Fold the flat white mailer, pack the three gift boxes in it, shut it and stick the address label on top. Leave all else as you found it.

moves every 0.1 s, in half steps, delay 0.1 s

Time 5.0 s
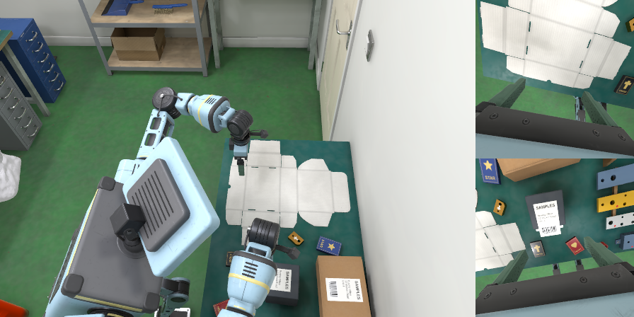C552 R505783366500600500495500400110e475739296 L488790474499600500494500400110e420743509

hold
R500496500 L500496500
R500486500e502500501 L500486500e496482499
R500474500e504496501 L500474500e495464496
R500464500e501484503 L500464500e493450496
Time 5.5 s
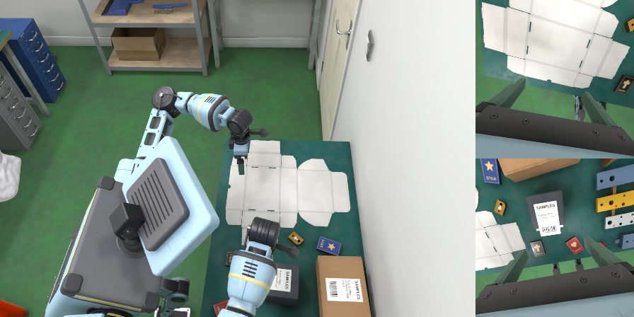C552 R505779366500600500495500400110e475739296 L488787474499600500494500400110e420739509

R498454499e499474504 L500456500501500498500e494444494
R498444499501500498500e496466505 L500444500e492438493
R500450500e496466505 L498448499e494442494
R500456500e496464505 L500456500e496446494
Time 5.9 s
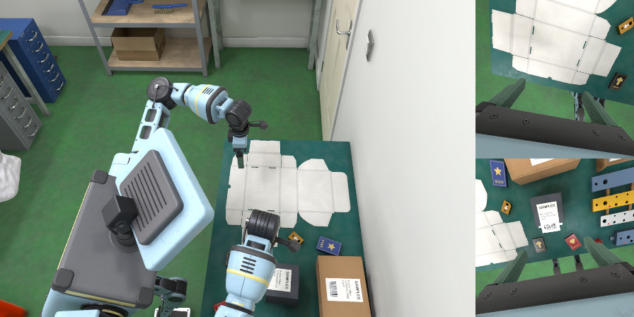C552 R505768366501600500494500400110e474732297 L488776474500600500494500400110e418726508

R500458500e494464506 L500460500e496448494
R500462500e494466504 L500464500e495452496
R500462500498500499500e494466504 L500462500e495452496
R500460500e492462506 L500458500e495450496
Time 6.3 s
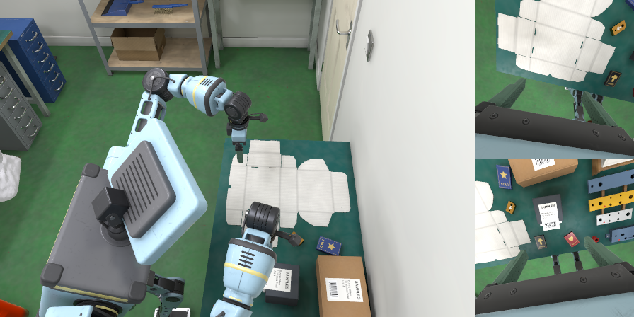C552 R505759366501600500494500400110e473724298 L488768474500600500494500400110e418715506

R497462501e491460503 L500460500501500498500e493448496
R497460501501500498500e491460503 L500460500e493446496
R500456500e488458504 L500456500e494442494
R500456500e485456506 L500456500e494442494
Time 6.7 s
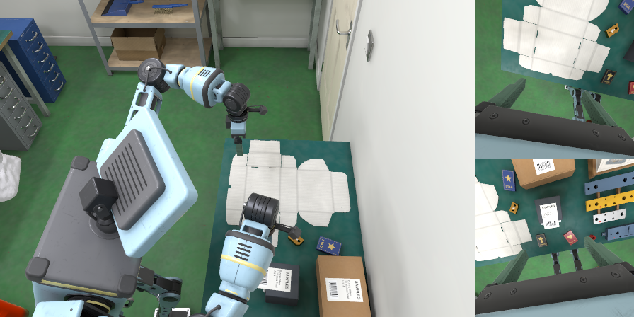C552 R505750366502600500494500400110e471715299 L488758474501600500494500400110e417704505

R500456500e485456508 L498458499e494440492
R500460500e483458507 L500460500498500499500e492440491
R500460500e480458508 L500460500e495440490
R500462500e477458511 L500462500e496440488
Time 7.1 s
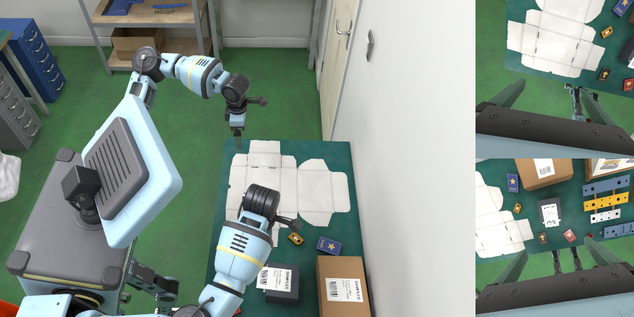C552 R505741366502600500494500400110e467706301 L487749474501600499494499400110e415691503

R500466500e475460513 L500466500e498440487
R503480499499500502500e473468517 L500478500501500503500e501444484
Re480482516 L503490499e507460485
R504508499501500504500 L504502499501500503500
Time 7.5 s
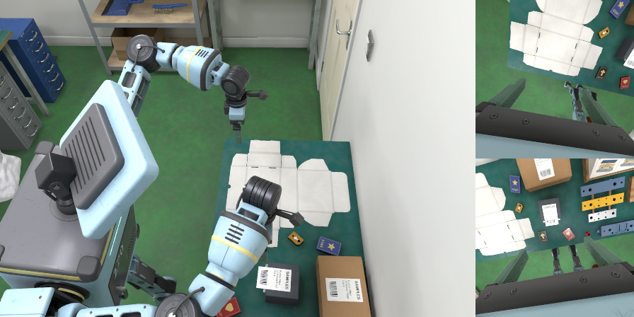C552 R505736366501600500495500400110e462699304 L488744474500600500494500400110e416679500

L502506501499500502500
hold
hold
hold
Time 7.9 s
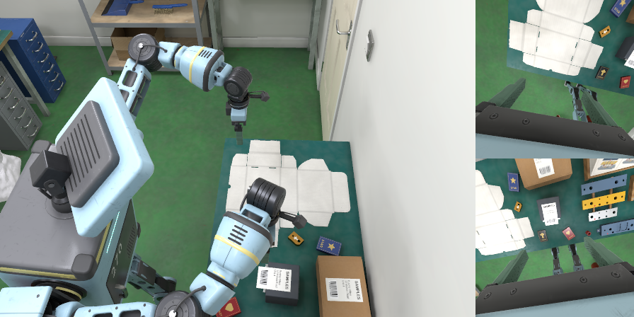C552 R505737366500600500494500400110e462700305 L488745474499600500494500400110e416679500

hold
B500502500
B500504500
R499498502 B501507500
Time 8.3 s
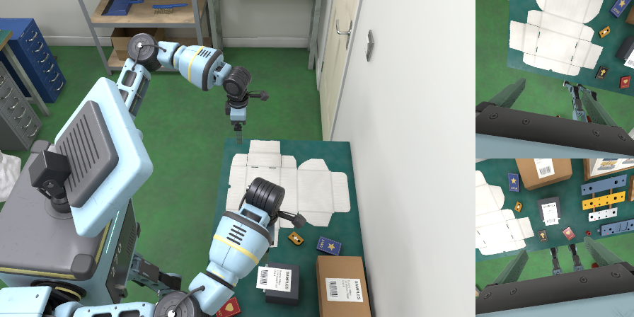C552 R505737366500600500494500400110e462700305 L488745474499600500494500400110e416679501

B501511500
B501514499
B501517499
B501519499
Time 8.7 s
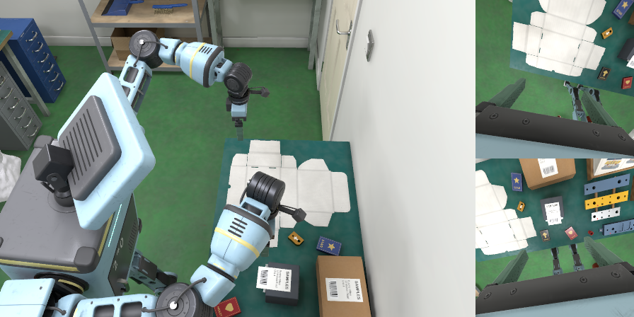C552 R506737372500600500494500400110e463700311 L489744480499600500494500400110e417679506

B501522500
B501524500
B502527499
B502529499
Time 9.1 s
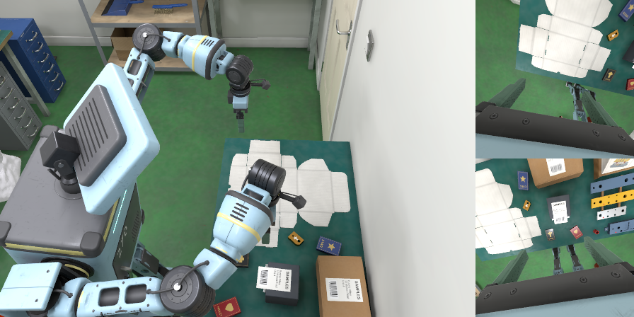C552 R507737382500600500494500400110e464700321 L490744490499600500494500400110e419679516

B502531499
B502533499
B502535499
B502536499
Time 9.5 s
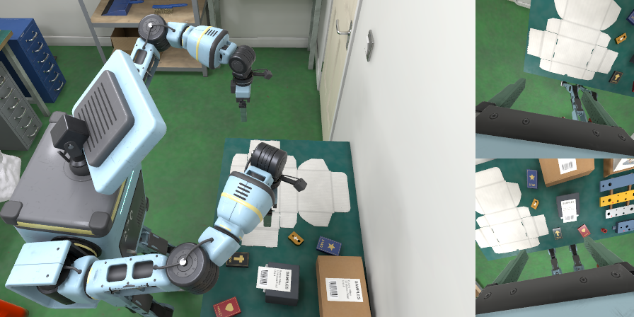C552 R509737396500600500494500400110e465700335 L492744503499600500493500400110e421679530

B502537499
B502538498
L500500500 B502539498
B503539499
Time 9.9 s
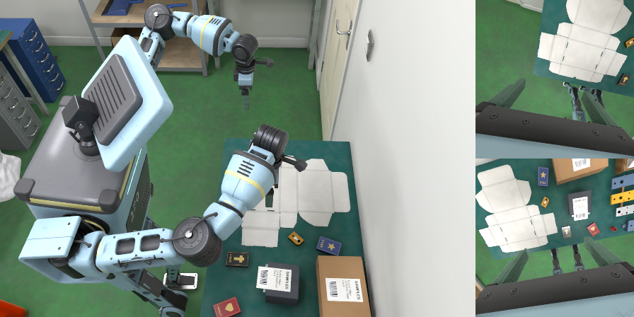C552 R511737411500600500493500400110e467700351 L495744519499600500493500400110e423679547

B503540499
B503540499
B502539499
B502539499
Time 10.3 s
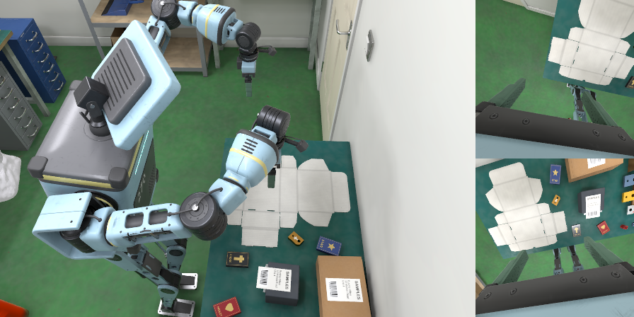C552 R513737428500600500493500400110e469700367 L497745536499600500493500400110e426679563

B502538499
B502537499
B502536499
B502535498
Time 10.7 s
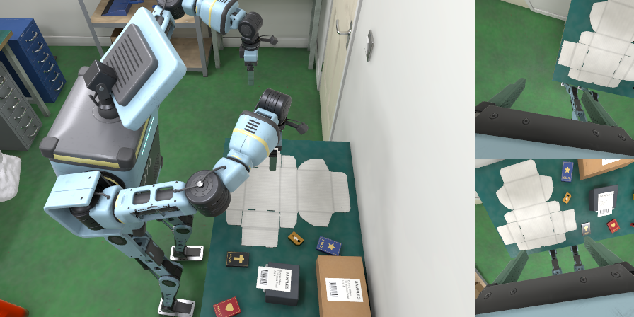C552 R515737444500600500493500400110e471700383 L500744552499600500492500400110e429679580

B502533499
B502531499
B502529499
B502527499
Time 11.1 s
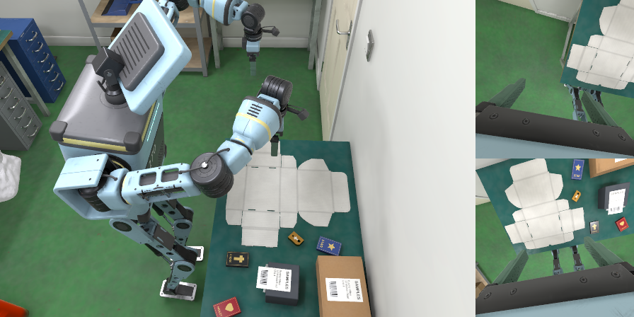C552 R517737457500600500492500400110e472700397 L502744565499600500492500400110e431679593

B502525499
B501523499
B501520500
B501516500
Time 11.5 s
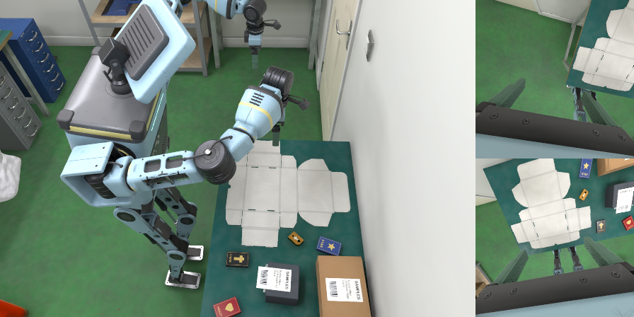C552 R519737467500600500492500400110e474700406 L504745575499600500492499400110e433679603

B501513500
B501511499
B500508499
B500505500
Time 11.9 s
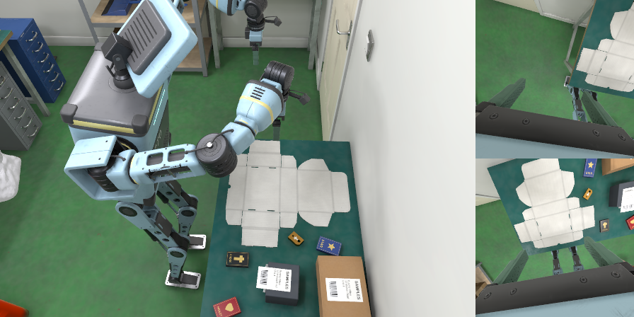C552 R519737471500600500492500400110e474700411 L505745580499600500492500400110e434679608

hold
hold
hold
hold
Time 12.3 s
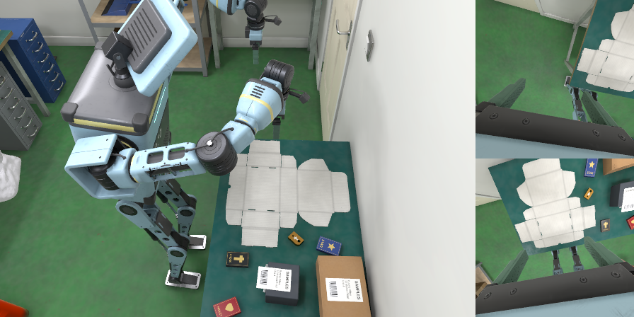C552 R519737472500600500492500400110e474700412 L504744580499600500492500400110e433679608

hold
hold
hold
R499502502502502501500
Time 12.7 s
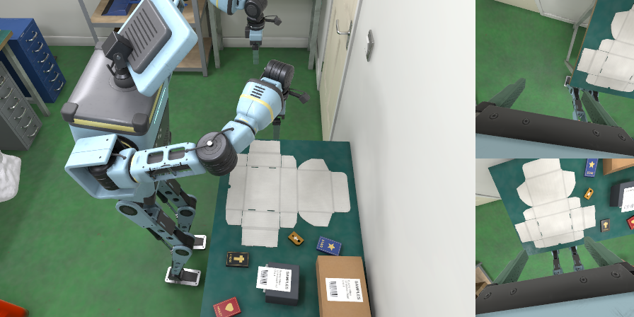C552 R519737472500600500492500400110e474700412 L504744580499600500492500400110e433679608

R497504508506506502500
R494508513509508503500e500502494
R492510518513512504500e499500489
R490510524516516508500e499502489
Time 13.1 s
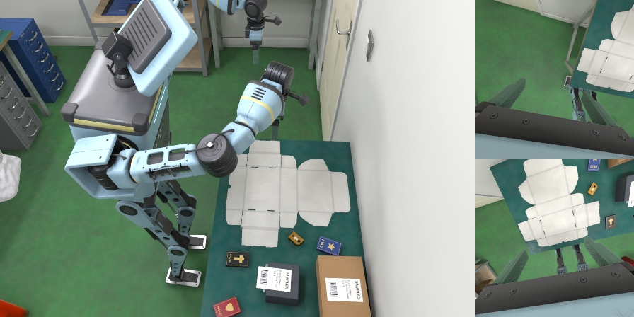C552 R518738475498600506486506401110e474700410 L504744580500600500492500400110e433679608

R486514529520520511500e502506488
R484512535523524512500e499506483
R481510538525528514500e500506481
R478508541527532520500e499506478
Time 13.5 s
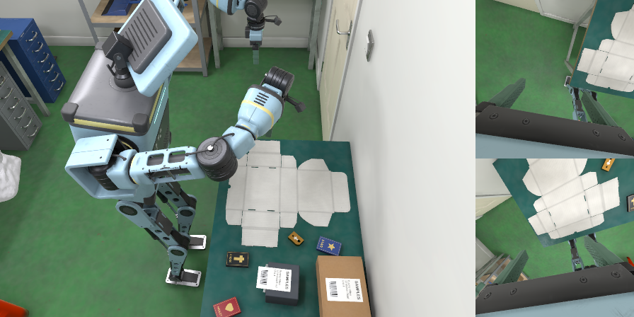C552 R515741482492597523468520407110e474701407 L504744580500600500492500400110e433679608

R475508544530536525500e499510477
R474502546532542532500e497510476
R472500546532546538500e496512473
R474494546532550542500e497512470
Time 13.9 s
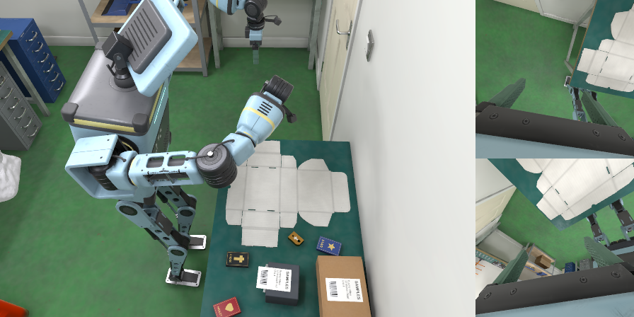C552 R509742492482586548436527428110e474703402 L504744580500600500492500400110e433679608

R479488546532554551500e497514470
R484484541533558559500e496514467
R490478537531562565500e492514466
R498476531529564571500e492516466
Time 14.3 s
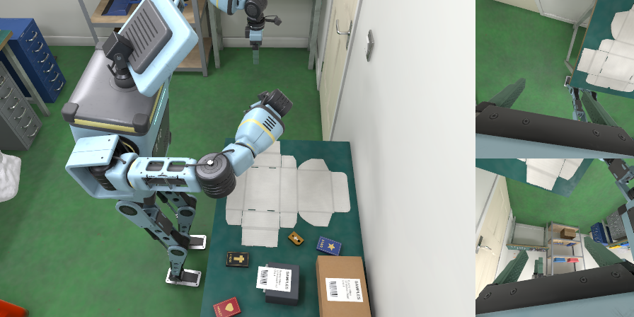C552 R505738501478562575405505468110e473706396 L504744580500600500492500400110e433679608

R510476522529564579500e492516466
R521482513529566585500e493516464
R532486504527568591500e491516463
R543494491525568597500e489516465
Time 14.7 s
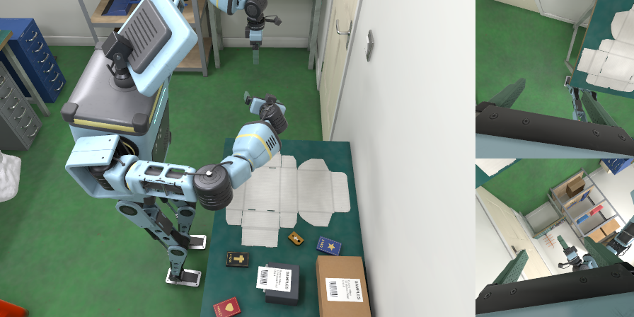C552 R509734504490534594416447510110e472709388 L504744580499600500492500400110e433679608

R553506480526568599500e489516465
R559524467525570603500e487518464
R561544455524570605500
R559554444525572603500
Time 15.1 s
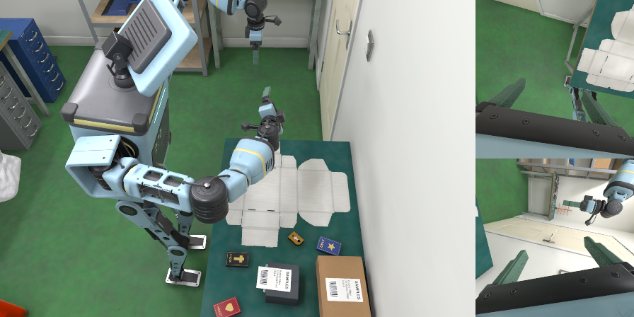C552 R521739498521520596488404523110e469713381 L504744580500600500492500400110e433679608

R552576431523572602500
R541590421521572602500
R529602413520574599500
R512614407519576595500
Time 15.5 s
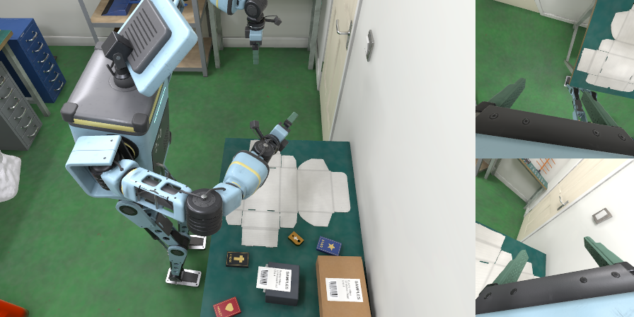C552 R530758481550535579564424493110e465715374 L504744580499600500492500400110e433679608

R492620403517576590500e482514471
R474618401512574586500
R457612401507574580500e485504476
R439612404505572575500e485510476
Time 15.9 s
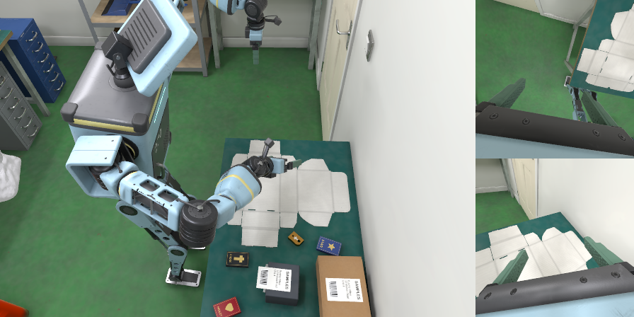C552 R525783460556564552580476444110e461718367 L504744580500600500492500400110e433679608

R427602408501568568500e484508478
R421588415496564562500e485506482
R413578421493560559500e486506485
R410566428491556552500e486506485
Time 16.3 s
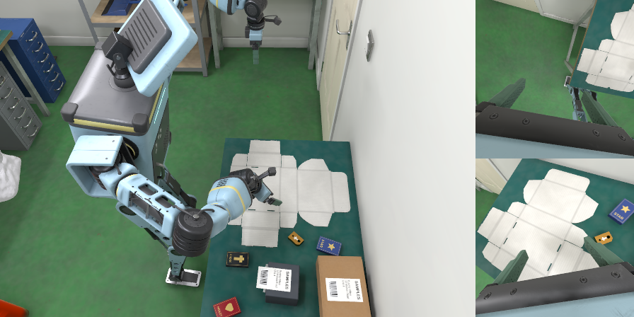C552 R508803441538588527547507412110e458721363 L504744580500600500492500400110e433679608

R413552433489550545500e488506485
R416540443489544541500e489504488
R421532451488538536500e492506491
R433522461488532530500e492504493
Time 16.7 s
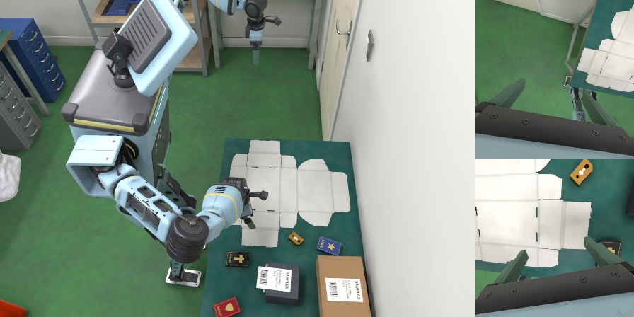C552 R490812428516598509511508401110e455722359 L504744580500600500492500400110e433679608

R442518466488526523500e494504494
R454510474492520518500
R466508482493516515500
R480504489495510509500
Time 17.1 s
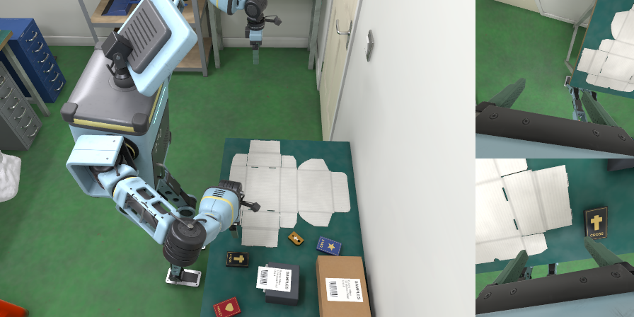C552 R479815422502600501494501400110e454723358 L504744580499600500492500400110e433679608

R491502495
hold
hold
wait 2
L499502504500498500500
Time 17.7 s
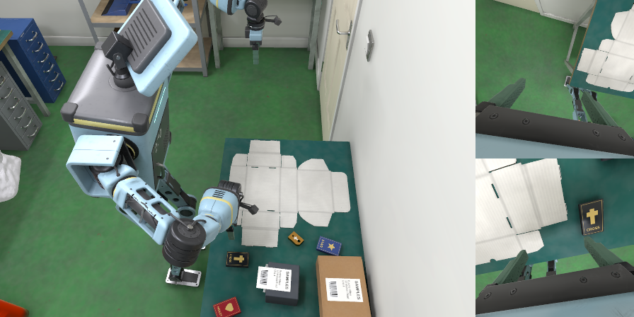C552 R478815421500600500493500400110e453723358 L504744580499600500492500400110e433679608

L497504509500496500500
L495506515500494500500
L493508521500492500500
L490510524499490497500e482506511
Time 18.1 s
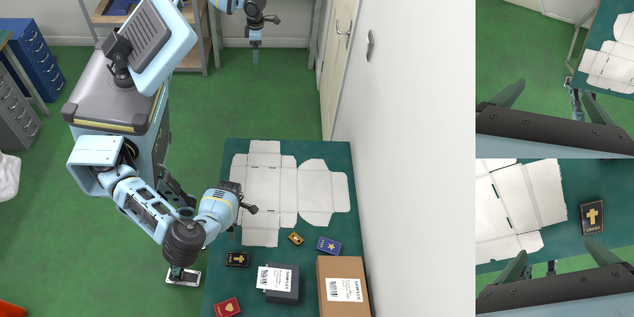C552 R478815421500600500493500400110e453723358 L503746583500600500496500400110e432681610

L488512530499488497500e477508513
L487516534498488499500e476512515
L484522537498486499500e478516516
L482526536498484499500e475522519
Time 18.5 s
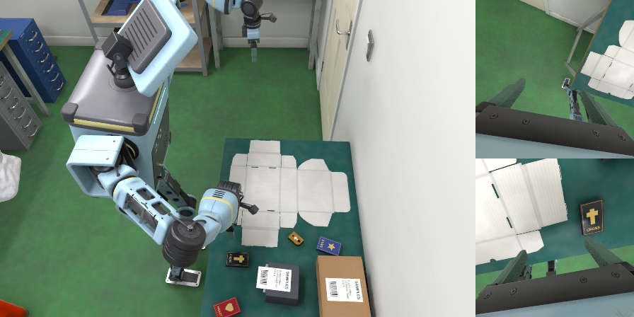C552 R478815421500600500493500400110e453723358 L500749590501600498506498400110e427683613

L478532535498482499500e472526520
L476536534496482501500e472528520
L477540532494482500500e472532520
L476546528494482500500e472536520
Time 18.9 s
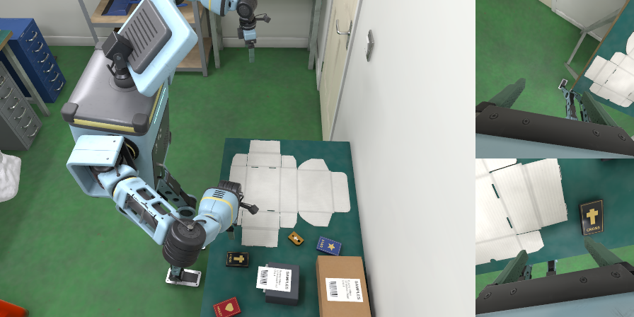C552 R478815421500600500493500400110e453722358 L496757597502600495519495402110e420689617

L474556521493482502500e477544520
L477558513493482502500e479546518
L478564503492484504500e484554518
L478564495491486503500e487552515
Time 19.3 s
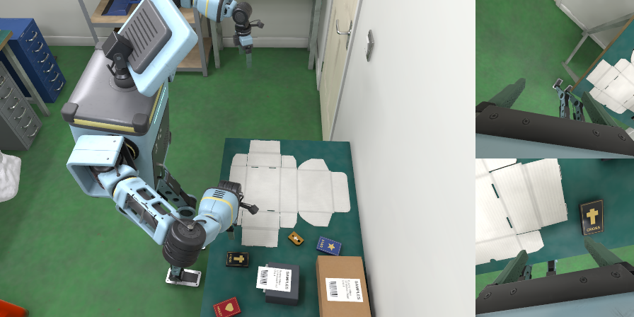C552 R478815421500600500493500400110e453723358 L491769600501599490532490406110e416700621

L480570485491488503500e492558512
L486570472491490503500e497560509
L490570461490494505500e507560504
L493570451488496504500e511558504
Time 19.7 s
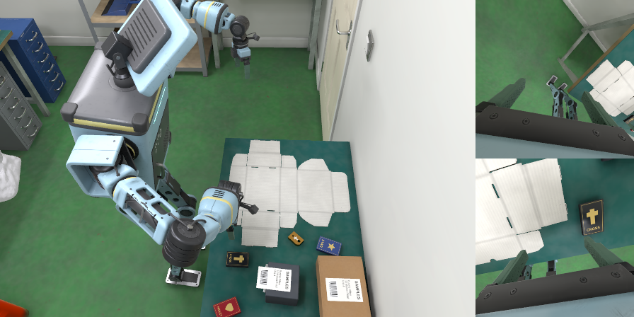C552 R478815421500600500493500400110e453723358 L487784594499598482539484409110e415712624

L494568441489498503500
L497562434491500503500
L499560426492502506500e528562492
L501552420492504504500e537546489
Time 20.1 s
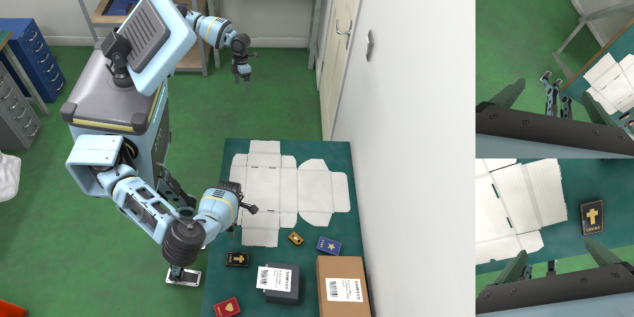C552 R478815421500600500493500400110e453723358 L486798581496597475540478411110e419725623

L504548411493508502500e545540485
L502546406495512503500e550538483
L502536412497512501500e551532479
L500530416500512500500e551524479
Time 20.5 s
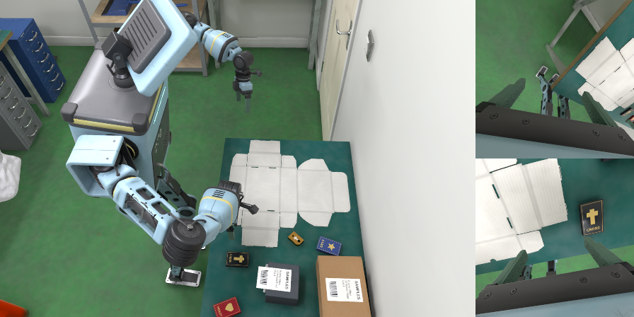C552 R478815421500600500493500400110e453723358 L487807562492596472533476409110e430733619

L499524420501514498500e552518477
L497522425503516499500e555514474
L497516432503516497500e553506473
L497514440505516497500e554498471
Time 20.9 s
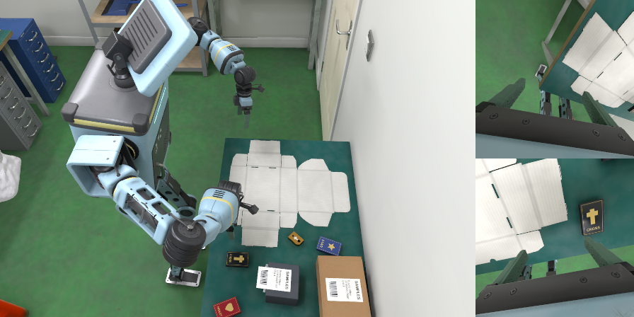C552 R478815421500600500493500400110e453723358 L487812546491596475522477405110e441736614

L497512446508514496500e552494471
L498508455508514494500e549488472
L495508463508514496500e545484473
L497506470508514494500e543482472
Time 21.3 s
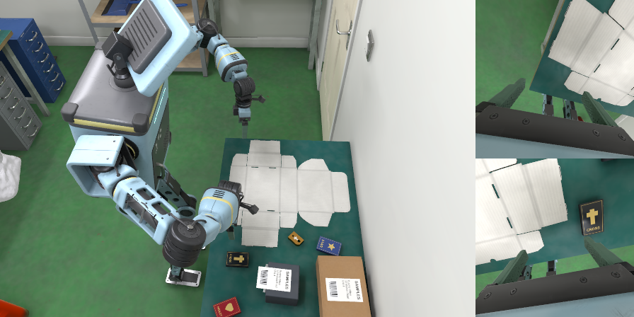C552 R478815421500600500493500400110e453723358 L486814536491598481511482402110e452734608

L499504477510514495500e539478473
L497506482510512495500e536478474
L500502487511510493500e531476477
L498502493510510495500e528478480
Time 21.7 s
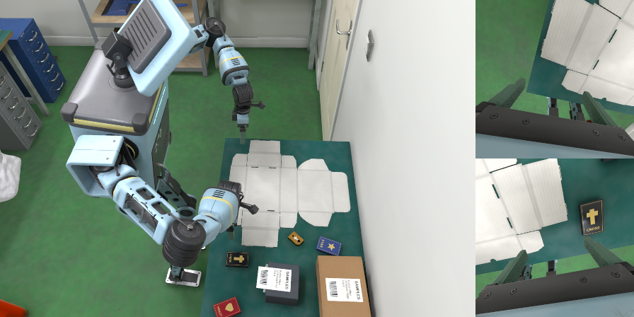C552 R478815421500600500493500400110e453723358 L485815532495599490501490401110e460729602

L503500499508508494500e523476480
L502502501508508496500e521478482
L502498501508506496500e516480482
L501500503508506496500
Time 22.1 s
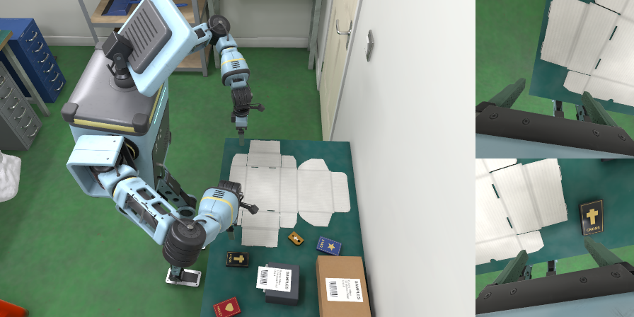C552 R478815421500600500493500400110e453723358 L486815532498600496495496400110e464724598

L503500503506504496500e512484489
L501500503505502497500
L502498501503502499500
L502498501
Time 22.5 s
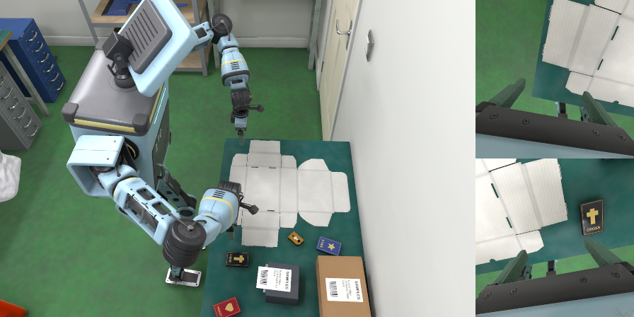C552 R478815421500600500493500400110e453723358 L486815532500600500493500400110e466722597

hold
hold
R500504500500500500460 L500504500500500500460
R499520502500500500460 L499520502501500498460
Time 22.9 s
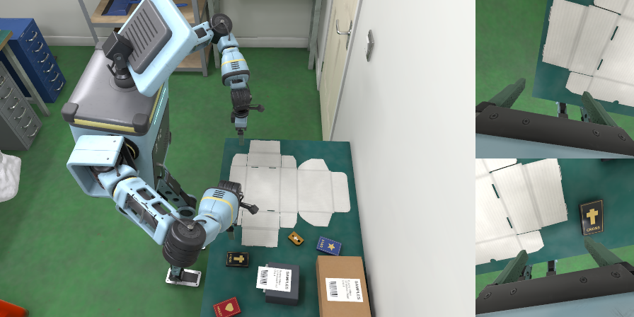C552 R478815421500600500493500400108e453723358 L486815532500600500493500400105e466722597

R499538502499500502460 L499538502503500499460e508514488
R499546502499500502460 L499548502502500501460e511520485
R499546502500500500461 L502548501500500500464e508522488
R498550499 L497550501
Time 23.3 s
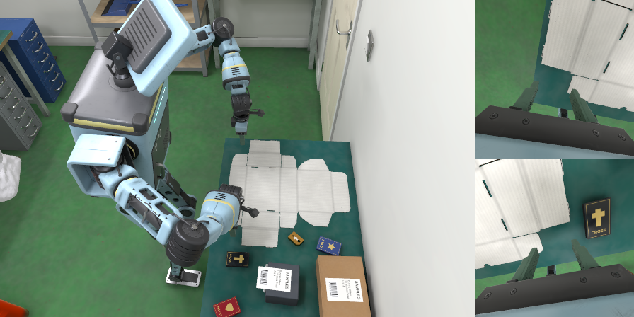C552 R478825421499600500493500400050e455728360 L486825532500600500493500400047e468727594

R499546502 L499546502e500534494
R498548499 L499548502e495542496
R500546500 L502546501500502500500e498538493
R502542501 L502542501
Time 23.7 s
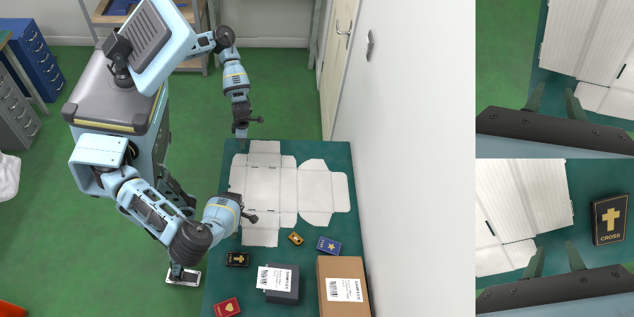C552 R478835421500600500493500400040e456734363 L486835533500600500492500400040e468734592

R500538500 L500538500
R501522498 L500524500
hold
hold
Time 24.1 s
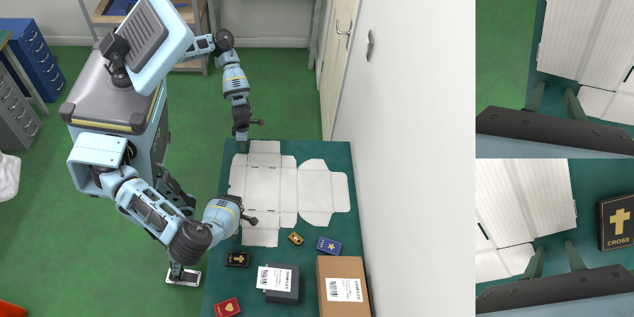C552 R478837422500600500493500400040e456736364 L486837533500600500492500400039e468736592

R499510502 L499512497
R500502506e507498504 L499502491
R501500515 L497500482
R501500522 L497502476
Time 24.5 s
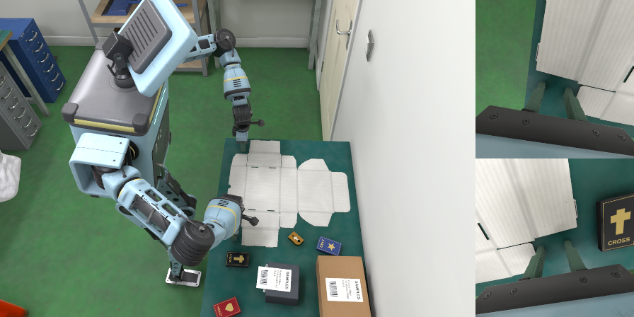C552 R478837423499600500492500400040e457736364 L486837531500600500492500400039e469736591

R503500518 L499502485
hold
hold
hold
R501502504 L500502494
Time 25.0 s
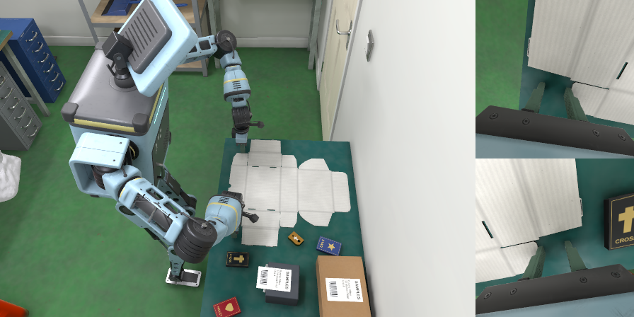C552 R478837425500600500493500400039e458736366 L486837530500600501492501400039e469737590

R500502506 L499502489
hold
R500502506
hold
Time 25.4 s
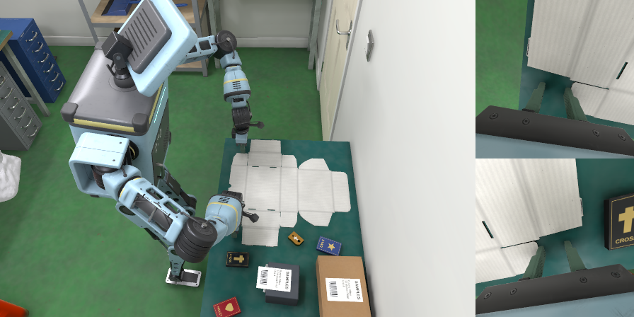C552 R478837425500600499492499400038e459736366 L486837530500600501492501400038e469737590

hold
R500492506 L503492492
R499482508 L507482492
R499474510 L506474489
R500472513 L500472487
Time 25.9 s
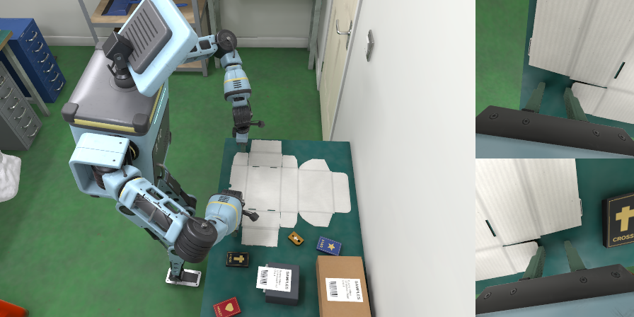C552 R478834425500600499492499400038e459735365 L487834529500600501492501400038e470735590

R501472517 L499472485
R501472522 L498472480e508482494
R502476526 L498474474
R501478530 L497478470
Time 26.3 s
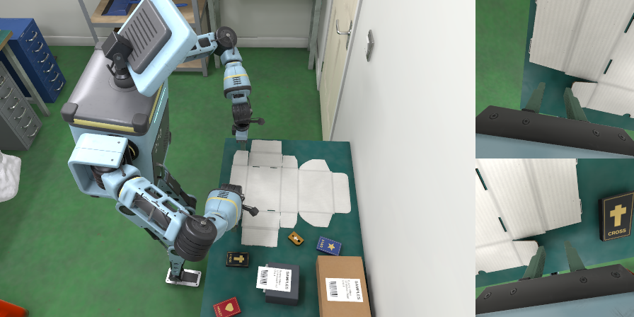C552 R478828428500600498492498400037e459732366 L487828527500600502492502400037e471732590

R501482534 L497480465
R502486539e518492523 L498484461
R503492541 L497490459
R503496543 L497496457
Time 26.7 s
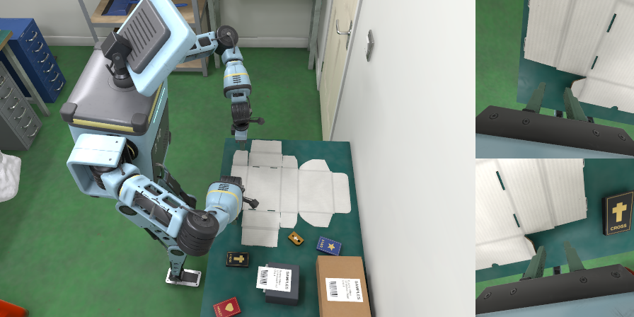C552 R478824434499600500492500400039e462730370 L486824520500600501492501400039e473731586

R505490535 L499492464
R503488535 L497488463
R503494537 L496492461
R503500541 L496500461
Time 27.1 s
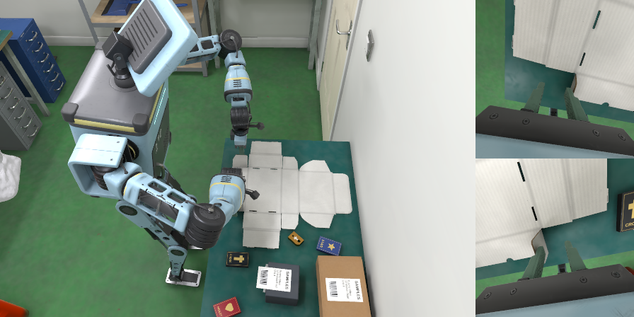C552 R479822442500600500492500400040e466731375 L486822512500600501492501400040e476732580

R503506543 L497508459
R503514541 L497514459e516510459
R502522539 L496522461
R503528537 L497530463
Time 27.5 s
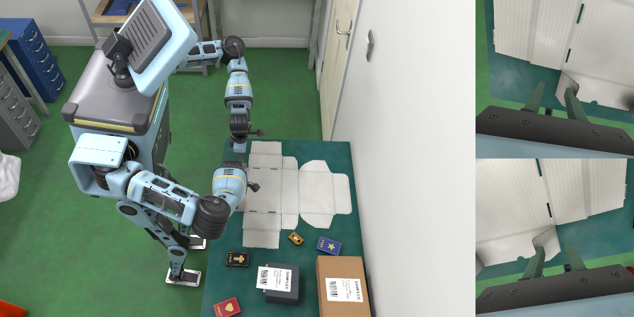C552 R480825451500600500492500400040e469734383 L485825504500600501492501400040e480734572

R503536530e511522535 L497536470
R503538524 L497540476
R501540517 L499542485
R501538511 L499538491
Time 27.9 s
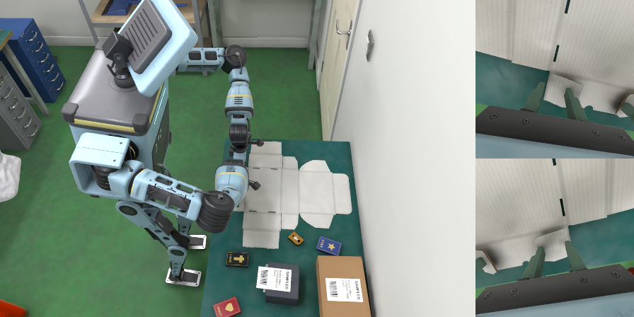C552 R480833456500600500492500400040e470739390 L484833498500600500492500400040e481741566

R501524504 L499524496
R499510502 L500506500
R499476502 L500472500e505480504
R504438501499500502503 L503434499e510456509
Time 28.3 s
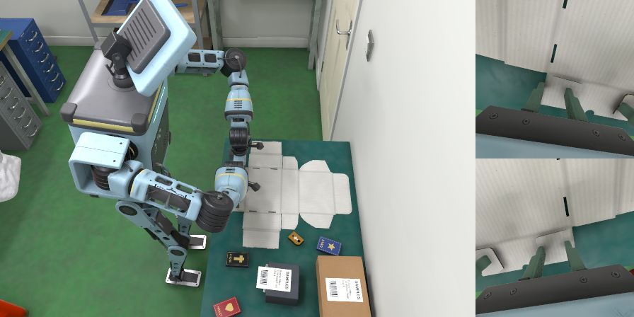C552 R480834457500600500492500400039e470740390 L484834498500600500492500400040e480742565

R527412496 L525410500e508442513
R545420485 L546420507e503448516
R561448461 L567448526e496462524
R568476440500500500503 L579476547e491478533
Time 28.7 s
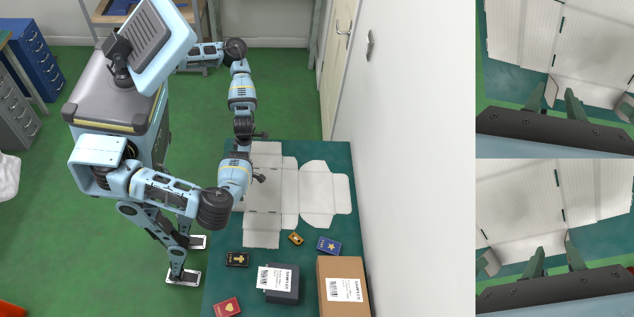C552 R489817453500600500493500400042e471729386 L494817500501600500492500400040e481730569

R570494428 L581494561e489490534
R569502426 L580500564e488494530
R567502423 L580502564e490496524
R567506425500500500503 L580506564
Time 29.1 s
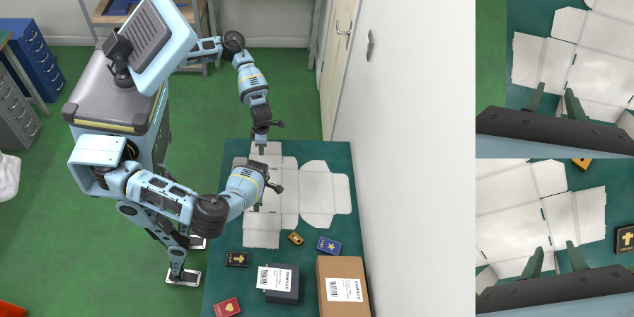C552 R504816438500600500493500400045e467728378 L511816513500600500492500400040e479728576

R568514428 L581514561
R571522431 L584522553
R569536437 L583536542
R566550446e507534530 L579550535
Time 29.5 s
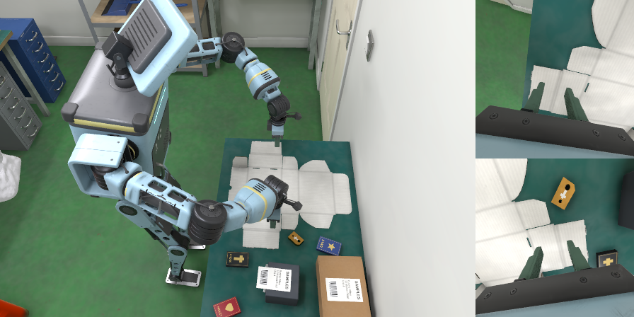C552 R519821423499600500492500400048e467732377 L529821525500600500492500400040e479733574

R551570460e510544541 L561568525
R533580477499500497503 L541580516
R514572490 L519572506
R505546497 L506546502
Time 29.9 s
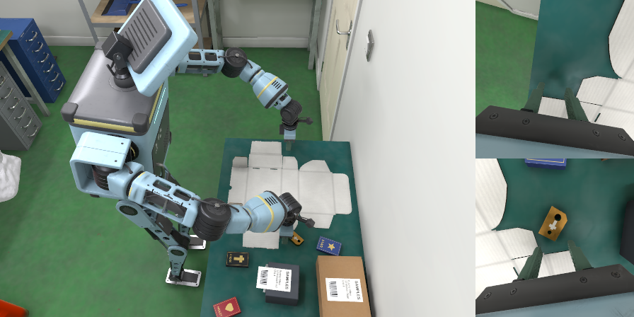C552 R527836417499600500492500400051e468743386 L539836529499600500492500400040e480744563

R502520501 L501522498
R497514501
hold
hold
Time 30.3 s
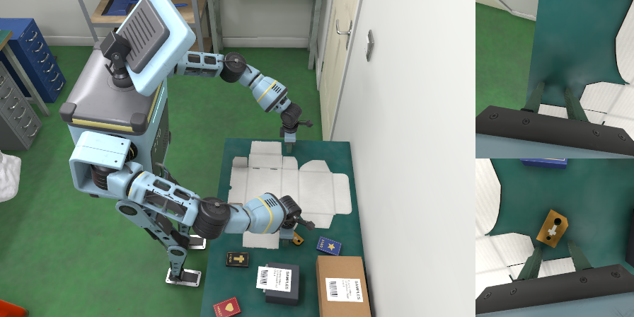C552 R527837417500600500492500400051e468744387 L539837528500600500492500400040e480745562

hold
hold
R502508501 L502506482
R506504500 L505502466
R508502507 L506502458
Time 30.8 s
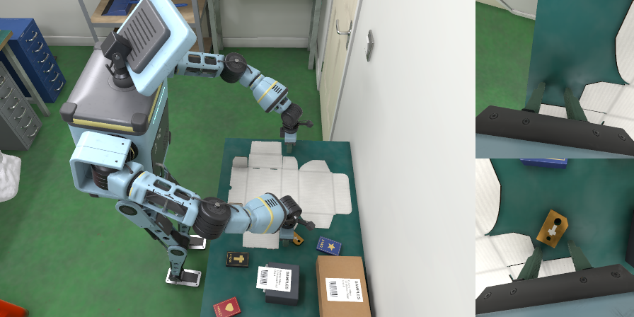C552 R527837417499600500492500400050e468744387 L539837526499600500492500400040e481746560

R508504513 L504502468e506496477
R504504512 L502502482
R501502509 L501500492
R501494509 L501492492
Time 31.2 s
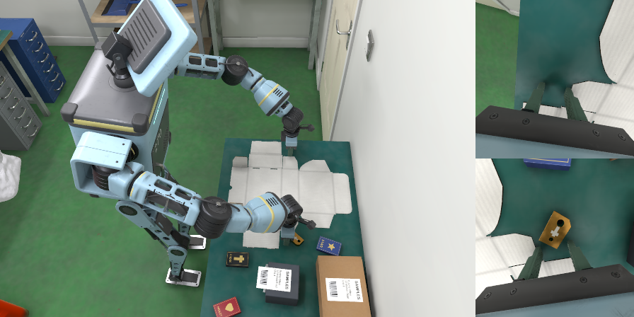C552 R528837417500600500492499400049e468744388 L540837523500600501492501400039e482745557

R501484509 L501482492
R501474511 L497474489
R499472515 L496474488
R498474518 L497476484
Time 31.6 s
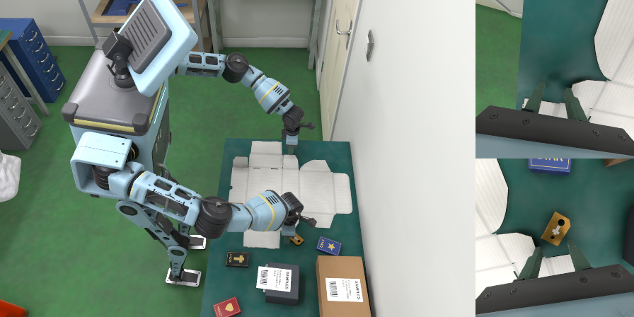C552 R529833418500600499492499400049e469741386 L540832522500600501492501400039e482742559

R499476521 L496476480
R500478525 L496476475
R500478532 L495478471
R501482536 L494484466
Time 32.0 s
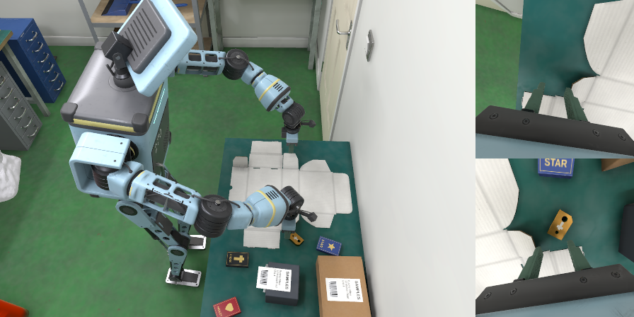C552 R529827421500600499492499400048e469738386 L540826519500600501492501400038e483739559

R501486540e511488518 L495488463
R501492542 L495492458
R501496547 L494496456
R501496540 L497492463
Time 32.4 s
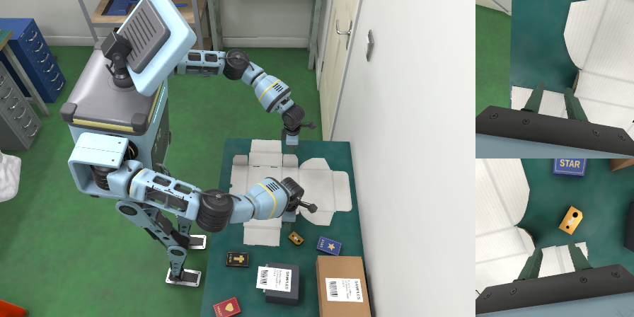C552 R529824428500600500492500400050e471736390 L539824511500600500492500400040e484738556

R503490541 L497488463
R501494542 L496494461e505492472
R501502542 L495502458
R502512545 L497508459
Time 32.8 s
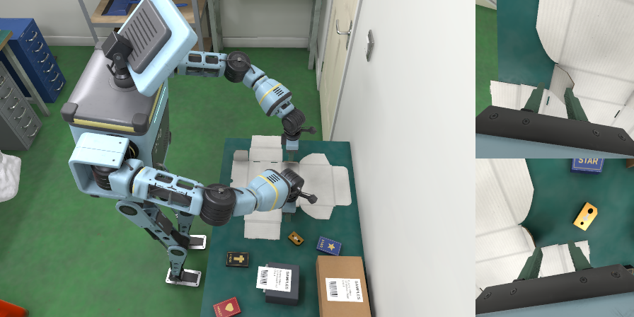C552 R530822437500600500492500400050e473736395 L538823503500600500492500400040e485737550

R502520545 L498514461
R503526543 L498522461
R503528537 L497528463
R500536532 L495536469
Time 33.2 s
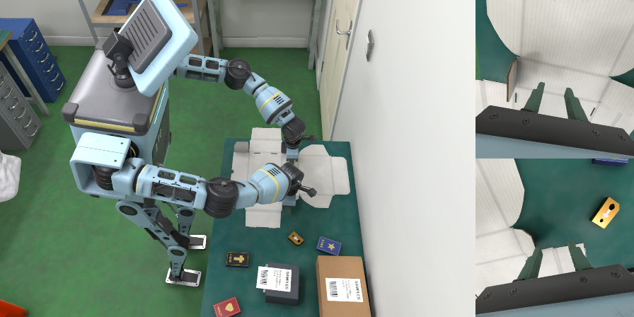C552 R531827445500600500492500400050e474740404 L538827495500600500492500400040e485741542

R500540525 L497540476
R502542520 L499542485
R503538511 L499538491
R501526504 L499524496
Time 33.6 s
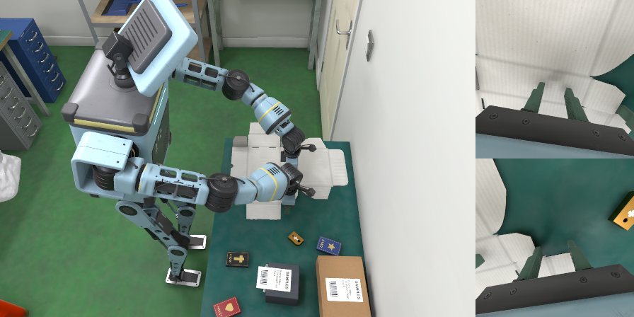C552 R531835450500600500492500400050e472747412 L537835491500600500492500400040e482747534

R499504502e500496506 L501504498
R500462500e508468484 L502462501
R498426499500500500497e513446460 L500428500500500500497
R488412498500500494500e511432441 L499416502502500507500
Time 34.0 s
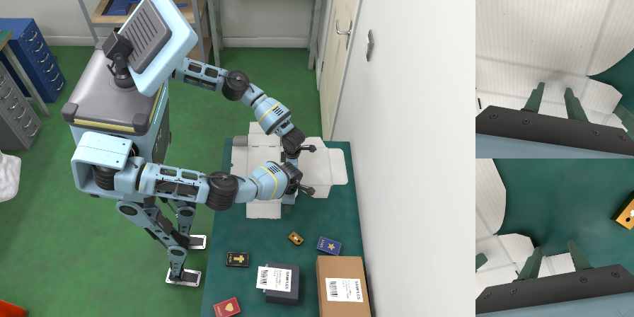C552 R531828450500600500492500400049e474741409 L538828491501600500492500400039e484742538

R475418500499500489496e506430430 L495428503503500518497
R458438499497500482500 L496444513501500522500
R440470497497502478500 L491472533501500522500
R427488497498500474497 L492484544500498519500
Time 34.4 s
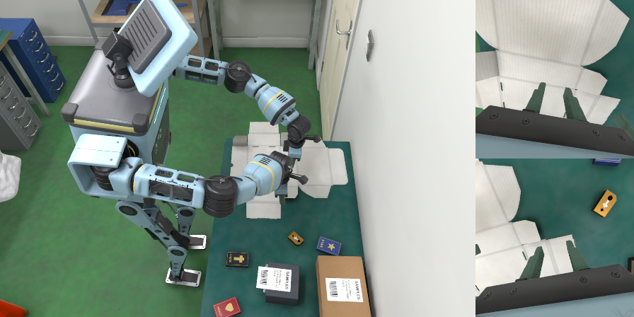C552 R522815449513599498492499400045e474728394 L536816494487599502492501400036e485737538

R417494498497500472500 L494490530500498513500
R402502497497500470497
R396506497497500465500
R394506496497500463497e490518484
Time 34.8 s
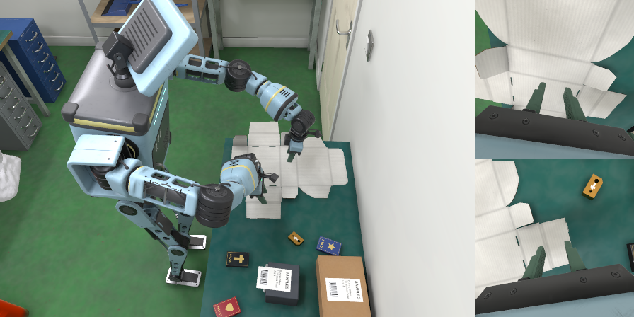C552 R502815448537593496492499400039e471725384 L536815498481598502492500400036e485737539

R393504498497500463500e494532498
R399502498497500465500e498546512
R430504500499500477500e501540515
R475500500e501518509
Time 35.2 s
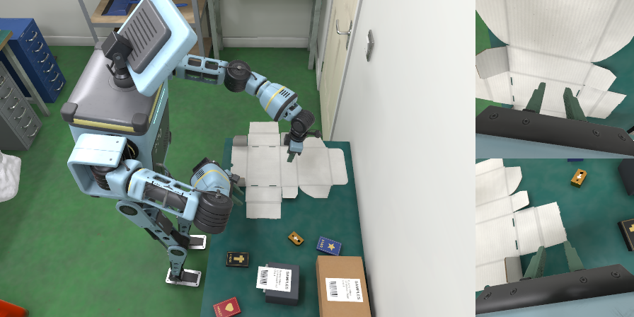C552 R482815448557582495492500400036e470733385 L535815498481598502492500400036e485738539

R498500499499500497500
hold
hold
R518500489501500509500 L503510535500500494500e501492540
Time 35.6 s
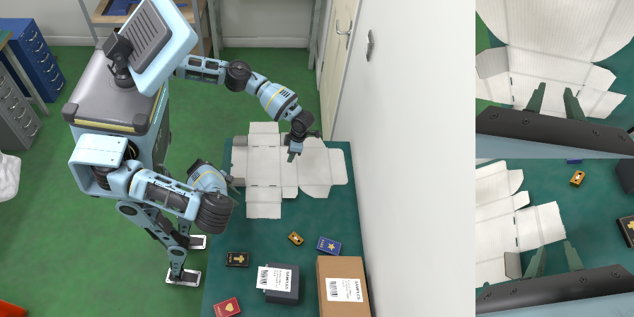C552 R482815448559581495492500400036e470733386 L536815498481598502492500400036e485737539

R537500477501500517500 L506522565501498485500e499488580
R547498473502500520500 L505526580497494482500e494490595
R544498475502500520500 L505526575497496482497
R543498472502500520500 L505536569499496483500
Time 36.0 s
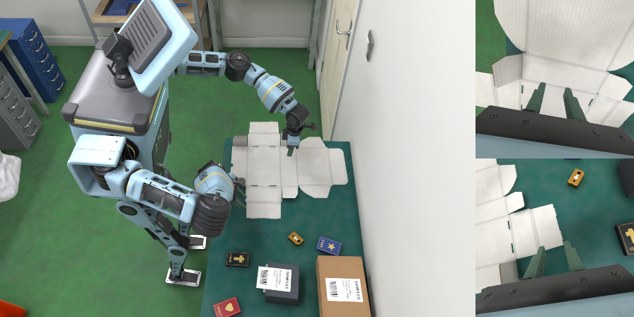C552 R491815442547588496492499400036e468726379 L537820513493600501495500400035e484735557

R543500472502500520503 L502550558501496485500
R543500472504500520500 L501564540
R544498475504500520500e496472492 L503570524499500497500
R545500473502500520500 L501558509
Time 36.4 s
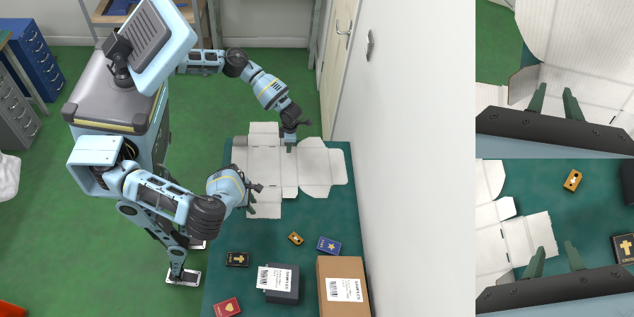C552 R500815436533594497492500400039e466721375 L537833522500600500497500400033e481742562

R544502475500500519500 L499534502
R542508476502500520500 L500516500
R545510479502500520500 L499510497
R546516482502500520500 L500510481
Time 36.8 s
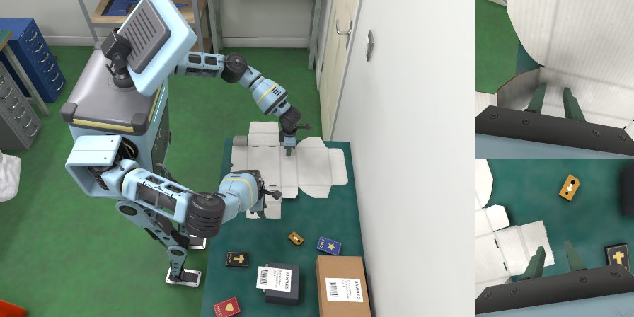C552 R509816431519598498492500400039e467720376 L537836522500600500497500400033e481745560

R545522485502500520500 L499510460500502500500
R544526489502500520500 L498510442500504500500
R543530491502500520500 L497512434
R540532492501500515500 L497512434498504499500
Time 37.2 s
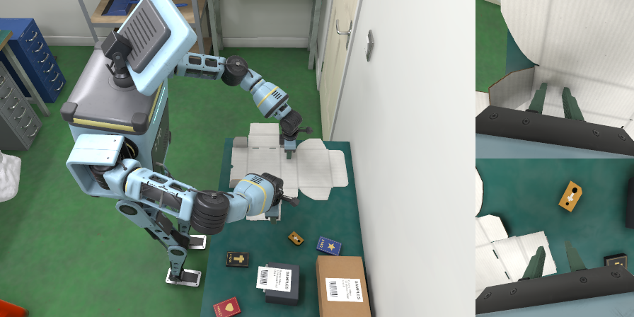C552 R519822429504600500492500400039e470727382 L538836515500600501495501400030e482745554

R538534494501500509500e513534542 L496512435e505506453
R539532496501500504500 L497512438498504499500e504506451
R537530495 L495512437
R523520495 L495512456
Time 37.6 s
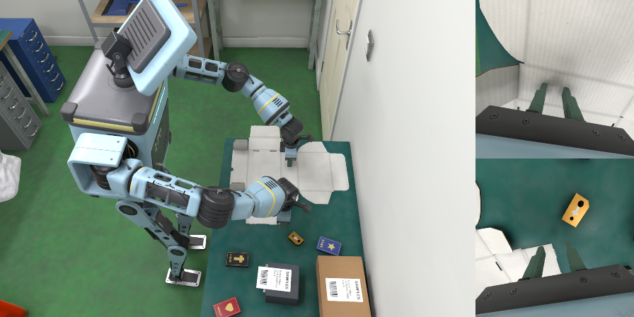C552 R526829429499600500492500400039e472735391 L538836505500600501492501400030e483746546

R509506497
hold
hold
hold
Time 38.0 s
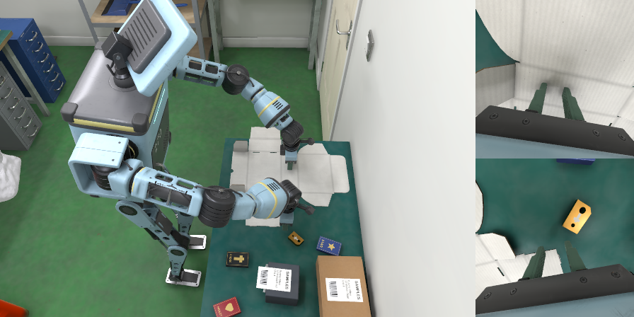C552 R527830428499600500492500400039e472736392 L538836503500600501492501400031e483746544

hold
R505500497
hold
hold
R503500499
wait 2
R506504513 L497498503499498502500
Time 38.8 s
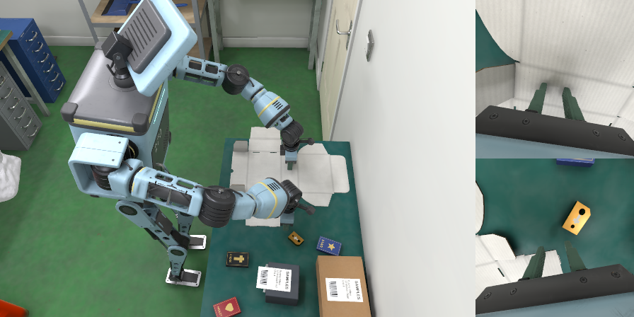C552 R528830428499600500492500400039e472736392 L538836503501600501493501400032e483746544

R510508527500498500500 L498486518499496502500
R510508533 L505486548500496500500
R508506532 L504496565
R506510532500498500500 L499514546
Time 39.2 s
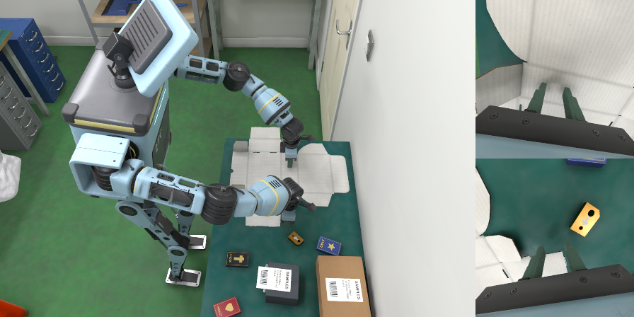C552 R530831433500600500493500400039e473738398 L538834509500600501494501400033e483744552

R507514530 L499522515
R506518525500498500500 L501518498
R503522524500498500500
R504518525
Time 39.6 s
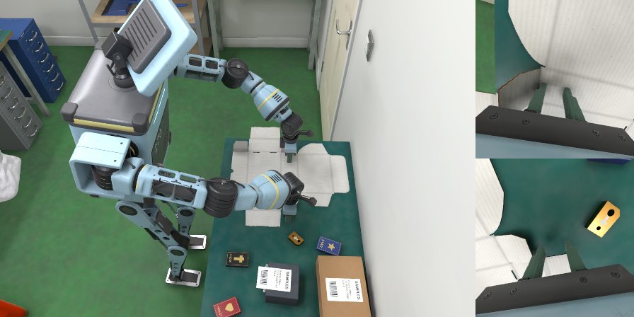C552 R531834439499600500494500400039e473742405 L538836513500600500494500400033e482746553

R505510523
R502504513
hold
R502494507500500500503
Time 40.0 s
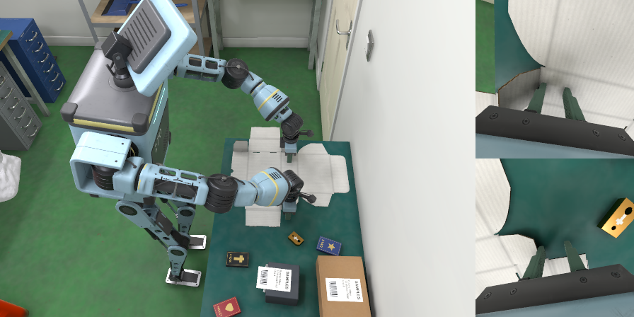C552 R531835443500600500494500400038e473744408 L538836513500600500494500400033e482746553

R501488509
R502482513
R503482516
R502482520
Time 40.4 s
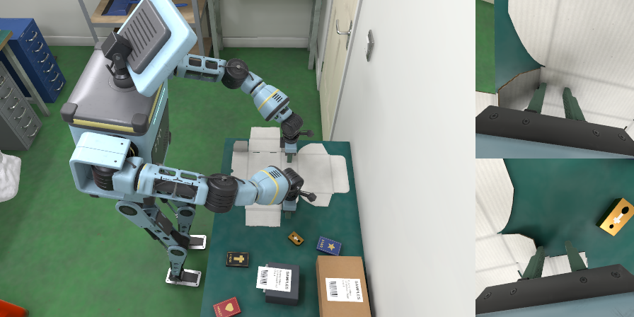C552 R531832444500600499494499400040e474741408 L538836513500600500494500400033e482746553

R503482522
R503484524501500496500e504480506
R503486528501500492500e506476502
R502484532501500492500
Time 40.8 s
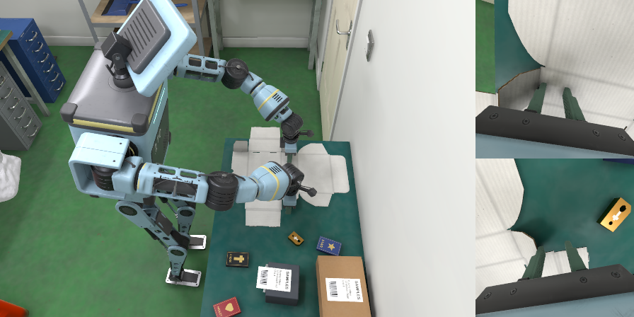C552 R531828446501600499494499400039e475737408 L538836513500600500494500400033e482746552

R502486532501500492500
R503488535501500492500
R505486531499500491500
R505484531499500491500
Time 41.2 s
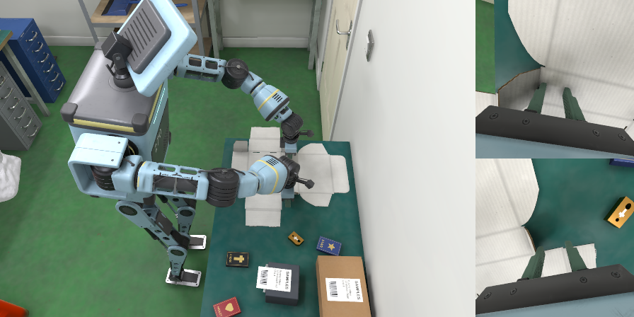C552 R532825453508600499495500400041e475734409 L538836513500600500494500400033e482746553

R504486533501500492500
R505492537501500492500
R503500541501500492500
R503506541499500491500
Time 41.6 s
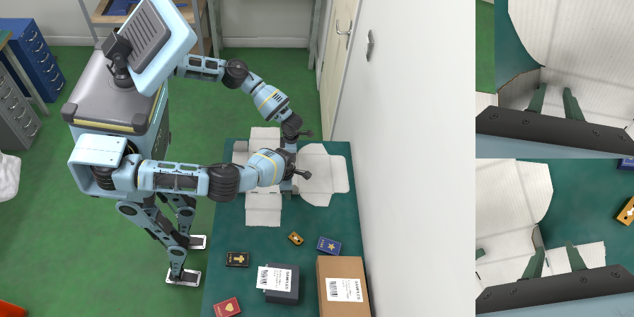C552 R532822461514599499495500400041e476733413 L538836513500600500494500400033e482746553

R503514541499500491500
R504522539501500492500e498510537
R505528537501500492500
R505534531
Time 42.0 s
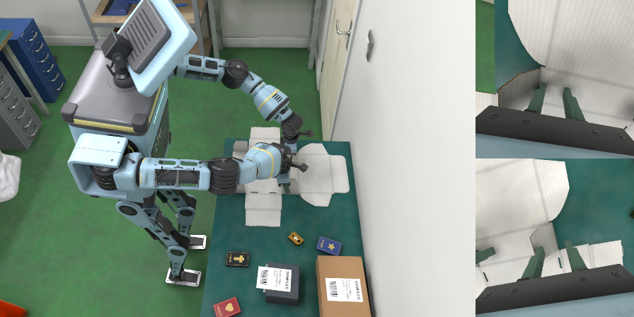C552 R532825469521598499494500400041e475735421 L538836513500600500494500400033e482746553

R503540524
R503542516
R501542509
R501532504
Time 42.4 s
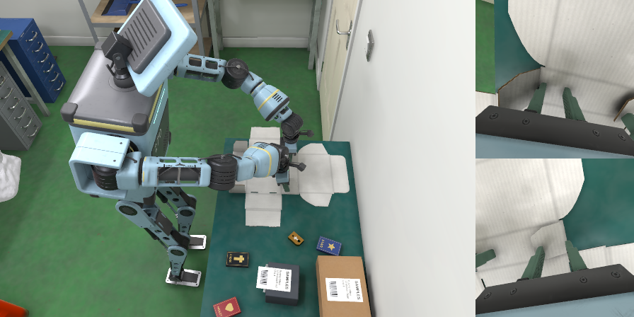C552 R533834474522598499494500400041e473743428 L538836513500600500494500400033e482746553

R502522501
R502522501
hold
hold
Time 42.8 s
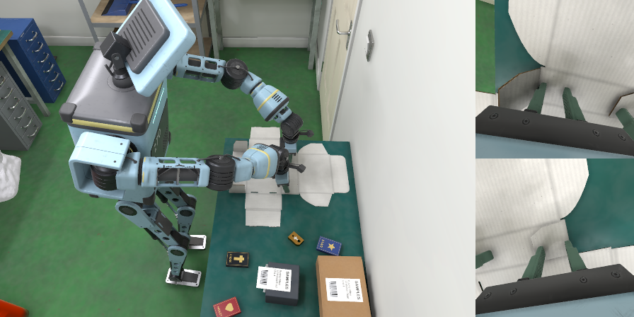C552 R533834474522598500495501400040e472743428 L538836513500600500494500400033e482746552

R502520501 L501468498e506470519
R502516501 L500426500500500500503e510442539
L508396509
L504404520
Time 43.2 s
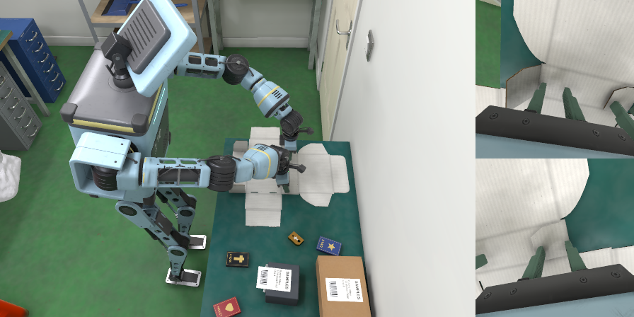C552 R533834474522598500495501400040e473743427 L537826513500600500494500400036e484737559

L506438552
L507476587499500502503
L508496604e479488563
L507506599e480492554
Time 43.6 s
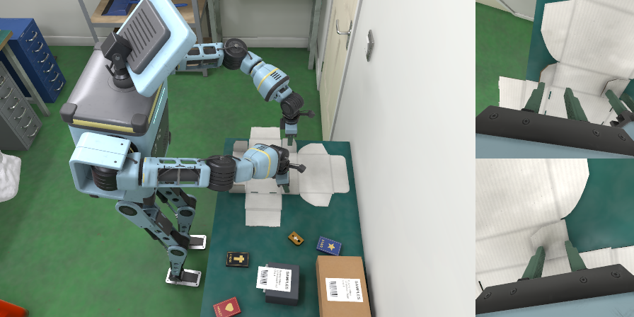C552 R533834474522598500495501400040e473743428 L538815527500600500495500400039e481731572

L507536574
L505564542
L503548499
L502516467
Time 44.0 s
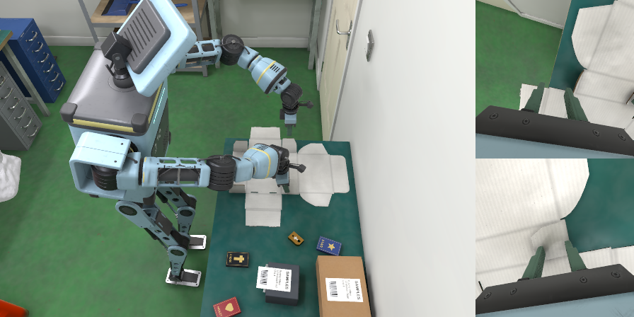C552 R533834474522598500495501400040e473743428 L539823540500600500494500400039e479736574

L502496456
L499494458
L499496458
L500502456
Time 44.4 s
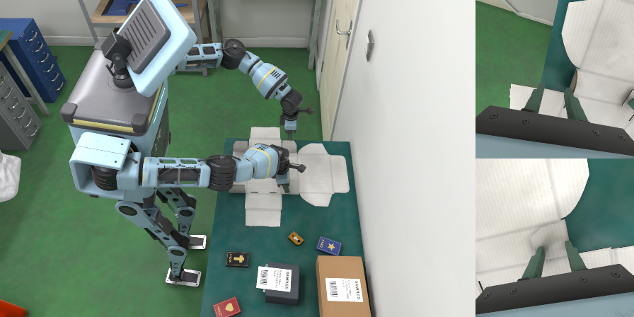C552 R533834474522598500495501400040e473743428 L538822531500600500495500400039e480736570

L501510458e510500470
L501516460
L502524463
L501530465
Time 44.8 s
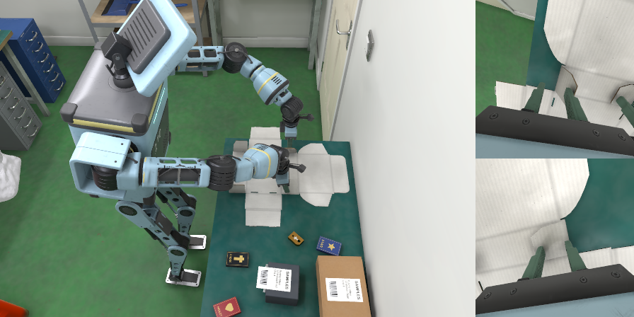C552 R533834474522598500495501400040e473743428 L538824522500600500494500400039e482737563

L499538470
L500542475
L501544484
L503540491
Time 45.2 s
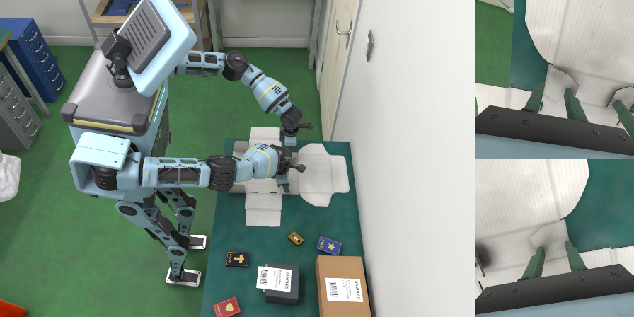C552 R533834474522598500495501400040e473743428 L538832515500600500494500400039e482743556

L503526497
R502510501 L502506501
R502472501 L502474501
R499430502498500499500e520436473 L502436501e509454524
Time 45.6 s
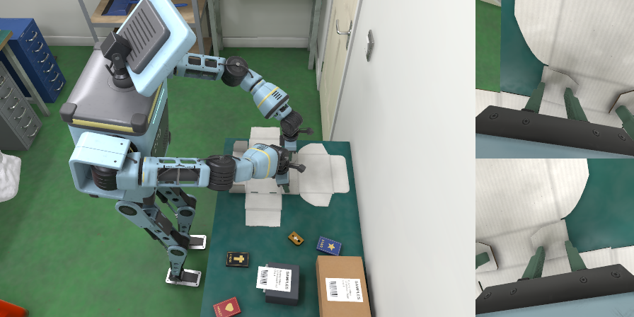C552 R533834474522598499495501400041e473742426 L538834515500600500494500400039e483743556

R485402499498500493497e520406458 L502410501501498509500e510444514
R461410498499500489500e513406454 L494418506502498520497e508460496
R434448495498500487500 L490450524503500524500
R418478492497500482500 L491470546500500525500
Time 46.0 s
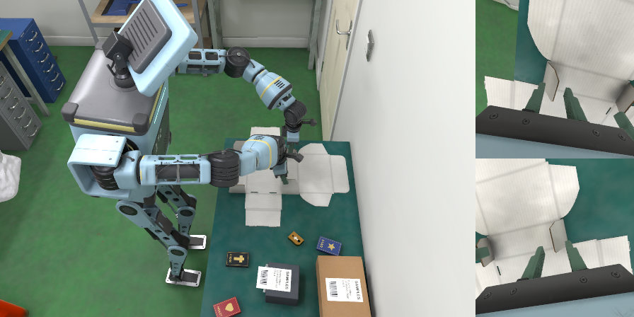C552 R529817474527596499495500400041e477726419 L538819515493600501495500400036e484735558

R404500491498500480500e500468468 L491492541500500519500
R400502490499502478500 L494498517
R396504489499502477500
R396506489499500477500
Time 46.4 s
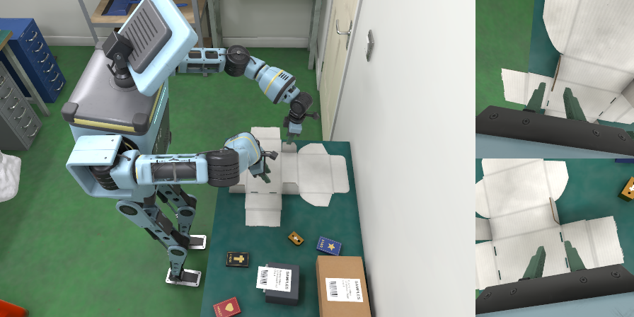C552 R507814472543590497495500400038e477717412 L536815522481598501495500400036e484734558

R396508491499500478500e501518515
R399508492499500478497e500544513
R432504494499500485500e499546502
R473502498e498526499
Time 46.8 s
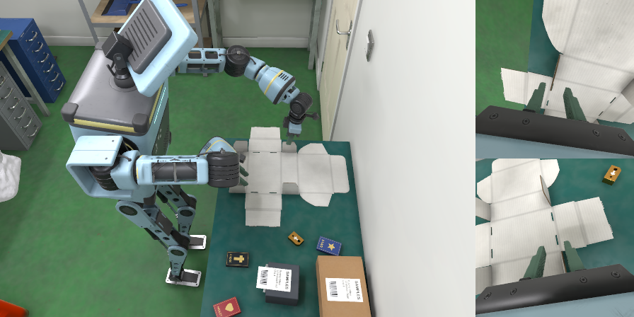C552 R486815470557582498495500400035e477724413 L536815522481598501495500400036e484734559

L500502500
hold
hold
hold
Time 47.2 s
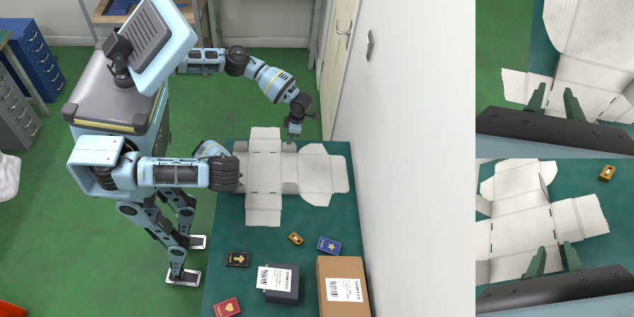C552 R485815470559581497495500400035e477725413 L536815522481598501495500400036e484734558

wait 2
R498502499 L500502500
R496504501
L500502500
hold
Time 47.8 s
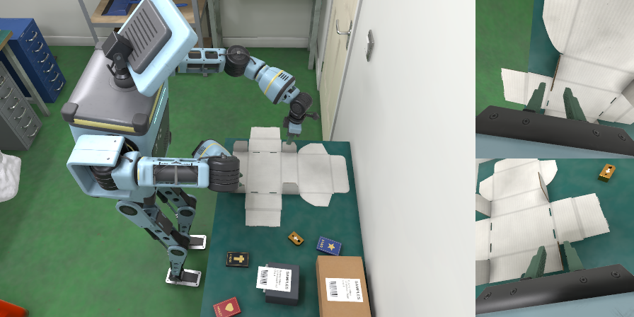C552 R484815470558581497495500400035e477725414 L536815522481598501495500400036e484735558

L500502500
hold
R502508501500500500496 L500510500500500500495
R503526499e497536491 L497528501
R504542499500500500494e492556487 L496544501500500500490
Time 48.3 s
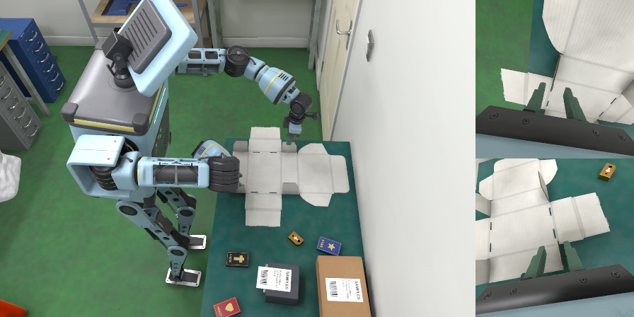C552 R484816470559581497495500400031e476728413 L536817522481598501495500400031e484736558

R507548498e490556491 L497548501
R504540499e492544493 L500538500500500500500
R500524500e495528496 L496524501
R500506500 L498508499
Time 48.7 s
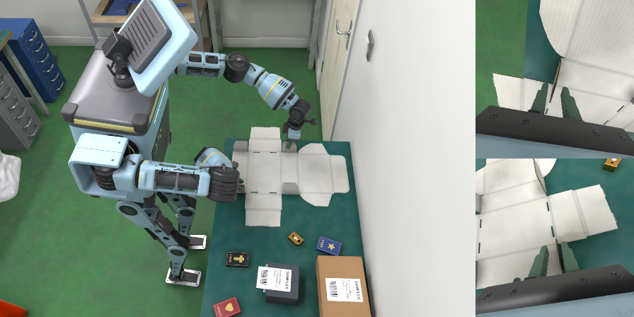C552 R485826470558581497495500400026e475738411 L535826522481598501495500400026e483741555

L502498501
R498500499500500500474 L500502500500500500474
R500500500
hold
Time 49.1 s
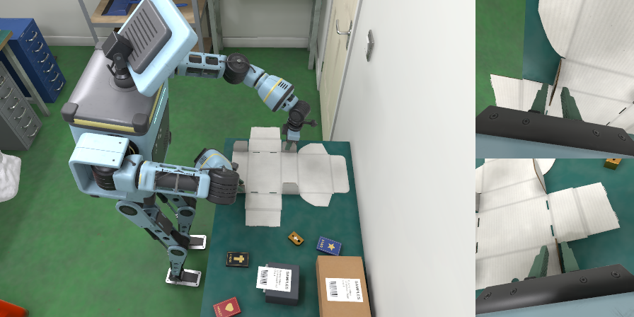C552 R485826470559581497495500400026e475738411 L535826522481598501495500400016e483741555

hold
hold
hold
hold
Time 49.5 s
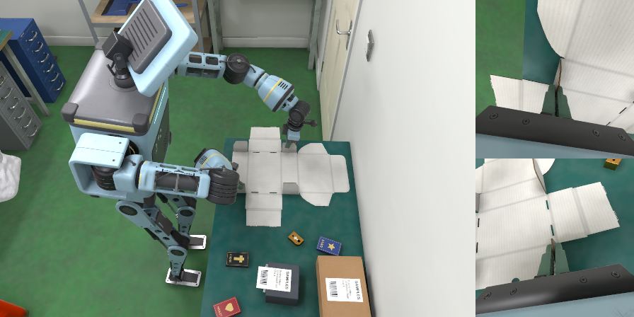C552 R485826470559581497495500400003e475737411 L536826522481598501495500400002e483741555

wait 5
L499498497
hold
hold
L500500500
hold
R502500501500500500504 L500500500500500500504
R504498501501500509500 L496500501499500491500
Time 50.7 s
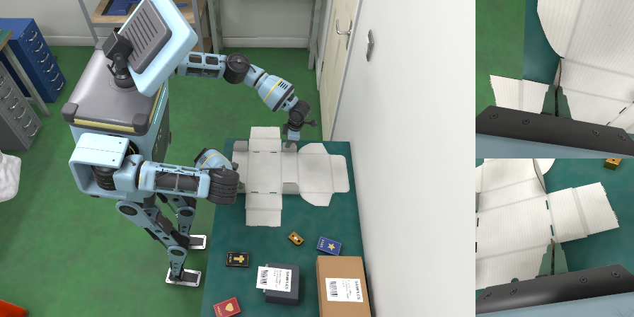C552 R485826470559581497495500400002e475737411 L536826522481598501494500400002e483741555

R508496501501502522500 L492498499499500478500
R513496500503502530500 L489496501497500470500
R515498499503500535500 L485496501498500468500
R517498499503500537500e502474482 L483498501497500465500e484470562
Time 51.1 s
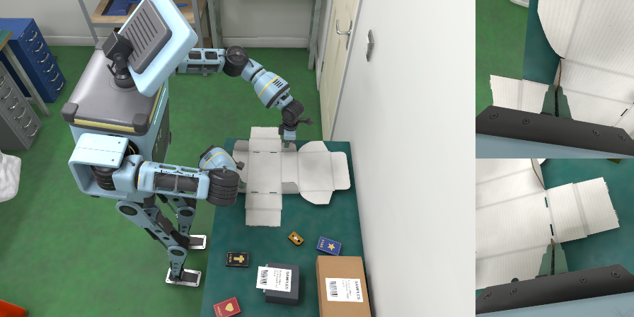C552 R487825470544590497495499400003e475733406 L534825522499600501495501400003e481736568

R517498499503502537500e502478488 L481498500497500463500
R519498500505502537500e499490489 L479502499497502463500
R521500501504502539500 L479504499497502463500
R521502501504502539500 L477508499497502470500
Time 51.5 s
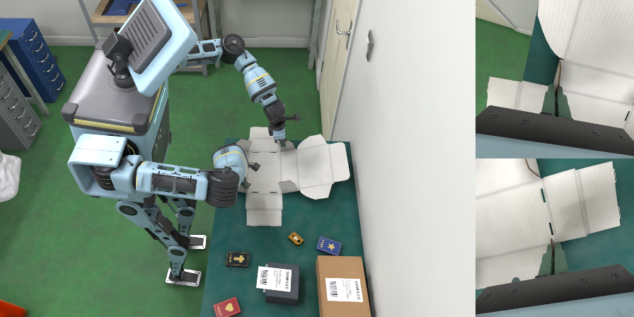C552 R490825469516599499496499400003e475730404 L531824523528596500496501400003e477732579

R518504502505502537500 L475512498498502480500
R519504500505504537500 L473518498499502491500
R520506502503504537500 L472524497
R518508502503502537500 L473530498
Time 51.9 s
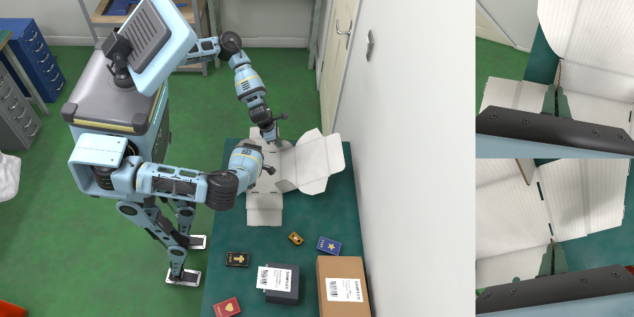C552 R494825469487599500495500400003e475736406 L527825523543590500496501400003e475734582

R518508502503502535500 L475534498498504506500
R518510502503502524500 L478536497
R518510502 L480534498498504506504
R518512502 L484532497
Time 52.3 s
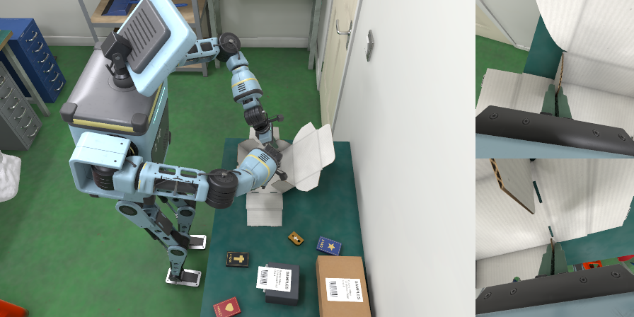C552 R496827469464593501496500400003e473743413 L523828523542591499497501400003e474736583

R518514502501502496532 L486532498
R514510502 L489530496
R506504500 L493526496
R506470500 L495522496
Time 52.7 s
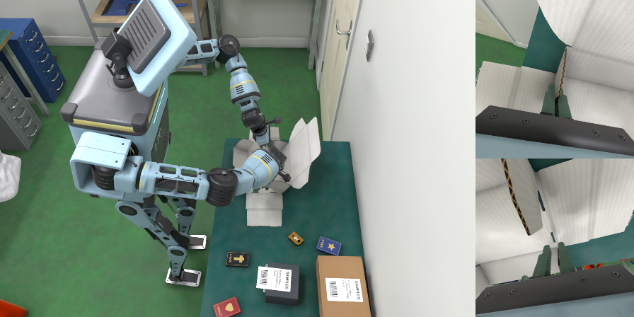C552 R499829469465594502495500400030e473744415 L520832523541591499496500400003e473739583

R509434499e511454485 L497520497
R506428500499488496500e513446485
R498448499501470492508e510456489
R494470500503454491500
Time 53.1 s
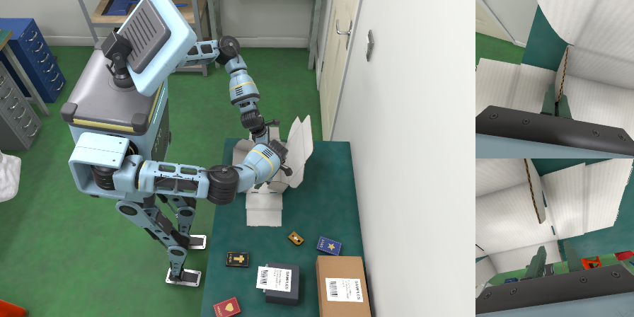C552 R500817469468595500502500400035e475735411 L520833523541591499496500400003e473739583

R498478499502446486517
R497484501503444484500
R497484501503442484512
R496486501502442486500e502472494
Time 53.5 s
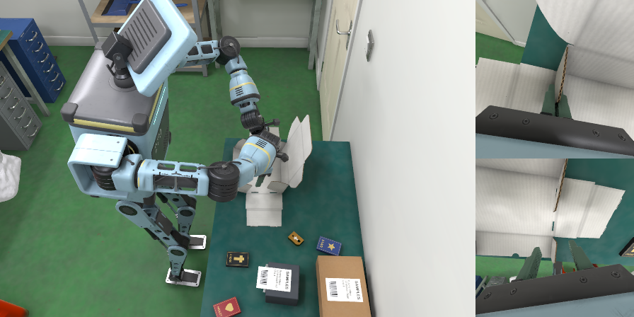C552 R499812469480598492540501408061e476730410 L520833523541591498496500400003e473739583

R496488501502444486511e503472492
R494490500502444486500e502476488
R492492499505442485511e499478485
R489492501505442485500e499478485
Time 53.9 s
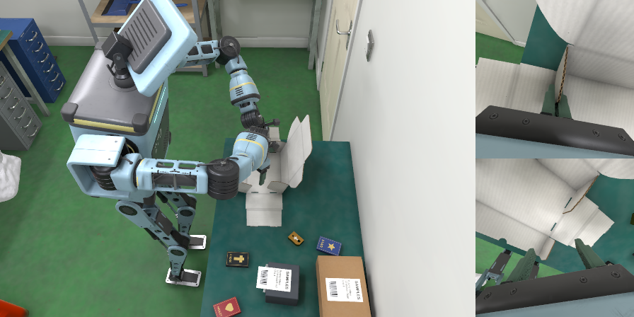C552 R497810469495599489575496434084e476724408 L520833523541591498496500400003e473739583

R487496502503444484511
R485506499502444486500
R489504501502444486511
R487506500502444486500
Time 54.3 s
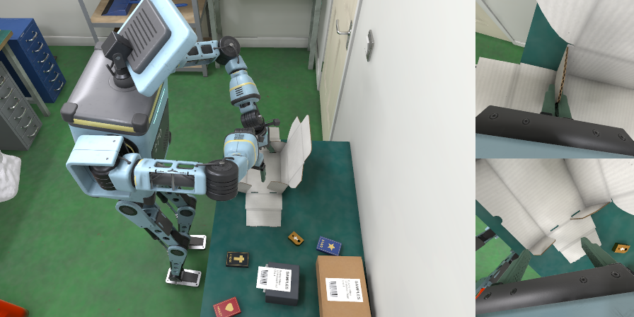C552 R495809469511599493595488471106e476721404 L520833523541591498495500400003e473739583

R487508500505444485500e497488482
R491504501503462491500
R497502501501486496500
R500502500500498500500
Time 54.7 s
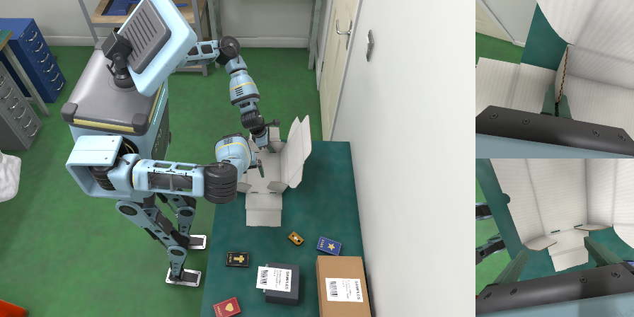C552 R492810470521598501598479503110e476719402 L520833523541591498496500400003e473739583

hold
R503502499 L500510500499502502490
R509522499 L500512500
R515548499501502504500
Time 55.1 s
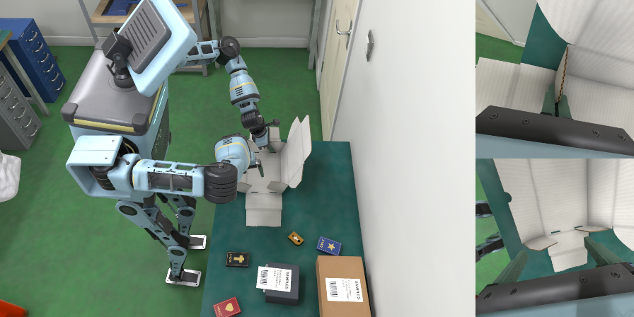C552 R492810470521598501598479503110e476720402 L520833523541591498495500400003e473739583

R517542499499500508500 L500514500
R521516501499500508500
R532504498500500506500 L500516500
R539502496499500508500
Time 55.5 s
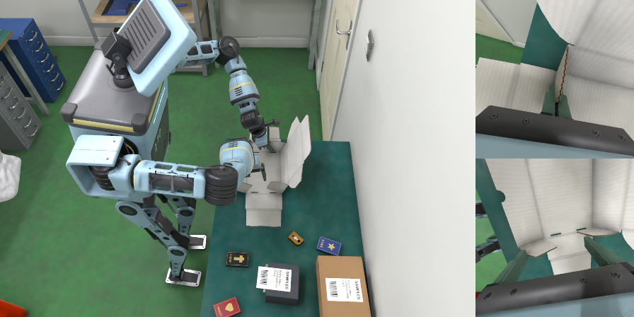C552 R495816470514599500599486503110e476724403 L520833523542591498495500400002e473740583

R544504495501502504500
R543504497500500500500
R539508496499500502500
R535514497500500506500
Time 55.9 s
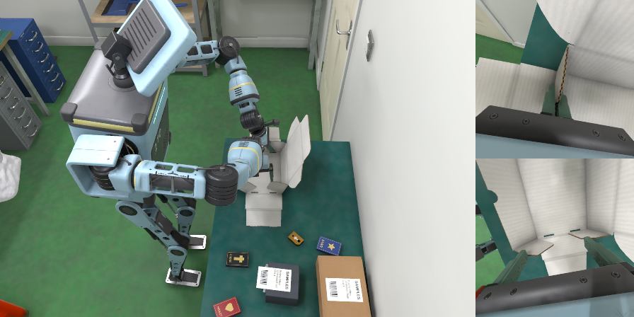C552 R503815469507600500600493503110e476726404 L520833523542591498495500400002e473740583

R532516498499500508500
R528518499499500508500 L501516498501500504524
hold
R509510499501502498500
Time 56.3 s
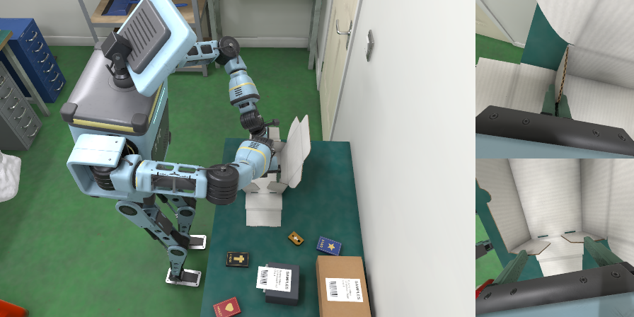C552 R508817469499600500600501503110e476729407 L519835522542591498495500400013e473741582

hold
L501498503
L495474503e501478509
R499512497500500500486e501498504 L487440502e498460520
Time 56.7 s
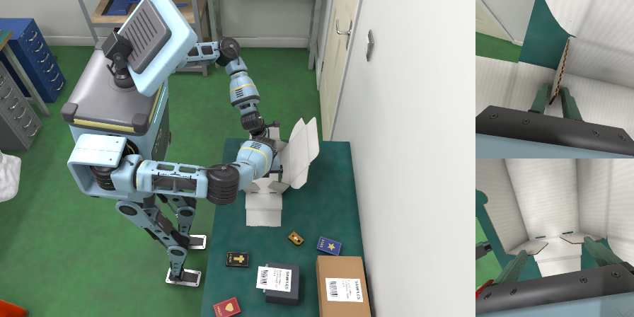C552 R509817469500600500600500502110e476729407 L519835523541591498495500400026e473739583

L480414504501500503500e492446531
R501514498500498500474 L472404510500500506496e486440537
R501516498 L474420535499500515500
R498516499500496500484 L482446568501500523493
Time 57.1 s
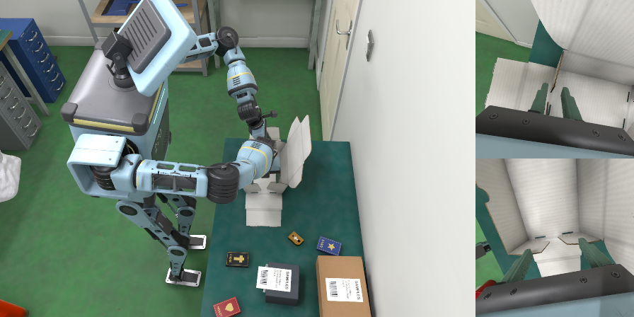C552 R509817469500600500600500503081e476729408 L514816524538592498495500400022e470727592

R498518499499496502500 L493480592501500528500
R498518499499496502487 L503508606501498528496
R499518504499496502500 L506524609501498528500e470494532
R501514511500494500500 L506530609501500528500e478498522
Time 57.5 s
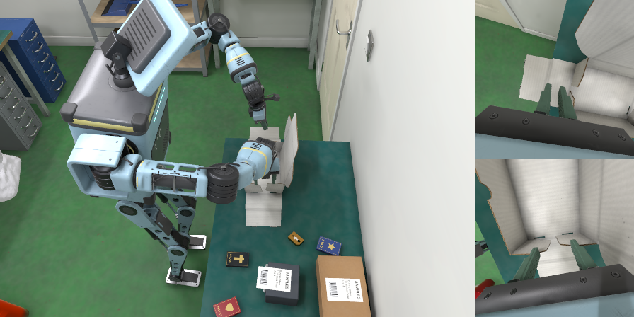C552 R509819469500600500600500506055e476730408 L513813545519598499496500400015e461723601

R501516517500496500503 L506542603502500526500
R499516521499498502505 L505556594503500524500
R499518523 L503580566501500515500
R498518525499502502500 L505596537
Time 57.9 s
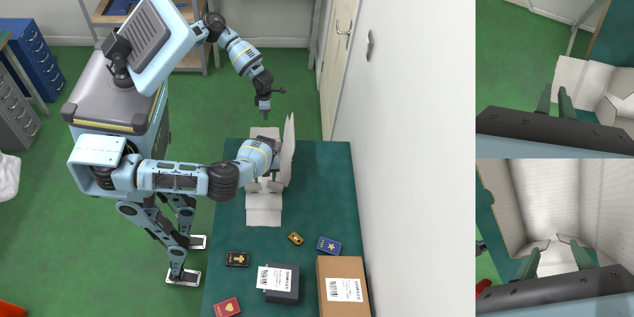C552 R509819473500600500600500508059e476731412 L514823566501600500496500400015e460728602

R497516516 L501584515502500501500
R496514507 L503554503e515524480
L503526499e511508487
hold
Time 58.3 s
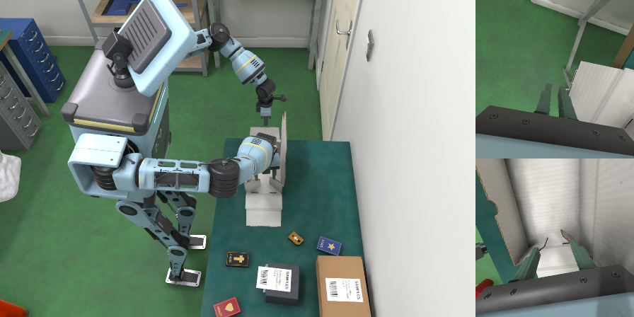C552 R509820475500600499600500507060e476732414 L514838569500600500496500400015e463734598

hold
hold
R499512502502498501496 L500498494
R501514503502498501492 L498496487
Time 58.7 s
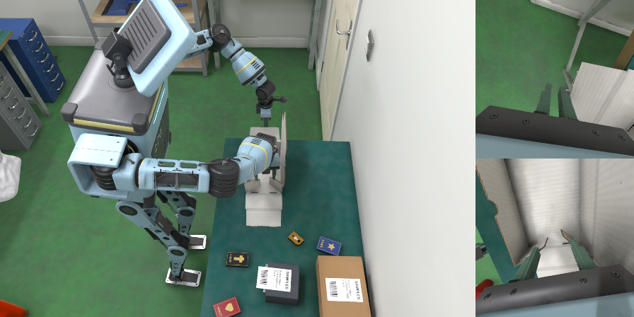C552 R509820476500600500600500507056e476732414 L514839568500600500496500400015e463734598

R502514501 L499496483
R502512501499500502500 L500500481
hold
L501502492
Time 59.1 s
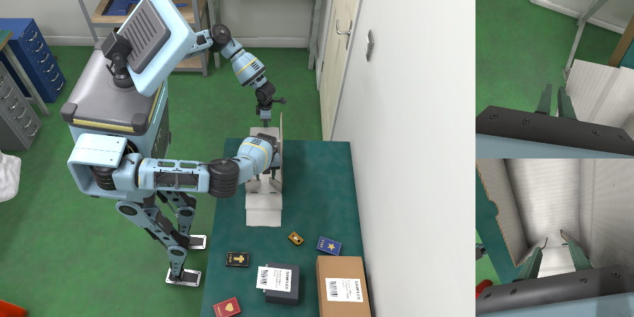C552 R510820476500600499600500507051e476732415 L513838566500600501496501400013e464734598

R501512498
hold
R501512498
R503514499501500496500
R503514497499500489497
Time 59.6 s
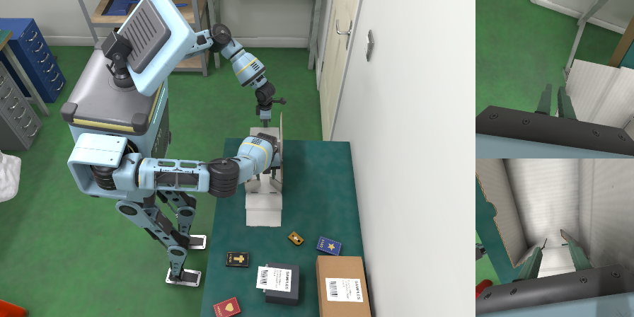C552 R510820476502600500600498507051e476732415 L513838566500600501496501400013e464734597

R503514497499500489500
R503514497499500489500
hold
hold
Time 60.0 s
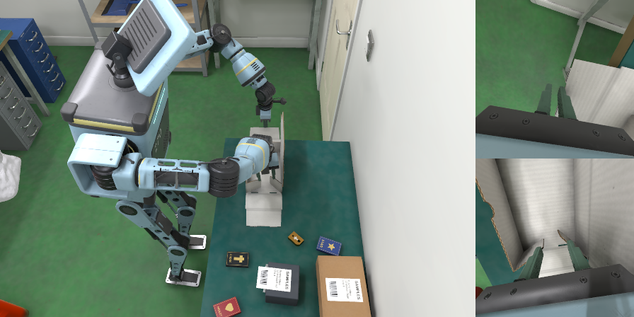C552 R511821476511599499599489507048e476731414 L513838566500600501496501400013e464734597

hold
L502478486480502502500
L502458480461502502500
L502456473453500501500
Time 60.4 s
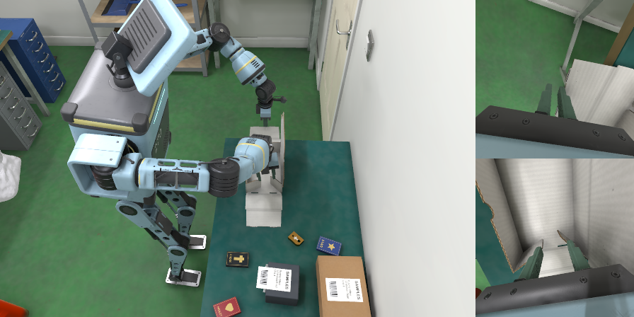C552 R511821476511599499599489507048e476731414 L513835565499600493496493400013e462733599

L500464468453500501500
L501470460460500501500
L501478454466500499500
L499488445475500500500
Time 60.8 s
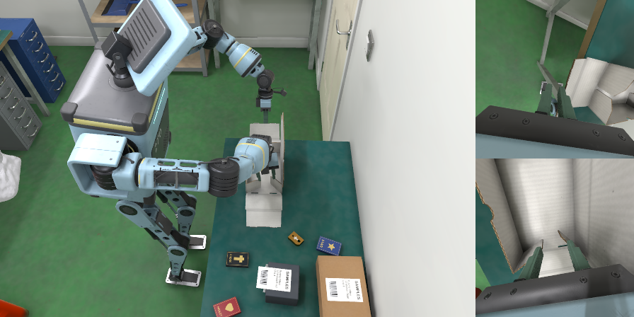C552 R511821476511599499599489507048e476731414 L513827558498592461496461408014e455735606

L500500449483500501500
L501512452489500501500e515510486
L499518458
L499502453494500500500
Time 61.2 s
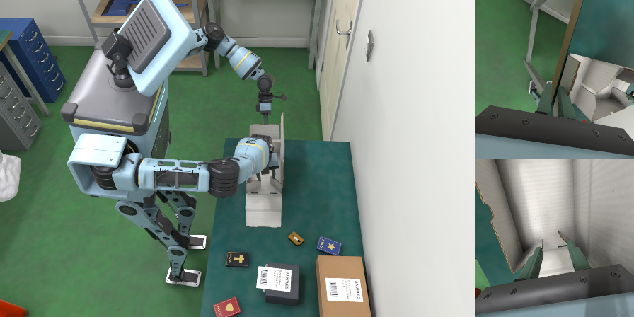C552 R511821476511599499599489507048e476731414 L513828550498589454497454411013e456736604

L498492449487500500514
L499488464485500501500
L501486477483500501530
L502490480483500501500
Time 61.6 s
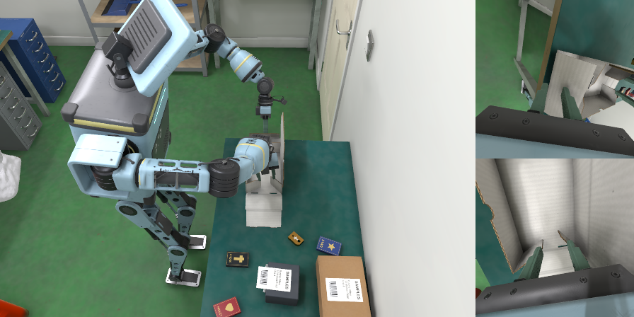C552 R511821476511599500599489507048e476731414 L512826542497583445497445417041e456738603

L502492475484500499523
L501494465487500500500
L499494458489500501497
L499490451494500498500
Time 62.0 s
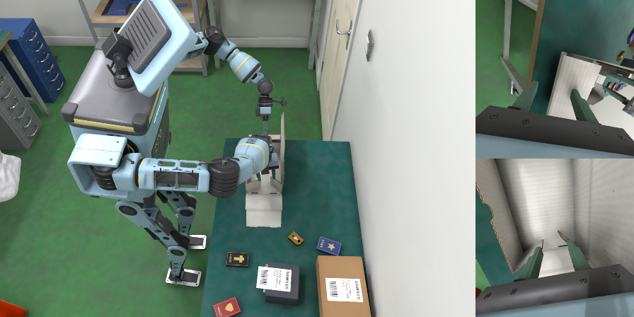C552 R511821476511599500599489508048e476731414 L512823535497577437496437423063e456741602

L499486453501500496492e513486492
L499486451506500494500
L501490452509500492500
L501496454513498485500
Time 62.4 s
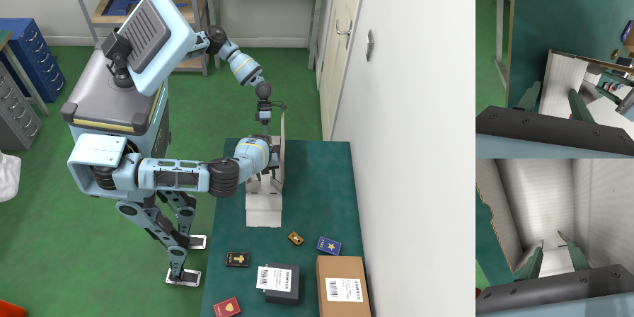C552 R511821476511599500599489508048e476731414 L512820525501579439494439421055e460738600

L503500459518498478495
L504504470522498478500e530458478
L505506485524496478500e534450473
L504508495524494478496
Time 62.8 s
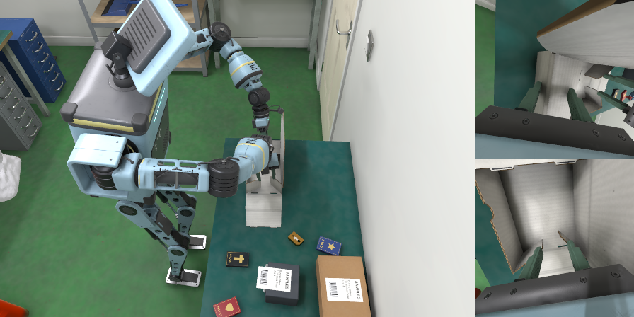C552 R511821476511599500599489508048e476731414 L512821519516586452487454412051e466729596

L503512499525494481500
L504514501525494481500e507516492
L506516502528490480495e503534491
L505522504533486482500
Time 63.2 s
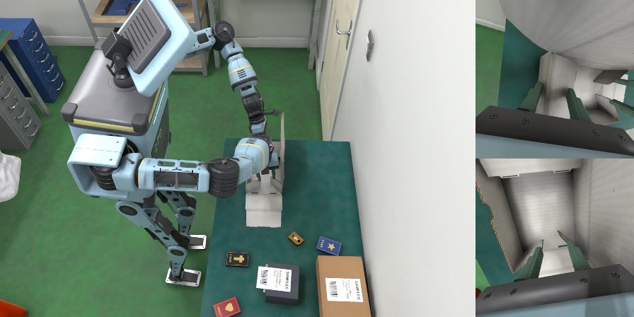C552 R511821476511599500599489507048e476731414 L513823519531590470486473405042e468731593

L506526502535486484493
L505536504533486490500
L503544503525488496493
L504546506515492499500
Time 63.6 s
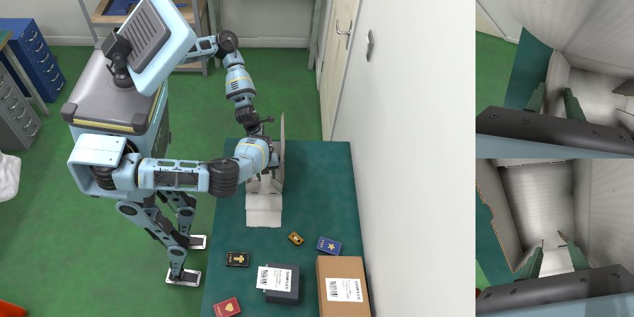C552 R511821476511599500599489507048e476731414 L514829520541591495494497400031e473737585

L502538507506498500500
L505522516
L506508521499500502470
hold
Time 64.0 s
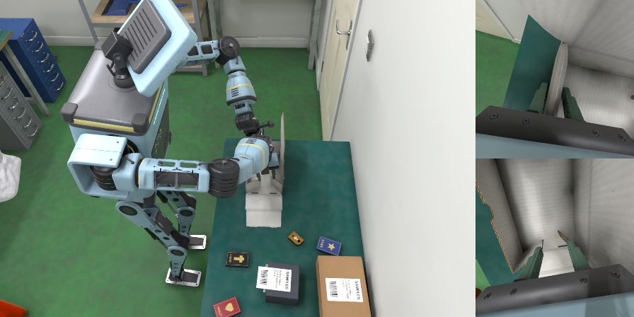C552 R511821476511599500599489507048e476731414 L514834522541591497495499400017e473740584

L503500509502498501500
hold
hold
hold
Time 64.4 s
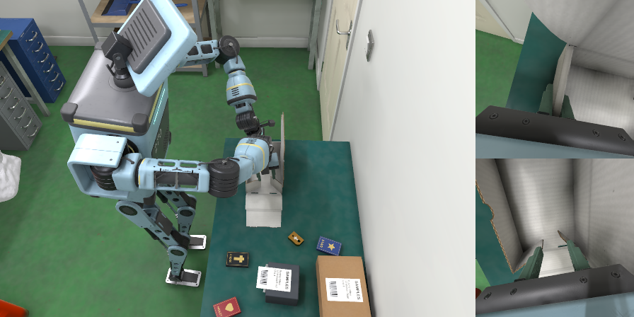C552 R511821476511599500599489507048e476731414 L514834522541591498495500400009e472739584

L501502503500500494500
L503508503499500483500
L501510503499500478500e492520506
hold
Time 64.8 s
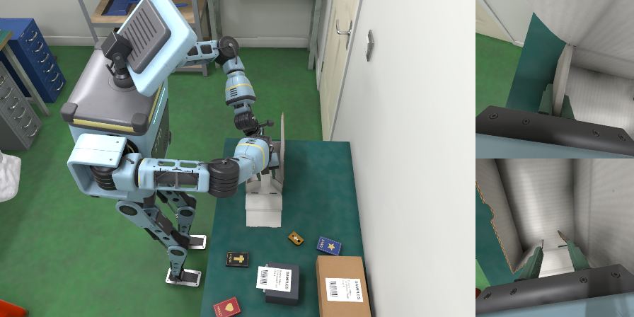C552 R511821476511599500599489507048e476731414 L514834522546589498495500400009e472740584

R499512497499500502500
hold
hold
L499520504501500492506
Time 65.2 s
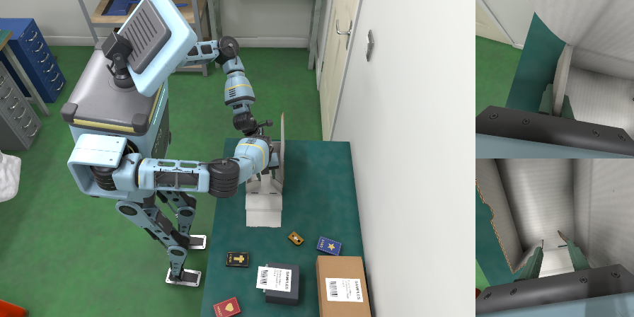C552 R511821476511599500599489507048e476731414 L515834522547588498495500400008e472740584

L499528504
L501532504499500489500
L501534503500500487500
L503532503500500481506
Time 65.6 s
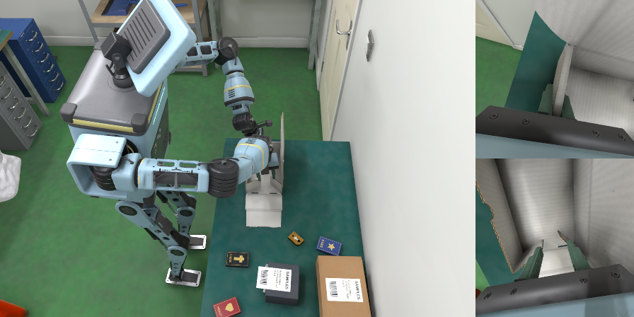C552 R511821476511599500599489508048e476731414 L515834522548587498496500400010e472741584

L505530504499500477500
L505530504
hold
hold
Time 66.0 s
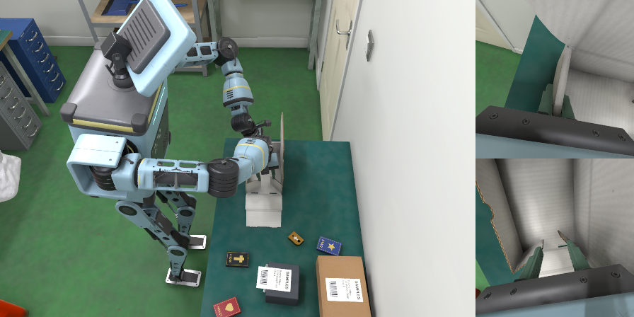C552 R511821476511599500599489508047e476731414 L515834522552585498496500400010e471742585

hold
hold
R499506497 L503530503
R495486496 L501522503501500492500
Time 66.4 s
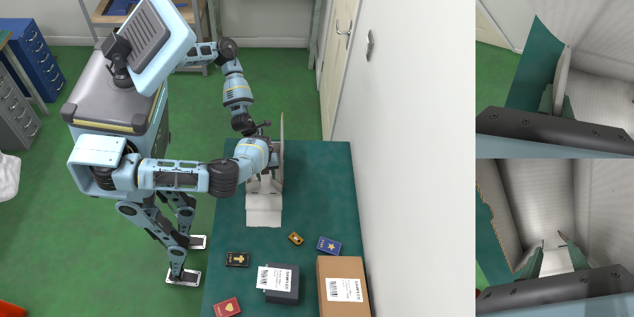C552 R511821476511599500599489508047e476731414 L515834522552585498496500400009e471742585

R488466492499502502500e501468484 L500512500501500498500
R479462461499510502500e500458456 L500510500501500498500
R475472430502520501494e494464430 L502510501499500496500
R475490424503538503500e490480429
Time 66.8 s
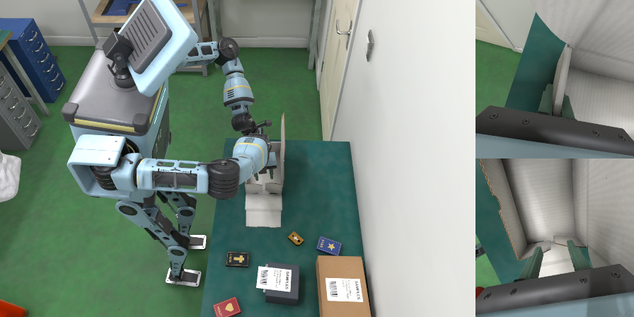C552 R507815468510599499599490500047e476724404 L515834522550586498495500400009e471742585

R481492437503554503489e489486444
R481496443503560505500e489492450
R482494446503562505494e487492449
R485496444503562503500e485494451
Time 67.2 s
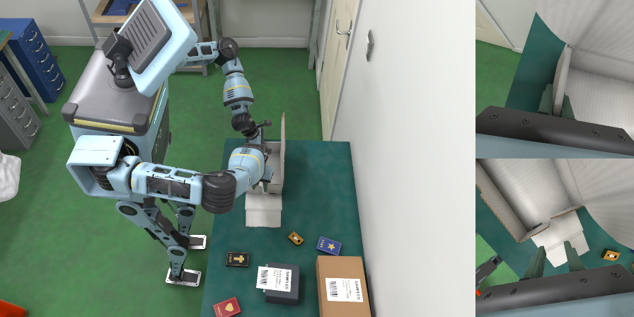C552 R503812455508600498591492458030e474721392 L515834522551586498495500400009e471742585

R487502443503562503494e482498452
R494508443504562506500e482502454
R498514442504562506494
R506522445503562503500
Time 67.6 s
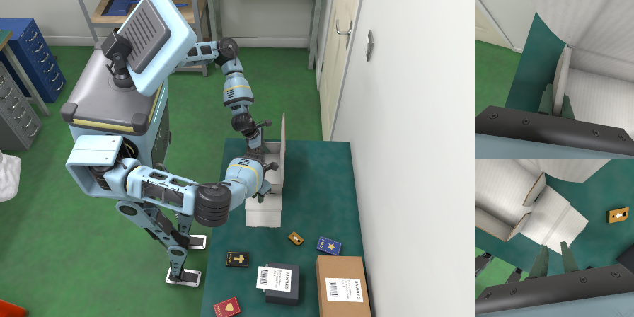C552 R501813443504600498562496422018e470721382 L515834522551586498495500400009e471742585

R511526447503562503496
R515526448503562503500
R515526448503562503500e487514475
R514534450503558503500
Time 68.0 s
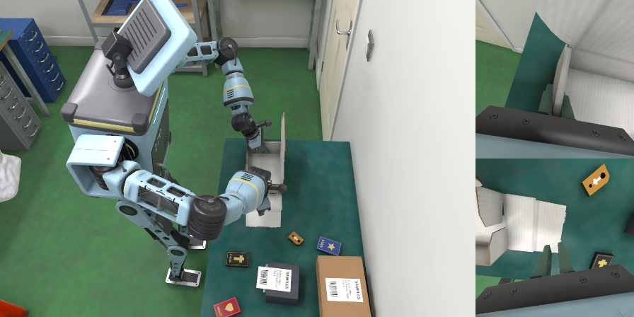C552 R504818431501600499520499402014e466725375 L515834522551586498495500400009e471742585

R516544453503552503500
R511570461501532503500
R506592475
R502582488e500544519
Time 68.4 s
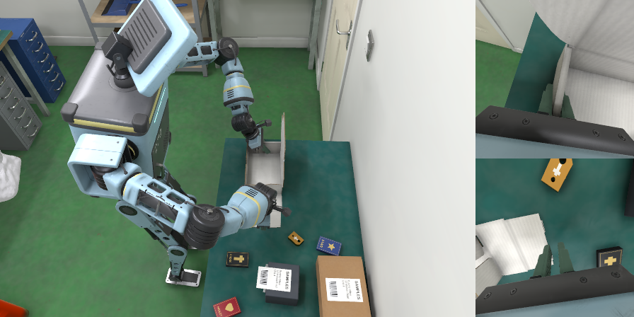C552 R506832423499600500495500400014e465734374 L515834522551586498495500400009e471742585

R501552496
R502522501501500498500
hold
R497514501
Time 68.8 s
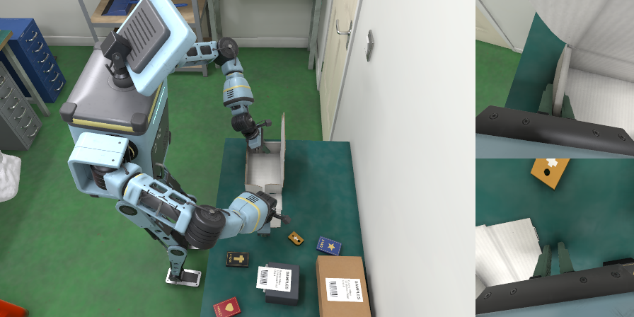C552 R507837422500600500495500400015e465737376 L515834522551586498495500400009e471742585

hold
hold
R496508507
R496502513
R496502520
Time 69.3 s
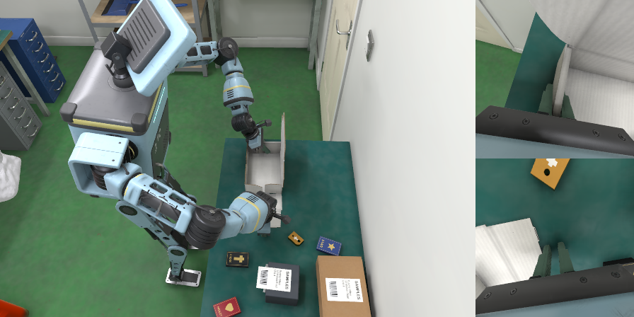C552 R506837423500600500495500400014e465737376 L515834522551586498495500400009e471742585

R499502523500500500500
R498502518
hold
hold
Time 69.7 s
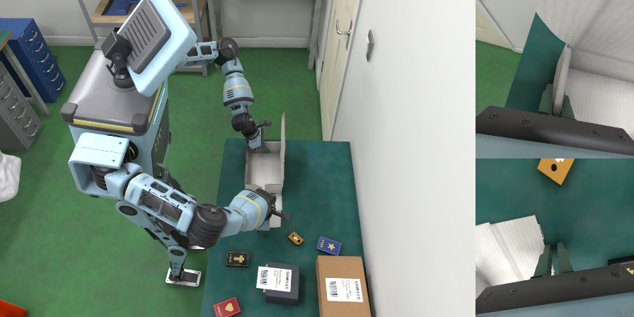C552 R506837425500600499495499400013e466737378 L515834522551586498495500400009e471742585

R499484515521500501500
R500468519539498498500
R501460528547498497500
R501464536547498497500
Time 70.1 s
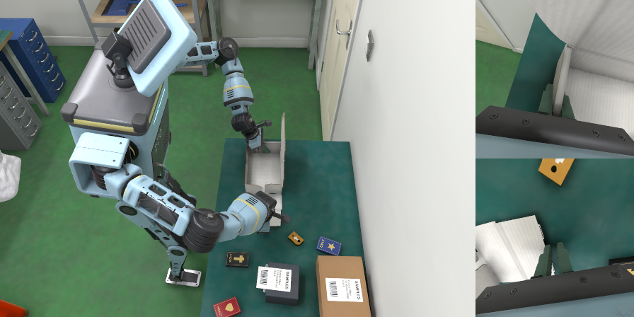C552 R506833426501599515495515401012e460737369 L515834522551586498495500400009e471742585

R502470545541500497500
R503476554534500499500e487514487
R503488562528498499500e501516504
R503500554519500500500
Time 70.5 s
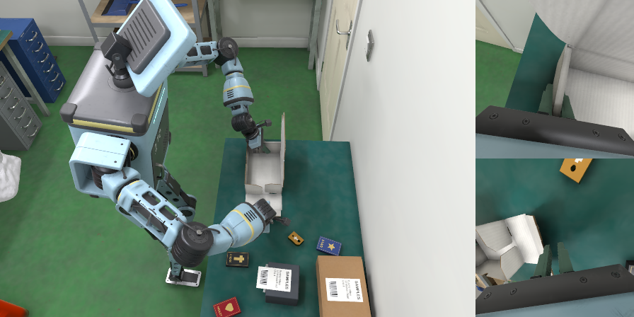C552 R506827434502591541495541409014e457740365 L515834522551586498495500400009e471742585

R503510547511500499500
R503518543
R503504547507498498500
R503492549511500499514
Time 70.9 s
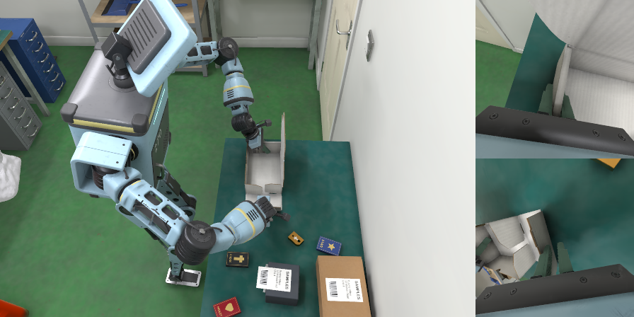C552 R507828443502588547496547412014e458743369 L515834522551586498495500400009e471742585

R503484535515500499500
R503484524517500499529
R502490520517500499500
R502494526515500499523
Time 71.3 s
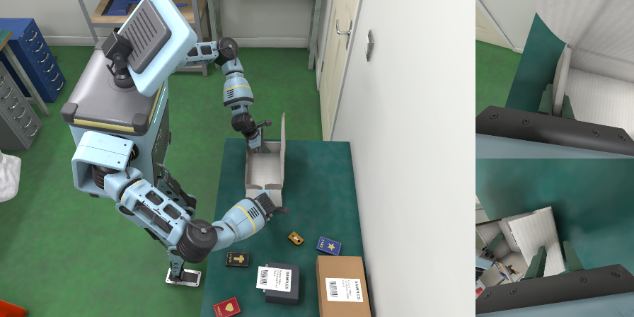C552 R507825449503582556496557418048e457746369 L515834522551586498495500400009e471742585

R503496535513500498500
R503494543511500499496
R504490546504500499500e516496522
R504486546499500497491
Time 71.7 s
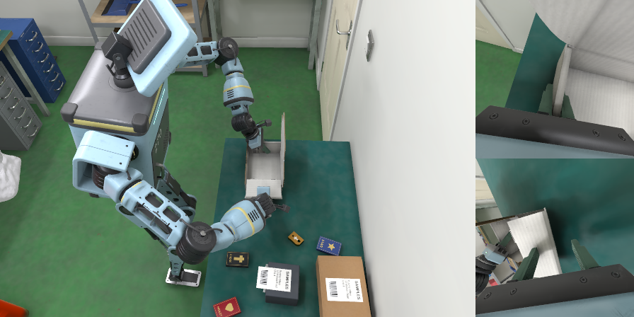C552 R508823457503577564496564423059e458748371 L515834522551586498495500400009e471742585

R505486548494500494500
R503492547490500492500
R506494546485502487500
R508500540479502480495
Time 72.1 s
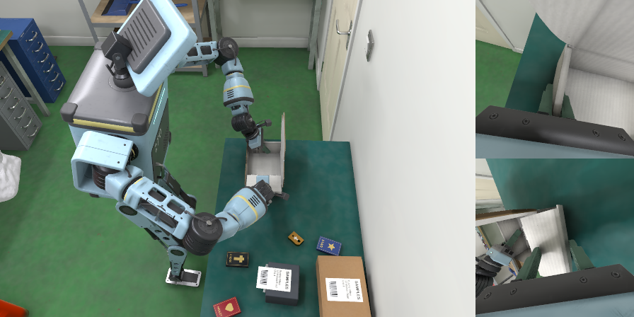C552 R508820467507580560499560420056e464743378 L515834522551586498495500400009e471742585

R507506530472502476500
R506510515466504476496
R506514502463508477500
R507516498461512477492
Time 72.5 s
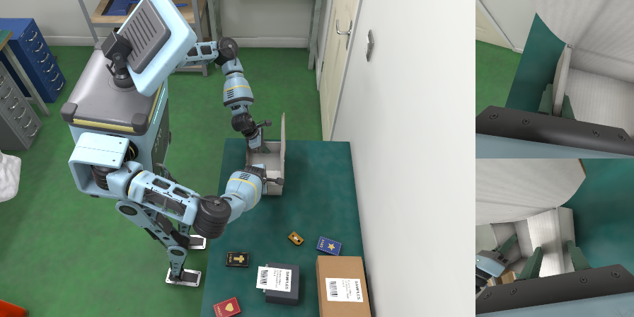C552 R509821472523588541506541409047e470736388 L515834522551586498495500400009e471742585

R507522498461514479495e518502559
R506526502461514483493e519508570
R505534497465514491493e513514568
R502540501473512498490e506520563
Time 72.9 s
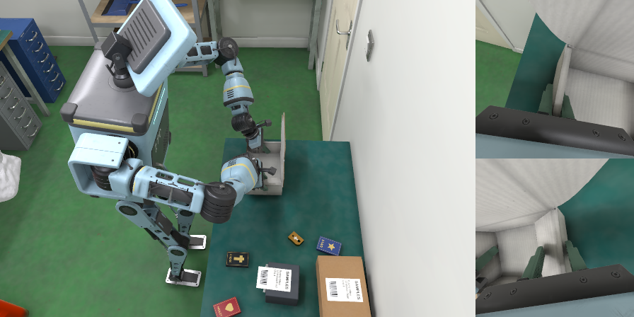C552 R510825471540591511500512401035e474737401 L515834522551586498495500400009e471742585

R501546498481508500500
R499546496489504501490
R501534492
R501524485
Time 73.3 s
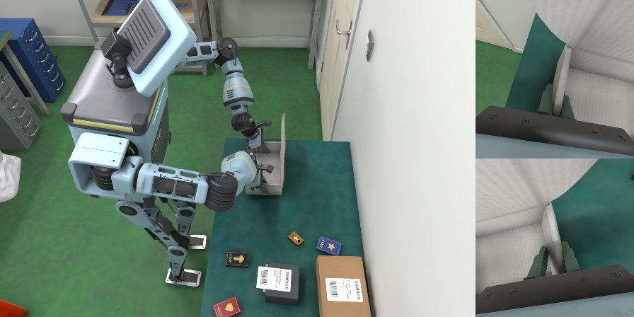C552 R510832470542591498495500400029e474740407 L515834522551586498495500400009e471742585

hold
hold
R503500499500500500500 L503502499500500500500
hold
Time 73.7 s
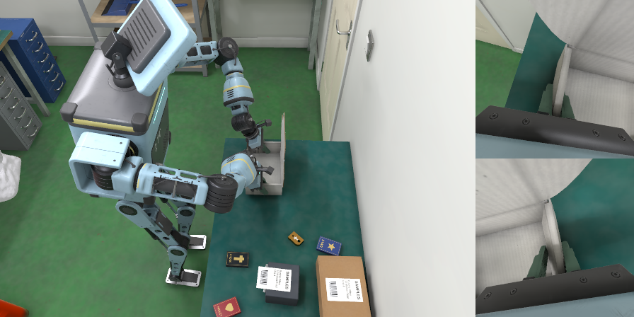C552 R511832470542591500496502400028e474741406 L515834522551586498495500400009e471742585

hold
hold
R500502500
R498502499499500502503
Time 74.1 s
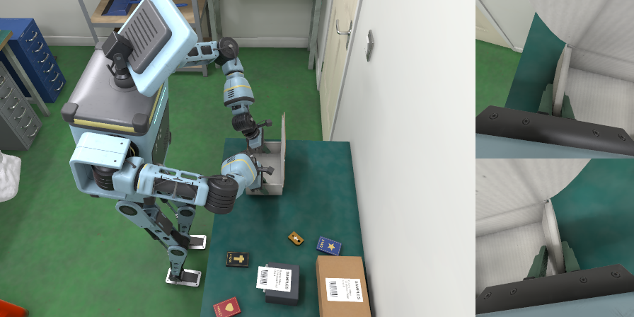C552 R511832470542591500496502400028e474740406 L515834522550586498495500400009e471742585

hold
R499508496497500501497 L500506500
R499516485495500503469 L499510502499498496500
R497516484496500505500 L499512502500498494500
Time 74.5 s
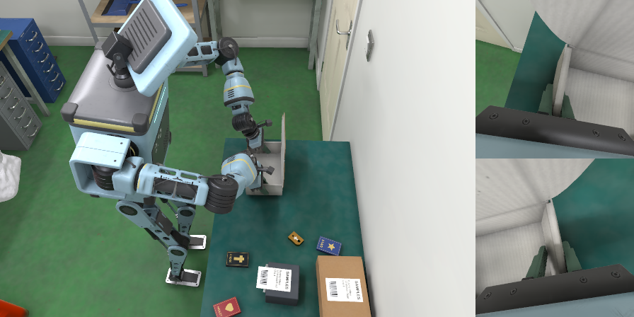C552 R511832469542591499496501400028e473741406 L516834522550586497495500400009e471742585

L499512502
R497516489495500503500
hold
R498518499496500494500
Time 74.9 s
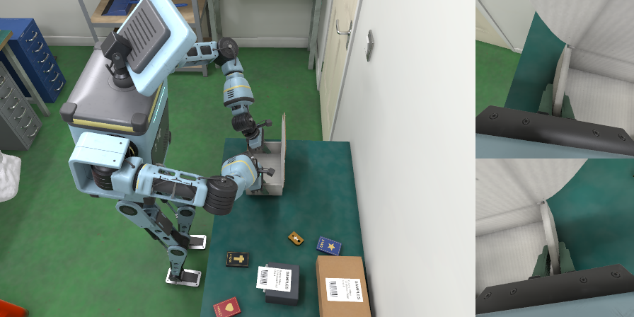C552 R511832467541591499496501400009e473740405 L516834522551586497495500400009e471742585

R497522501497498484500
R497524501499498483500
hold
R491522501499498497500
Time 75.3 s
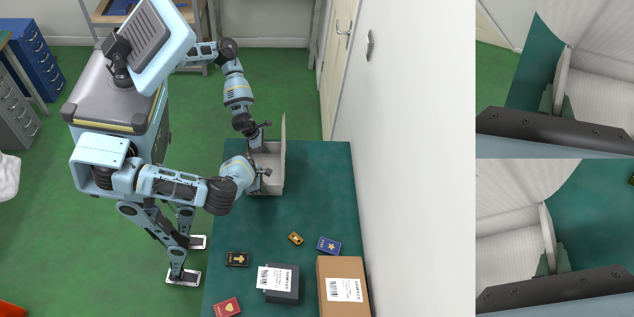C552 R512833467549587498496500400010e473742405 L516834522551586497495500400009e471742585

hold
hold
R491526503500498500506e497510508
R491532501
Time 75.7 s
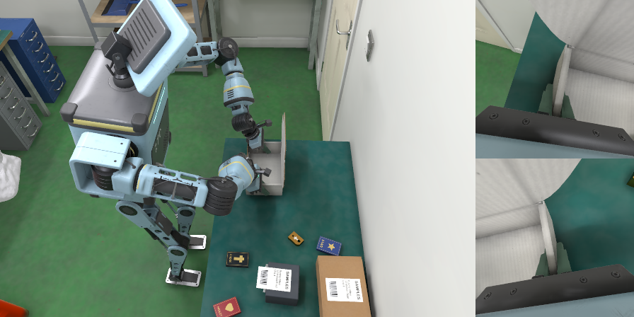C552 R512833467550587497496499400009e473742406 L516834522551586497495500400009e471742585

R493532502501498498500
R497530501499498491500
R502528501499498485500
R504526501498498480500
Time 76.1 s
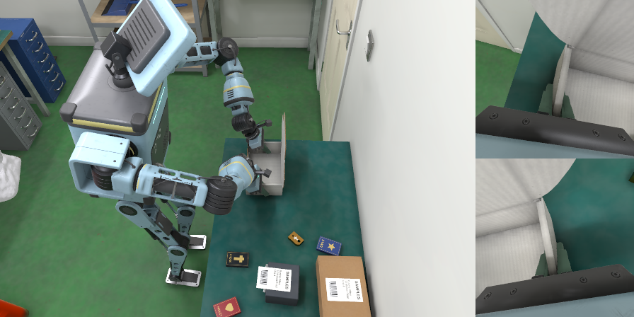C552 R511834467549587497496499400010e473743406 L516834522551586497495500400009e471742585

R504526501500498481500
hold
hold
R502530501497498482500
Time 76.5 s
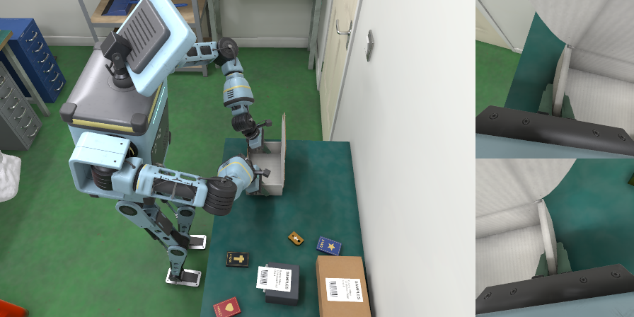C552 R512834467552586497496500400009e473743406 L516834522551586497495500400009e471742585

R504534501499498478500
hold
hold
hold
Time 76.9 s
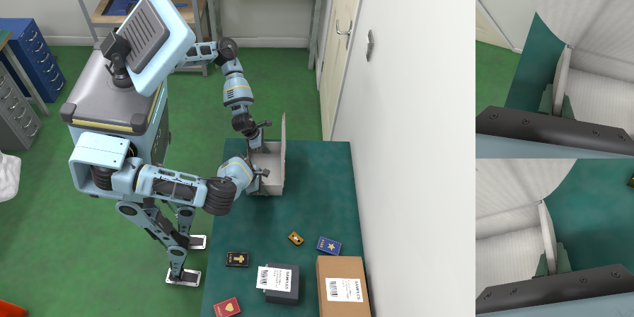C552 R512834467553584497496500400010e473743406 L516834522551586498495500400009e471742585

R502522501499500491513 L499510502501498496514
R502508501500500500521e503500505 L499508502501500496521
R504498501499500497500 L499500502
R506482502 L497486503
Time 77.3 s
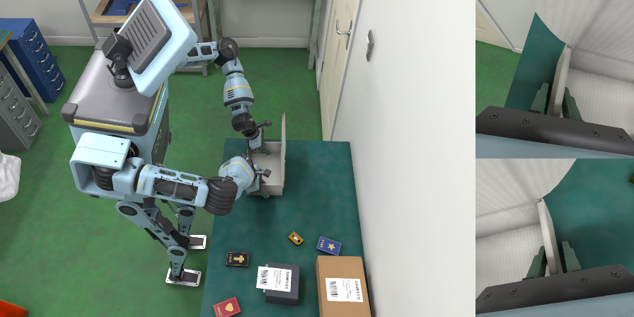C552 R512834467550587497496499400030e474742406 L516833522551586498495500400030e471742585

R497446501 L489450501
R484414497499500496503e506444477 L481412500498500499500e493448527
R477406480e502432461 L475400506499500515500e494426530
R475420454501500503512e496436442 L470408520503500528505e490420530
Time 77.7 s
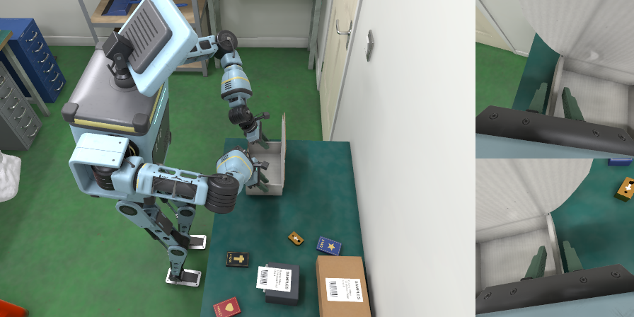C552 R510817466553585497496499400033e475732401 L512817523549587497495500400030e470732591

R469454422502502507500e483452417 L467424544503502537500
R458486398501502511512e471470402 L462442572504502539507
R453502388500500513500e461480396 L458454587502502539500
R453502388500500513512e450480395 L457460591502502539510
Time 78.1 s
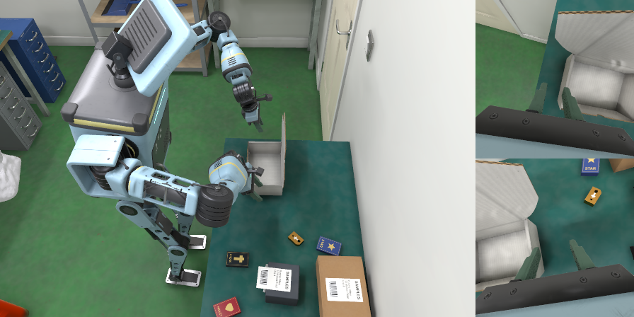C552 R502810446548588497495500400057e469723380 L505802536525597499494501400030e461719602

R453504388500502513500e441482398 L459462592502502539500
R454506386499502515503e426500393 L461464586503502537500
R454504386499500515500e412504395 L474478554500502525500
R454504386502500513500e399510399
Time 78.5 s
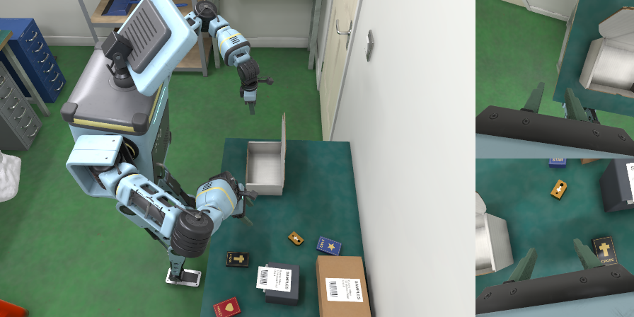C552 R492810421539592497495499400072e453722357 L497795553502600500492500400040e450715610

R455504386501502511500e389510409
R454516390500502513500e390516426
R466540413
R474568439500500506500
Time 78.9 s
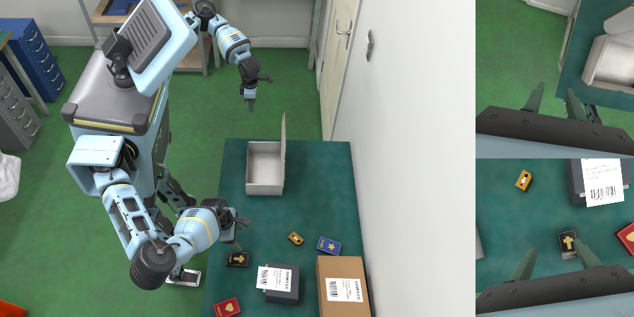C552 R483814399532595498494500400072e431724341 L497794553501600500492500400040e450715610

R485554468
hold
hold
L499502502
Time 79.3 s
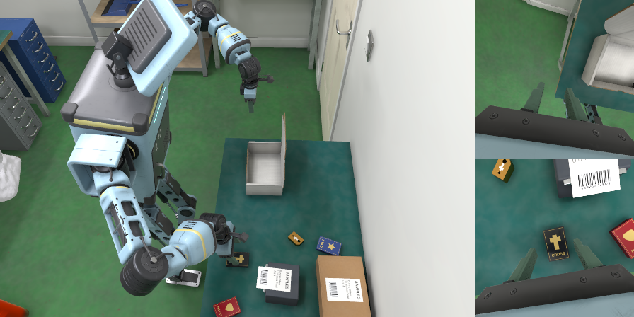C552 R481820395531595498495500400072e429727341 L497795553501600500492500400040e451715610

hold
R500504500
L499504502
L501504503
hold
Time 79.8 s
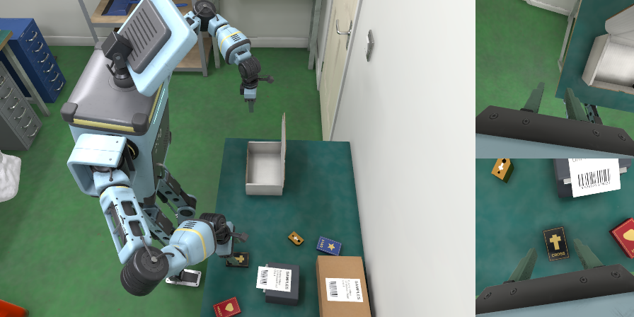C552 R481821395531595498494499400072e429727341 L497795553501600500492500400040e450715610

L500502500
hold
hold
R500522500499502502500
R499546502
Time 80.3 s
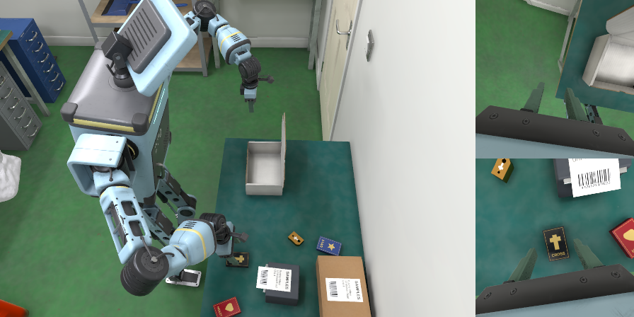C552 R481822395530595497494499400072e430728341 L497795553501600500492500400040e450715610

R499556502
R500552500501500498496e504536508
R500544500
R498536499
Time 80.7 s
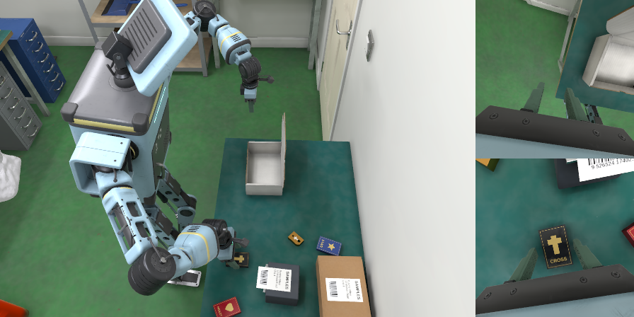C552 R481833395530595498494499400068e432735343 L497795553501600500492500400040e450715610

R500520500
R500508500
hold
R500500500500500500484
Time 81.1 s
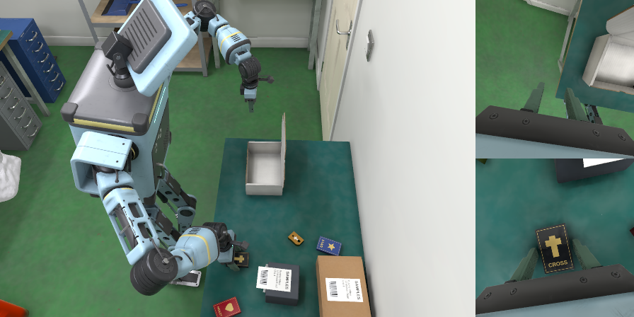C552 R481836395531595498494500400068e433736344 L498795553501600500492500400040e450715610

hold
hold
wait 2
R500500500502500501496
hold
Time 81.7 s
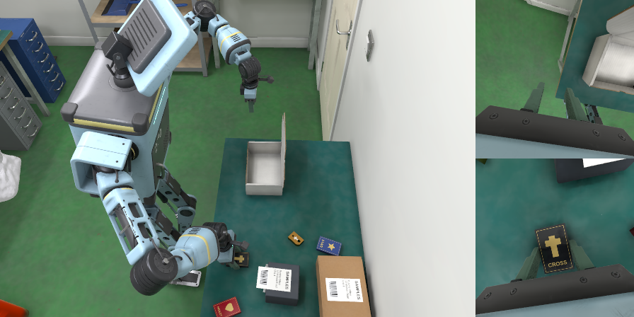C552 R481836395531595498494500400055e433736344 L497795553501600500492500400040e450715610

hold
R500450500498500499505
R501400504
R507384523e492448487
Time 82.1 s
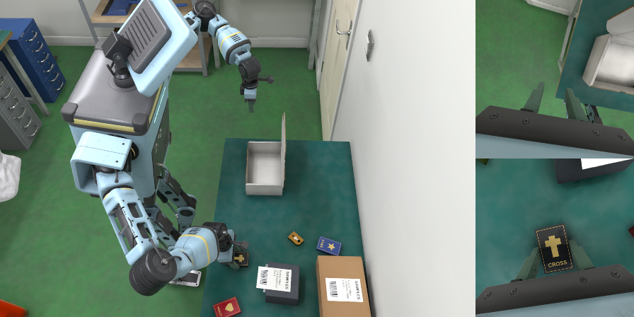C552 R482829395531595498493500400055e430731341 L498795553501600500492500400040e450715610

R513402549501500503500
R528438581
R538474603
R540494614e603512576
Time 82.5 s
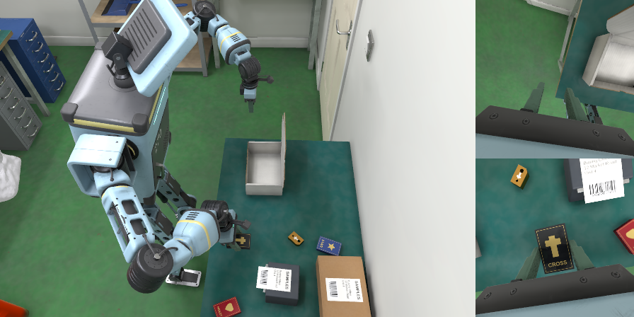C552 R486811408530595498494500400055e441727347 L497795553501600500492500400040e450715610

R539498616e598512587
R538498616501498498500e589512593
R537502618e577516597
R538502616500498500500e568518600
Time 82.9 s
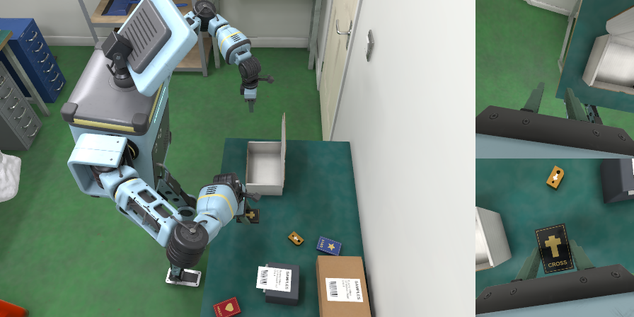C552 R494811433530595498494500400055e461730367 L497795553501600500492500400040e451715610

R539498616e558514604
R538502616e551516605
R539500616e540514608
R538502614e531514609
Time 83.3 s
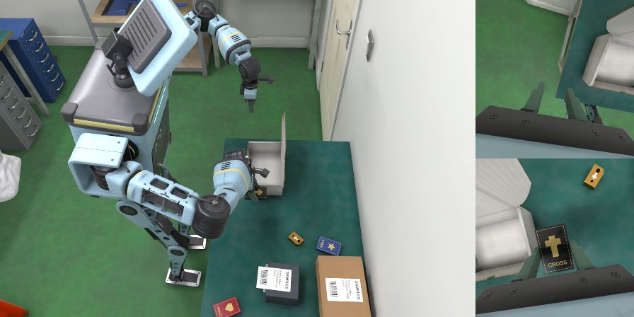C552 R502811458530595498495499400055e472733391 L497795553501600500492500400040e450715610

R540502614501498498500e522514613
R543510613e513520614
R541514604e504520609
R525512563
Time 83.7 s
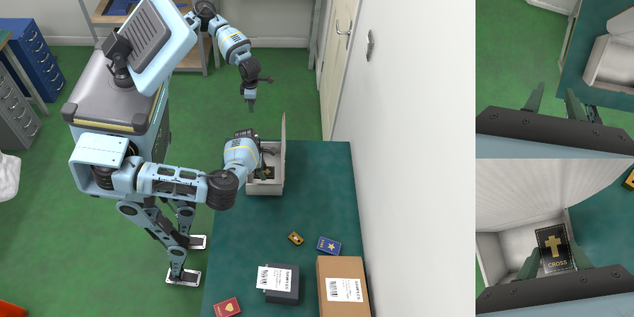C552 R511813483530595498495499400055e475737415 L497795553501600500492500400040e450715610

R510502522
hold
hold
R501502498
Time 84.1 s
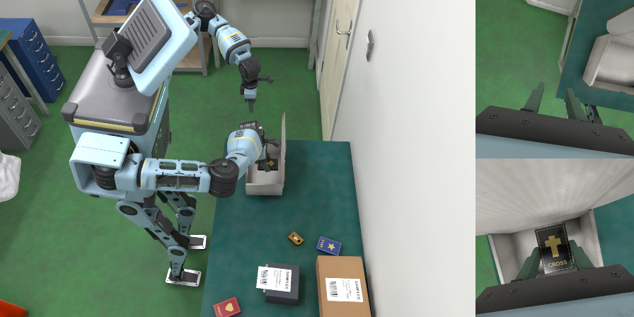C552 R513813488531595498495500400055e475738418 L497795553501600500492500400040e450715610

hold
hold
R503502499
hold
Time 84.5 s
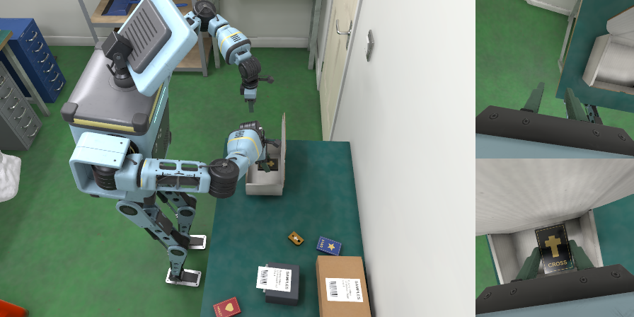C552 R513814488531595498495500400055e475738418 L497795554501600500492500400040e450715610

hold
hold
R497534501
R496568501
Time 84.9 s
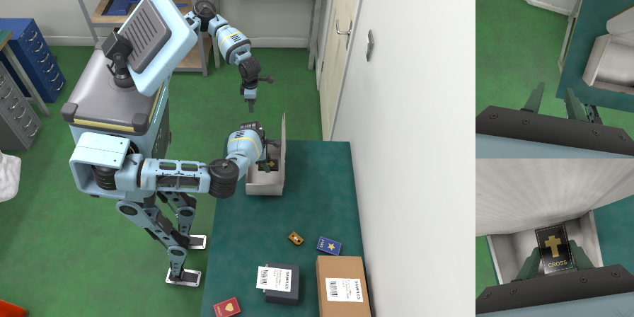C552 R513816488531595498495500400055e474740419 L497795553501600500492500400040e450715610

R496586501
R500578500e486540516
R500560500e489528515
R500538500e491518510
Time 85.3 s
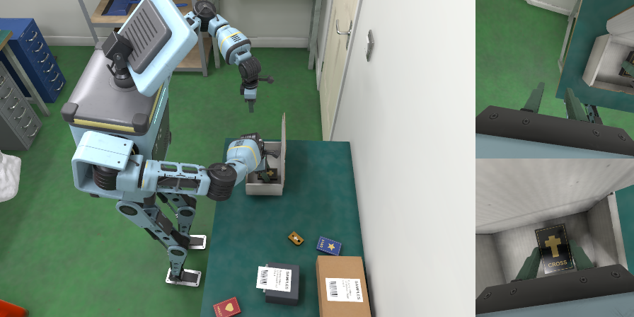C552 R513833488531595498495500400055e471749423 L497795553501600500492500400040e450715610

R500516500
R500506500
hold
hold
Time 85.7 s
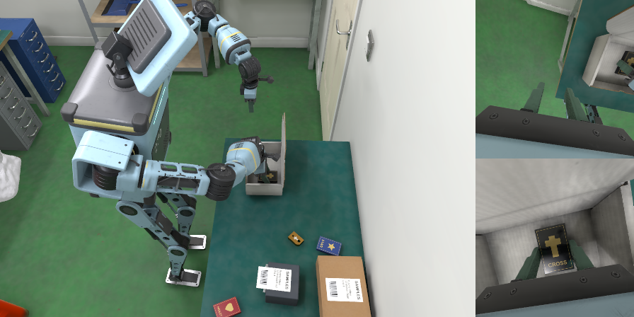C552 R513835488531595498495500400055e470750424 L497795553501600500492500400040e450715610

hold
hold
R498498499
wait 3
R501500498502500501517
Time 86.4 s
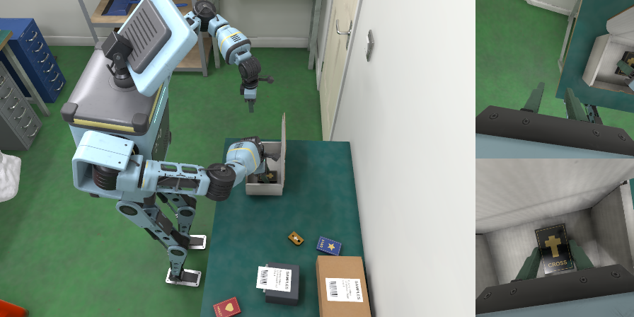C552 R512835488531595498495500400055e471750423 L497795553501600500492500400040e450715610

hold
R500500500
hold
R499472502
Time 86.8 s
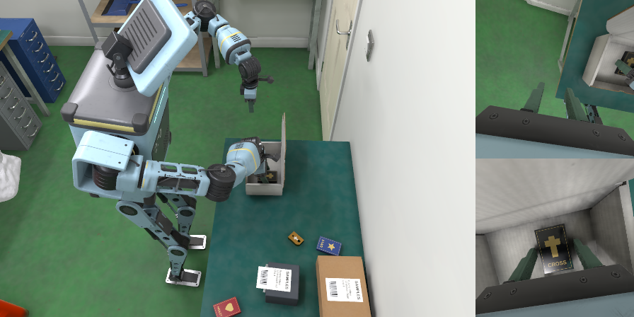C552 R512835488530595499495501400072e471750423 L497795553501600500492500400040e450715610

R500422500
R497390489500498500500e523434461
R487392470499494502500e520430446
R478422440499492504500e511446422
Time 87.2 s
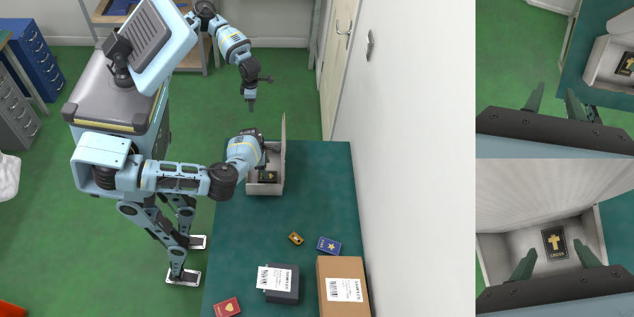C552 R511815485530595500497501400072e475738415 L497795554501600500492500400040e450715610

R467462409499492504500e498468398
R461492388499490504500e485482386
R464500381499490504500e474484382
R466502379498490506500e466484386
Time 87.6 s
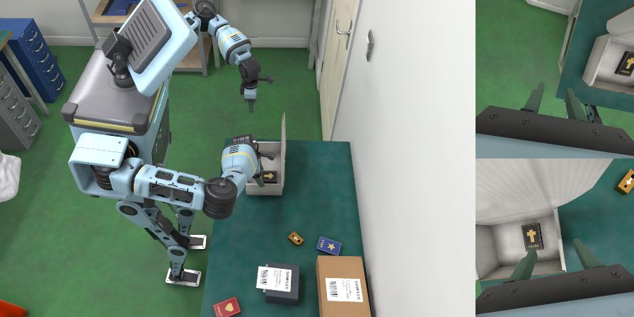C552 R504810463528596501505500400072e472733391 L498795553501600500492500400040e450715610

R466502381498490506500e457482389
R466502381498490506500e449482393
R467500382499490504500e439480398
R466504381499490504500e431482403
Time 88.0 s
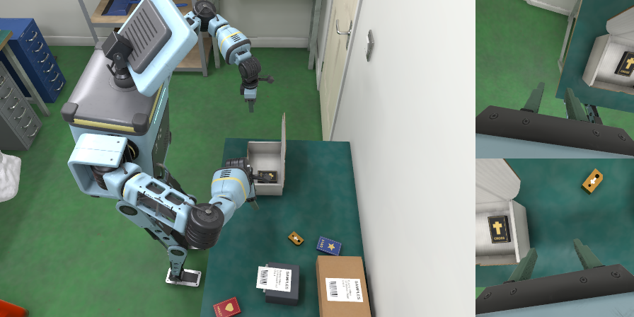C552 R497811438525597502512499401072e461729368 L497795554501600500492500400040e450715610

R469500382499490504500e423480409
R465502383500490506500e416484415
R467500384501490504500e410482422
R467502382499490504500
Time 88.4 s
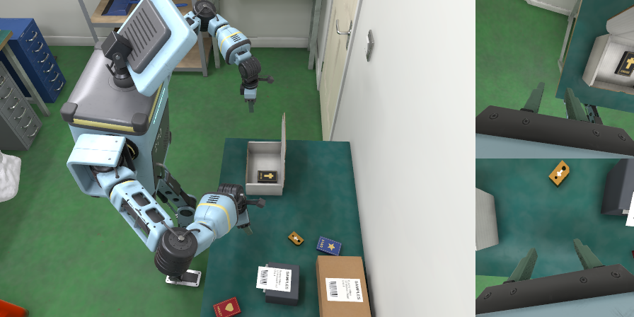C552 R490811412522598504520500402072e443725349 L497795553501600500492500400040e450715610

R467500382499490504500
R466500381498490506500
R467500382499490504500
R467502382499490504500
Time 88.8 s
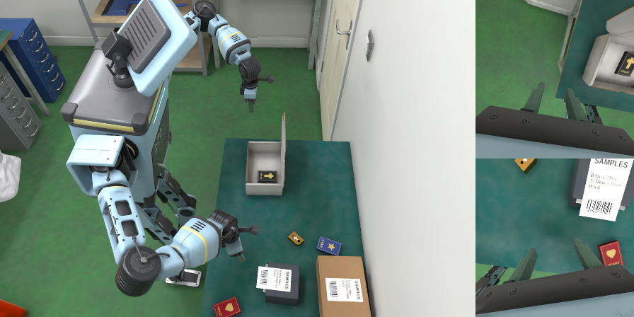C552 R483811386518598505527500404072e421723337 L497795553501600500492500400040e450715610

R467502384499490504500
R467500382499490504500
R467502382499490504500
R471524398499492504500
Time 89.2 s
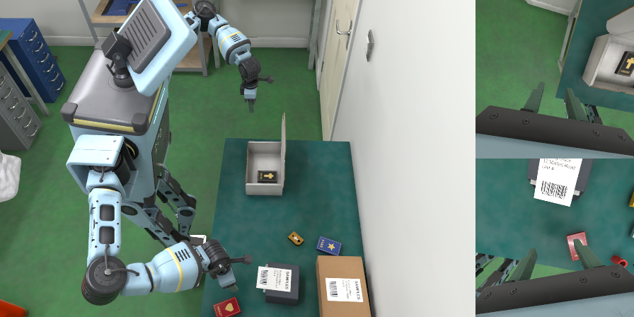C552 R476811361515599506534501406072e403723333 L497795553501600500492500400040e450715610

R478560425
R488564454
R496534480498500499500
R499506496
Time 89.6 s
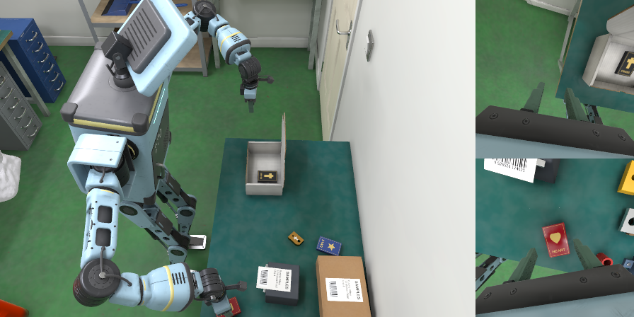C552 R473821350514599506536501407072e402724333 L498795553501600500492500400040e450715610

hold
hold
R500522500
R500544500
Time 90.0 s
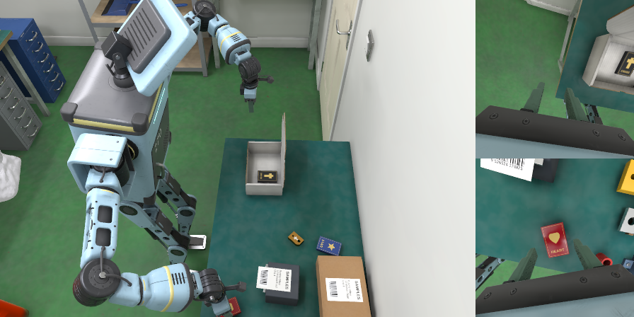C552 R473823350514599506536500407072e402725333 L497795553501600500492500400040e450715610

R500554500
R500550500500500500496
R499544502
R500534500
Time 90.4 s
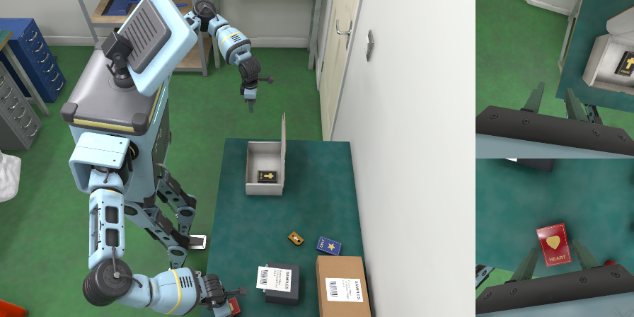C552 R472834350514599506536501407068e408728334 L497795553501600500492500400040e450715610

R500520500
hold
hold
R500498500500500500485
hold
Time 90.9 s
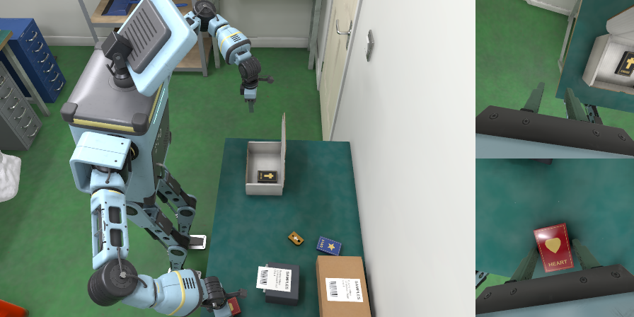C552 R472836350514599506536501407068e410729334 L497795553501600500492500400040e450715610

hold
hold
R500500500500500500496
R500500500500500500496
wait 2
R502448501500500500505
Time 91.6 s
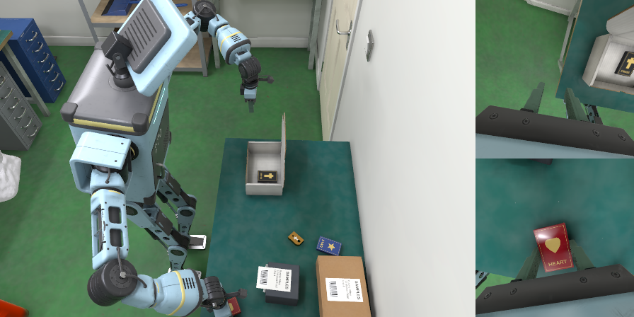C552 R472836350514599506536501407055e410729334 L497795553501600500492500400040e450715610

R503396505
R506382525
R512400554500502500500
R524436586500508500500
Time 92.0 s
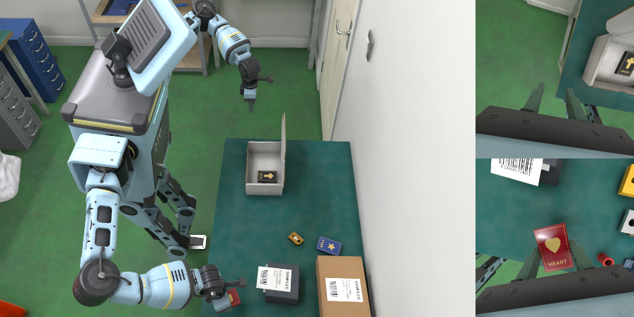C552 R474814355515599506535500406055e401724333 L497795553501600500492500400040e450715610

R533474610499512502500e563496508
R536496621501512503500e590496515
R537498624500512500500
R533500623500512500500
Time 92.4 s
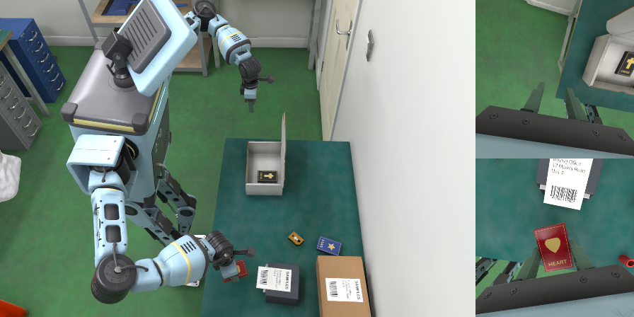C552 R481811380514599504527500404055e418723336 L497796553501600500492500400040e451715610

R533498623503512499500
R533500623502514501500e605508552
R535500623500514500500e608508563
R538498622500514500500e603512572
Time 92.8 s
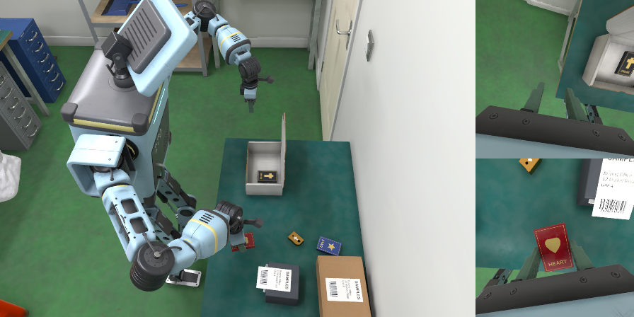C552 R488811407515599503517500401055e440725347 L497795553501600500492500400040e450715610

R534500621500512500500e596516580
R533500623500512500500e589516588
R535500623503514499500e581516594
R535498623503514499500
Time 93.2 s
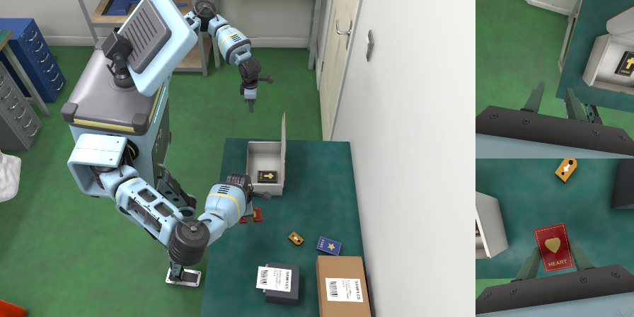C552 R496811433515599501507500400055e460729366 L497795553501600500492500400040e450715610

R534500621500512500500
R534498621500512500500
R536500621500512500500e546512616
R536502621501508498500e536510619
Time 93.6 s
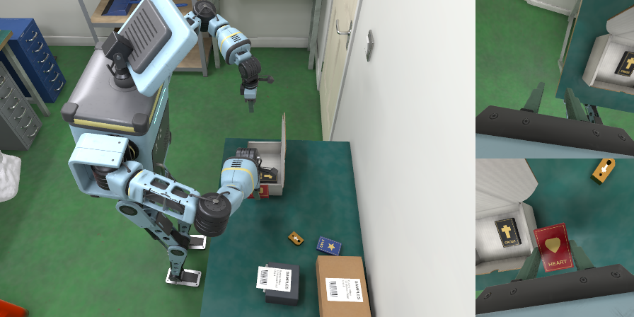C552 R503811460515599500498500400055e472733390 L497795553501600500492500400040e450715610

R536502621501504498500e525514622
R538510620e514520625
R539514610e505520620
R526510568
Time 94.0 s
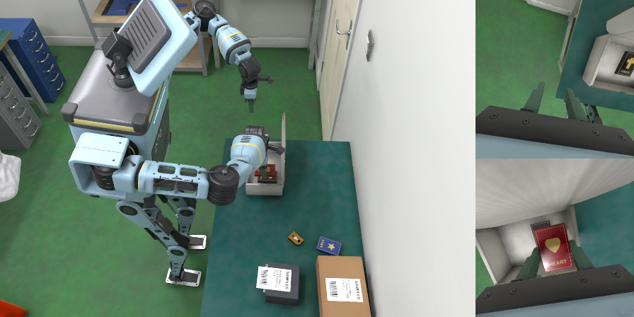C552 R511813485515599499495500400055e475737417 L497795554501600500492500400040e450715610

R510502522
hold
hold
hold
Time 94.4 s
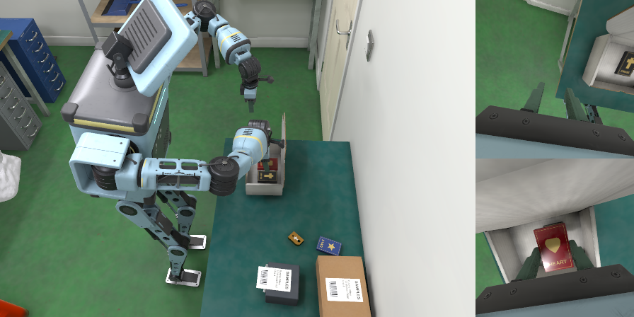C552 R512813488516599500496500400055e475737420 L497795553501600500492500400040e450715610

hold
R502502501
hold
hold
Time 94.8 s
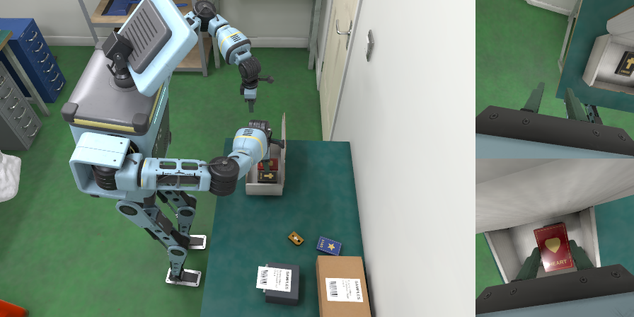C552 R512813488515599500496500400055e475737420 L497795553501600500492500400040e450715610

hold
R500530500
R500560500
R500574500
R502566501
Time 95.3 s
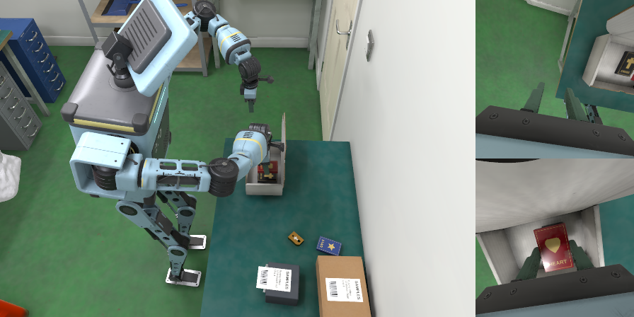C552 R512822488515599499496500400055e473743422 L497795553501600500492500400040e450715610

R501552498
R501536498
R500516500
R499506502
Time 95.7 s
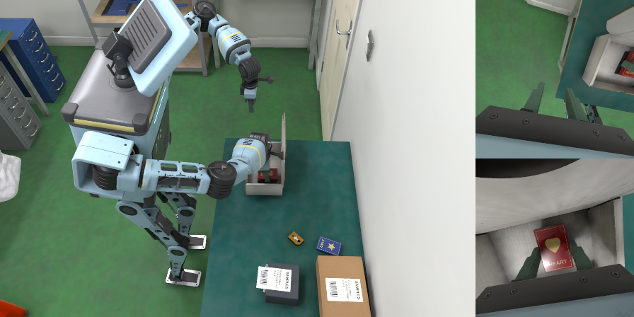C552 R513832488515599500496500400055e471749424 L497795553501600500492500400040e450715610

hold
R500500500
R500500500500500500517
hold
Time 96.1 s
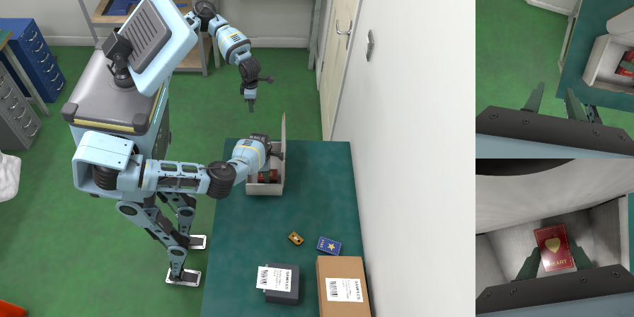C552 R513832488516599500496500400055e471749425 L497795553501600500492500400040e450715610

hold
hold
R500492500e503488499
R500450500e513464485
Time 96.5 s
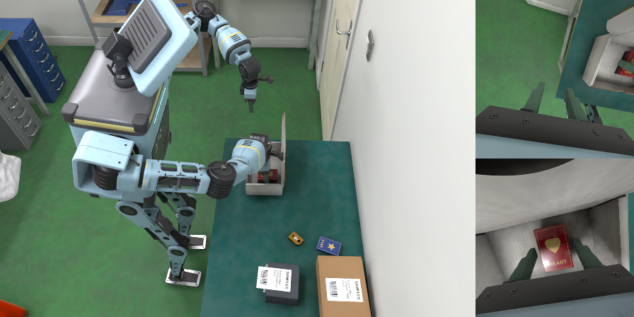C552 R512832488515599500496500400072e471748425 L497795553501600500492500400040e450715610

R498406493e519442468
R491398470e519438441
R483412442
R481446412
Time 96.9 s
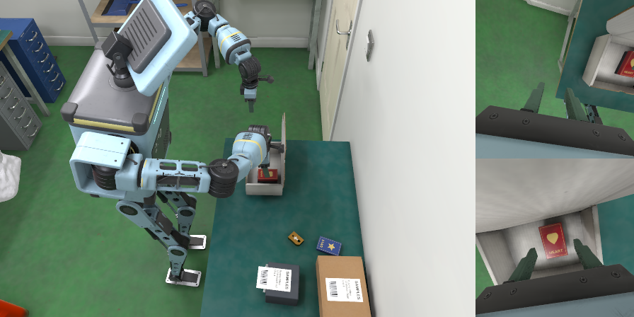C552 R511814484516599500496500400072e475736413 L497795554501600500492500400040e450715610

R486470390
R495486380499506497500e481478391
R504488381498512493500e476476399
R511486384499514491500e470478406
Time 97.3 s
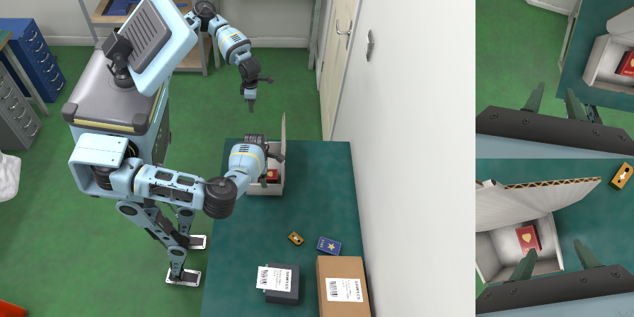C552 R509807461518598499493500400072e472730390 L498795553501600500492500400040e450715610

R516488383496514492500e466482413
R524486384496516492500e463484420
R535488387497516491500e464486431
R557488403497514491500e475488456
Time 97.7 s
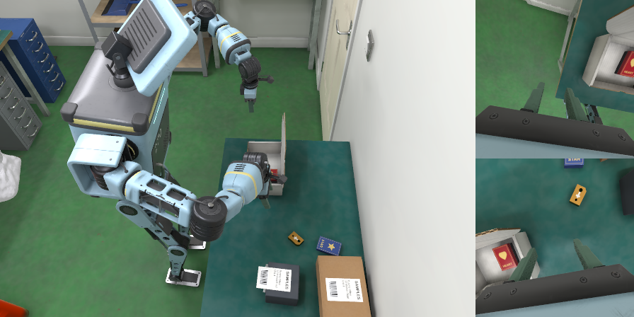C552 R514804436524597495482499402072e464727372 L497795553501600500492500400040e450715610

R579486419497514491500e489492484
R598486440499516491500e507498511
R608488454499516491500e520502530
R611488463497514491500e527506545
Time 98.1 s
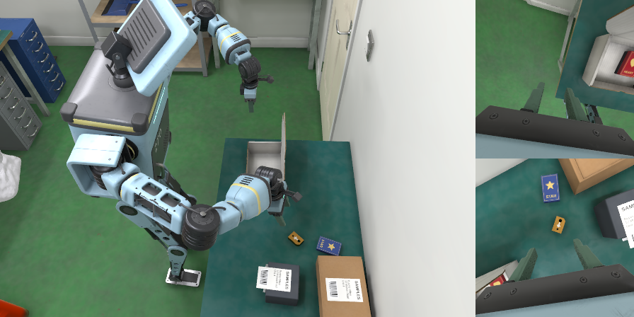C552 R532802419530595491471500404072e465726373 L497795553501600500492500400040e450715610

R611486465497514489500e528508556
R599488469e527508559
R585490473499504496500
R570496479499502497500
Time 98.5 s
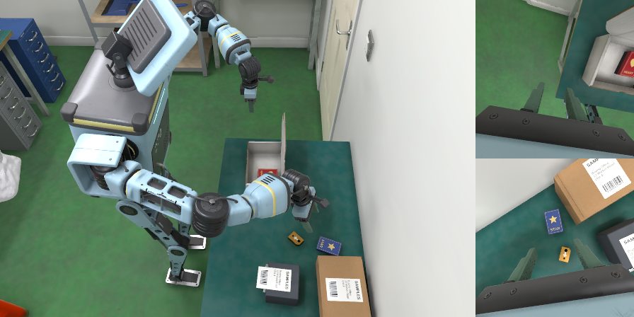C552 R554799412534593487463500407072e471728385 L497795553501600500492500400040e450715610

R544494489
hold
hold
hold
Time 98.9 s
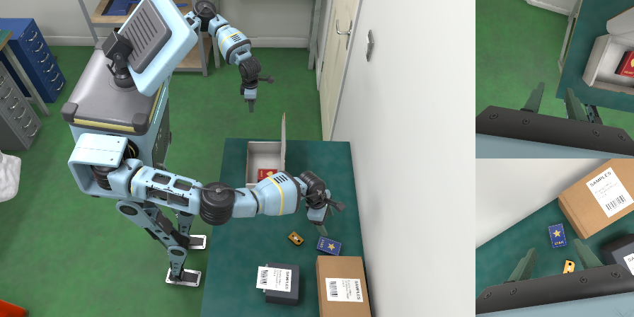C552 R562798410534593486463500407072e472730391 L498795553501600500492500400040e450715610

hold
hold
R499514502499500502500e501518498 L497510501501500503500e501522503
R495538503501500504500e504554487 L496528501e501558509
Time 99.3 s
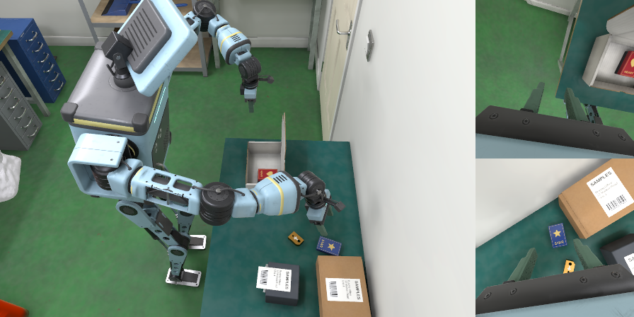C552 R562799410534593486463500407072e472731391 L497796553500600500492500400040e451716610

R493562502e508588471 L496548501501500504500e502590513
R498562499499500502500e507600466 L499554502e499598515
R503548499e505598472 L500550500e498592512
R503538499e503588478 L500542500e497580509
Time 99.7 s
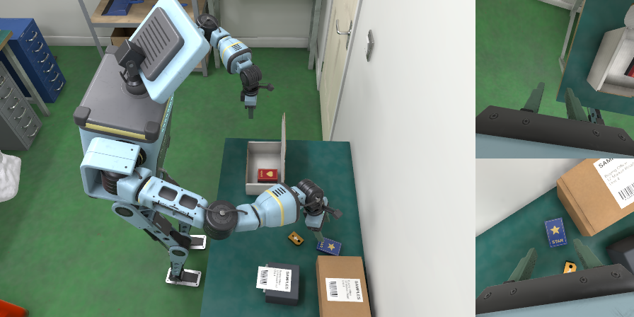C552 R560813410531594487463499407072e474751385 L497808553498600500492500400040e451736613

R503532499e504578482 L502538501e497572508
R504530499499500497500e502576486 L504536501501500498500e498568506
R504530499e501580492 L502534501501500498500e498570506
R504524501499500497500e501582498 L503528499e496570505
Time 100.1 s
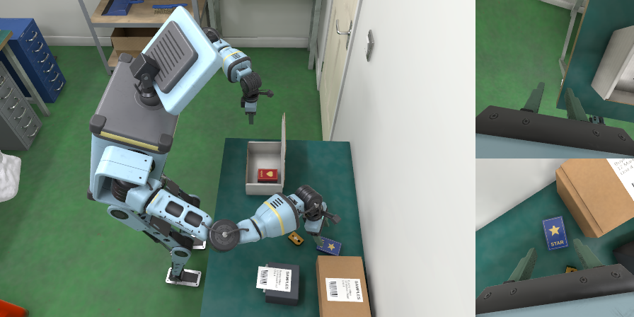C552 R561820410533593486463499407072e474769382 L497816554499600500492500400040e450752614

R504510501501500496500e499572502 L504518499499500497500e497562503
R504498501e497546508 L503504499e496540501
R503494499e499518508 L502498501501500498500
R500498500498500499500
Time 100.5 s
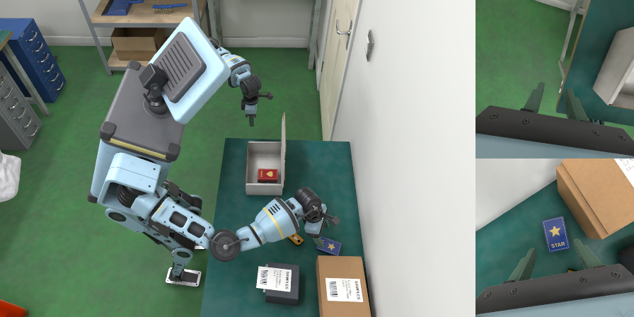C552 R562820410535593487463501407072e474779383 L498817554501600500492500400040e450761615

hold
hold
R518520489 L498502499
R534538480500502500500
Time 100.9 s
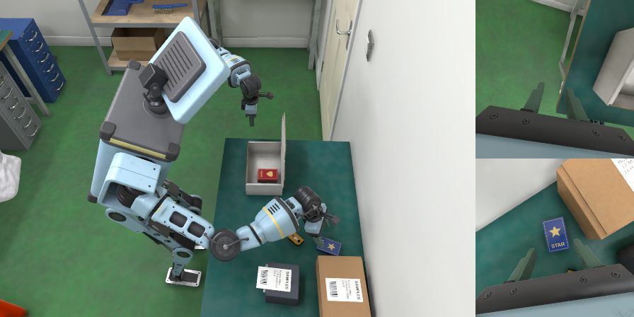C552 R563822409535593486463500407072e475779384 L497818554501600500492500400040e450761615

R531554483
R515560492500502500496
R503554499
R500540500
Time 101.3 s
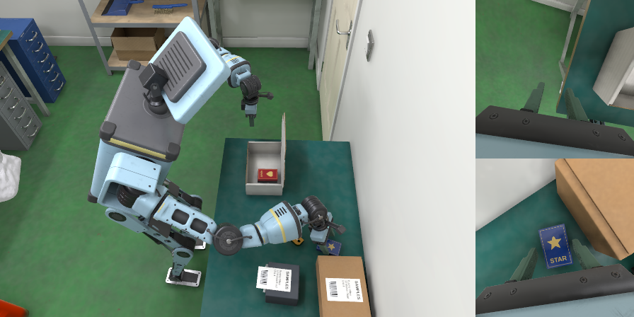C552 R567834407534593486461500408068e476781389 L497818554501600500492500400040e450761615

R500522500
hold
hold
R500500500500500500485
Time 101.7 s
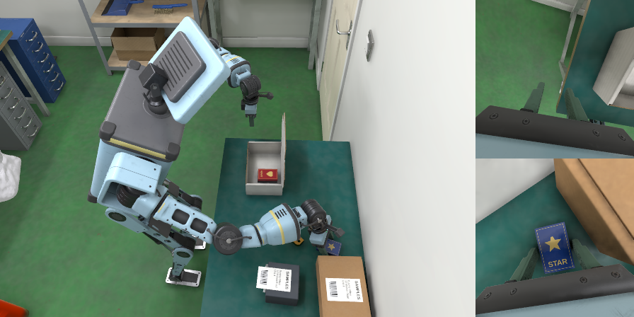C552 R567836407534593485461500408068e475782390 L497818554501600500492500400040e450761615

hold
hold
R500502500500500500495
hold
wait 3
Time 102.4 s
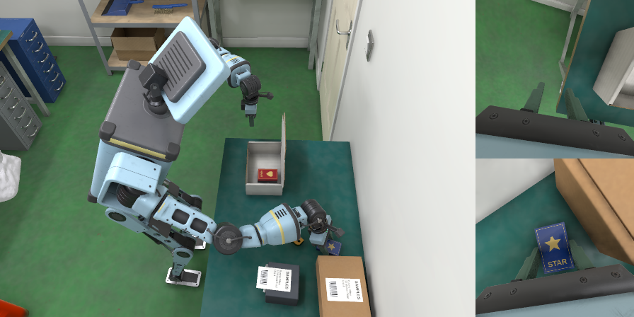C552 R567836407534593485461500408055e475782390 L497818554501600500492500400040e450761615

R500448500
R495396503
R475378511500494500500e499466458
R448402523500488500500e485482449
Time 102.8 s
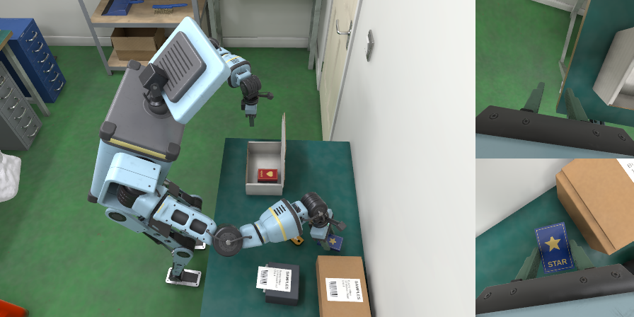C552 R565819408535593486463500407055e476777385 L497818554501600500492500400040e450761615

R419440534500482500500
R398476542501476503500
R386498546501474503500
R384500550500472500500
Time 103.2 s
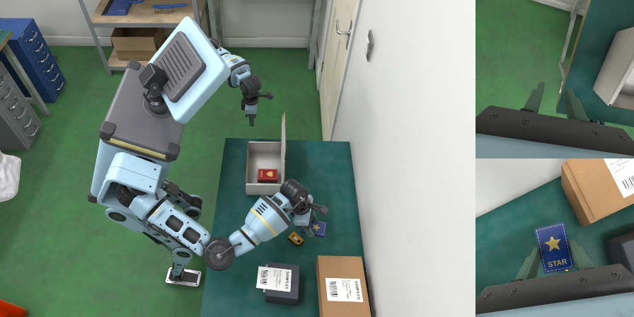C552 R545811416537593492478500402055e467782373 L497818554501600500492500400040e450761615

R382502552499472502500e458522463
R381502553501474503500e464518469
R387504562501482503500e476522490
R400504574e498516512
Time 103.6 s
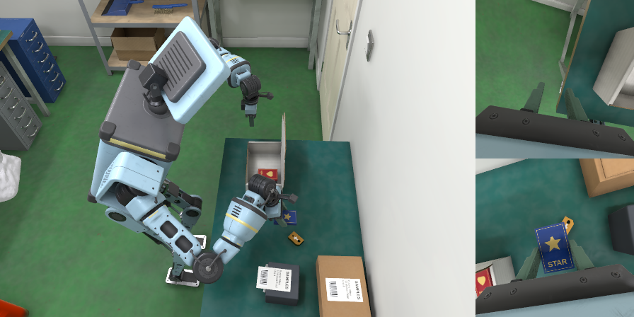C552 R520811427538593499496500400055e460786367 L497818554500600500492500400040e450761615

R433502596e533496540
R465506617e563474563
R492506626e574468583
R504506628500500500500e567472598
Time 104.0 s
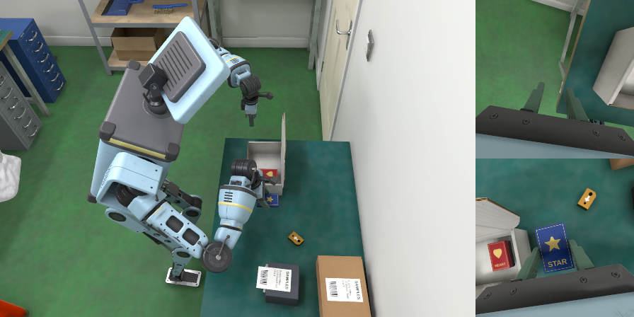C552 R511812450537593498496500400055e470783380 L497818554500600500492500400040e450761615

R506506628e558476605
R509504627e543484611
R509506627e529492617
R509504621e517494613
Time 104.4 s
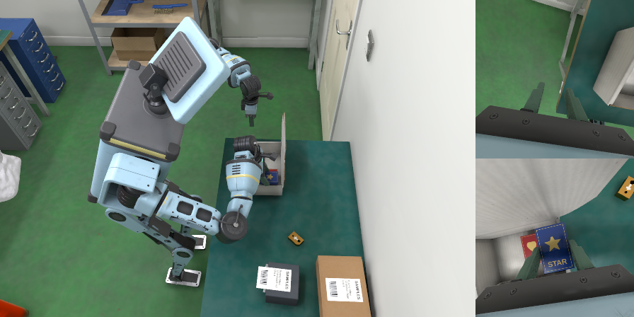C552 R512813478537593498496500400055e480779404 L497818554501600500492500400040e450761615

R504502577
R501500530
hold
hold
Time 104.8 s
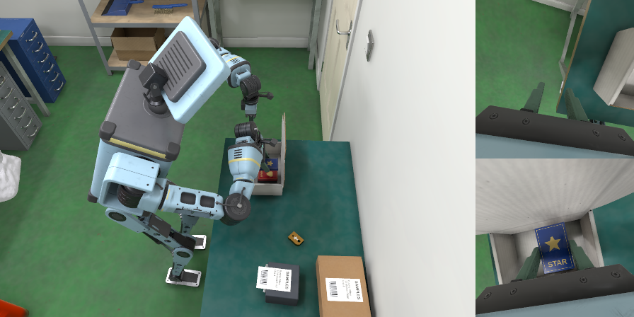C552 R513813488537593498496500400055e481779414 L497818554501600500492500400040e450761615

hold
hold
R501522498
R501544498
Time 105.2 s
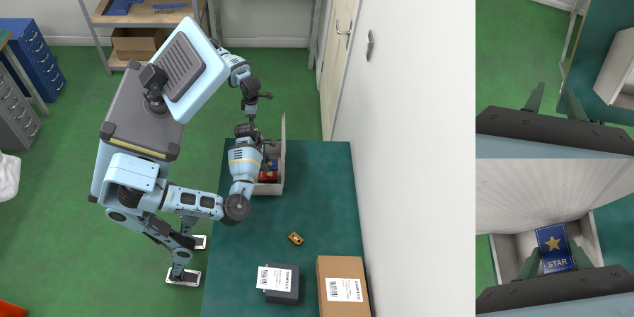C552 R513815488537593499496500400055e481780414 L497818554501600500492500400040e450761615

R500554500
R499550502
R500542500500502500500
R500532500
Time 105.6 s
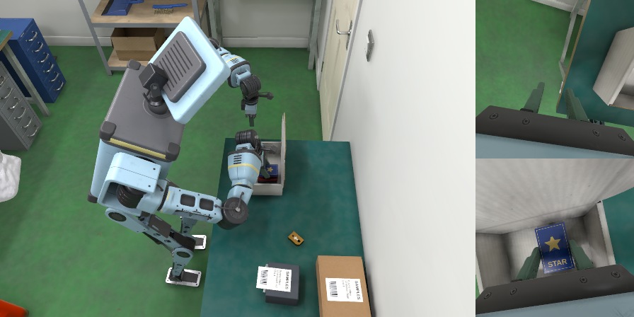C552 R513826488537593498495500400055e478785413 L497818554501600500492500400040e450761615

R500516500
R500506500
hold
R500500500
R500500500500500500517
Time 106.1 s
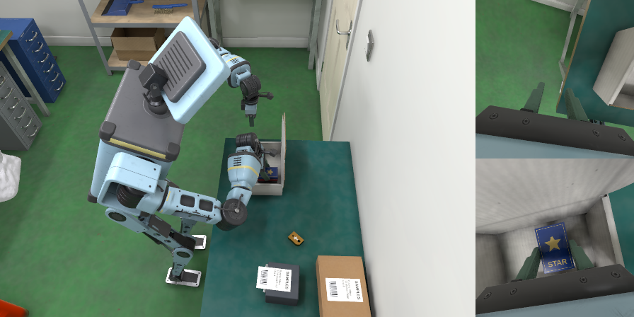C552 R513828488537593498495500400055e478786413 L497818554501600500492500400040e450761615

hold
hold
hold
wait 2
R500494500 L500494500
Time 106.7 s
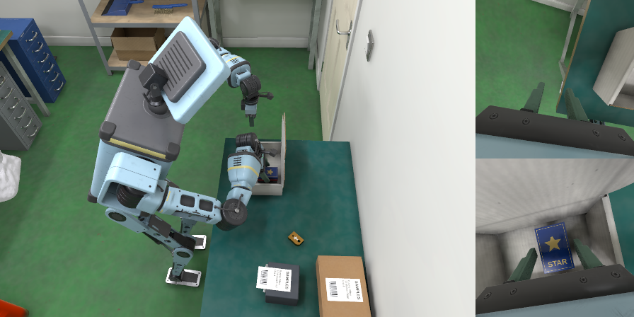C552 R513828488537593498495500400072e478786413 L497818554501600500492500400040e450761615

R502478501e483504507 L503480499501500498500e495498496
R504460501501500498500e466502514 L504460499e492488493
R504446499499500496500e460490518 L502446501499500497500e490474492
R503440499e462484519 L500442500e490470492
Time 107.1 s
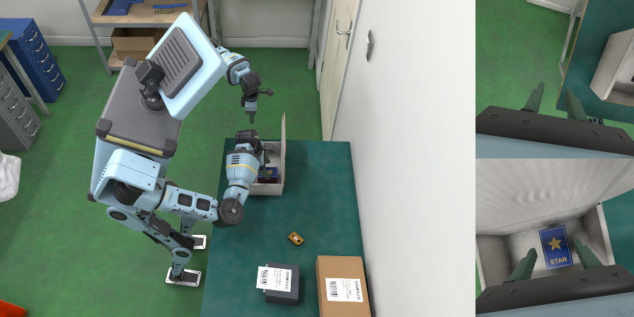C552 R514820488539592499495500400072e472785416 L498810553502600500492500400040e448758614

R500446500e465476518 L502448501501500498500e492470491
R500456500e466470514 L502456501e492470491
R501462498e466468514 L500462500e490470491
R500464500e463468515 L498464499e489472490
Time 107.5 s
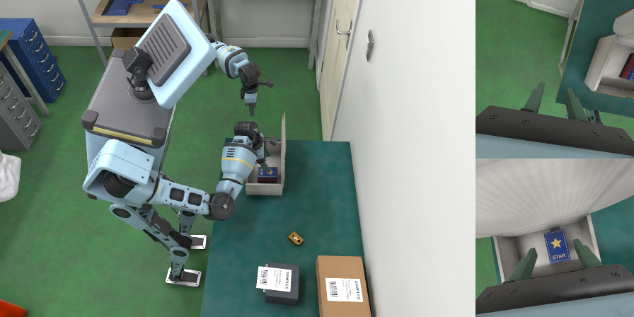C552 R514809488539592498495500400072e465779420 L498799554503600500492500400040e446751612

R497468501e458472520 L498468499e487476487
R496482501499500502500e451476522 L497480501501500503500e486482485
R494504500501500504500e455494521 L496500501501500504500e489498484
R494512500e473508512 L496508501501500504500e494508492
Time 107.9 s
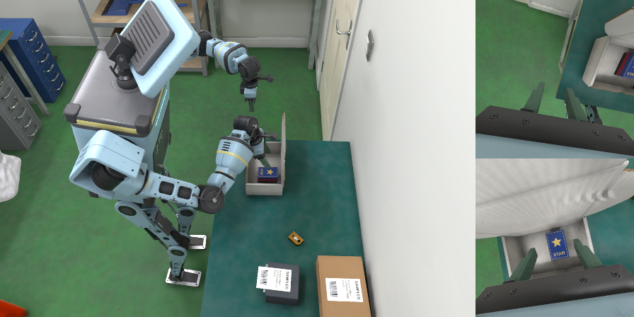C552 R513804488538593499495500400072e456774424 L498794554502600500492500400040e443747609

R496512499
hold
hold
R487466464 L516474463
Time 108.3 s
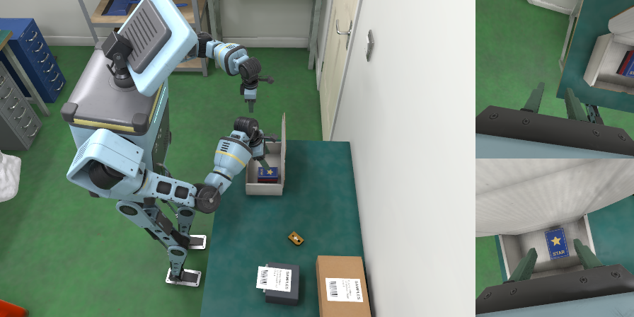C552 R513806488537593498495500400072e455775425 L497795554500600500492500400040e443748609

R473440428500496500494 L530454430500504500500
R473440422496478505500 L530452428500526500500e565490456
R479454436491456510495 L523468451500548500500e547476473
R483460450488444511500e523466430 L521476467500558500500
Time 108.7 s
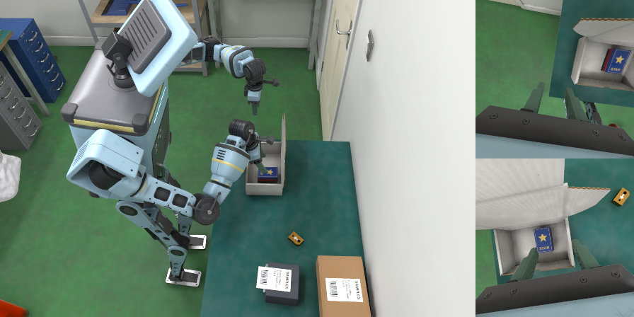C552 R508795474534594502512498401061e455775411 L503787541500600500474500403040e456748600

R483462456487440513495e535442419 L525480470500560500503e533484475
R485462455487438513500e539420414 L530480472501560498500e533482475
R490462453489436513495e536408415 L536484474501560498500e530486474
R502466454489436515500e532406428 L539490479500560500500
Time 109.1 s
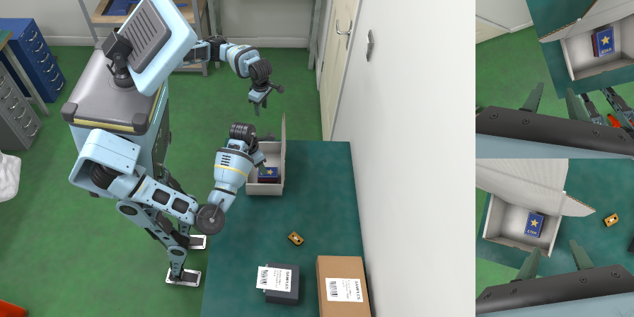C552 R505787464524597507555492417051e463760394 L509783535501600500434501425043e463745594

R516468457489438515496e524422453 L542492487500560500500
R534476467489438513500 L545494492500560500500
R549486478487438513500 L546498494500560500500
R554496488487438513500 L546500496500560500500
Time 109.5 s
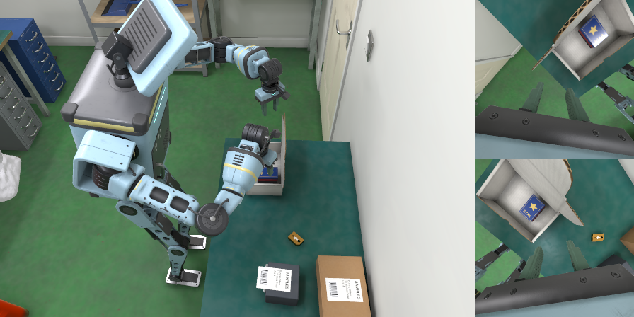C552 R511782457511599506587493451047e468746389 L519782532500600500408500461043e468743589

R559498494488438511500 L547500499501558498500
R565500496491442510500 L551502498501556498500
R565500496491452510497 L551502498501548498500
R541500497494472504497 L534500501501528498500
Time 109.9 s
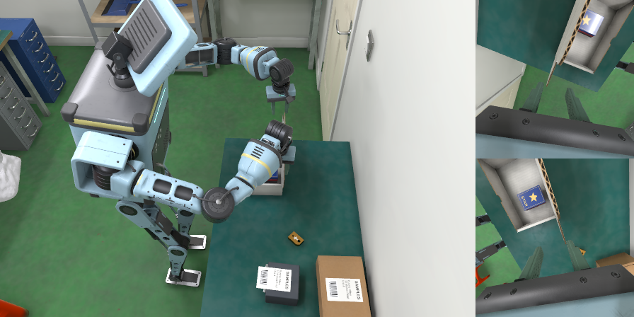C552 R525783456500600501600500491044e473739399 L529783532500600500400500500043e473741583

L513498500
R500500500501498498500
L498500499500500500500
hold
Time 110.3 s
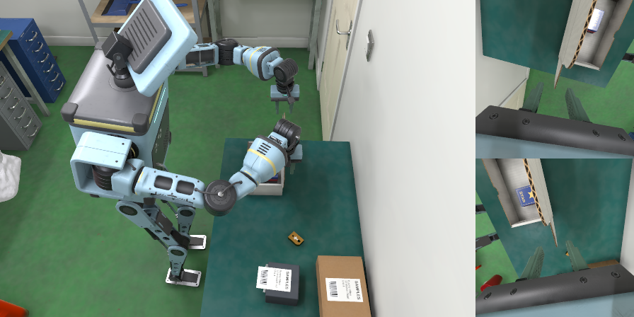C552 R526782456500600500600500496044e473738400 L531783532501600500400501504043e473740582

hold
hold
hold
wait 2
L500498500
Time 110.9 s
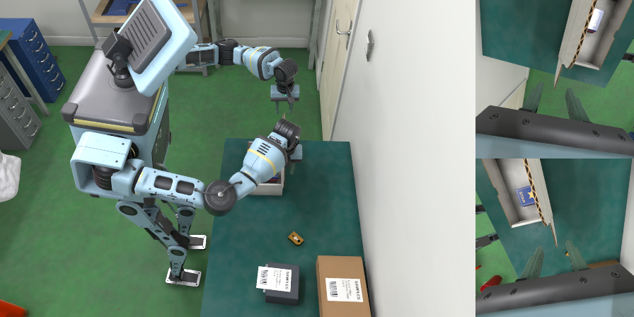C552 R526783456500600500600500496044e473738400 L531783532500600500400500504043e473740582

L500496500
hold
hold
hold
R502524501 L503524499
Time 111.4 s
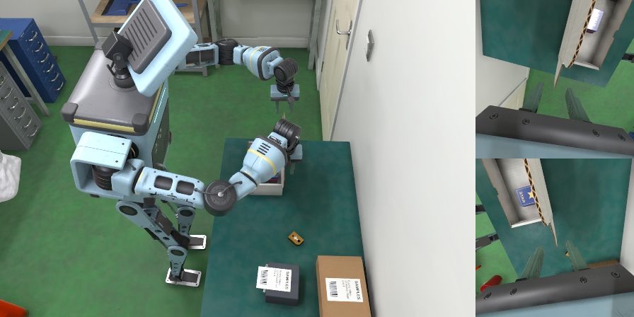C552 R526783456500600500600500496044e473738400 L531782532500600500400500504043e473740582

R503546499499500502496 L504546499499500502497
R500558500 L503560499501502503500
R502548501 L502550501
R500532500 L498532499
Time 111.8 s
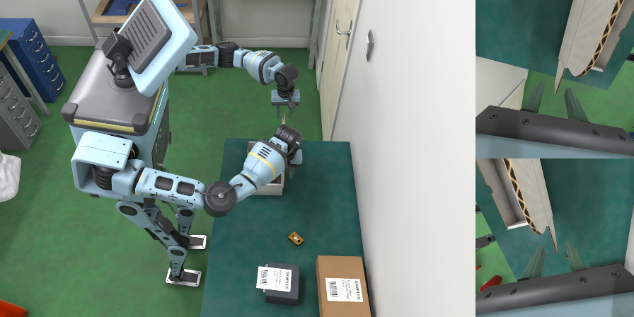C552 R527792456499600500600501496040e472743401 L532792532499600500400499505040e473745581

hold
L500500500
R500502500500502500460 L500502500499500502460
R500502500
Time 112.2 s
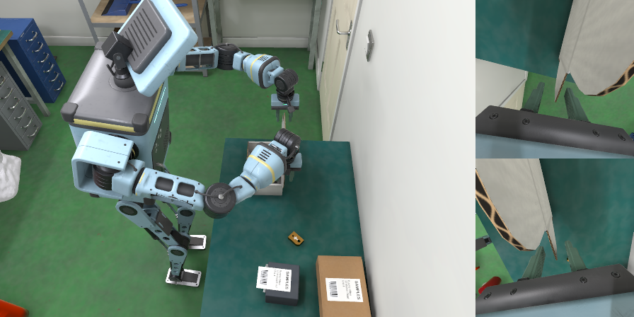C552 R527794456500600500600500496040e472744402 L531794532499600500400499505040e473745581

L500500500500500500500
hold
hold
hold
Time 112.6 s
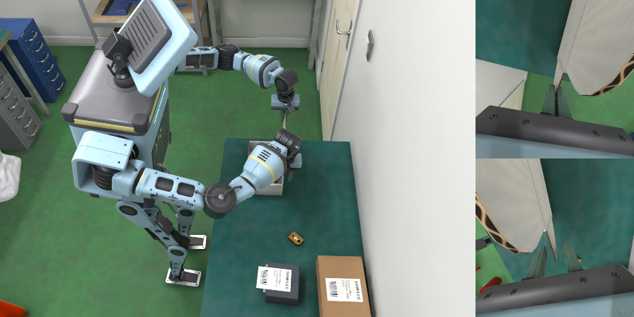C552 R527795456500600500600500495017e472744402 L531795532499600500400499505002e473745581

hold
hold
hold
hold
R494500500500516500500 L493500502500482500500
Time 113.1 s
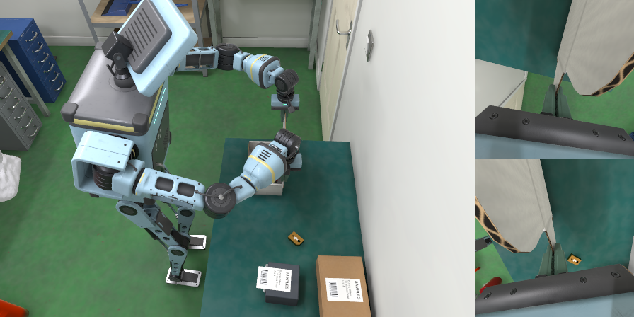C552 R527795456499600500600501495002e472744402 L531795532499600500400499505002e473745581

R485500501500534500500 L485500501500464500500
R478500503500548500500 L477500499500452500500e492502512
R475500506499554502500 L476500496500446500500
R475500511499558502500e495508496 L475500492499442502500
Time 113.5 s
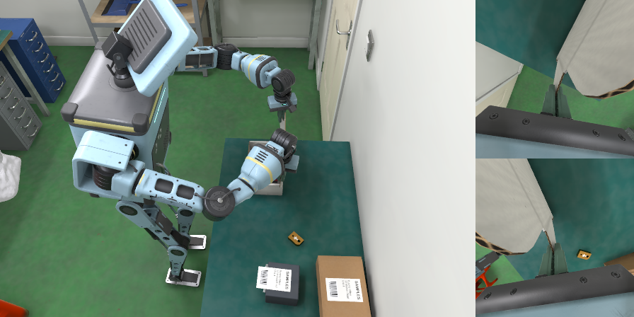C552 R522794457500600500593500464002e471746400 L527795531500600500404500473002e471746583

R477500513499560502500 L476500490499440502500
R478500516499560502500 L475500486500438500500
R479500518499560502500 L477500482500438500500
R480500521500562500500 L477500480500440500500
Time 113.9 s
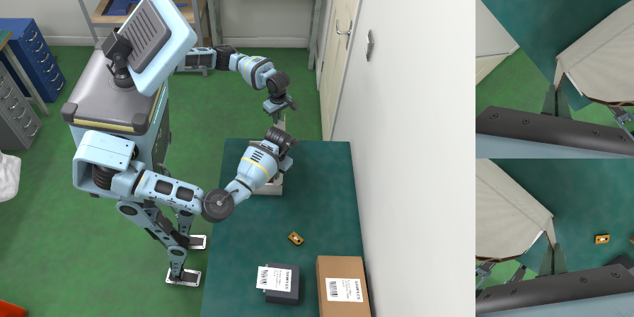C552 R518795460500600500568500427002e470749400 L522795529500600500426500433002e469749584

R480502523501562496500 L480502479499440497500
R479504527501560492500 L478504476499440491500
R478506529502560488500 L477506475496440488500
R478510529503558484500 L475510475495442484500
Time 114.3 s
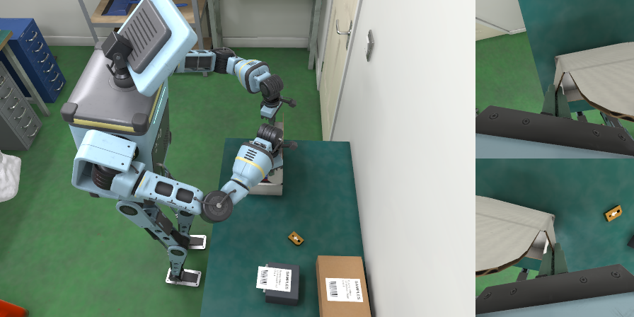C552 R513795465506600500529498404002e468754402 L518795524506600500462502407002e467753584

R478512529505554478500 L475512475492446479500
R477518526507548473500e482532496 L475516475490452473500
R478522522508540469500 L475520479489460469500
R476526515506526464500 L473526485490474465500e465526524
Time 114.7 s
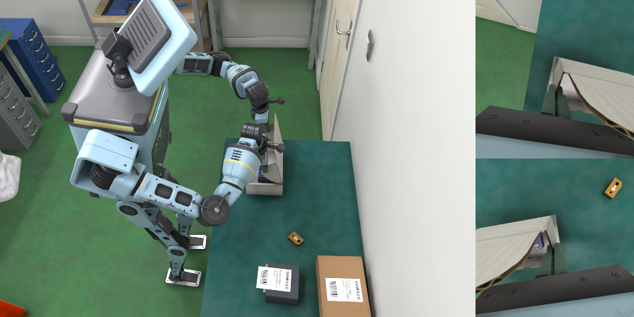C552 R509798470526597499492501400002e464761401 L512798520525597499499499400002e461760586

R473530510502514461500 L473530491494486462500e459524529
R475534506501504460500 L474534496496496461500
R475536504499500460500 L477536499499500460500
R478540503499498460500 L479538499501502458500
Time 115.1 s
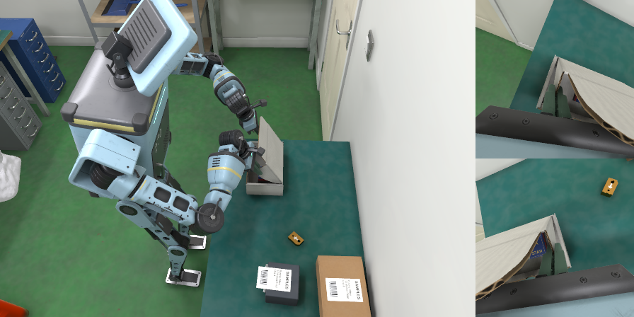C552 R504805471554584497485506401002e458769398 L507805519553584497505494400002e451765592

R482540503498498461500 L482538498501502460500
R485536501497498465500 L486536498499502464500
R489532503497498470500e482518496 L490532499500502468500
R491524503499496478500 L492524497503502478500
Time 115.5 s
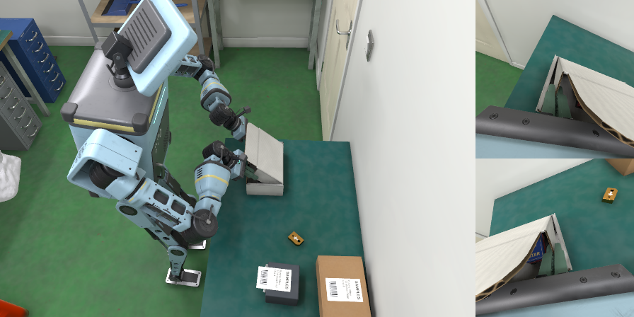C552 R501812471575566496487508401002e453775396 L504812519575566496503491400002e441771595

R495516503499496489500 L496516499502502488533
R497508503499498496500 L499508497
L501504498503500499500
hold
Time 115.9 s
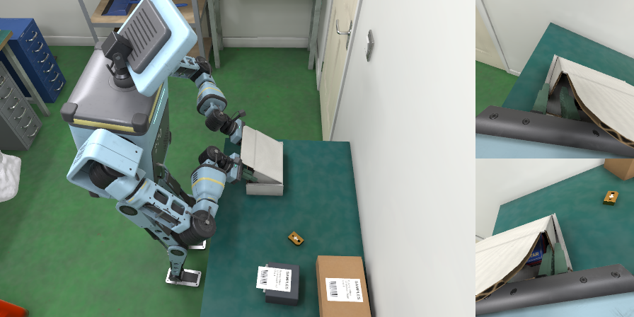C552 R500813471579561496488509401002e452776396 L504814518579562496502491400035e439773595

hold
hold
L495496503
L472478508e495488515
L452462518499502502500e487476532
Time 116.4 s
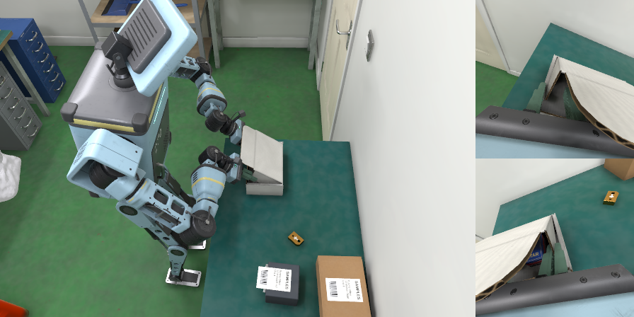C552 R500813471579561496488509401002e452776396 L503813519579562496502492400035e438772596

L466468546498514506500e475440563
L494484570498526512500e467402588
L518484567494538517500e472378585
L527480547492546523500
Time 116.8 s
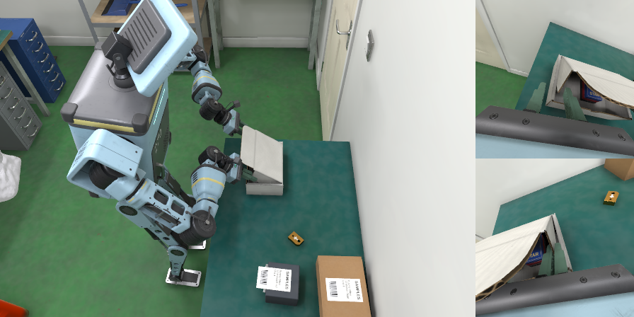C552 R500813471579561496488509401002e452776396 L498807529573566485489490401035e433754612

L530476525493544521500
L530474510492536516500
L530476504492532516500
L530476499494532517500
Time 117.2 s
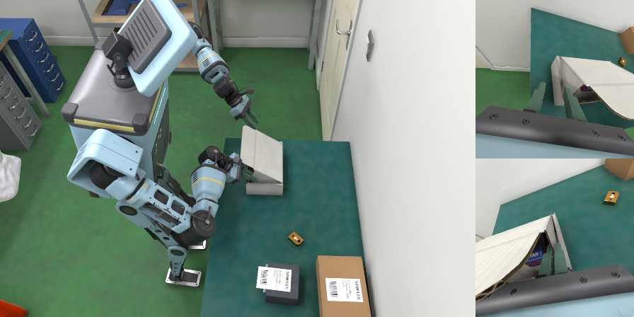C552 R500813471579561496489509401002e452776396 L504802534555574462462482409035e433739617

L528476497495532515500
L529478495495532515500
L528478486494538517500
L524476472493544521507
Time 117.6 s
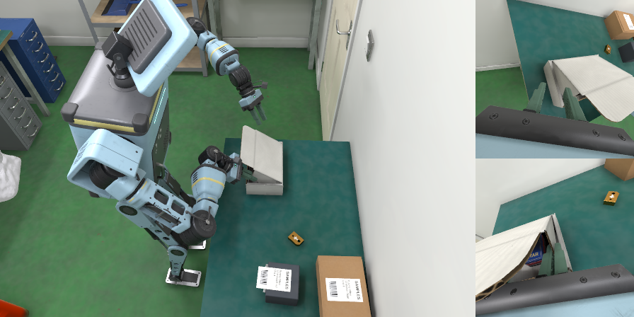C552 R500813471579561496489508401002e452776396 L510797534536578448444473421035e439737615

L514480456492550523500
L503488446490552524515
L492496441490552524500
L490498442492552525509
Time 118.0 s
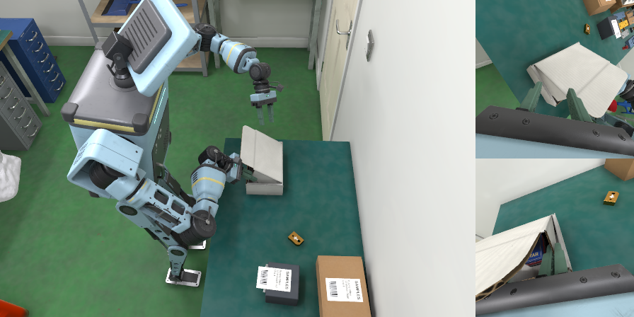C552 R500813471579561496489508401002e452776396 L513794524501577436426457448051e454742604

L490500442492552525500
L490500442492550523508
L490500442492550523500e571512401
L489500444492550523517e569506388
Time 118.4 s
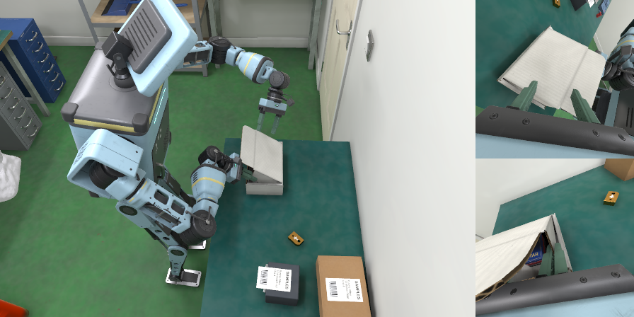C552 R500813471579561496489508401002e452776396 L511794511463569438421441481068e469747585

L490500429494540519500e555508392
L486500409498524512500e537510407
L480510426501510504500e518512445
R500502500 L477520467
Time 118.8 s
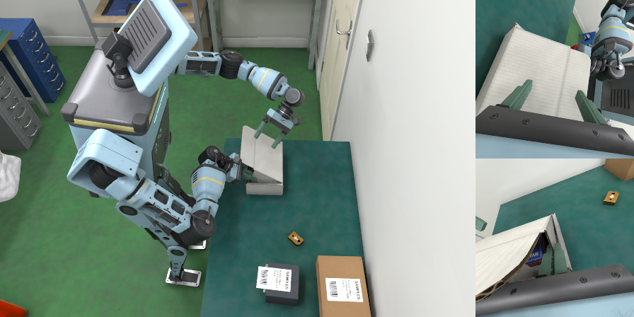C552 R500814471579561496489508401002e452776396 L508793495440561448427432504085e478748566

L482524496
hold
hold
L500500500
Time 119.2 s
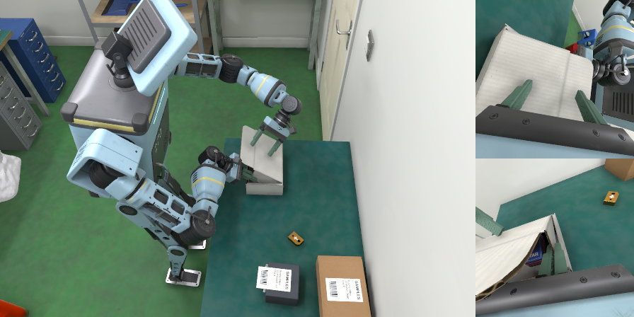C552 R500814471579561496489508401002e452776396 L505797493440561448427432503085e477750567

R500502500499498502533
hold
R500502500
R500500500502500501500
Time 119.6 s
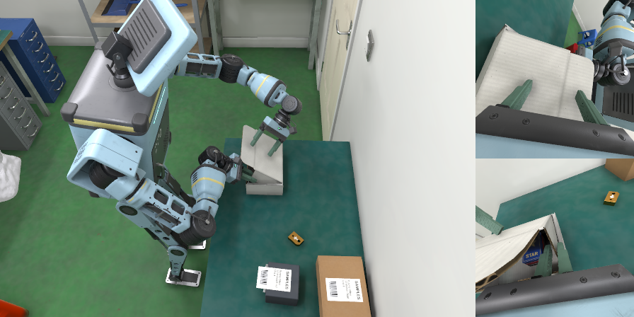C552 R500814471579562496489508401026e452776396 L505797493441562448427432503085e477750567

hold
R484486499
R459466497
R457464484498494493500
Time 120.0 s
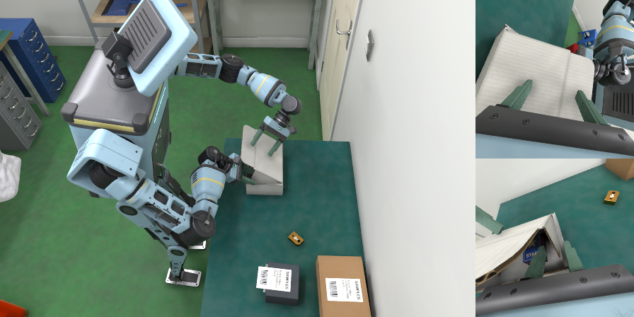C552 R498812471579562497489509401035e451776395 L505797493441562448427432503085e477750567

R477480463496482486500e492482441
R494494454493470477503e490468417
R501498458493462470500e485464413
R504498470492458466500e479462417
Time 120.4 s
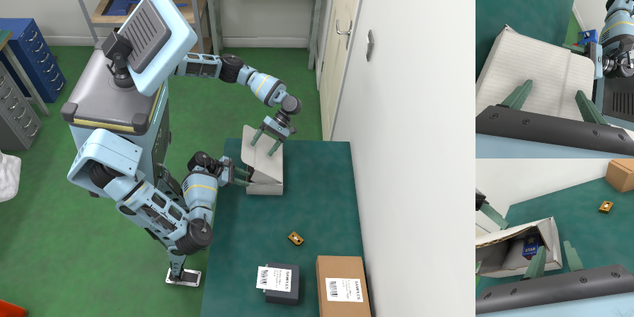C552 R493808464586551508506505400038e449770380 L505797493441562448427432503085e477750567

R507496473492456466500e479460424
R513490475492456466500e479458430
R516492478492456466500e480460439
R521488482492456466500e483460450
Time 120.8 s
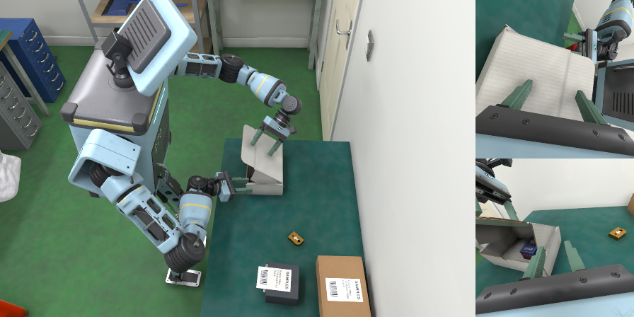C552 R495806458589530535538494408038e444762365 L505797493441562448427432503085e477750567

R523486487492456466503e486462460
R522482490492456466500e491468470
R520480496492456466500e497470478
R512478502490456465500e504472487
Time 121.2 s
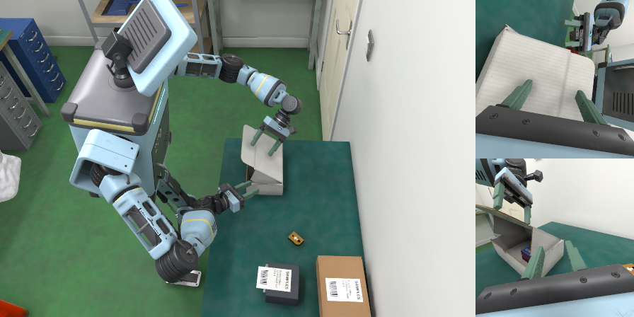C552 R500803455578510561562476425041e442755358 L505797493441562448427432503085e477750567

R501476509490456465500e514470496
R491480516492456466500e525472506
R487480521492456466500
R482482522492454466503
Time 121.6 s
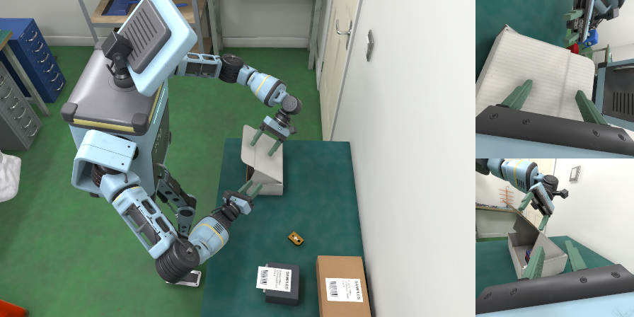C552 R499799457556498583573455450041e447748359 L505797493441562448427432503085e477750567

R483482520492454466500
R483484520492456466500
R482482522492456466500
R480482523492458466500
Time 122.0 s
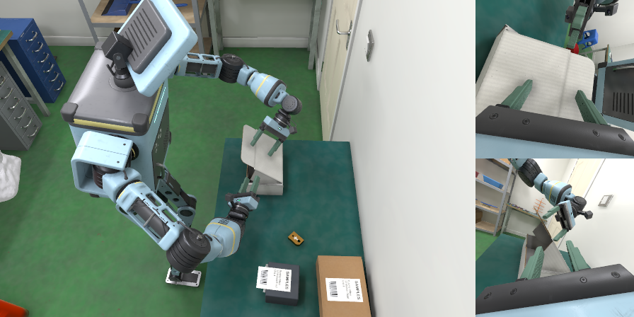C552 R496795462524492597571434477044e456741365 L505797493441562448427432503085e477750567

R477480524494462468500
R480484534494472479500
R491490546
R497494554
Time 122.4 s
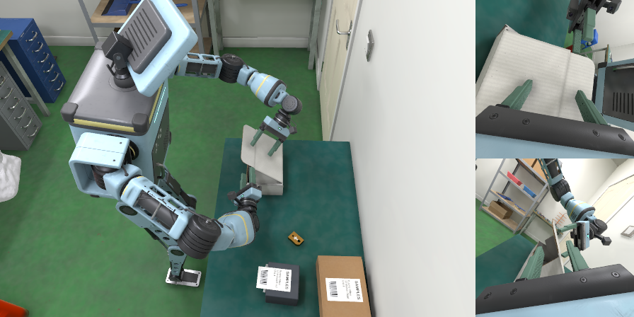C552 R492792468499495600561420497044e462737372 L505797493441562448427432503085e477750567

R499496554500500500460
R499498540501500498460
R501498517500500500460
R501500503
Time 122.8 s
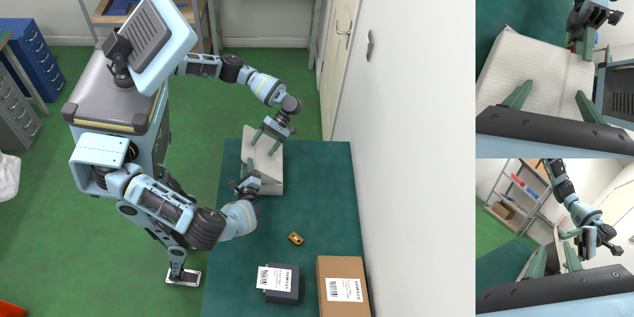C552 R491791477498495600560420497019e464739376 L505797493441562448427432503085e477750567

hold
hold
hold
hold
R496510499498500474500 L499500502499502491505
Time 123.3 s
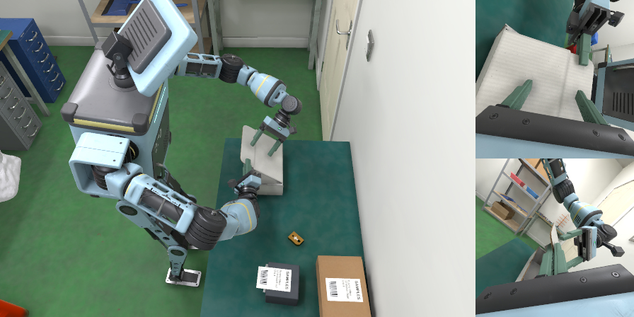C552 R491791478498495600560420497002e464738376 L505797493441562448427432503085e477750567

R492516499496500448500 L499500502499502483508
R492520499495500437500 L497500503499502478500
R496520501495500437500 L494502500497500476500
R498522499495500437500 L491506501498500474500
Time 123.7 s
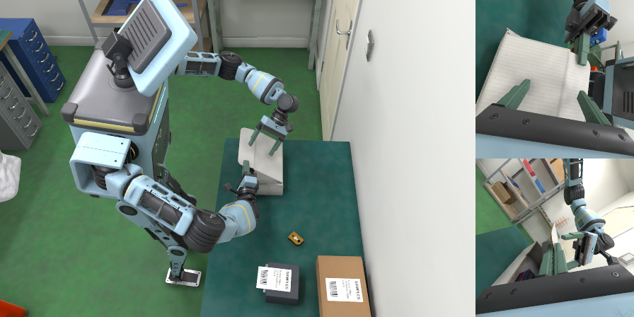C552 R490794478496498600524403499002e463742375 L504797493450569448417444505093e475750573

R500520500496502435500 L491506501500500475500
R502520501496502435500 L494506500500500481500
R504520499495500437500 L496506499498500487503
R507520498495500437500
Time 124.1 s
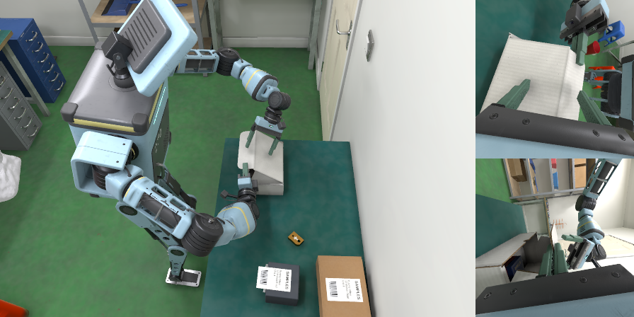C552 R490799478497502600477403501002e461746374 L503798493461576448410457505096e472749579

R507520498495502437500e496512501
R509518499495502437500
R511518499495500437500e499508504
R513516498495500437500e500506506
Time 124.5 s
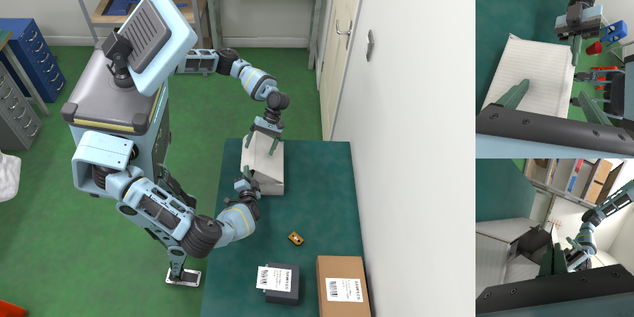C552 R492803478499505600436423503002e460748375 L503798493461576447410458505096e472749579

R515514499496500442500e503502505
R511508499497500463500e503500503
R502502501499500489500e504496501
R494492500501500523500 L500498500501500498500
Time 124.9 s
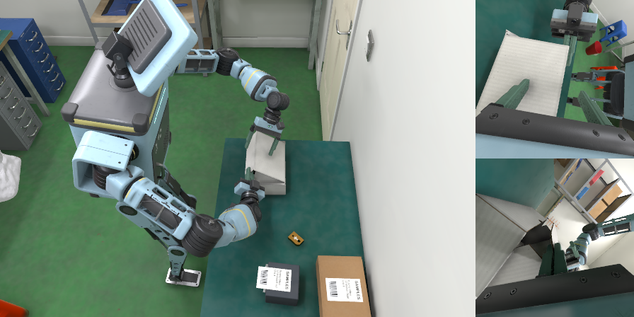C552 R494805477500507600419442504002e461748376 L503798493461576447410458505096e472750579

R487486502503500549532
R483484501502500539500
R485484501
R489492501499500502500 L500500500
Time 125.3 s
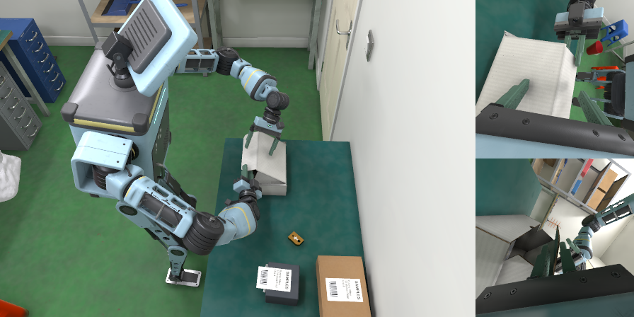C552 R491801477499506600435424504034e462745375 L503798493462576448409458505096e472749579

R496496494
R498500455
R502504423500500500483
R529520438
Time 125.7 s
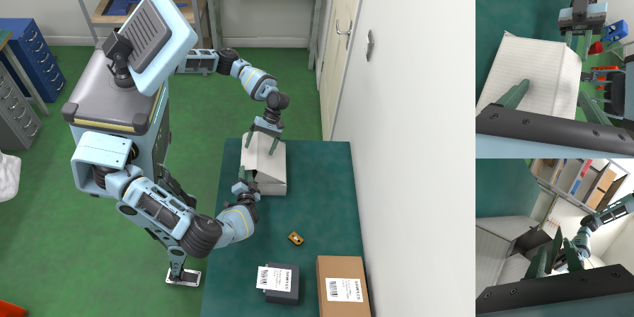C552 R490801469499506600435424504027e459742370 L503798494462576448409458505096e472749579

R557536475500500500473
R572546499
R570546504
R544536513
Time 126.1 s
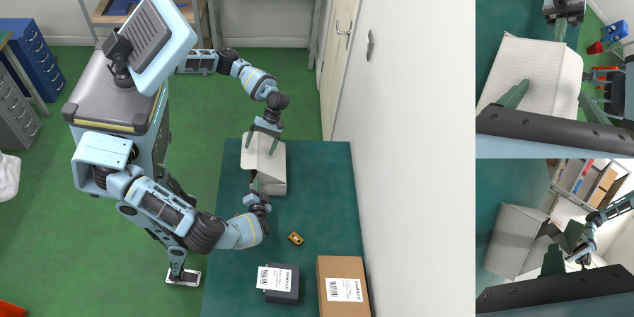C552 R504810466499506600435424504000e463749380 L503798493462576448409458505096e472749579

R518526523
R502526520
R499526508
R499518502500500500500
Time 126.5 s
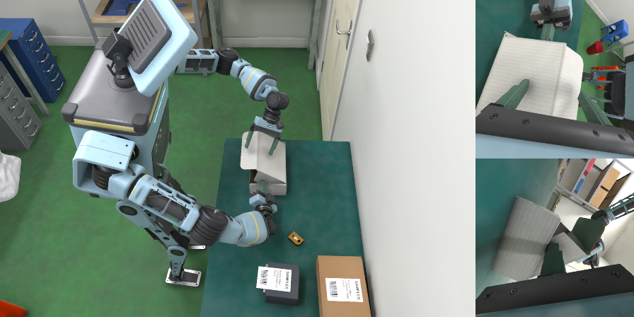C552 R506815469499505600435424503000e464754387 L503798493462576448409458505096e472749579

hold
hold
hold
L509510499499500491500
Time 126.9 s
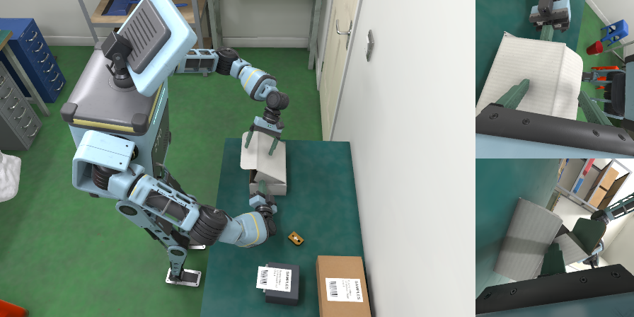C552 R506815469499504600435424502000e463755387 L503798493462576448409458505096e472749579

L517518499500498481497
L513518500500498475500e492494516
L506514500499500472494
L506512500497500470500
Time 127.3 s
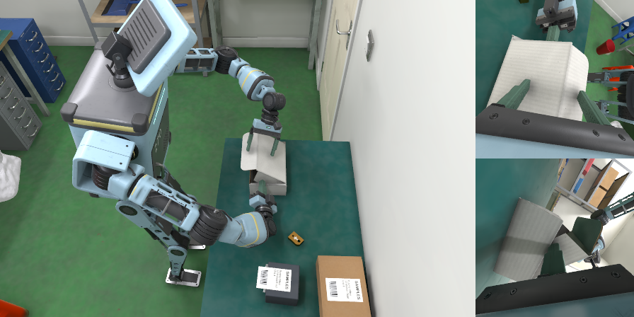C552 R506815469499504600435424502000e463755388 L504801493476581447403474505087e470749582

L508516501499500470493
L511514499499500470500
L515512501499500472491
R500510500 L515512501499500472500
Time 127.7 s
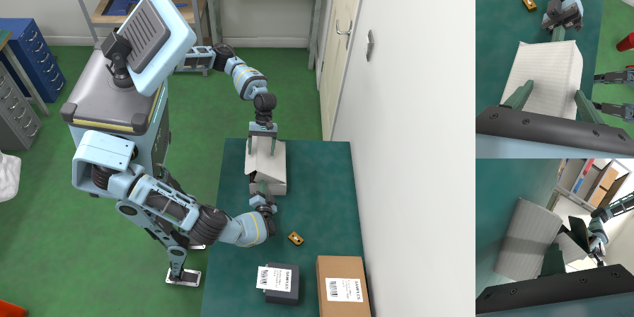C552 R506815469499504600435424502000e463755388 L506804493493584446400495505073e467749586

L519510500499500470490
L519510500499500470500
L516510501499500472492
L512512502499498472500
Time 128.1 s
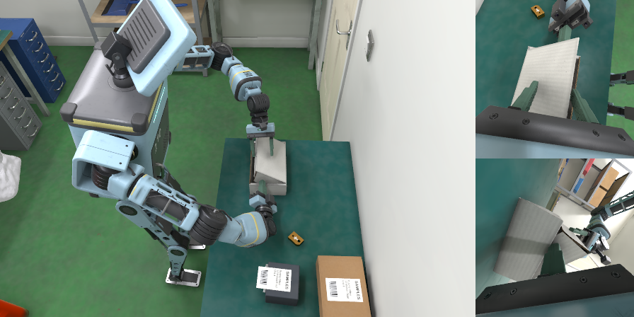C552 R506815469499504600435424502000e463755388 L508806493509583445401515506056e464751589

L512514502499498472496
L508516501499500472500
L506516502500500475500
L502516501499500478497
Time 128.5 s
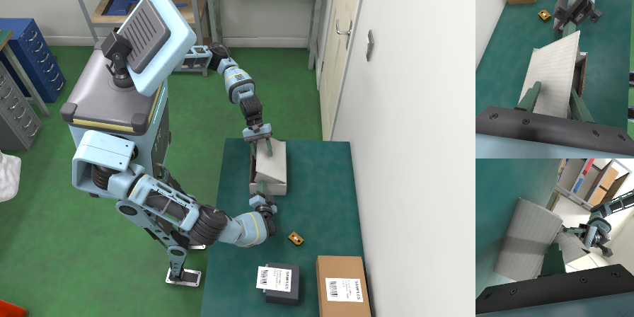C552 R506815469499504600435424502000e463755388 L509808493525579444406534505053e461753592

L499520502500500481500
L499522502501500485500
L499520502500498487500e491512503
L499520502499498489500
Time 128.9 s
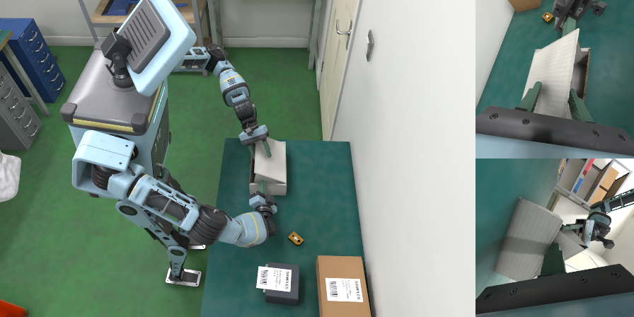C552 R506815469499504600435424502000e463755388 L508811493536574443411546505052e457756593

L497518501
L495514503503500516503
R500508500 L491510503503500537507
R500496494 L489508503504500546500
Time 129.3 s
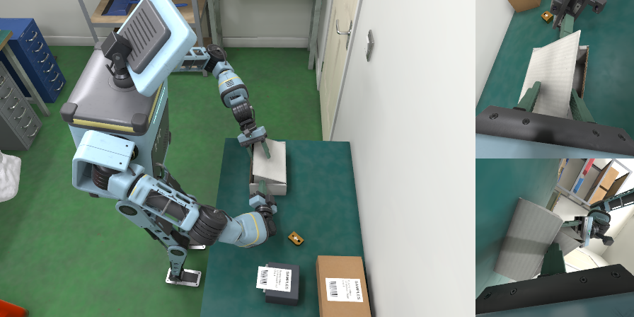C552 R506815469499504600435424502000e463755387 L506812493529577443408539505060e459755593

R497480482497504501500 L484510503504498546512
R485464461502518507500 L482512503504498539500
R471452446509532511500 L487508500502500532500
R464458429512540515500 L489510501503500528506
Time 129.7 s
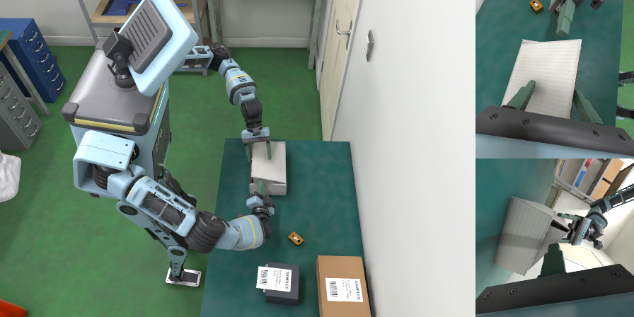C552 R503809462511502599439421509000e459749373 L504813493508583445401513505073e463752590

R468470413513546517500 L490512499503500524500
R472480400515550520500 L494514500501500517500
R476488395516550520500 L496520501501500511500
R478490396516550520510 L496522501
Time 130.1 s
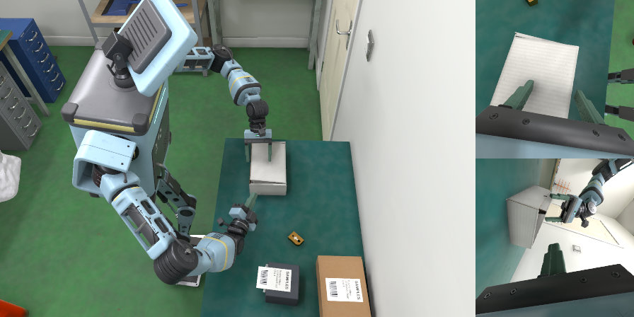C552 R497803442546497589456412520000e438749351 L503815493499584445400502505080e464753588

R478490396516550520509 L498524499501500504500
R478490394515550518509 L498520499501500504500
R480492394515550518500
R480492394515550520506
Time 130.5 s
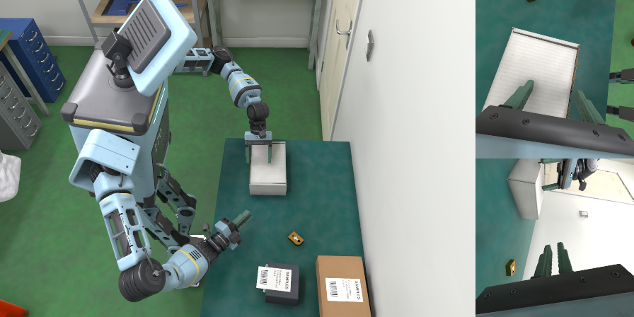C552 R492801419576497565478405522012e418747341 L503817493499583445400502505080e464754587

R482492395515552520500e439470474
R486500396515552518505e453476482
R493518399515552518500e468486489
R503538402516550520505e486500498
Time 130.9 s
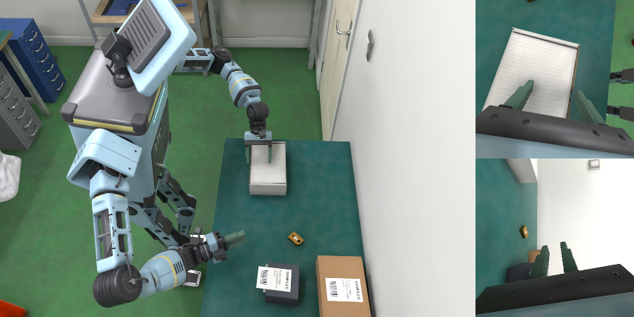C552 R489801396595504532499401516023e407742336 L503817493499584445400502505080e464754587

R511554409516550520500
R518564415515552520506
R521568418515552520500
R514554437512540515500
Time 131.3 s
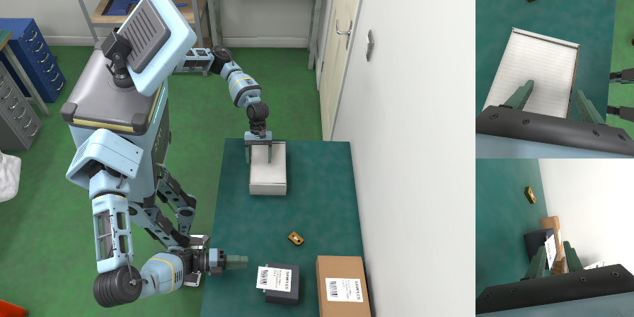C552 R492812379599516500516401503034e408744337 L503817493499584445400502505080e464754587

R508526469506520508500
hold
R502500501
hold
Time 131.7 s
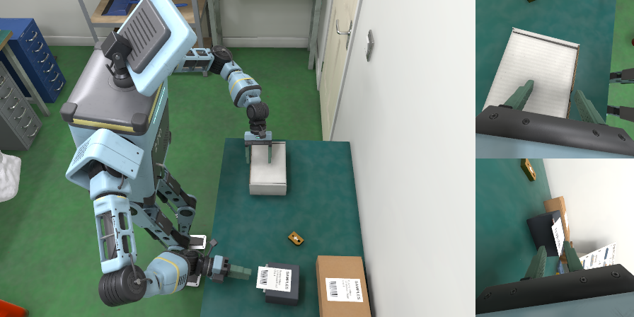C552 R493817373597521488521402497034e410747339 L503817493499584445400502505080e464754587

R511500497 L499494502
R530500491 L503464503
R546498488 L517444512501500504485
R549498491 L536450525
R537500495500500500466e523502508 L551470538500500500467
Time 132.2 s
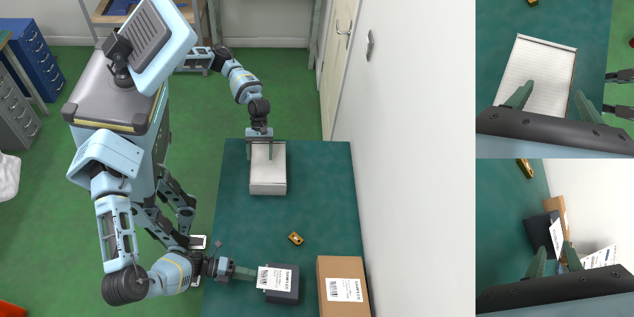C552 R500817371597521488521402497034e413748340 L506810495497584446400500505072e465750589

R518502497 L560480543500500500500
L560484543500500500477
R498502499 L558486542
L546490534
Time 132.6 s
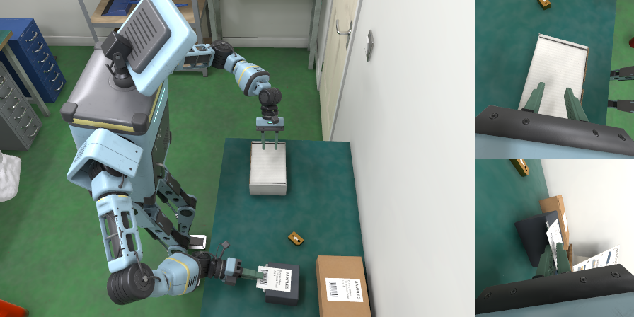C552 R504817371597521488521402497000e415748340 L518805504497584445400500505028e466747589

L522496516
Le504492499
hold
hold
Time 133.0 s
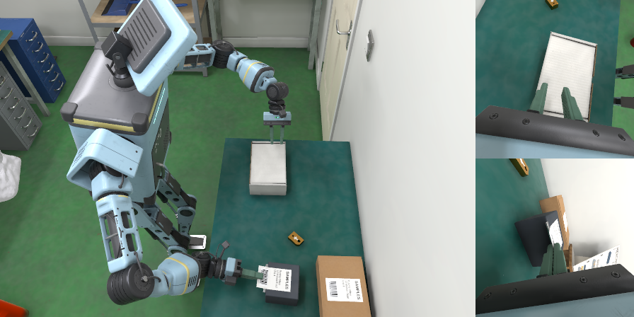C552 R504817371597521488521402497000e415748340 L523804507497584445400500505028e467746588

hold
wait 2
L500504500
hold
hold
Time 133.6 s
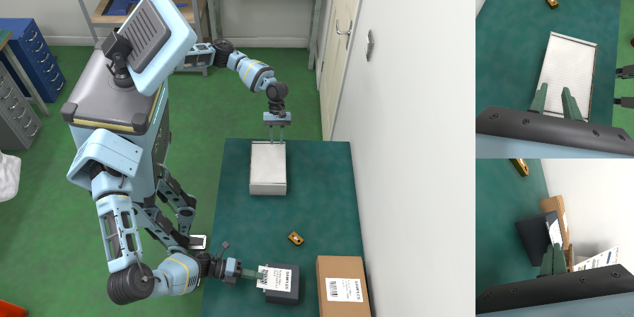C552 R504817371597521488521402497000e415748340 L523805507497584446400500505028e467746588

hold
R488456504
R478414516501498498500
R476422553499498497500
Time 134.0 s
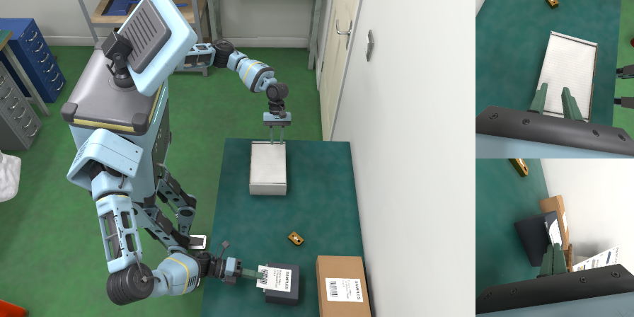C552 R503811372597521488521402497000e411743338 L523805507497584446400500505028e467746588

R489456589499498497500
R503484613e549538525 L500502500
R508498616501498498500e562550535
R508504616e565558547
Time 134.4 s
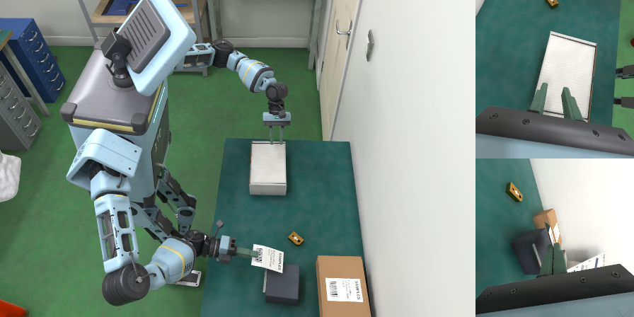C552 R501802391597520489520402498000e419749342 L522805507497584446400500505028e467746588

R504504615499498497500e560560554
R503502617499496497500e560560562
R503506617e557560569
R506504616501498498500e555558577
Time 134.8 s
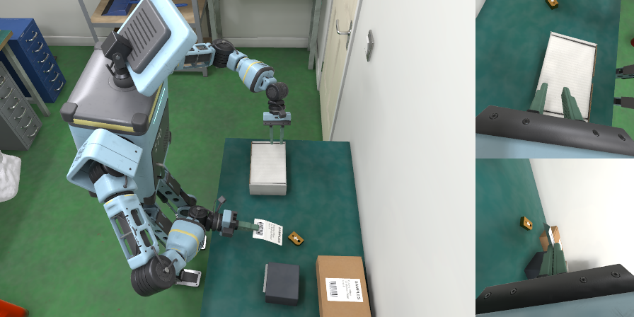C552 R501804416598519491518402498000e431762355 L522805507497584446400500505028e467746588

R506502616e550554584
R504506615501498498500e544552588
R504504615e541546592
R504504615499498497500e536542596
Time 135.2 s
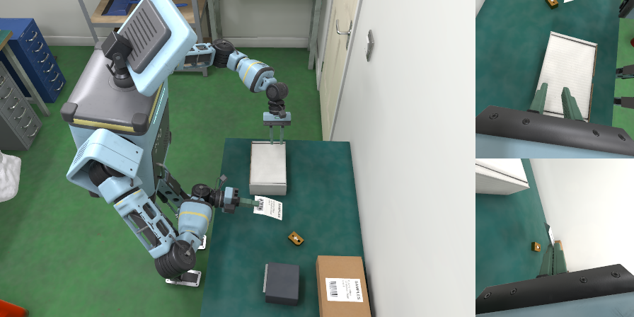C552 R502804438598517492517401498000e439771369 L522804507497584446400500505028e467746588

R504502615499496497500e530536600
R504504615e526530601
R504504615e520526606
R504504615501498498500e513520607
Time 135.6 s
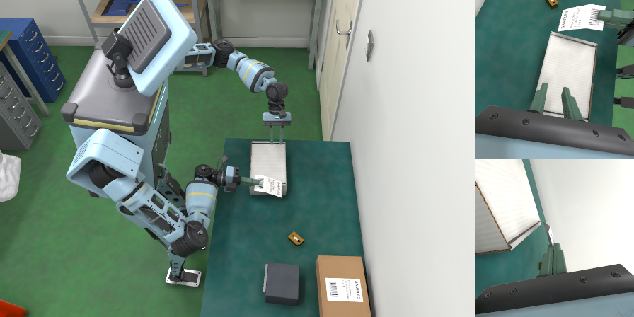C552 R503805466599516493516401499000e447780397 L522804507497584446400500505028e467746588

R504502615501496498500e508514608
R504504615e502508608
R503504606500498500500e498504602
R503500566
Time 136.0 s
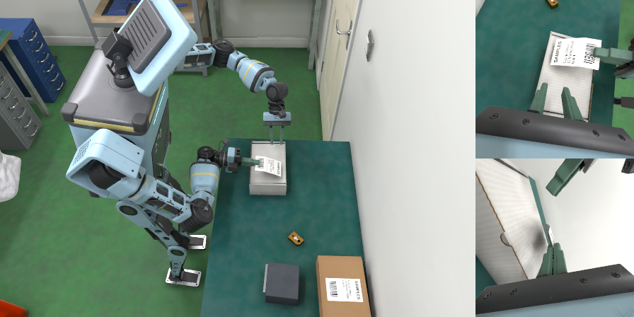C552 R504805491599514495514401499000e448782420 L522804507497584446400500505028e467746588

R501502523500498500500
hold
hold
hold
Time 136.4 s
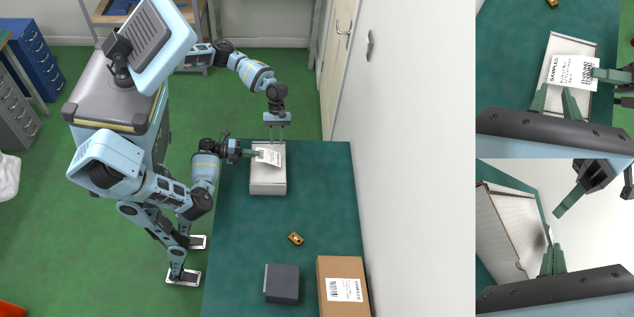C552 R504806496599514495514401499000e447782423 L522804507497584446400500505028e467746588

hold
R500518500 L497508482
R501534498 L494516462501500503500
R500532500501500509500 L491522451
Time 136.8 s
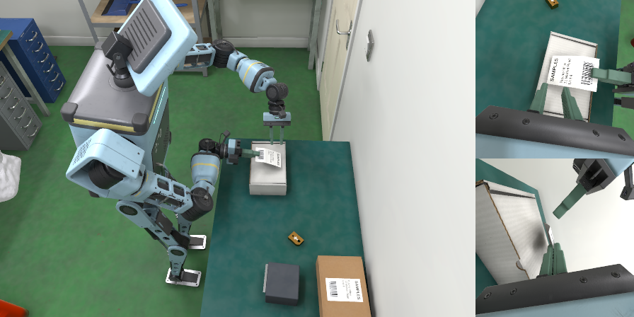C552 R504808496599514495514401499000e446783423 L522806505497584445400500505028e468748586

R500520500501500517500 L492520453499500502500
R500514500501500522500 L492518455499500502500
R500514500501500522500 L493518458
R500512500500500519500 L496512473
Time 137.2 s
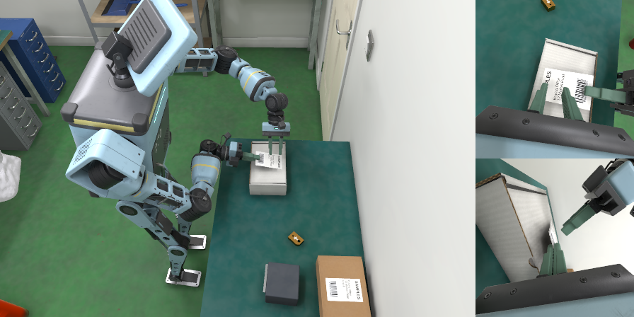C552 R504813496596526496526403498000e446784423 L520810495495584446400498505028e471751579

R500510500501500517500 L499508491
R499508502501500515500 L500516500
R500508500501500515500 L499530502
R500506500 L501536503
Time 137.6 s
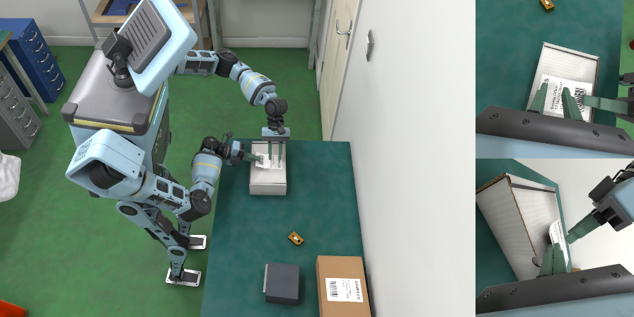C552 R504815496592538496538407498000e446784422 L520813492495584446400498505028e471753578

L502534501
L502522501
hold
R499500502499500502500
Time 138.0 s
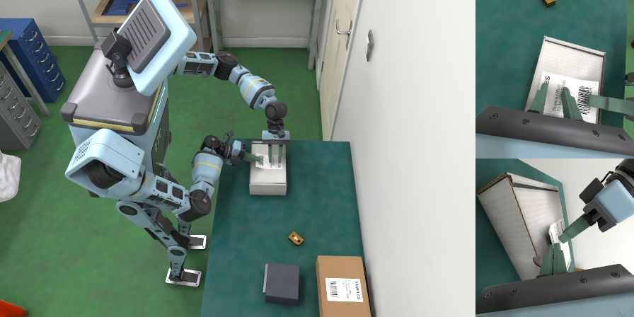C552 R504815496592540496540408498000e446784422 L520817492496583445400499505028e470754577

hold
hold
R502494501500500500514 L498516499503500492500e498498506
R504490499 L498516499501500484500e492498516
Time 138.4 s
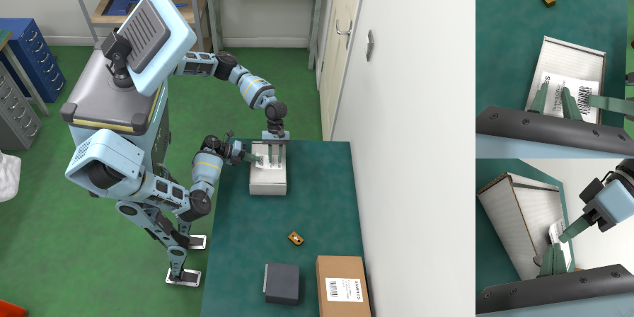C552 R504815496591541496541409498000e446784422 L520817492496583445400499505028e470754577

R504490499 L496514501501500479500
R496494501 L496512501501500479500
R468488502e498502499 L498514499501500485500
R442480498500500500507e492506493 L498512499
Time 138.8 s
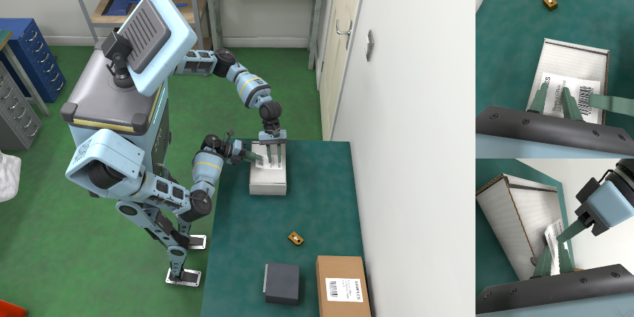C552 R504814496591541496541409498014e446784422 L520816492509583444401514505028e468753582

R454478466e495506465 L498500499
R483480429500502500507 L492486499
R498482411 L462484500
R496480410498500499508 L436490502
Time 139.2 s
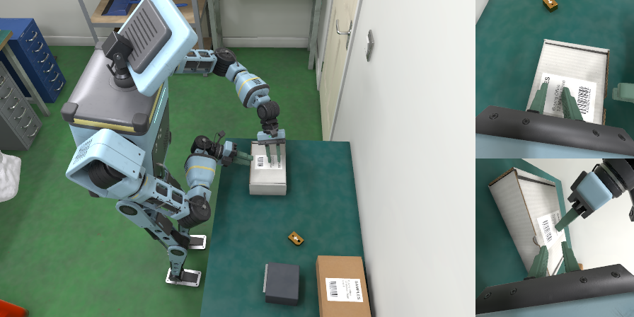C552 R496809487591541496541409498028e445784409 L519815492510583445401515505028e467752584

R493482411e497484413 L448512504
R495482412500500500507e495480414 L482520503
R497484413e488478414 L498522499
R497484413500502500507e484476415 L501518498
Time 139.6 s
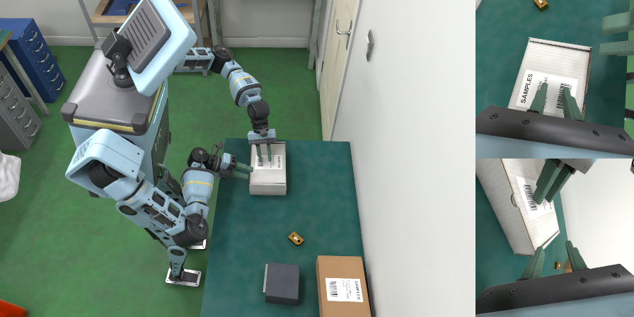C552 R495805468591541496541409498043e444780390 L510817493510583445401515505028e464754587

R497482413e481472416
R497484419e478472421
R501490448e485480451
hold
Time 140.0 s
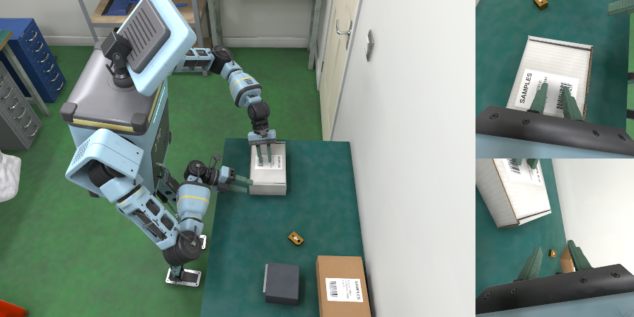C552 R494801450591541495541409498050e440775375 L510817493510583444401515505028e464754587

hold
hold
L497474508503500499508
L494438523503500499516
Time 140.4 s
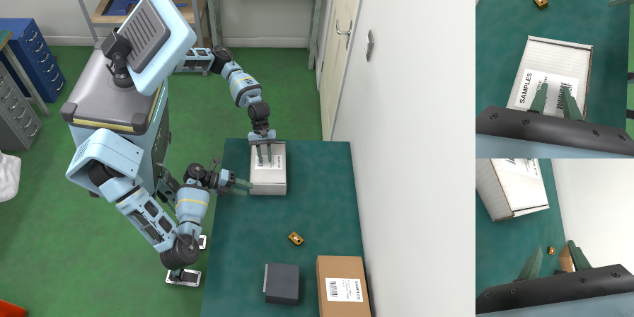C552 R494801449591541495541409498050e440775375 L510816493509583444401515505028e464753588

R500498500 L491422547
L481438572500500500508
L474452584e452456568
L476456587499500502508e446454567
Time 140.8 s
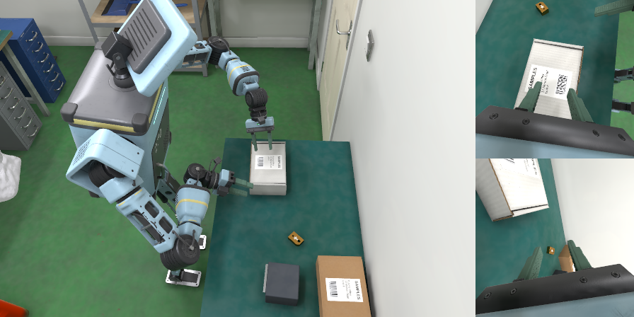C552 R494801449591541495541409498050e440775374 L507802505510583445401516505052e457744600

L476458587
L477462581
L485478552
L494492517
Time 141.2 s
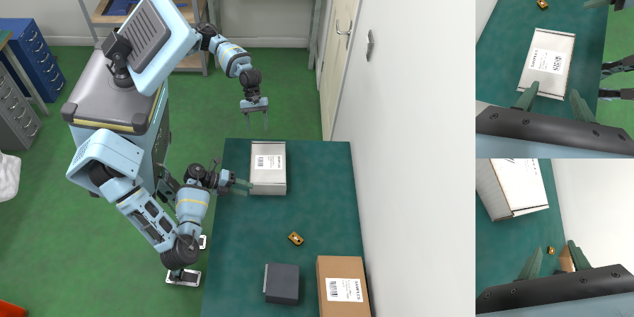C552 R494801449591541495541409498050e440775374 L502794523510583445401515505060e446736611

hold
L501502498500500500500
hold
hold
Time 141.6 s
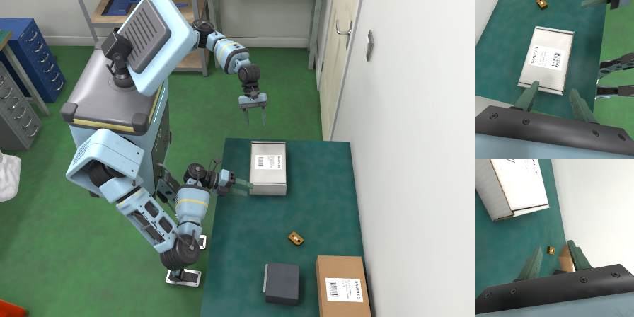C552 R494801449591541495541409498050e440775375 L502793523510583445401515505060e446736611

hold
hold
hold
hold
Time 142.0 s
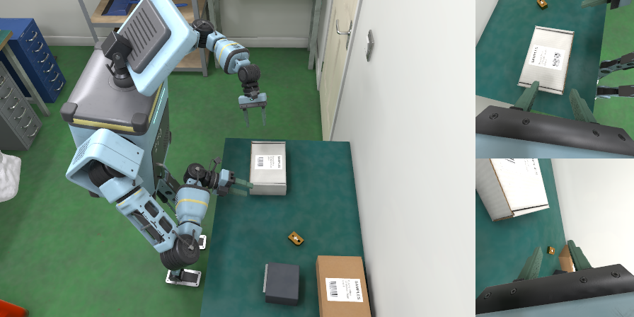C552 R494801449591541495541409498050e440775375 L502793523510583445401515505060e446736611

L500500500
hold
hold
hold
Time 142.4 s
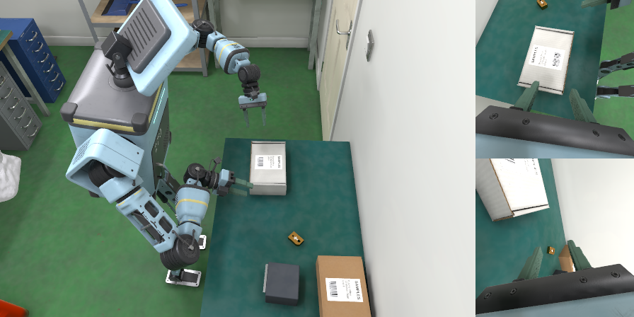C552 R494801449591541495541409498050e440775375 L502793523510583445401515505060e446736611

done
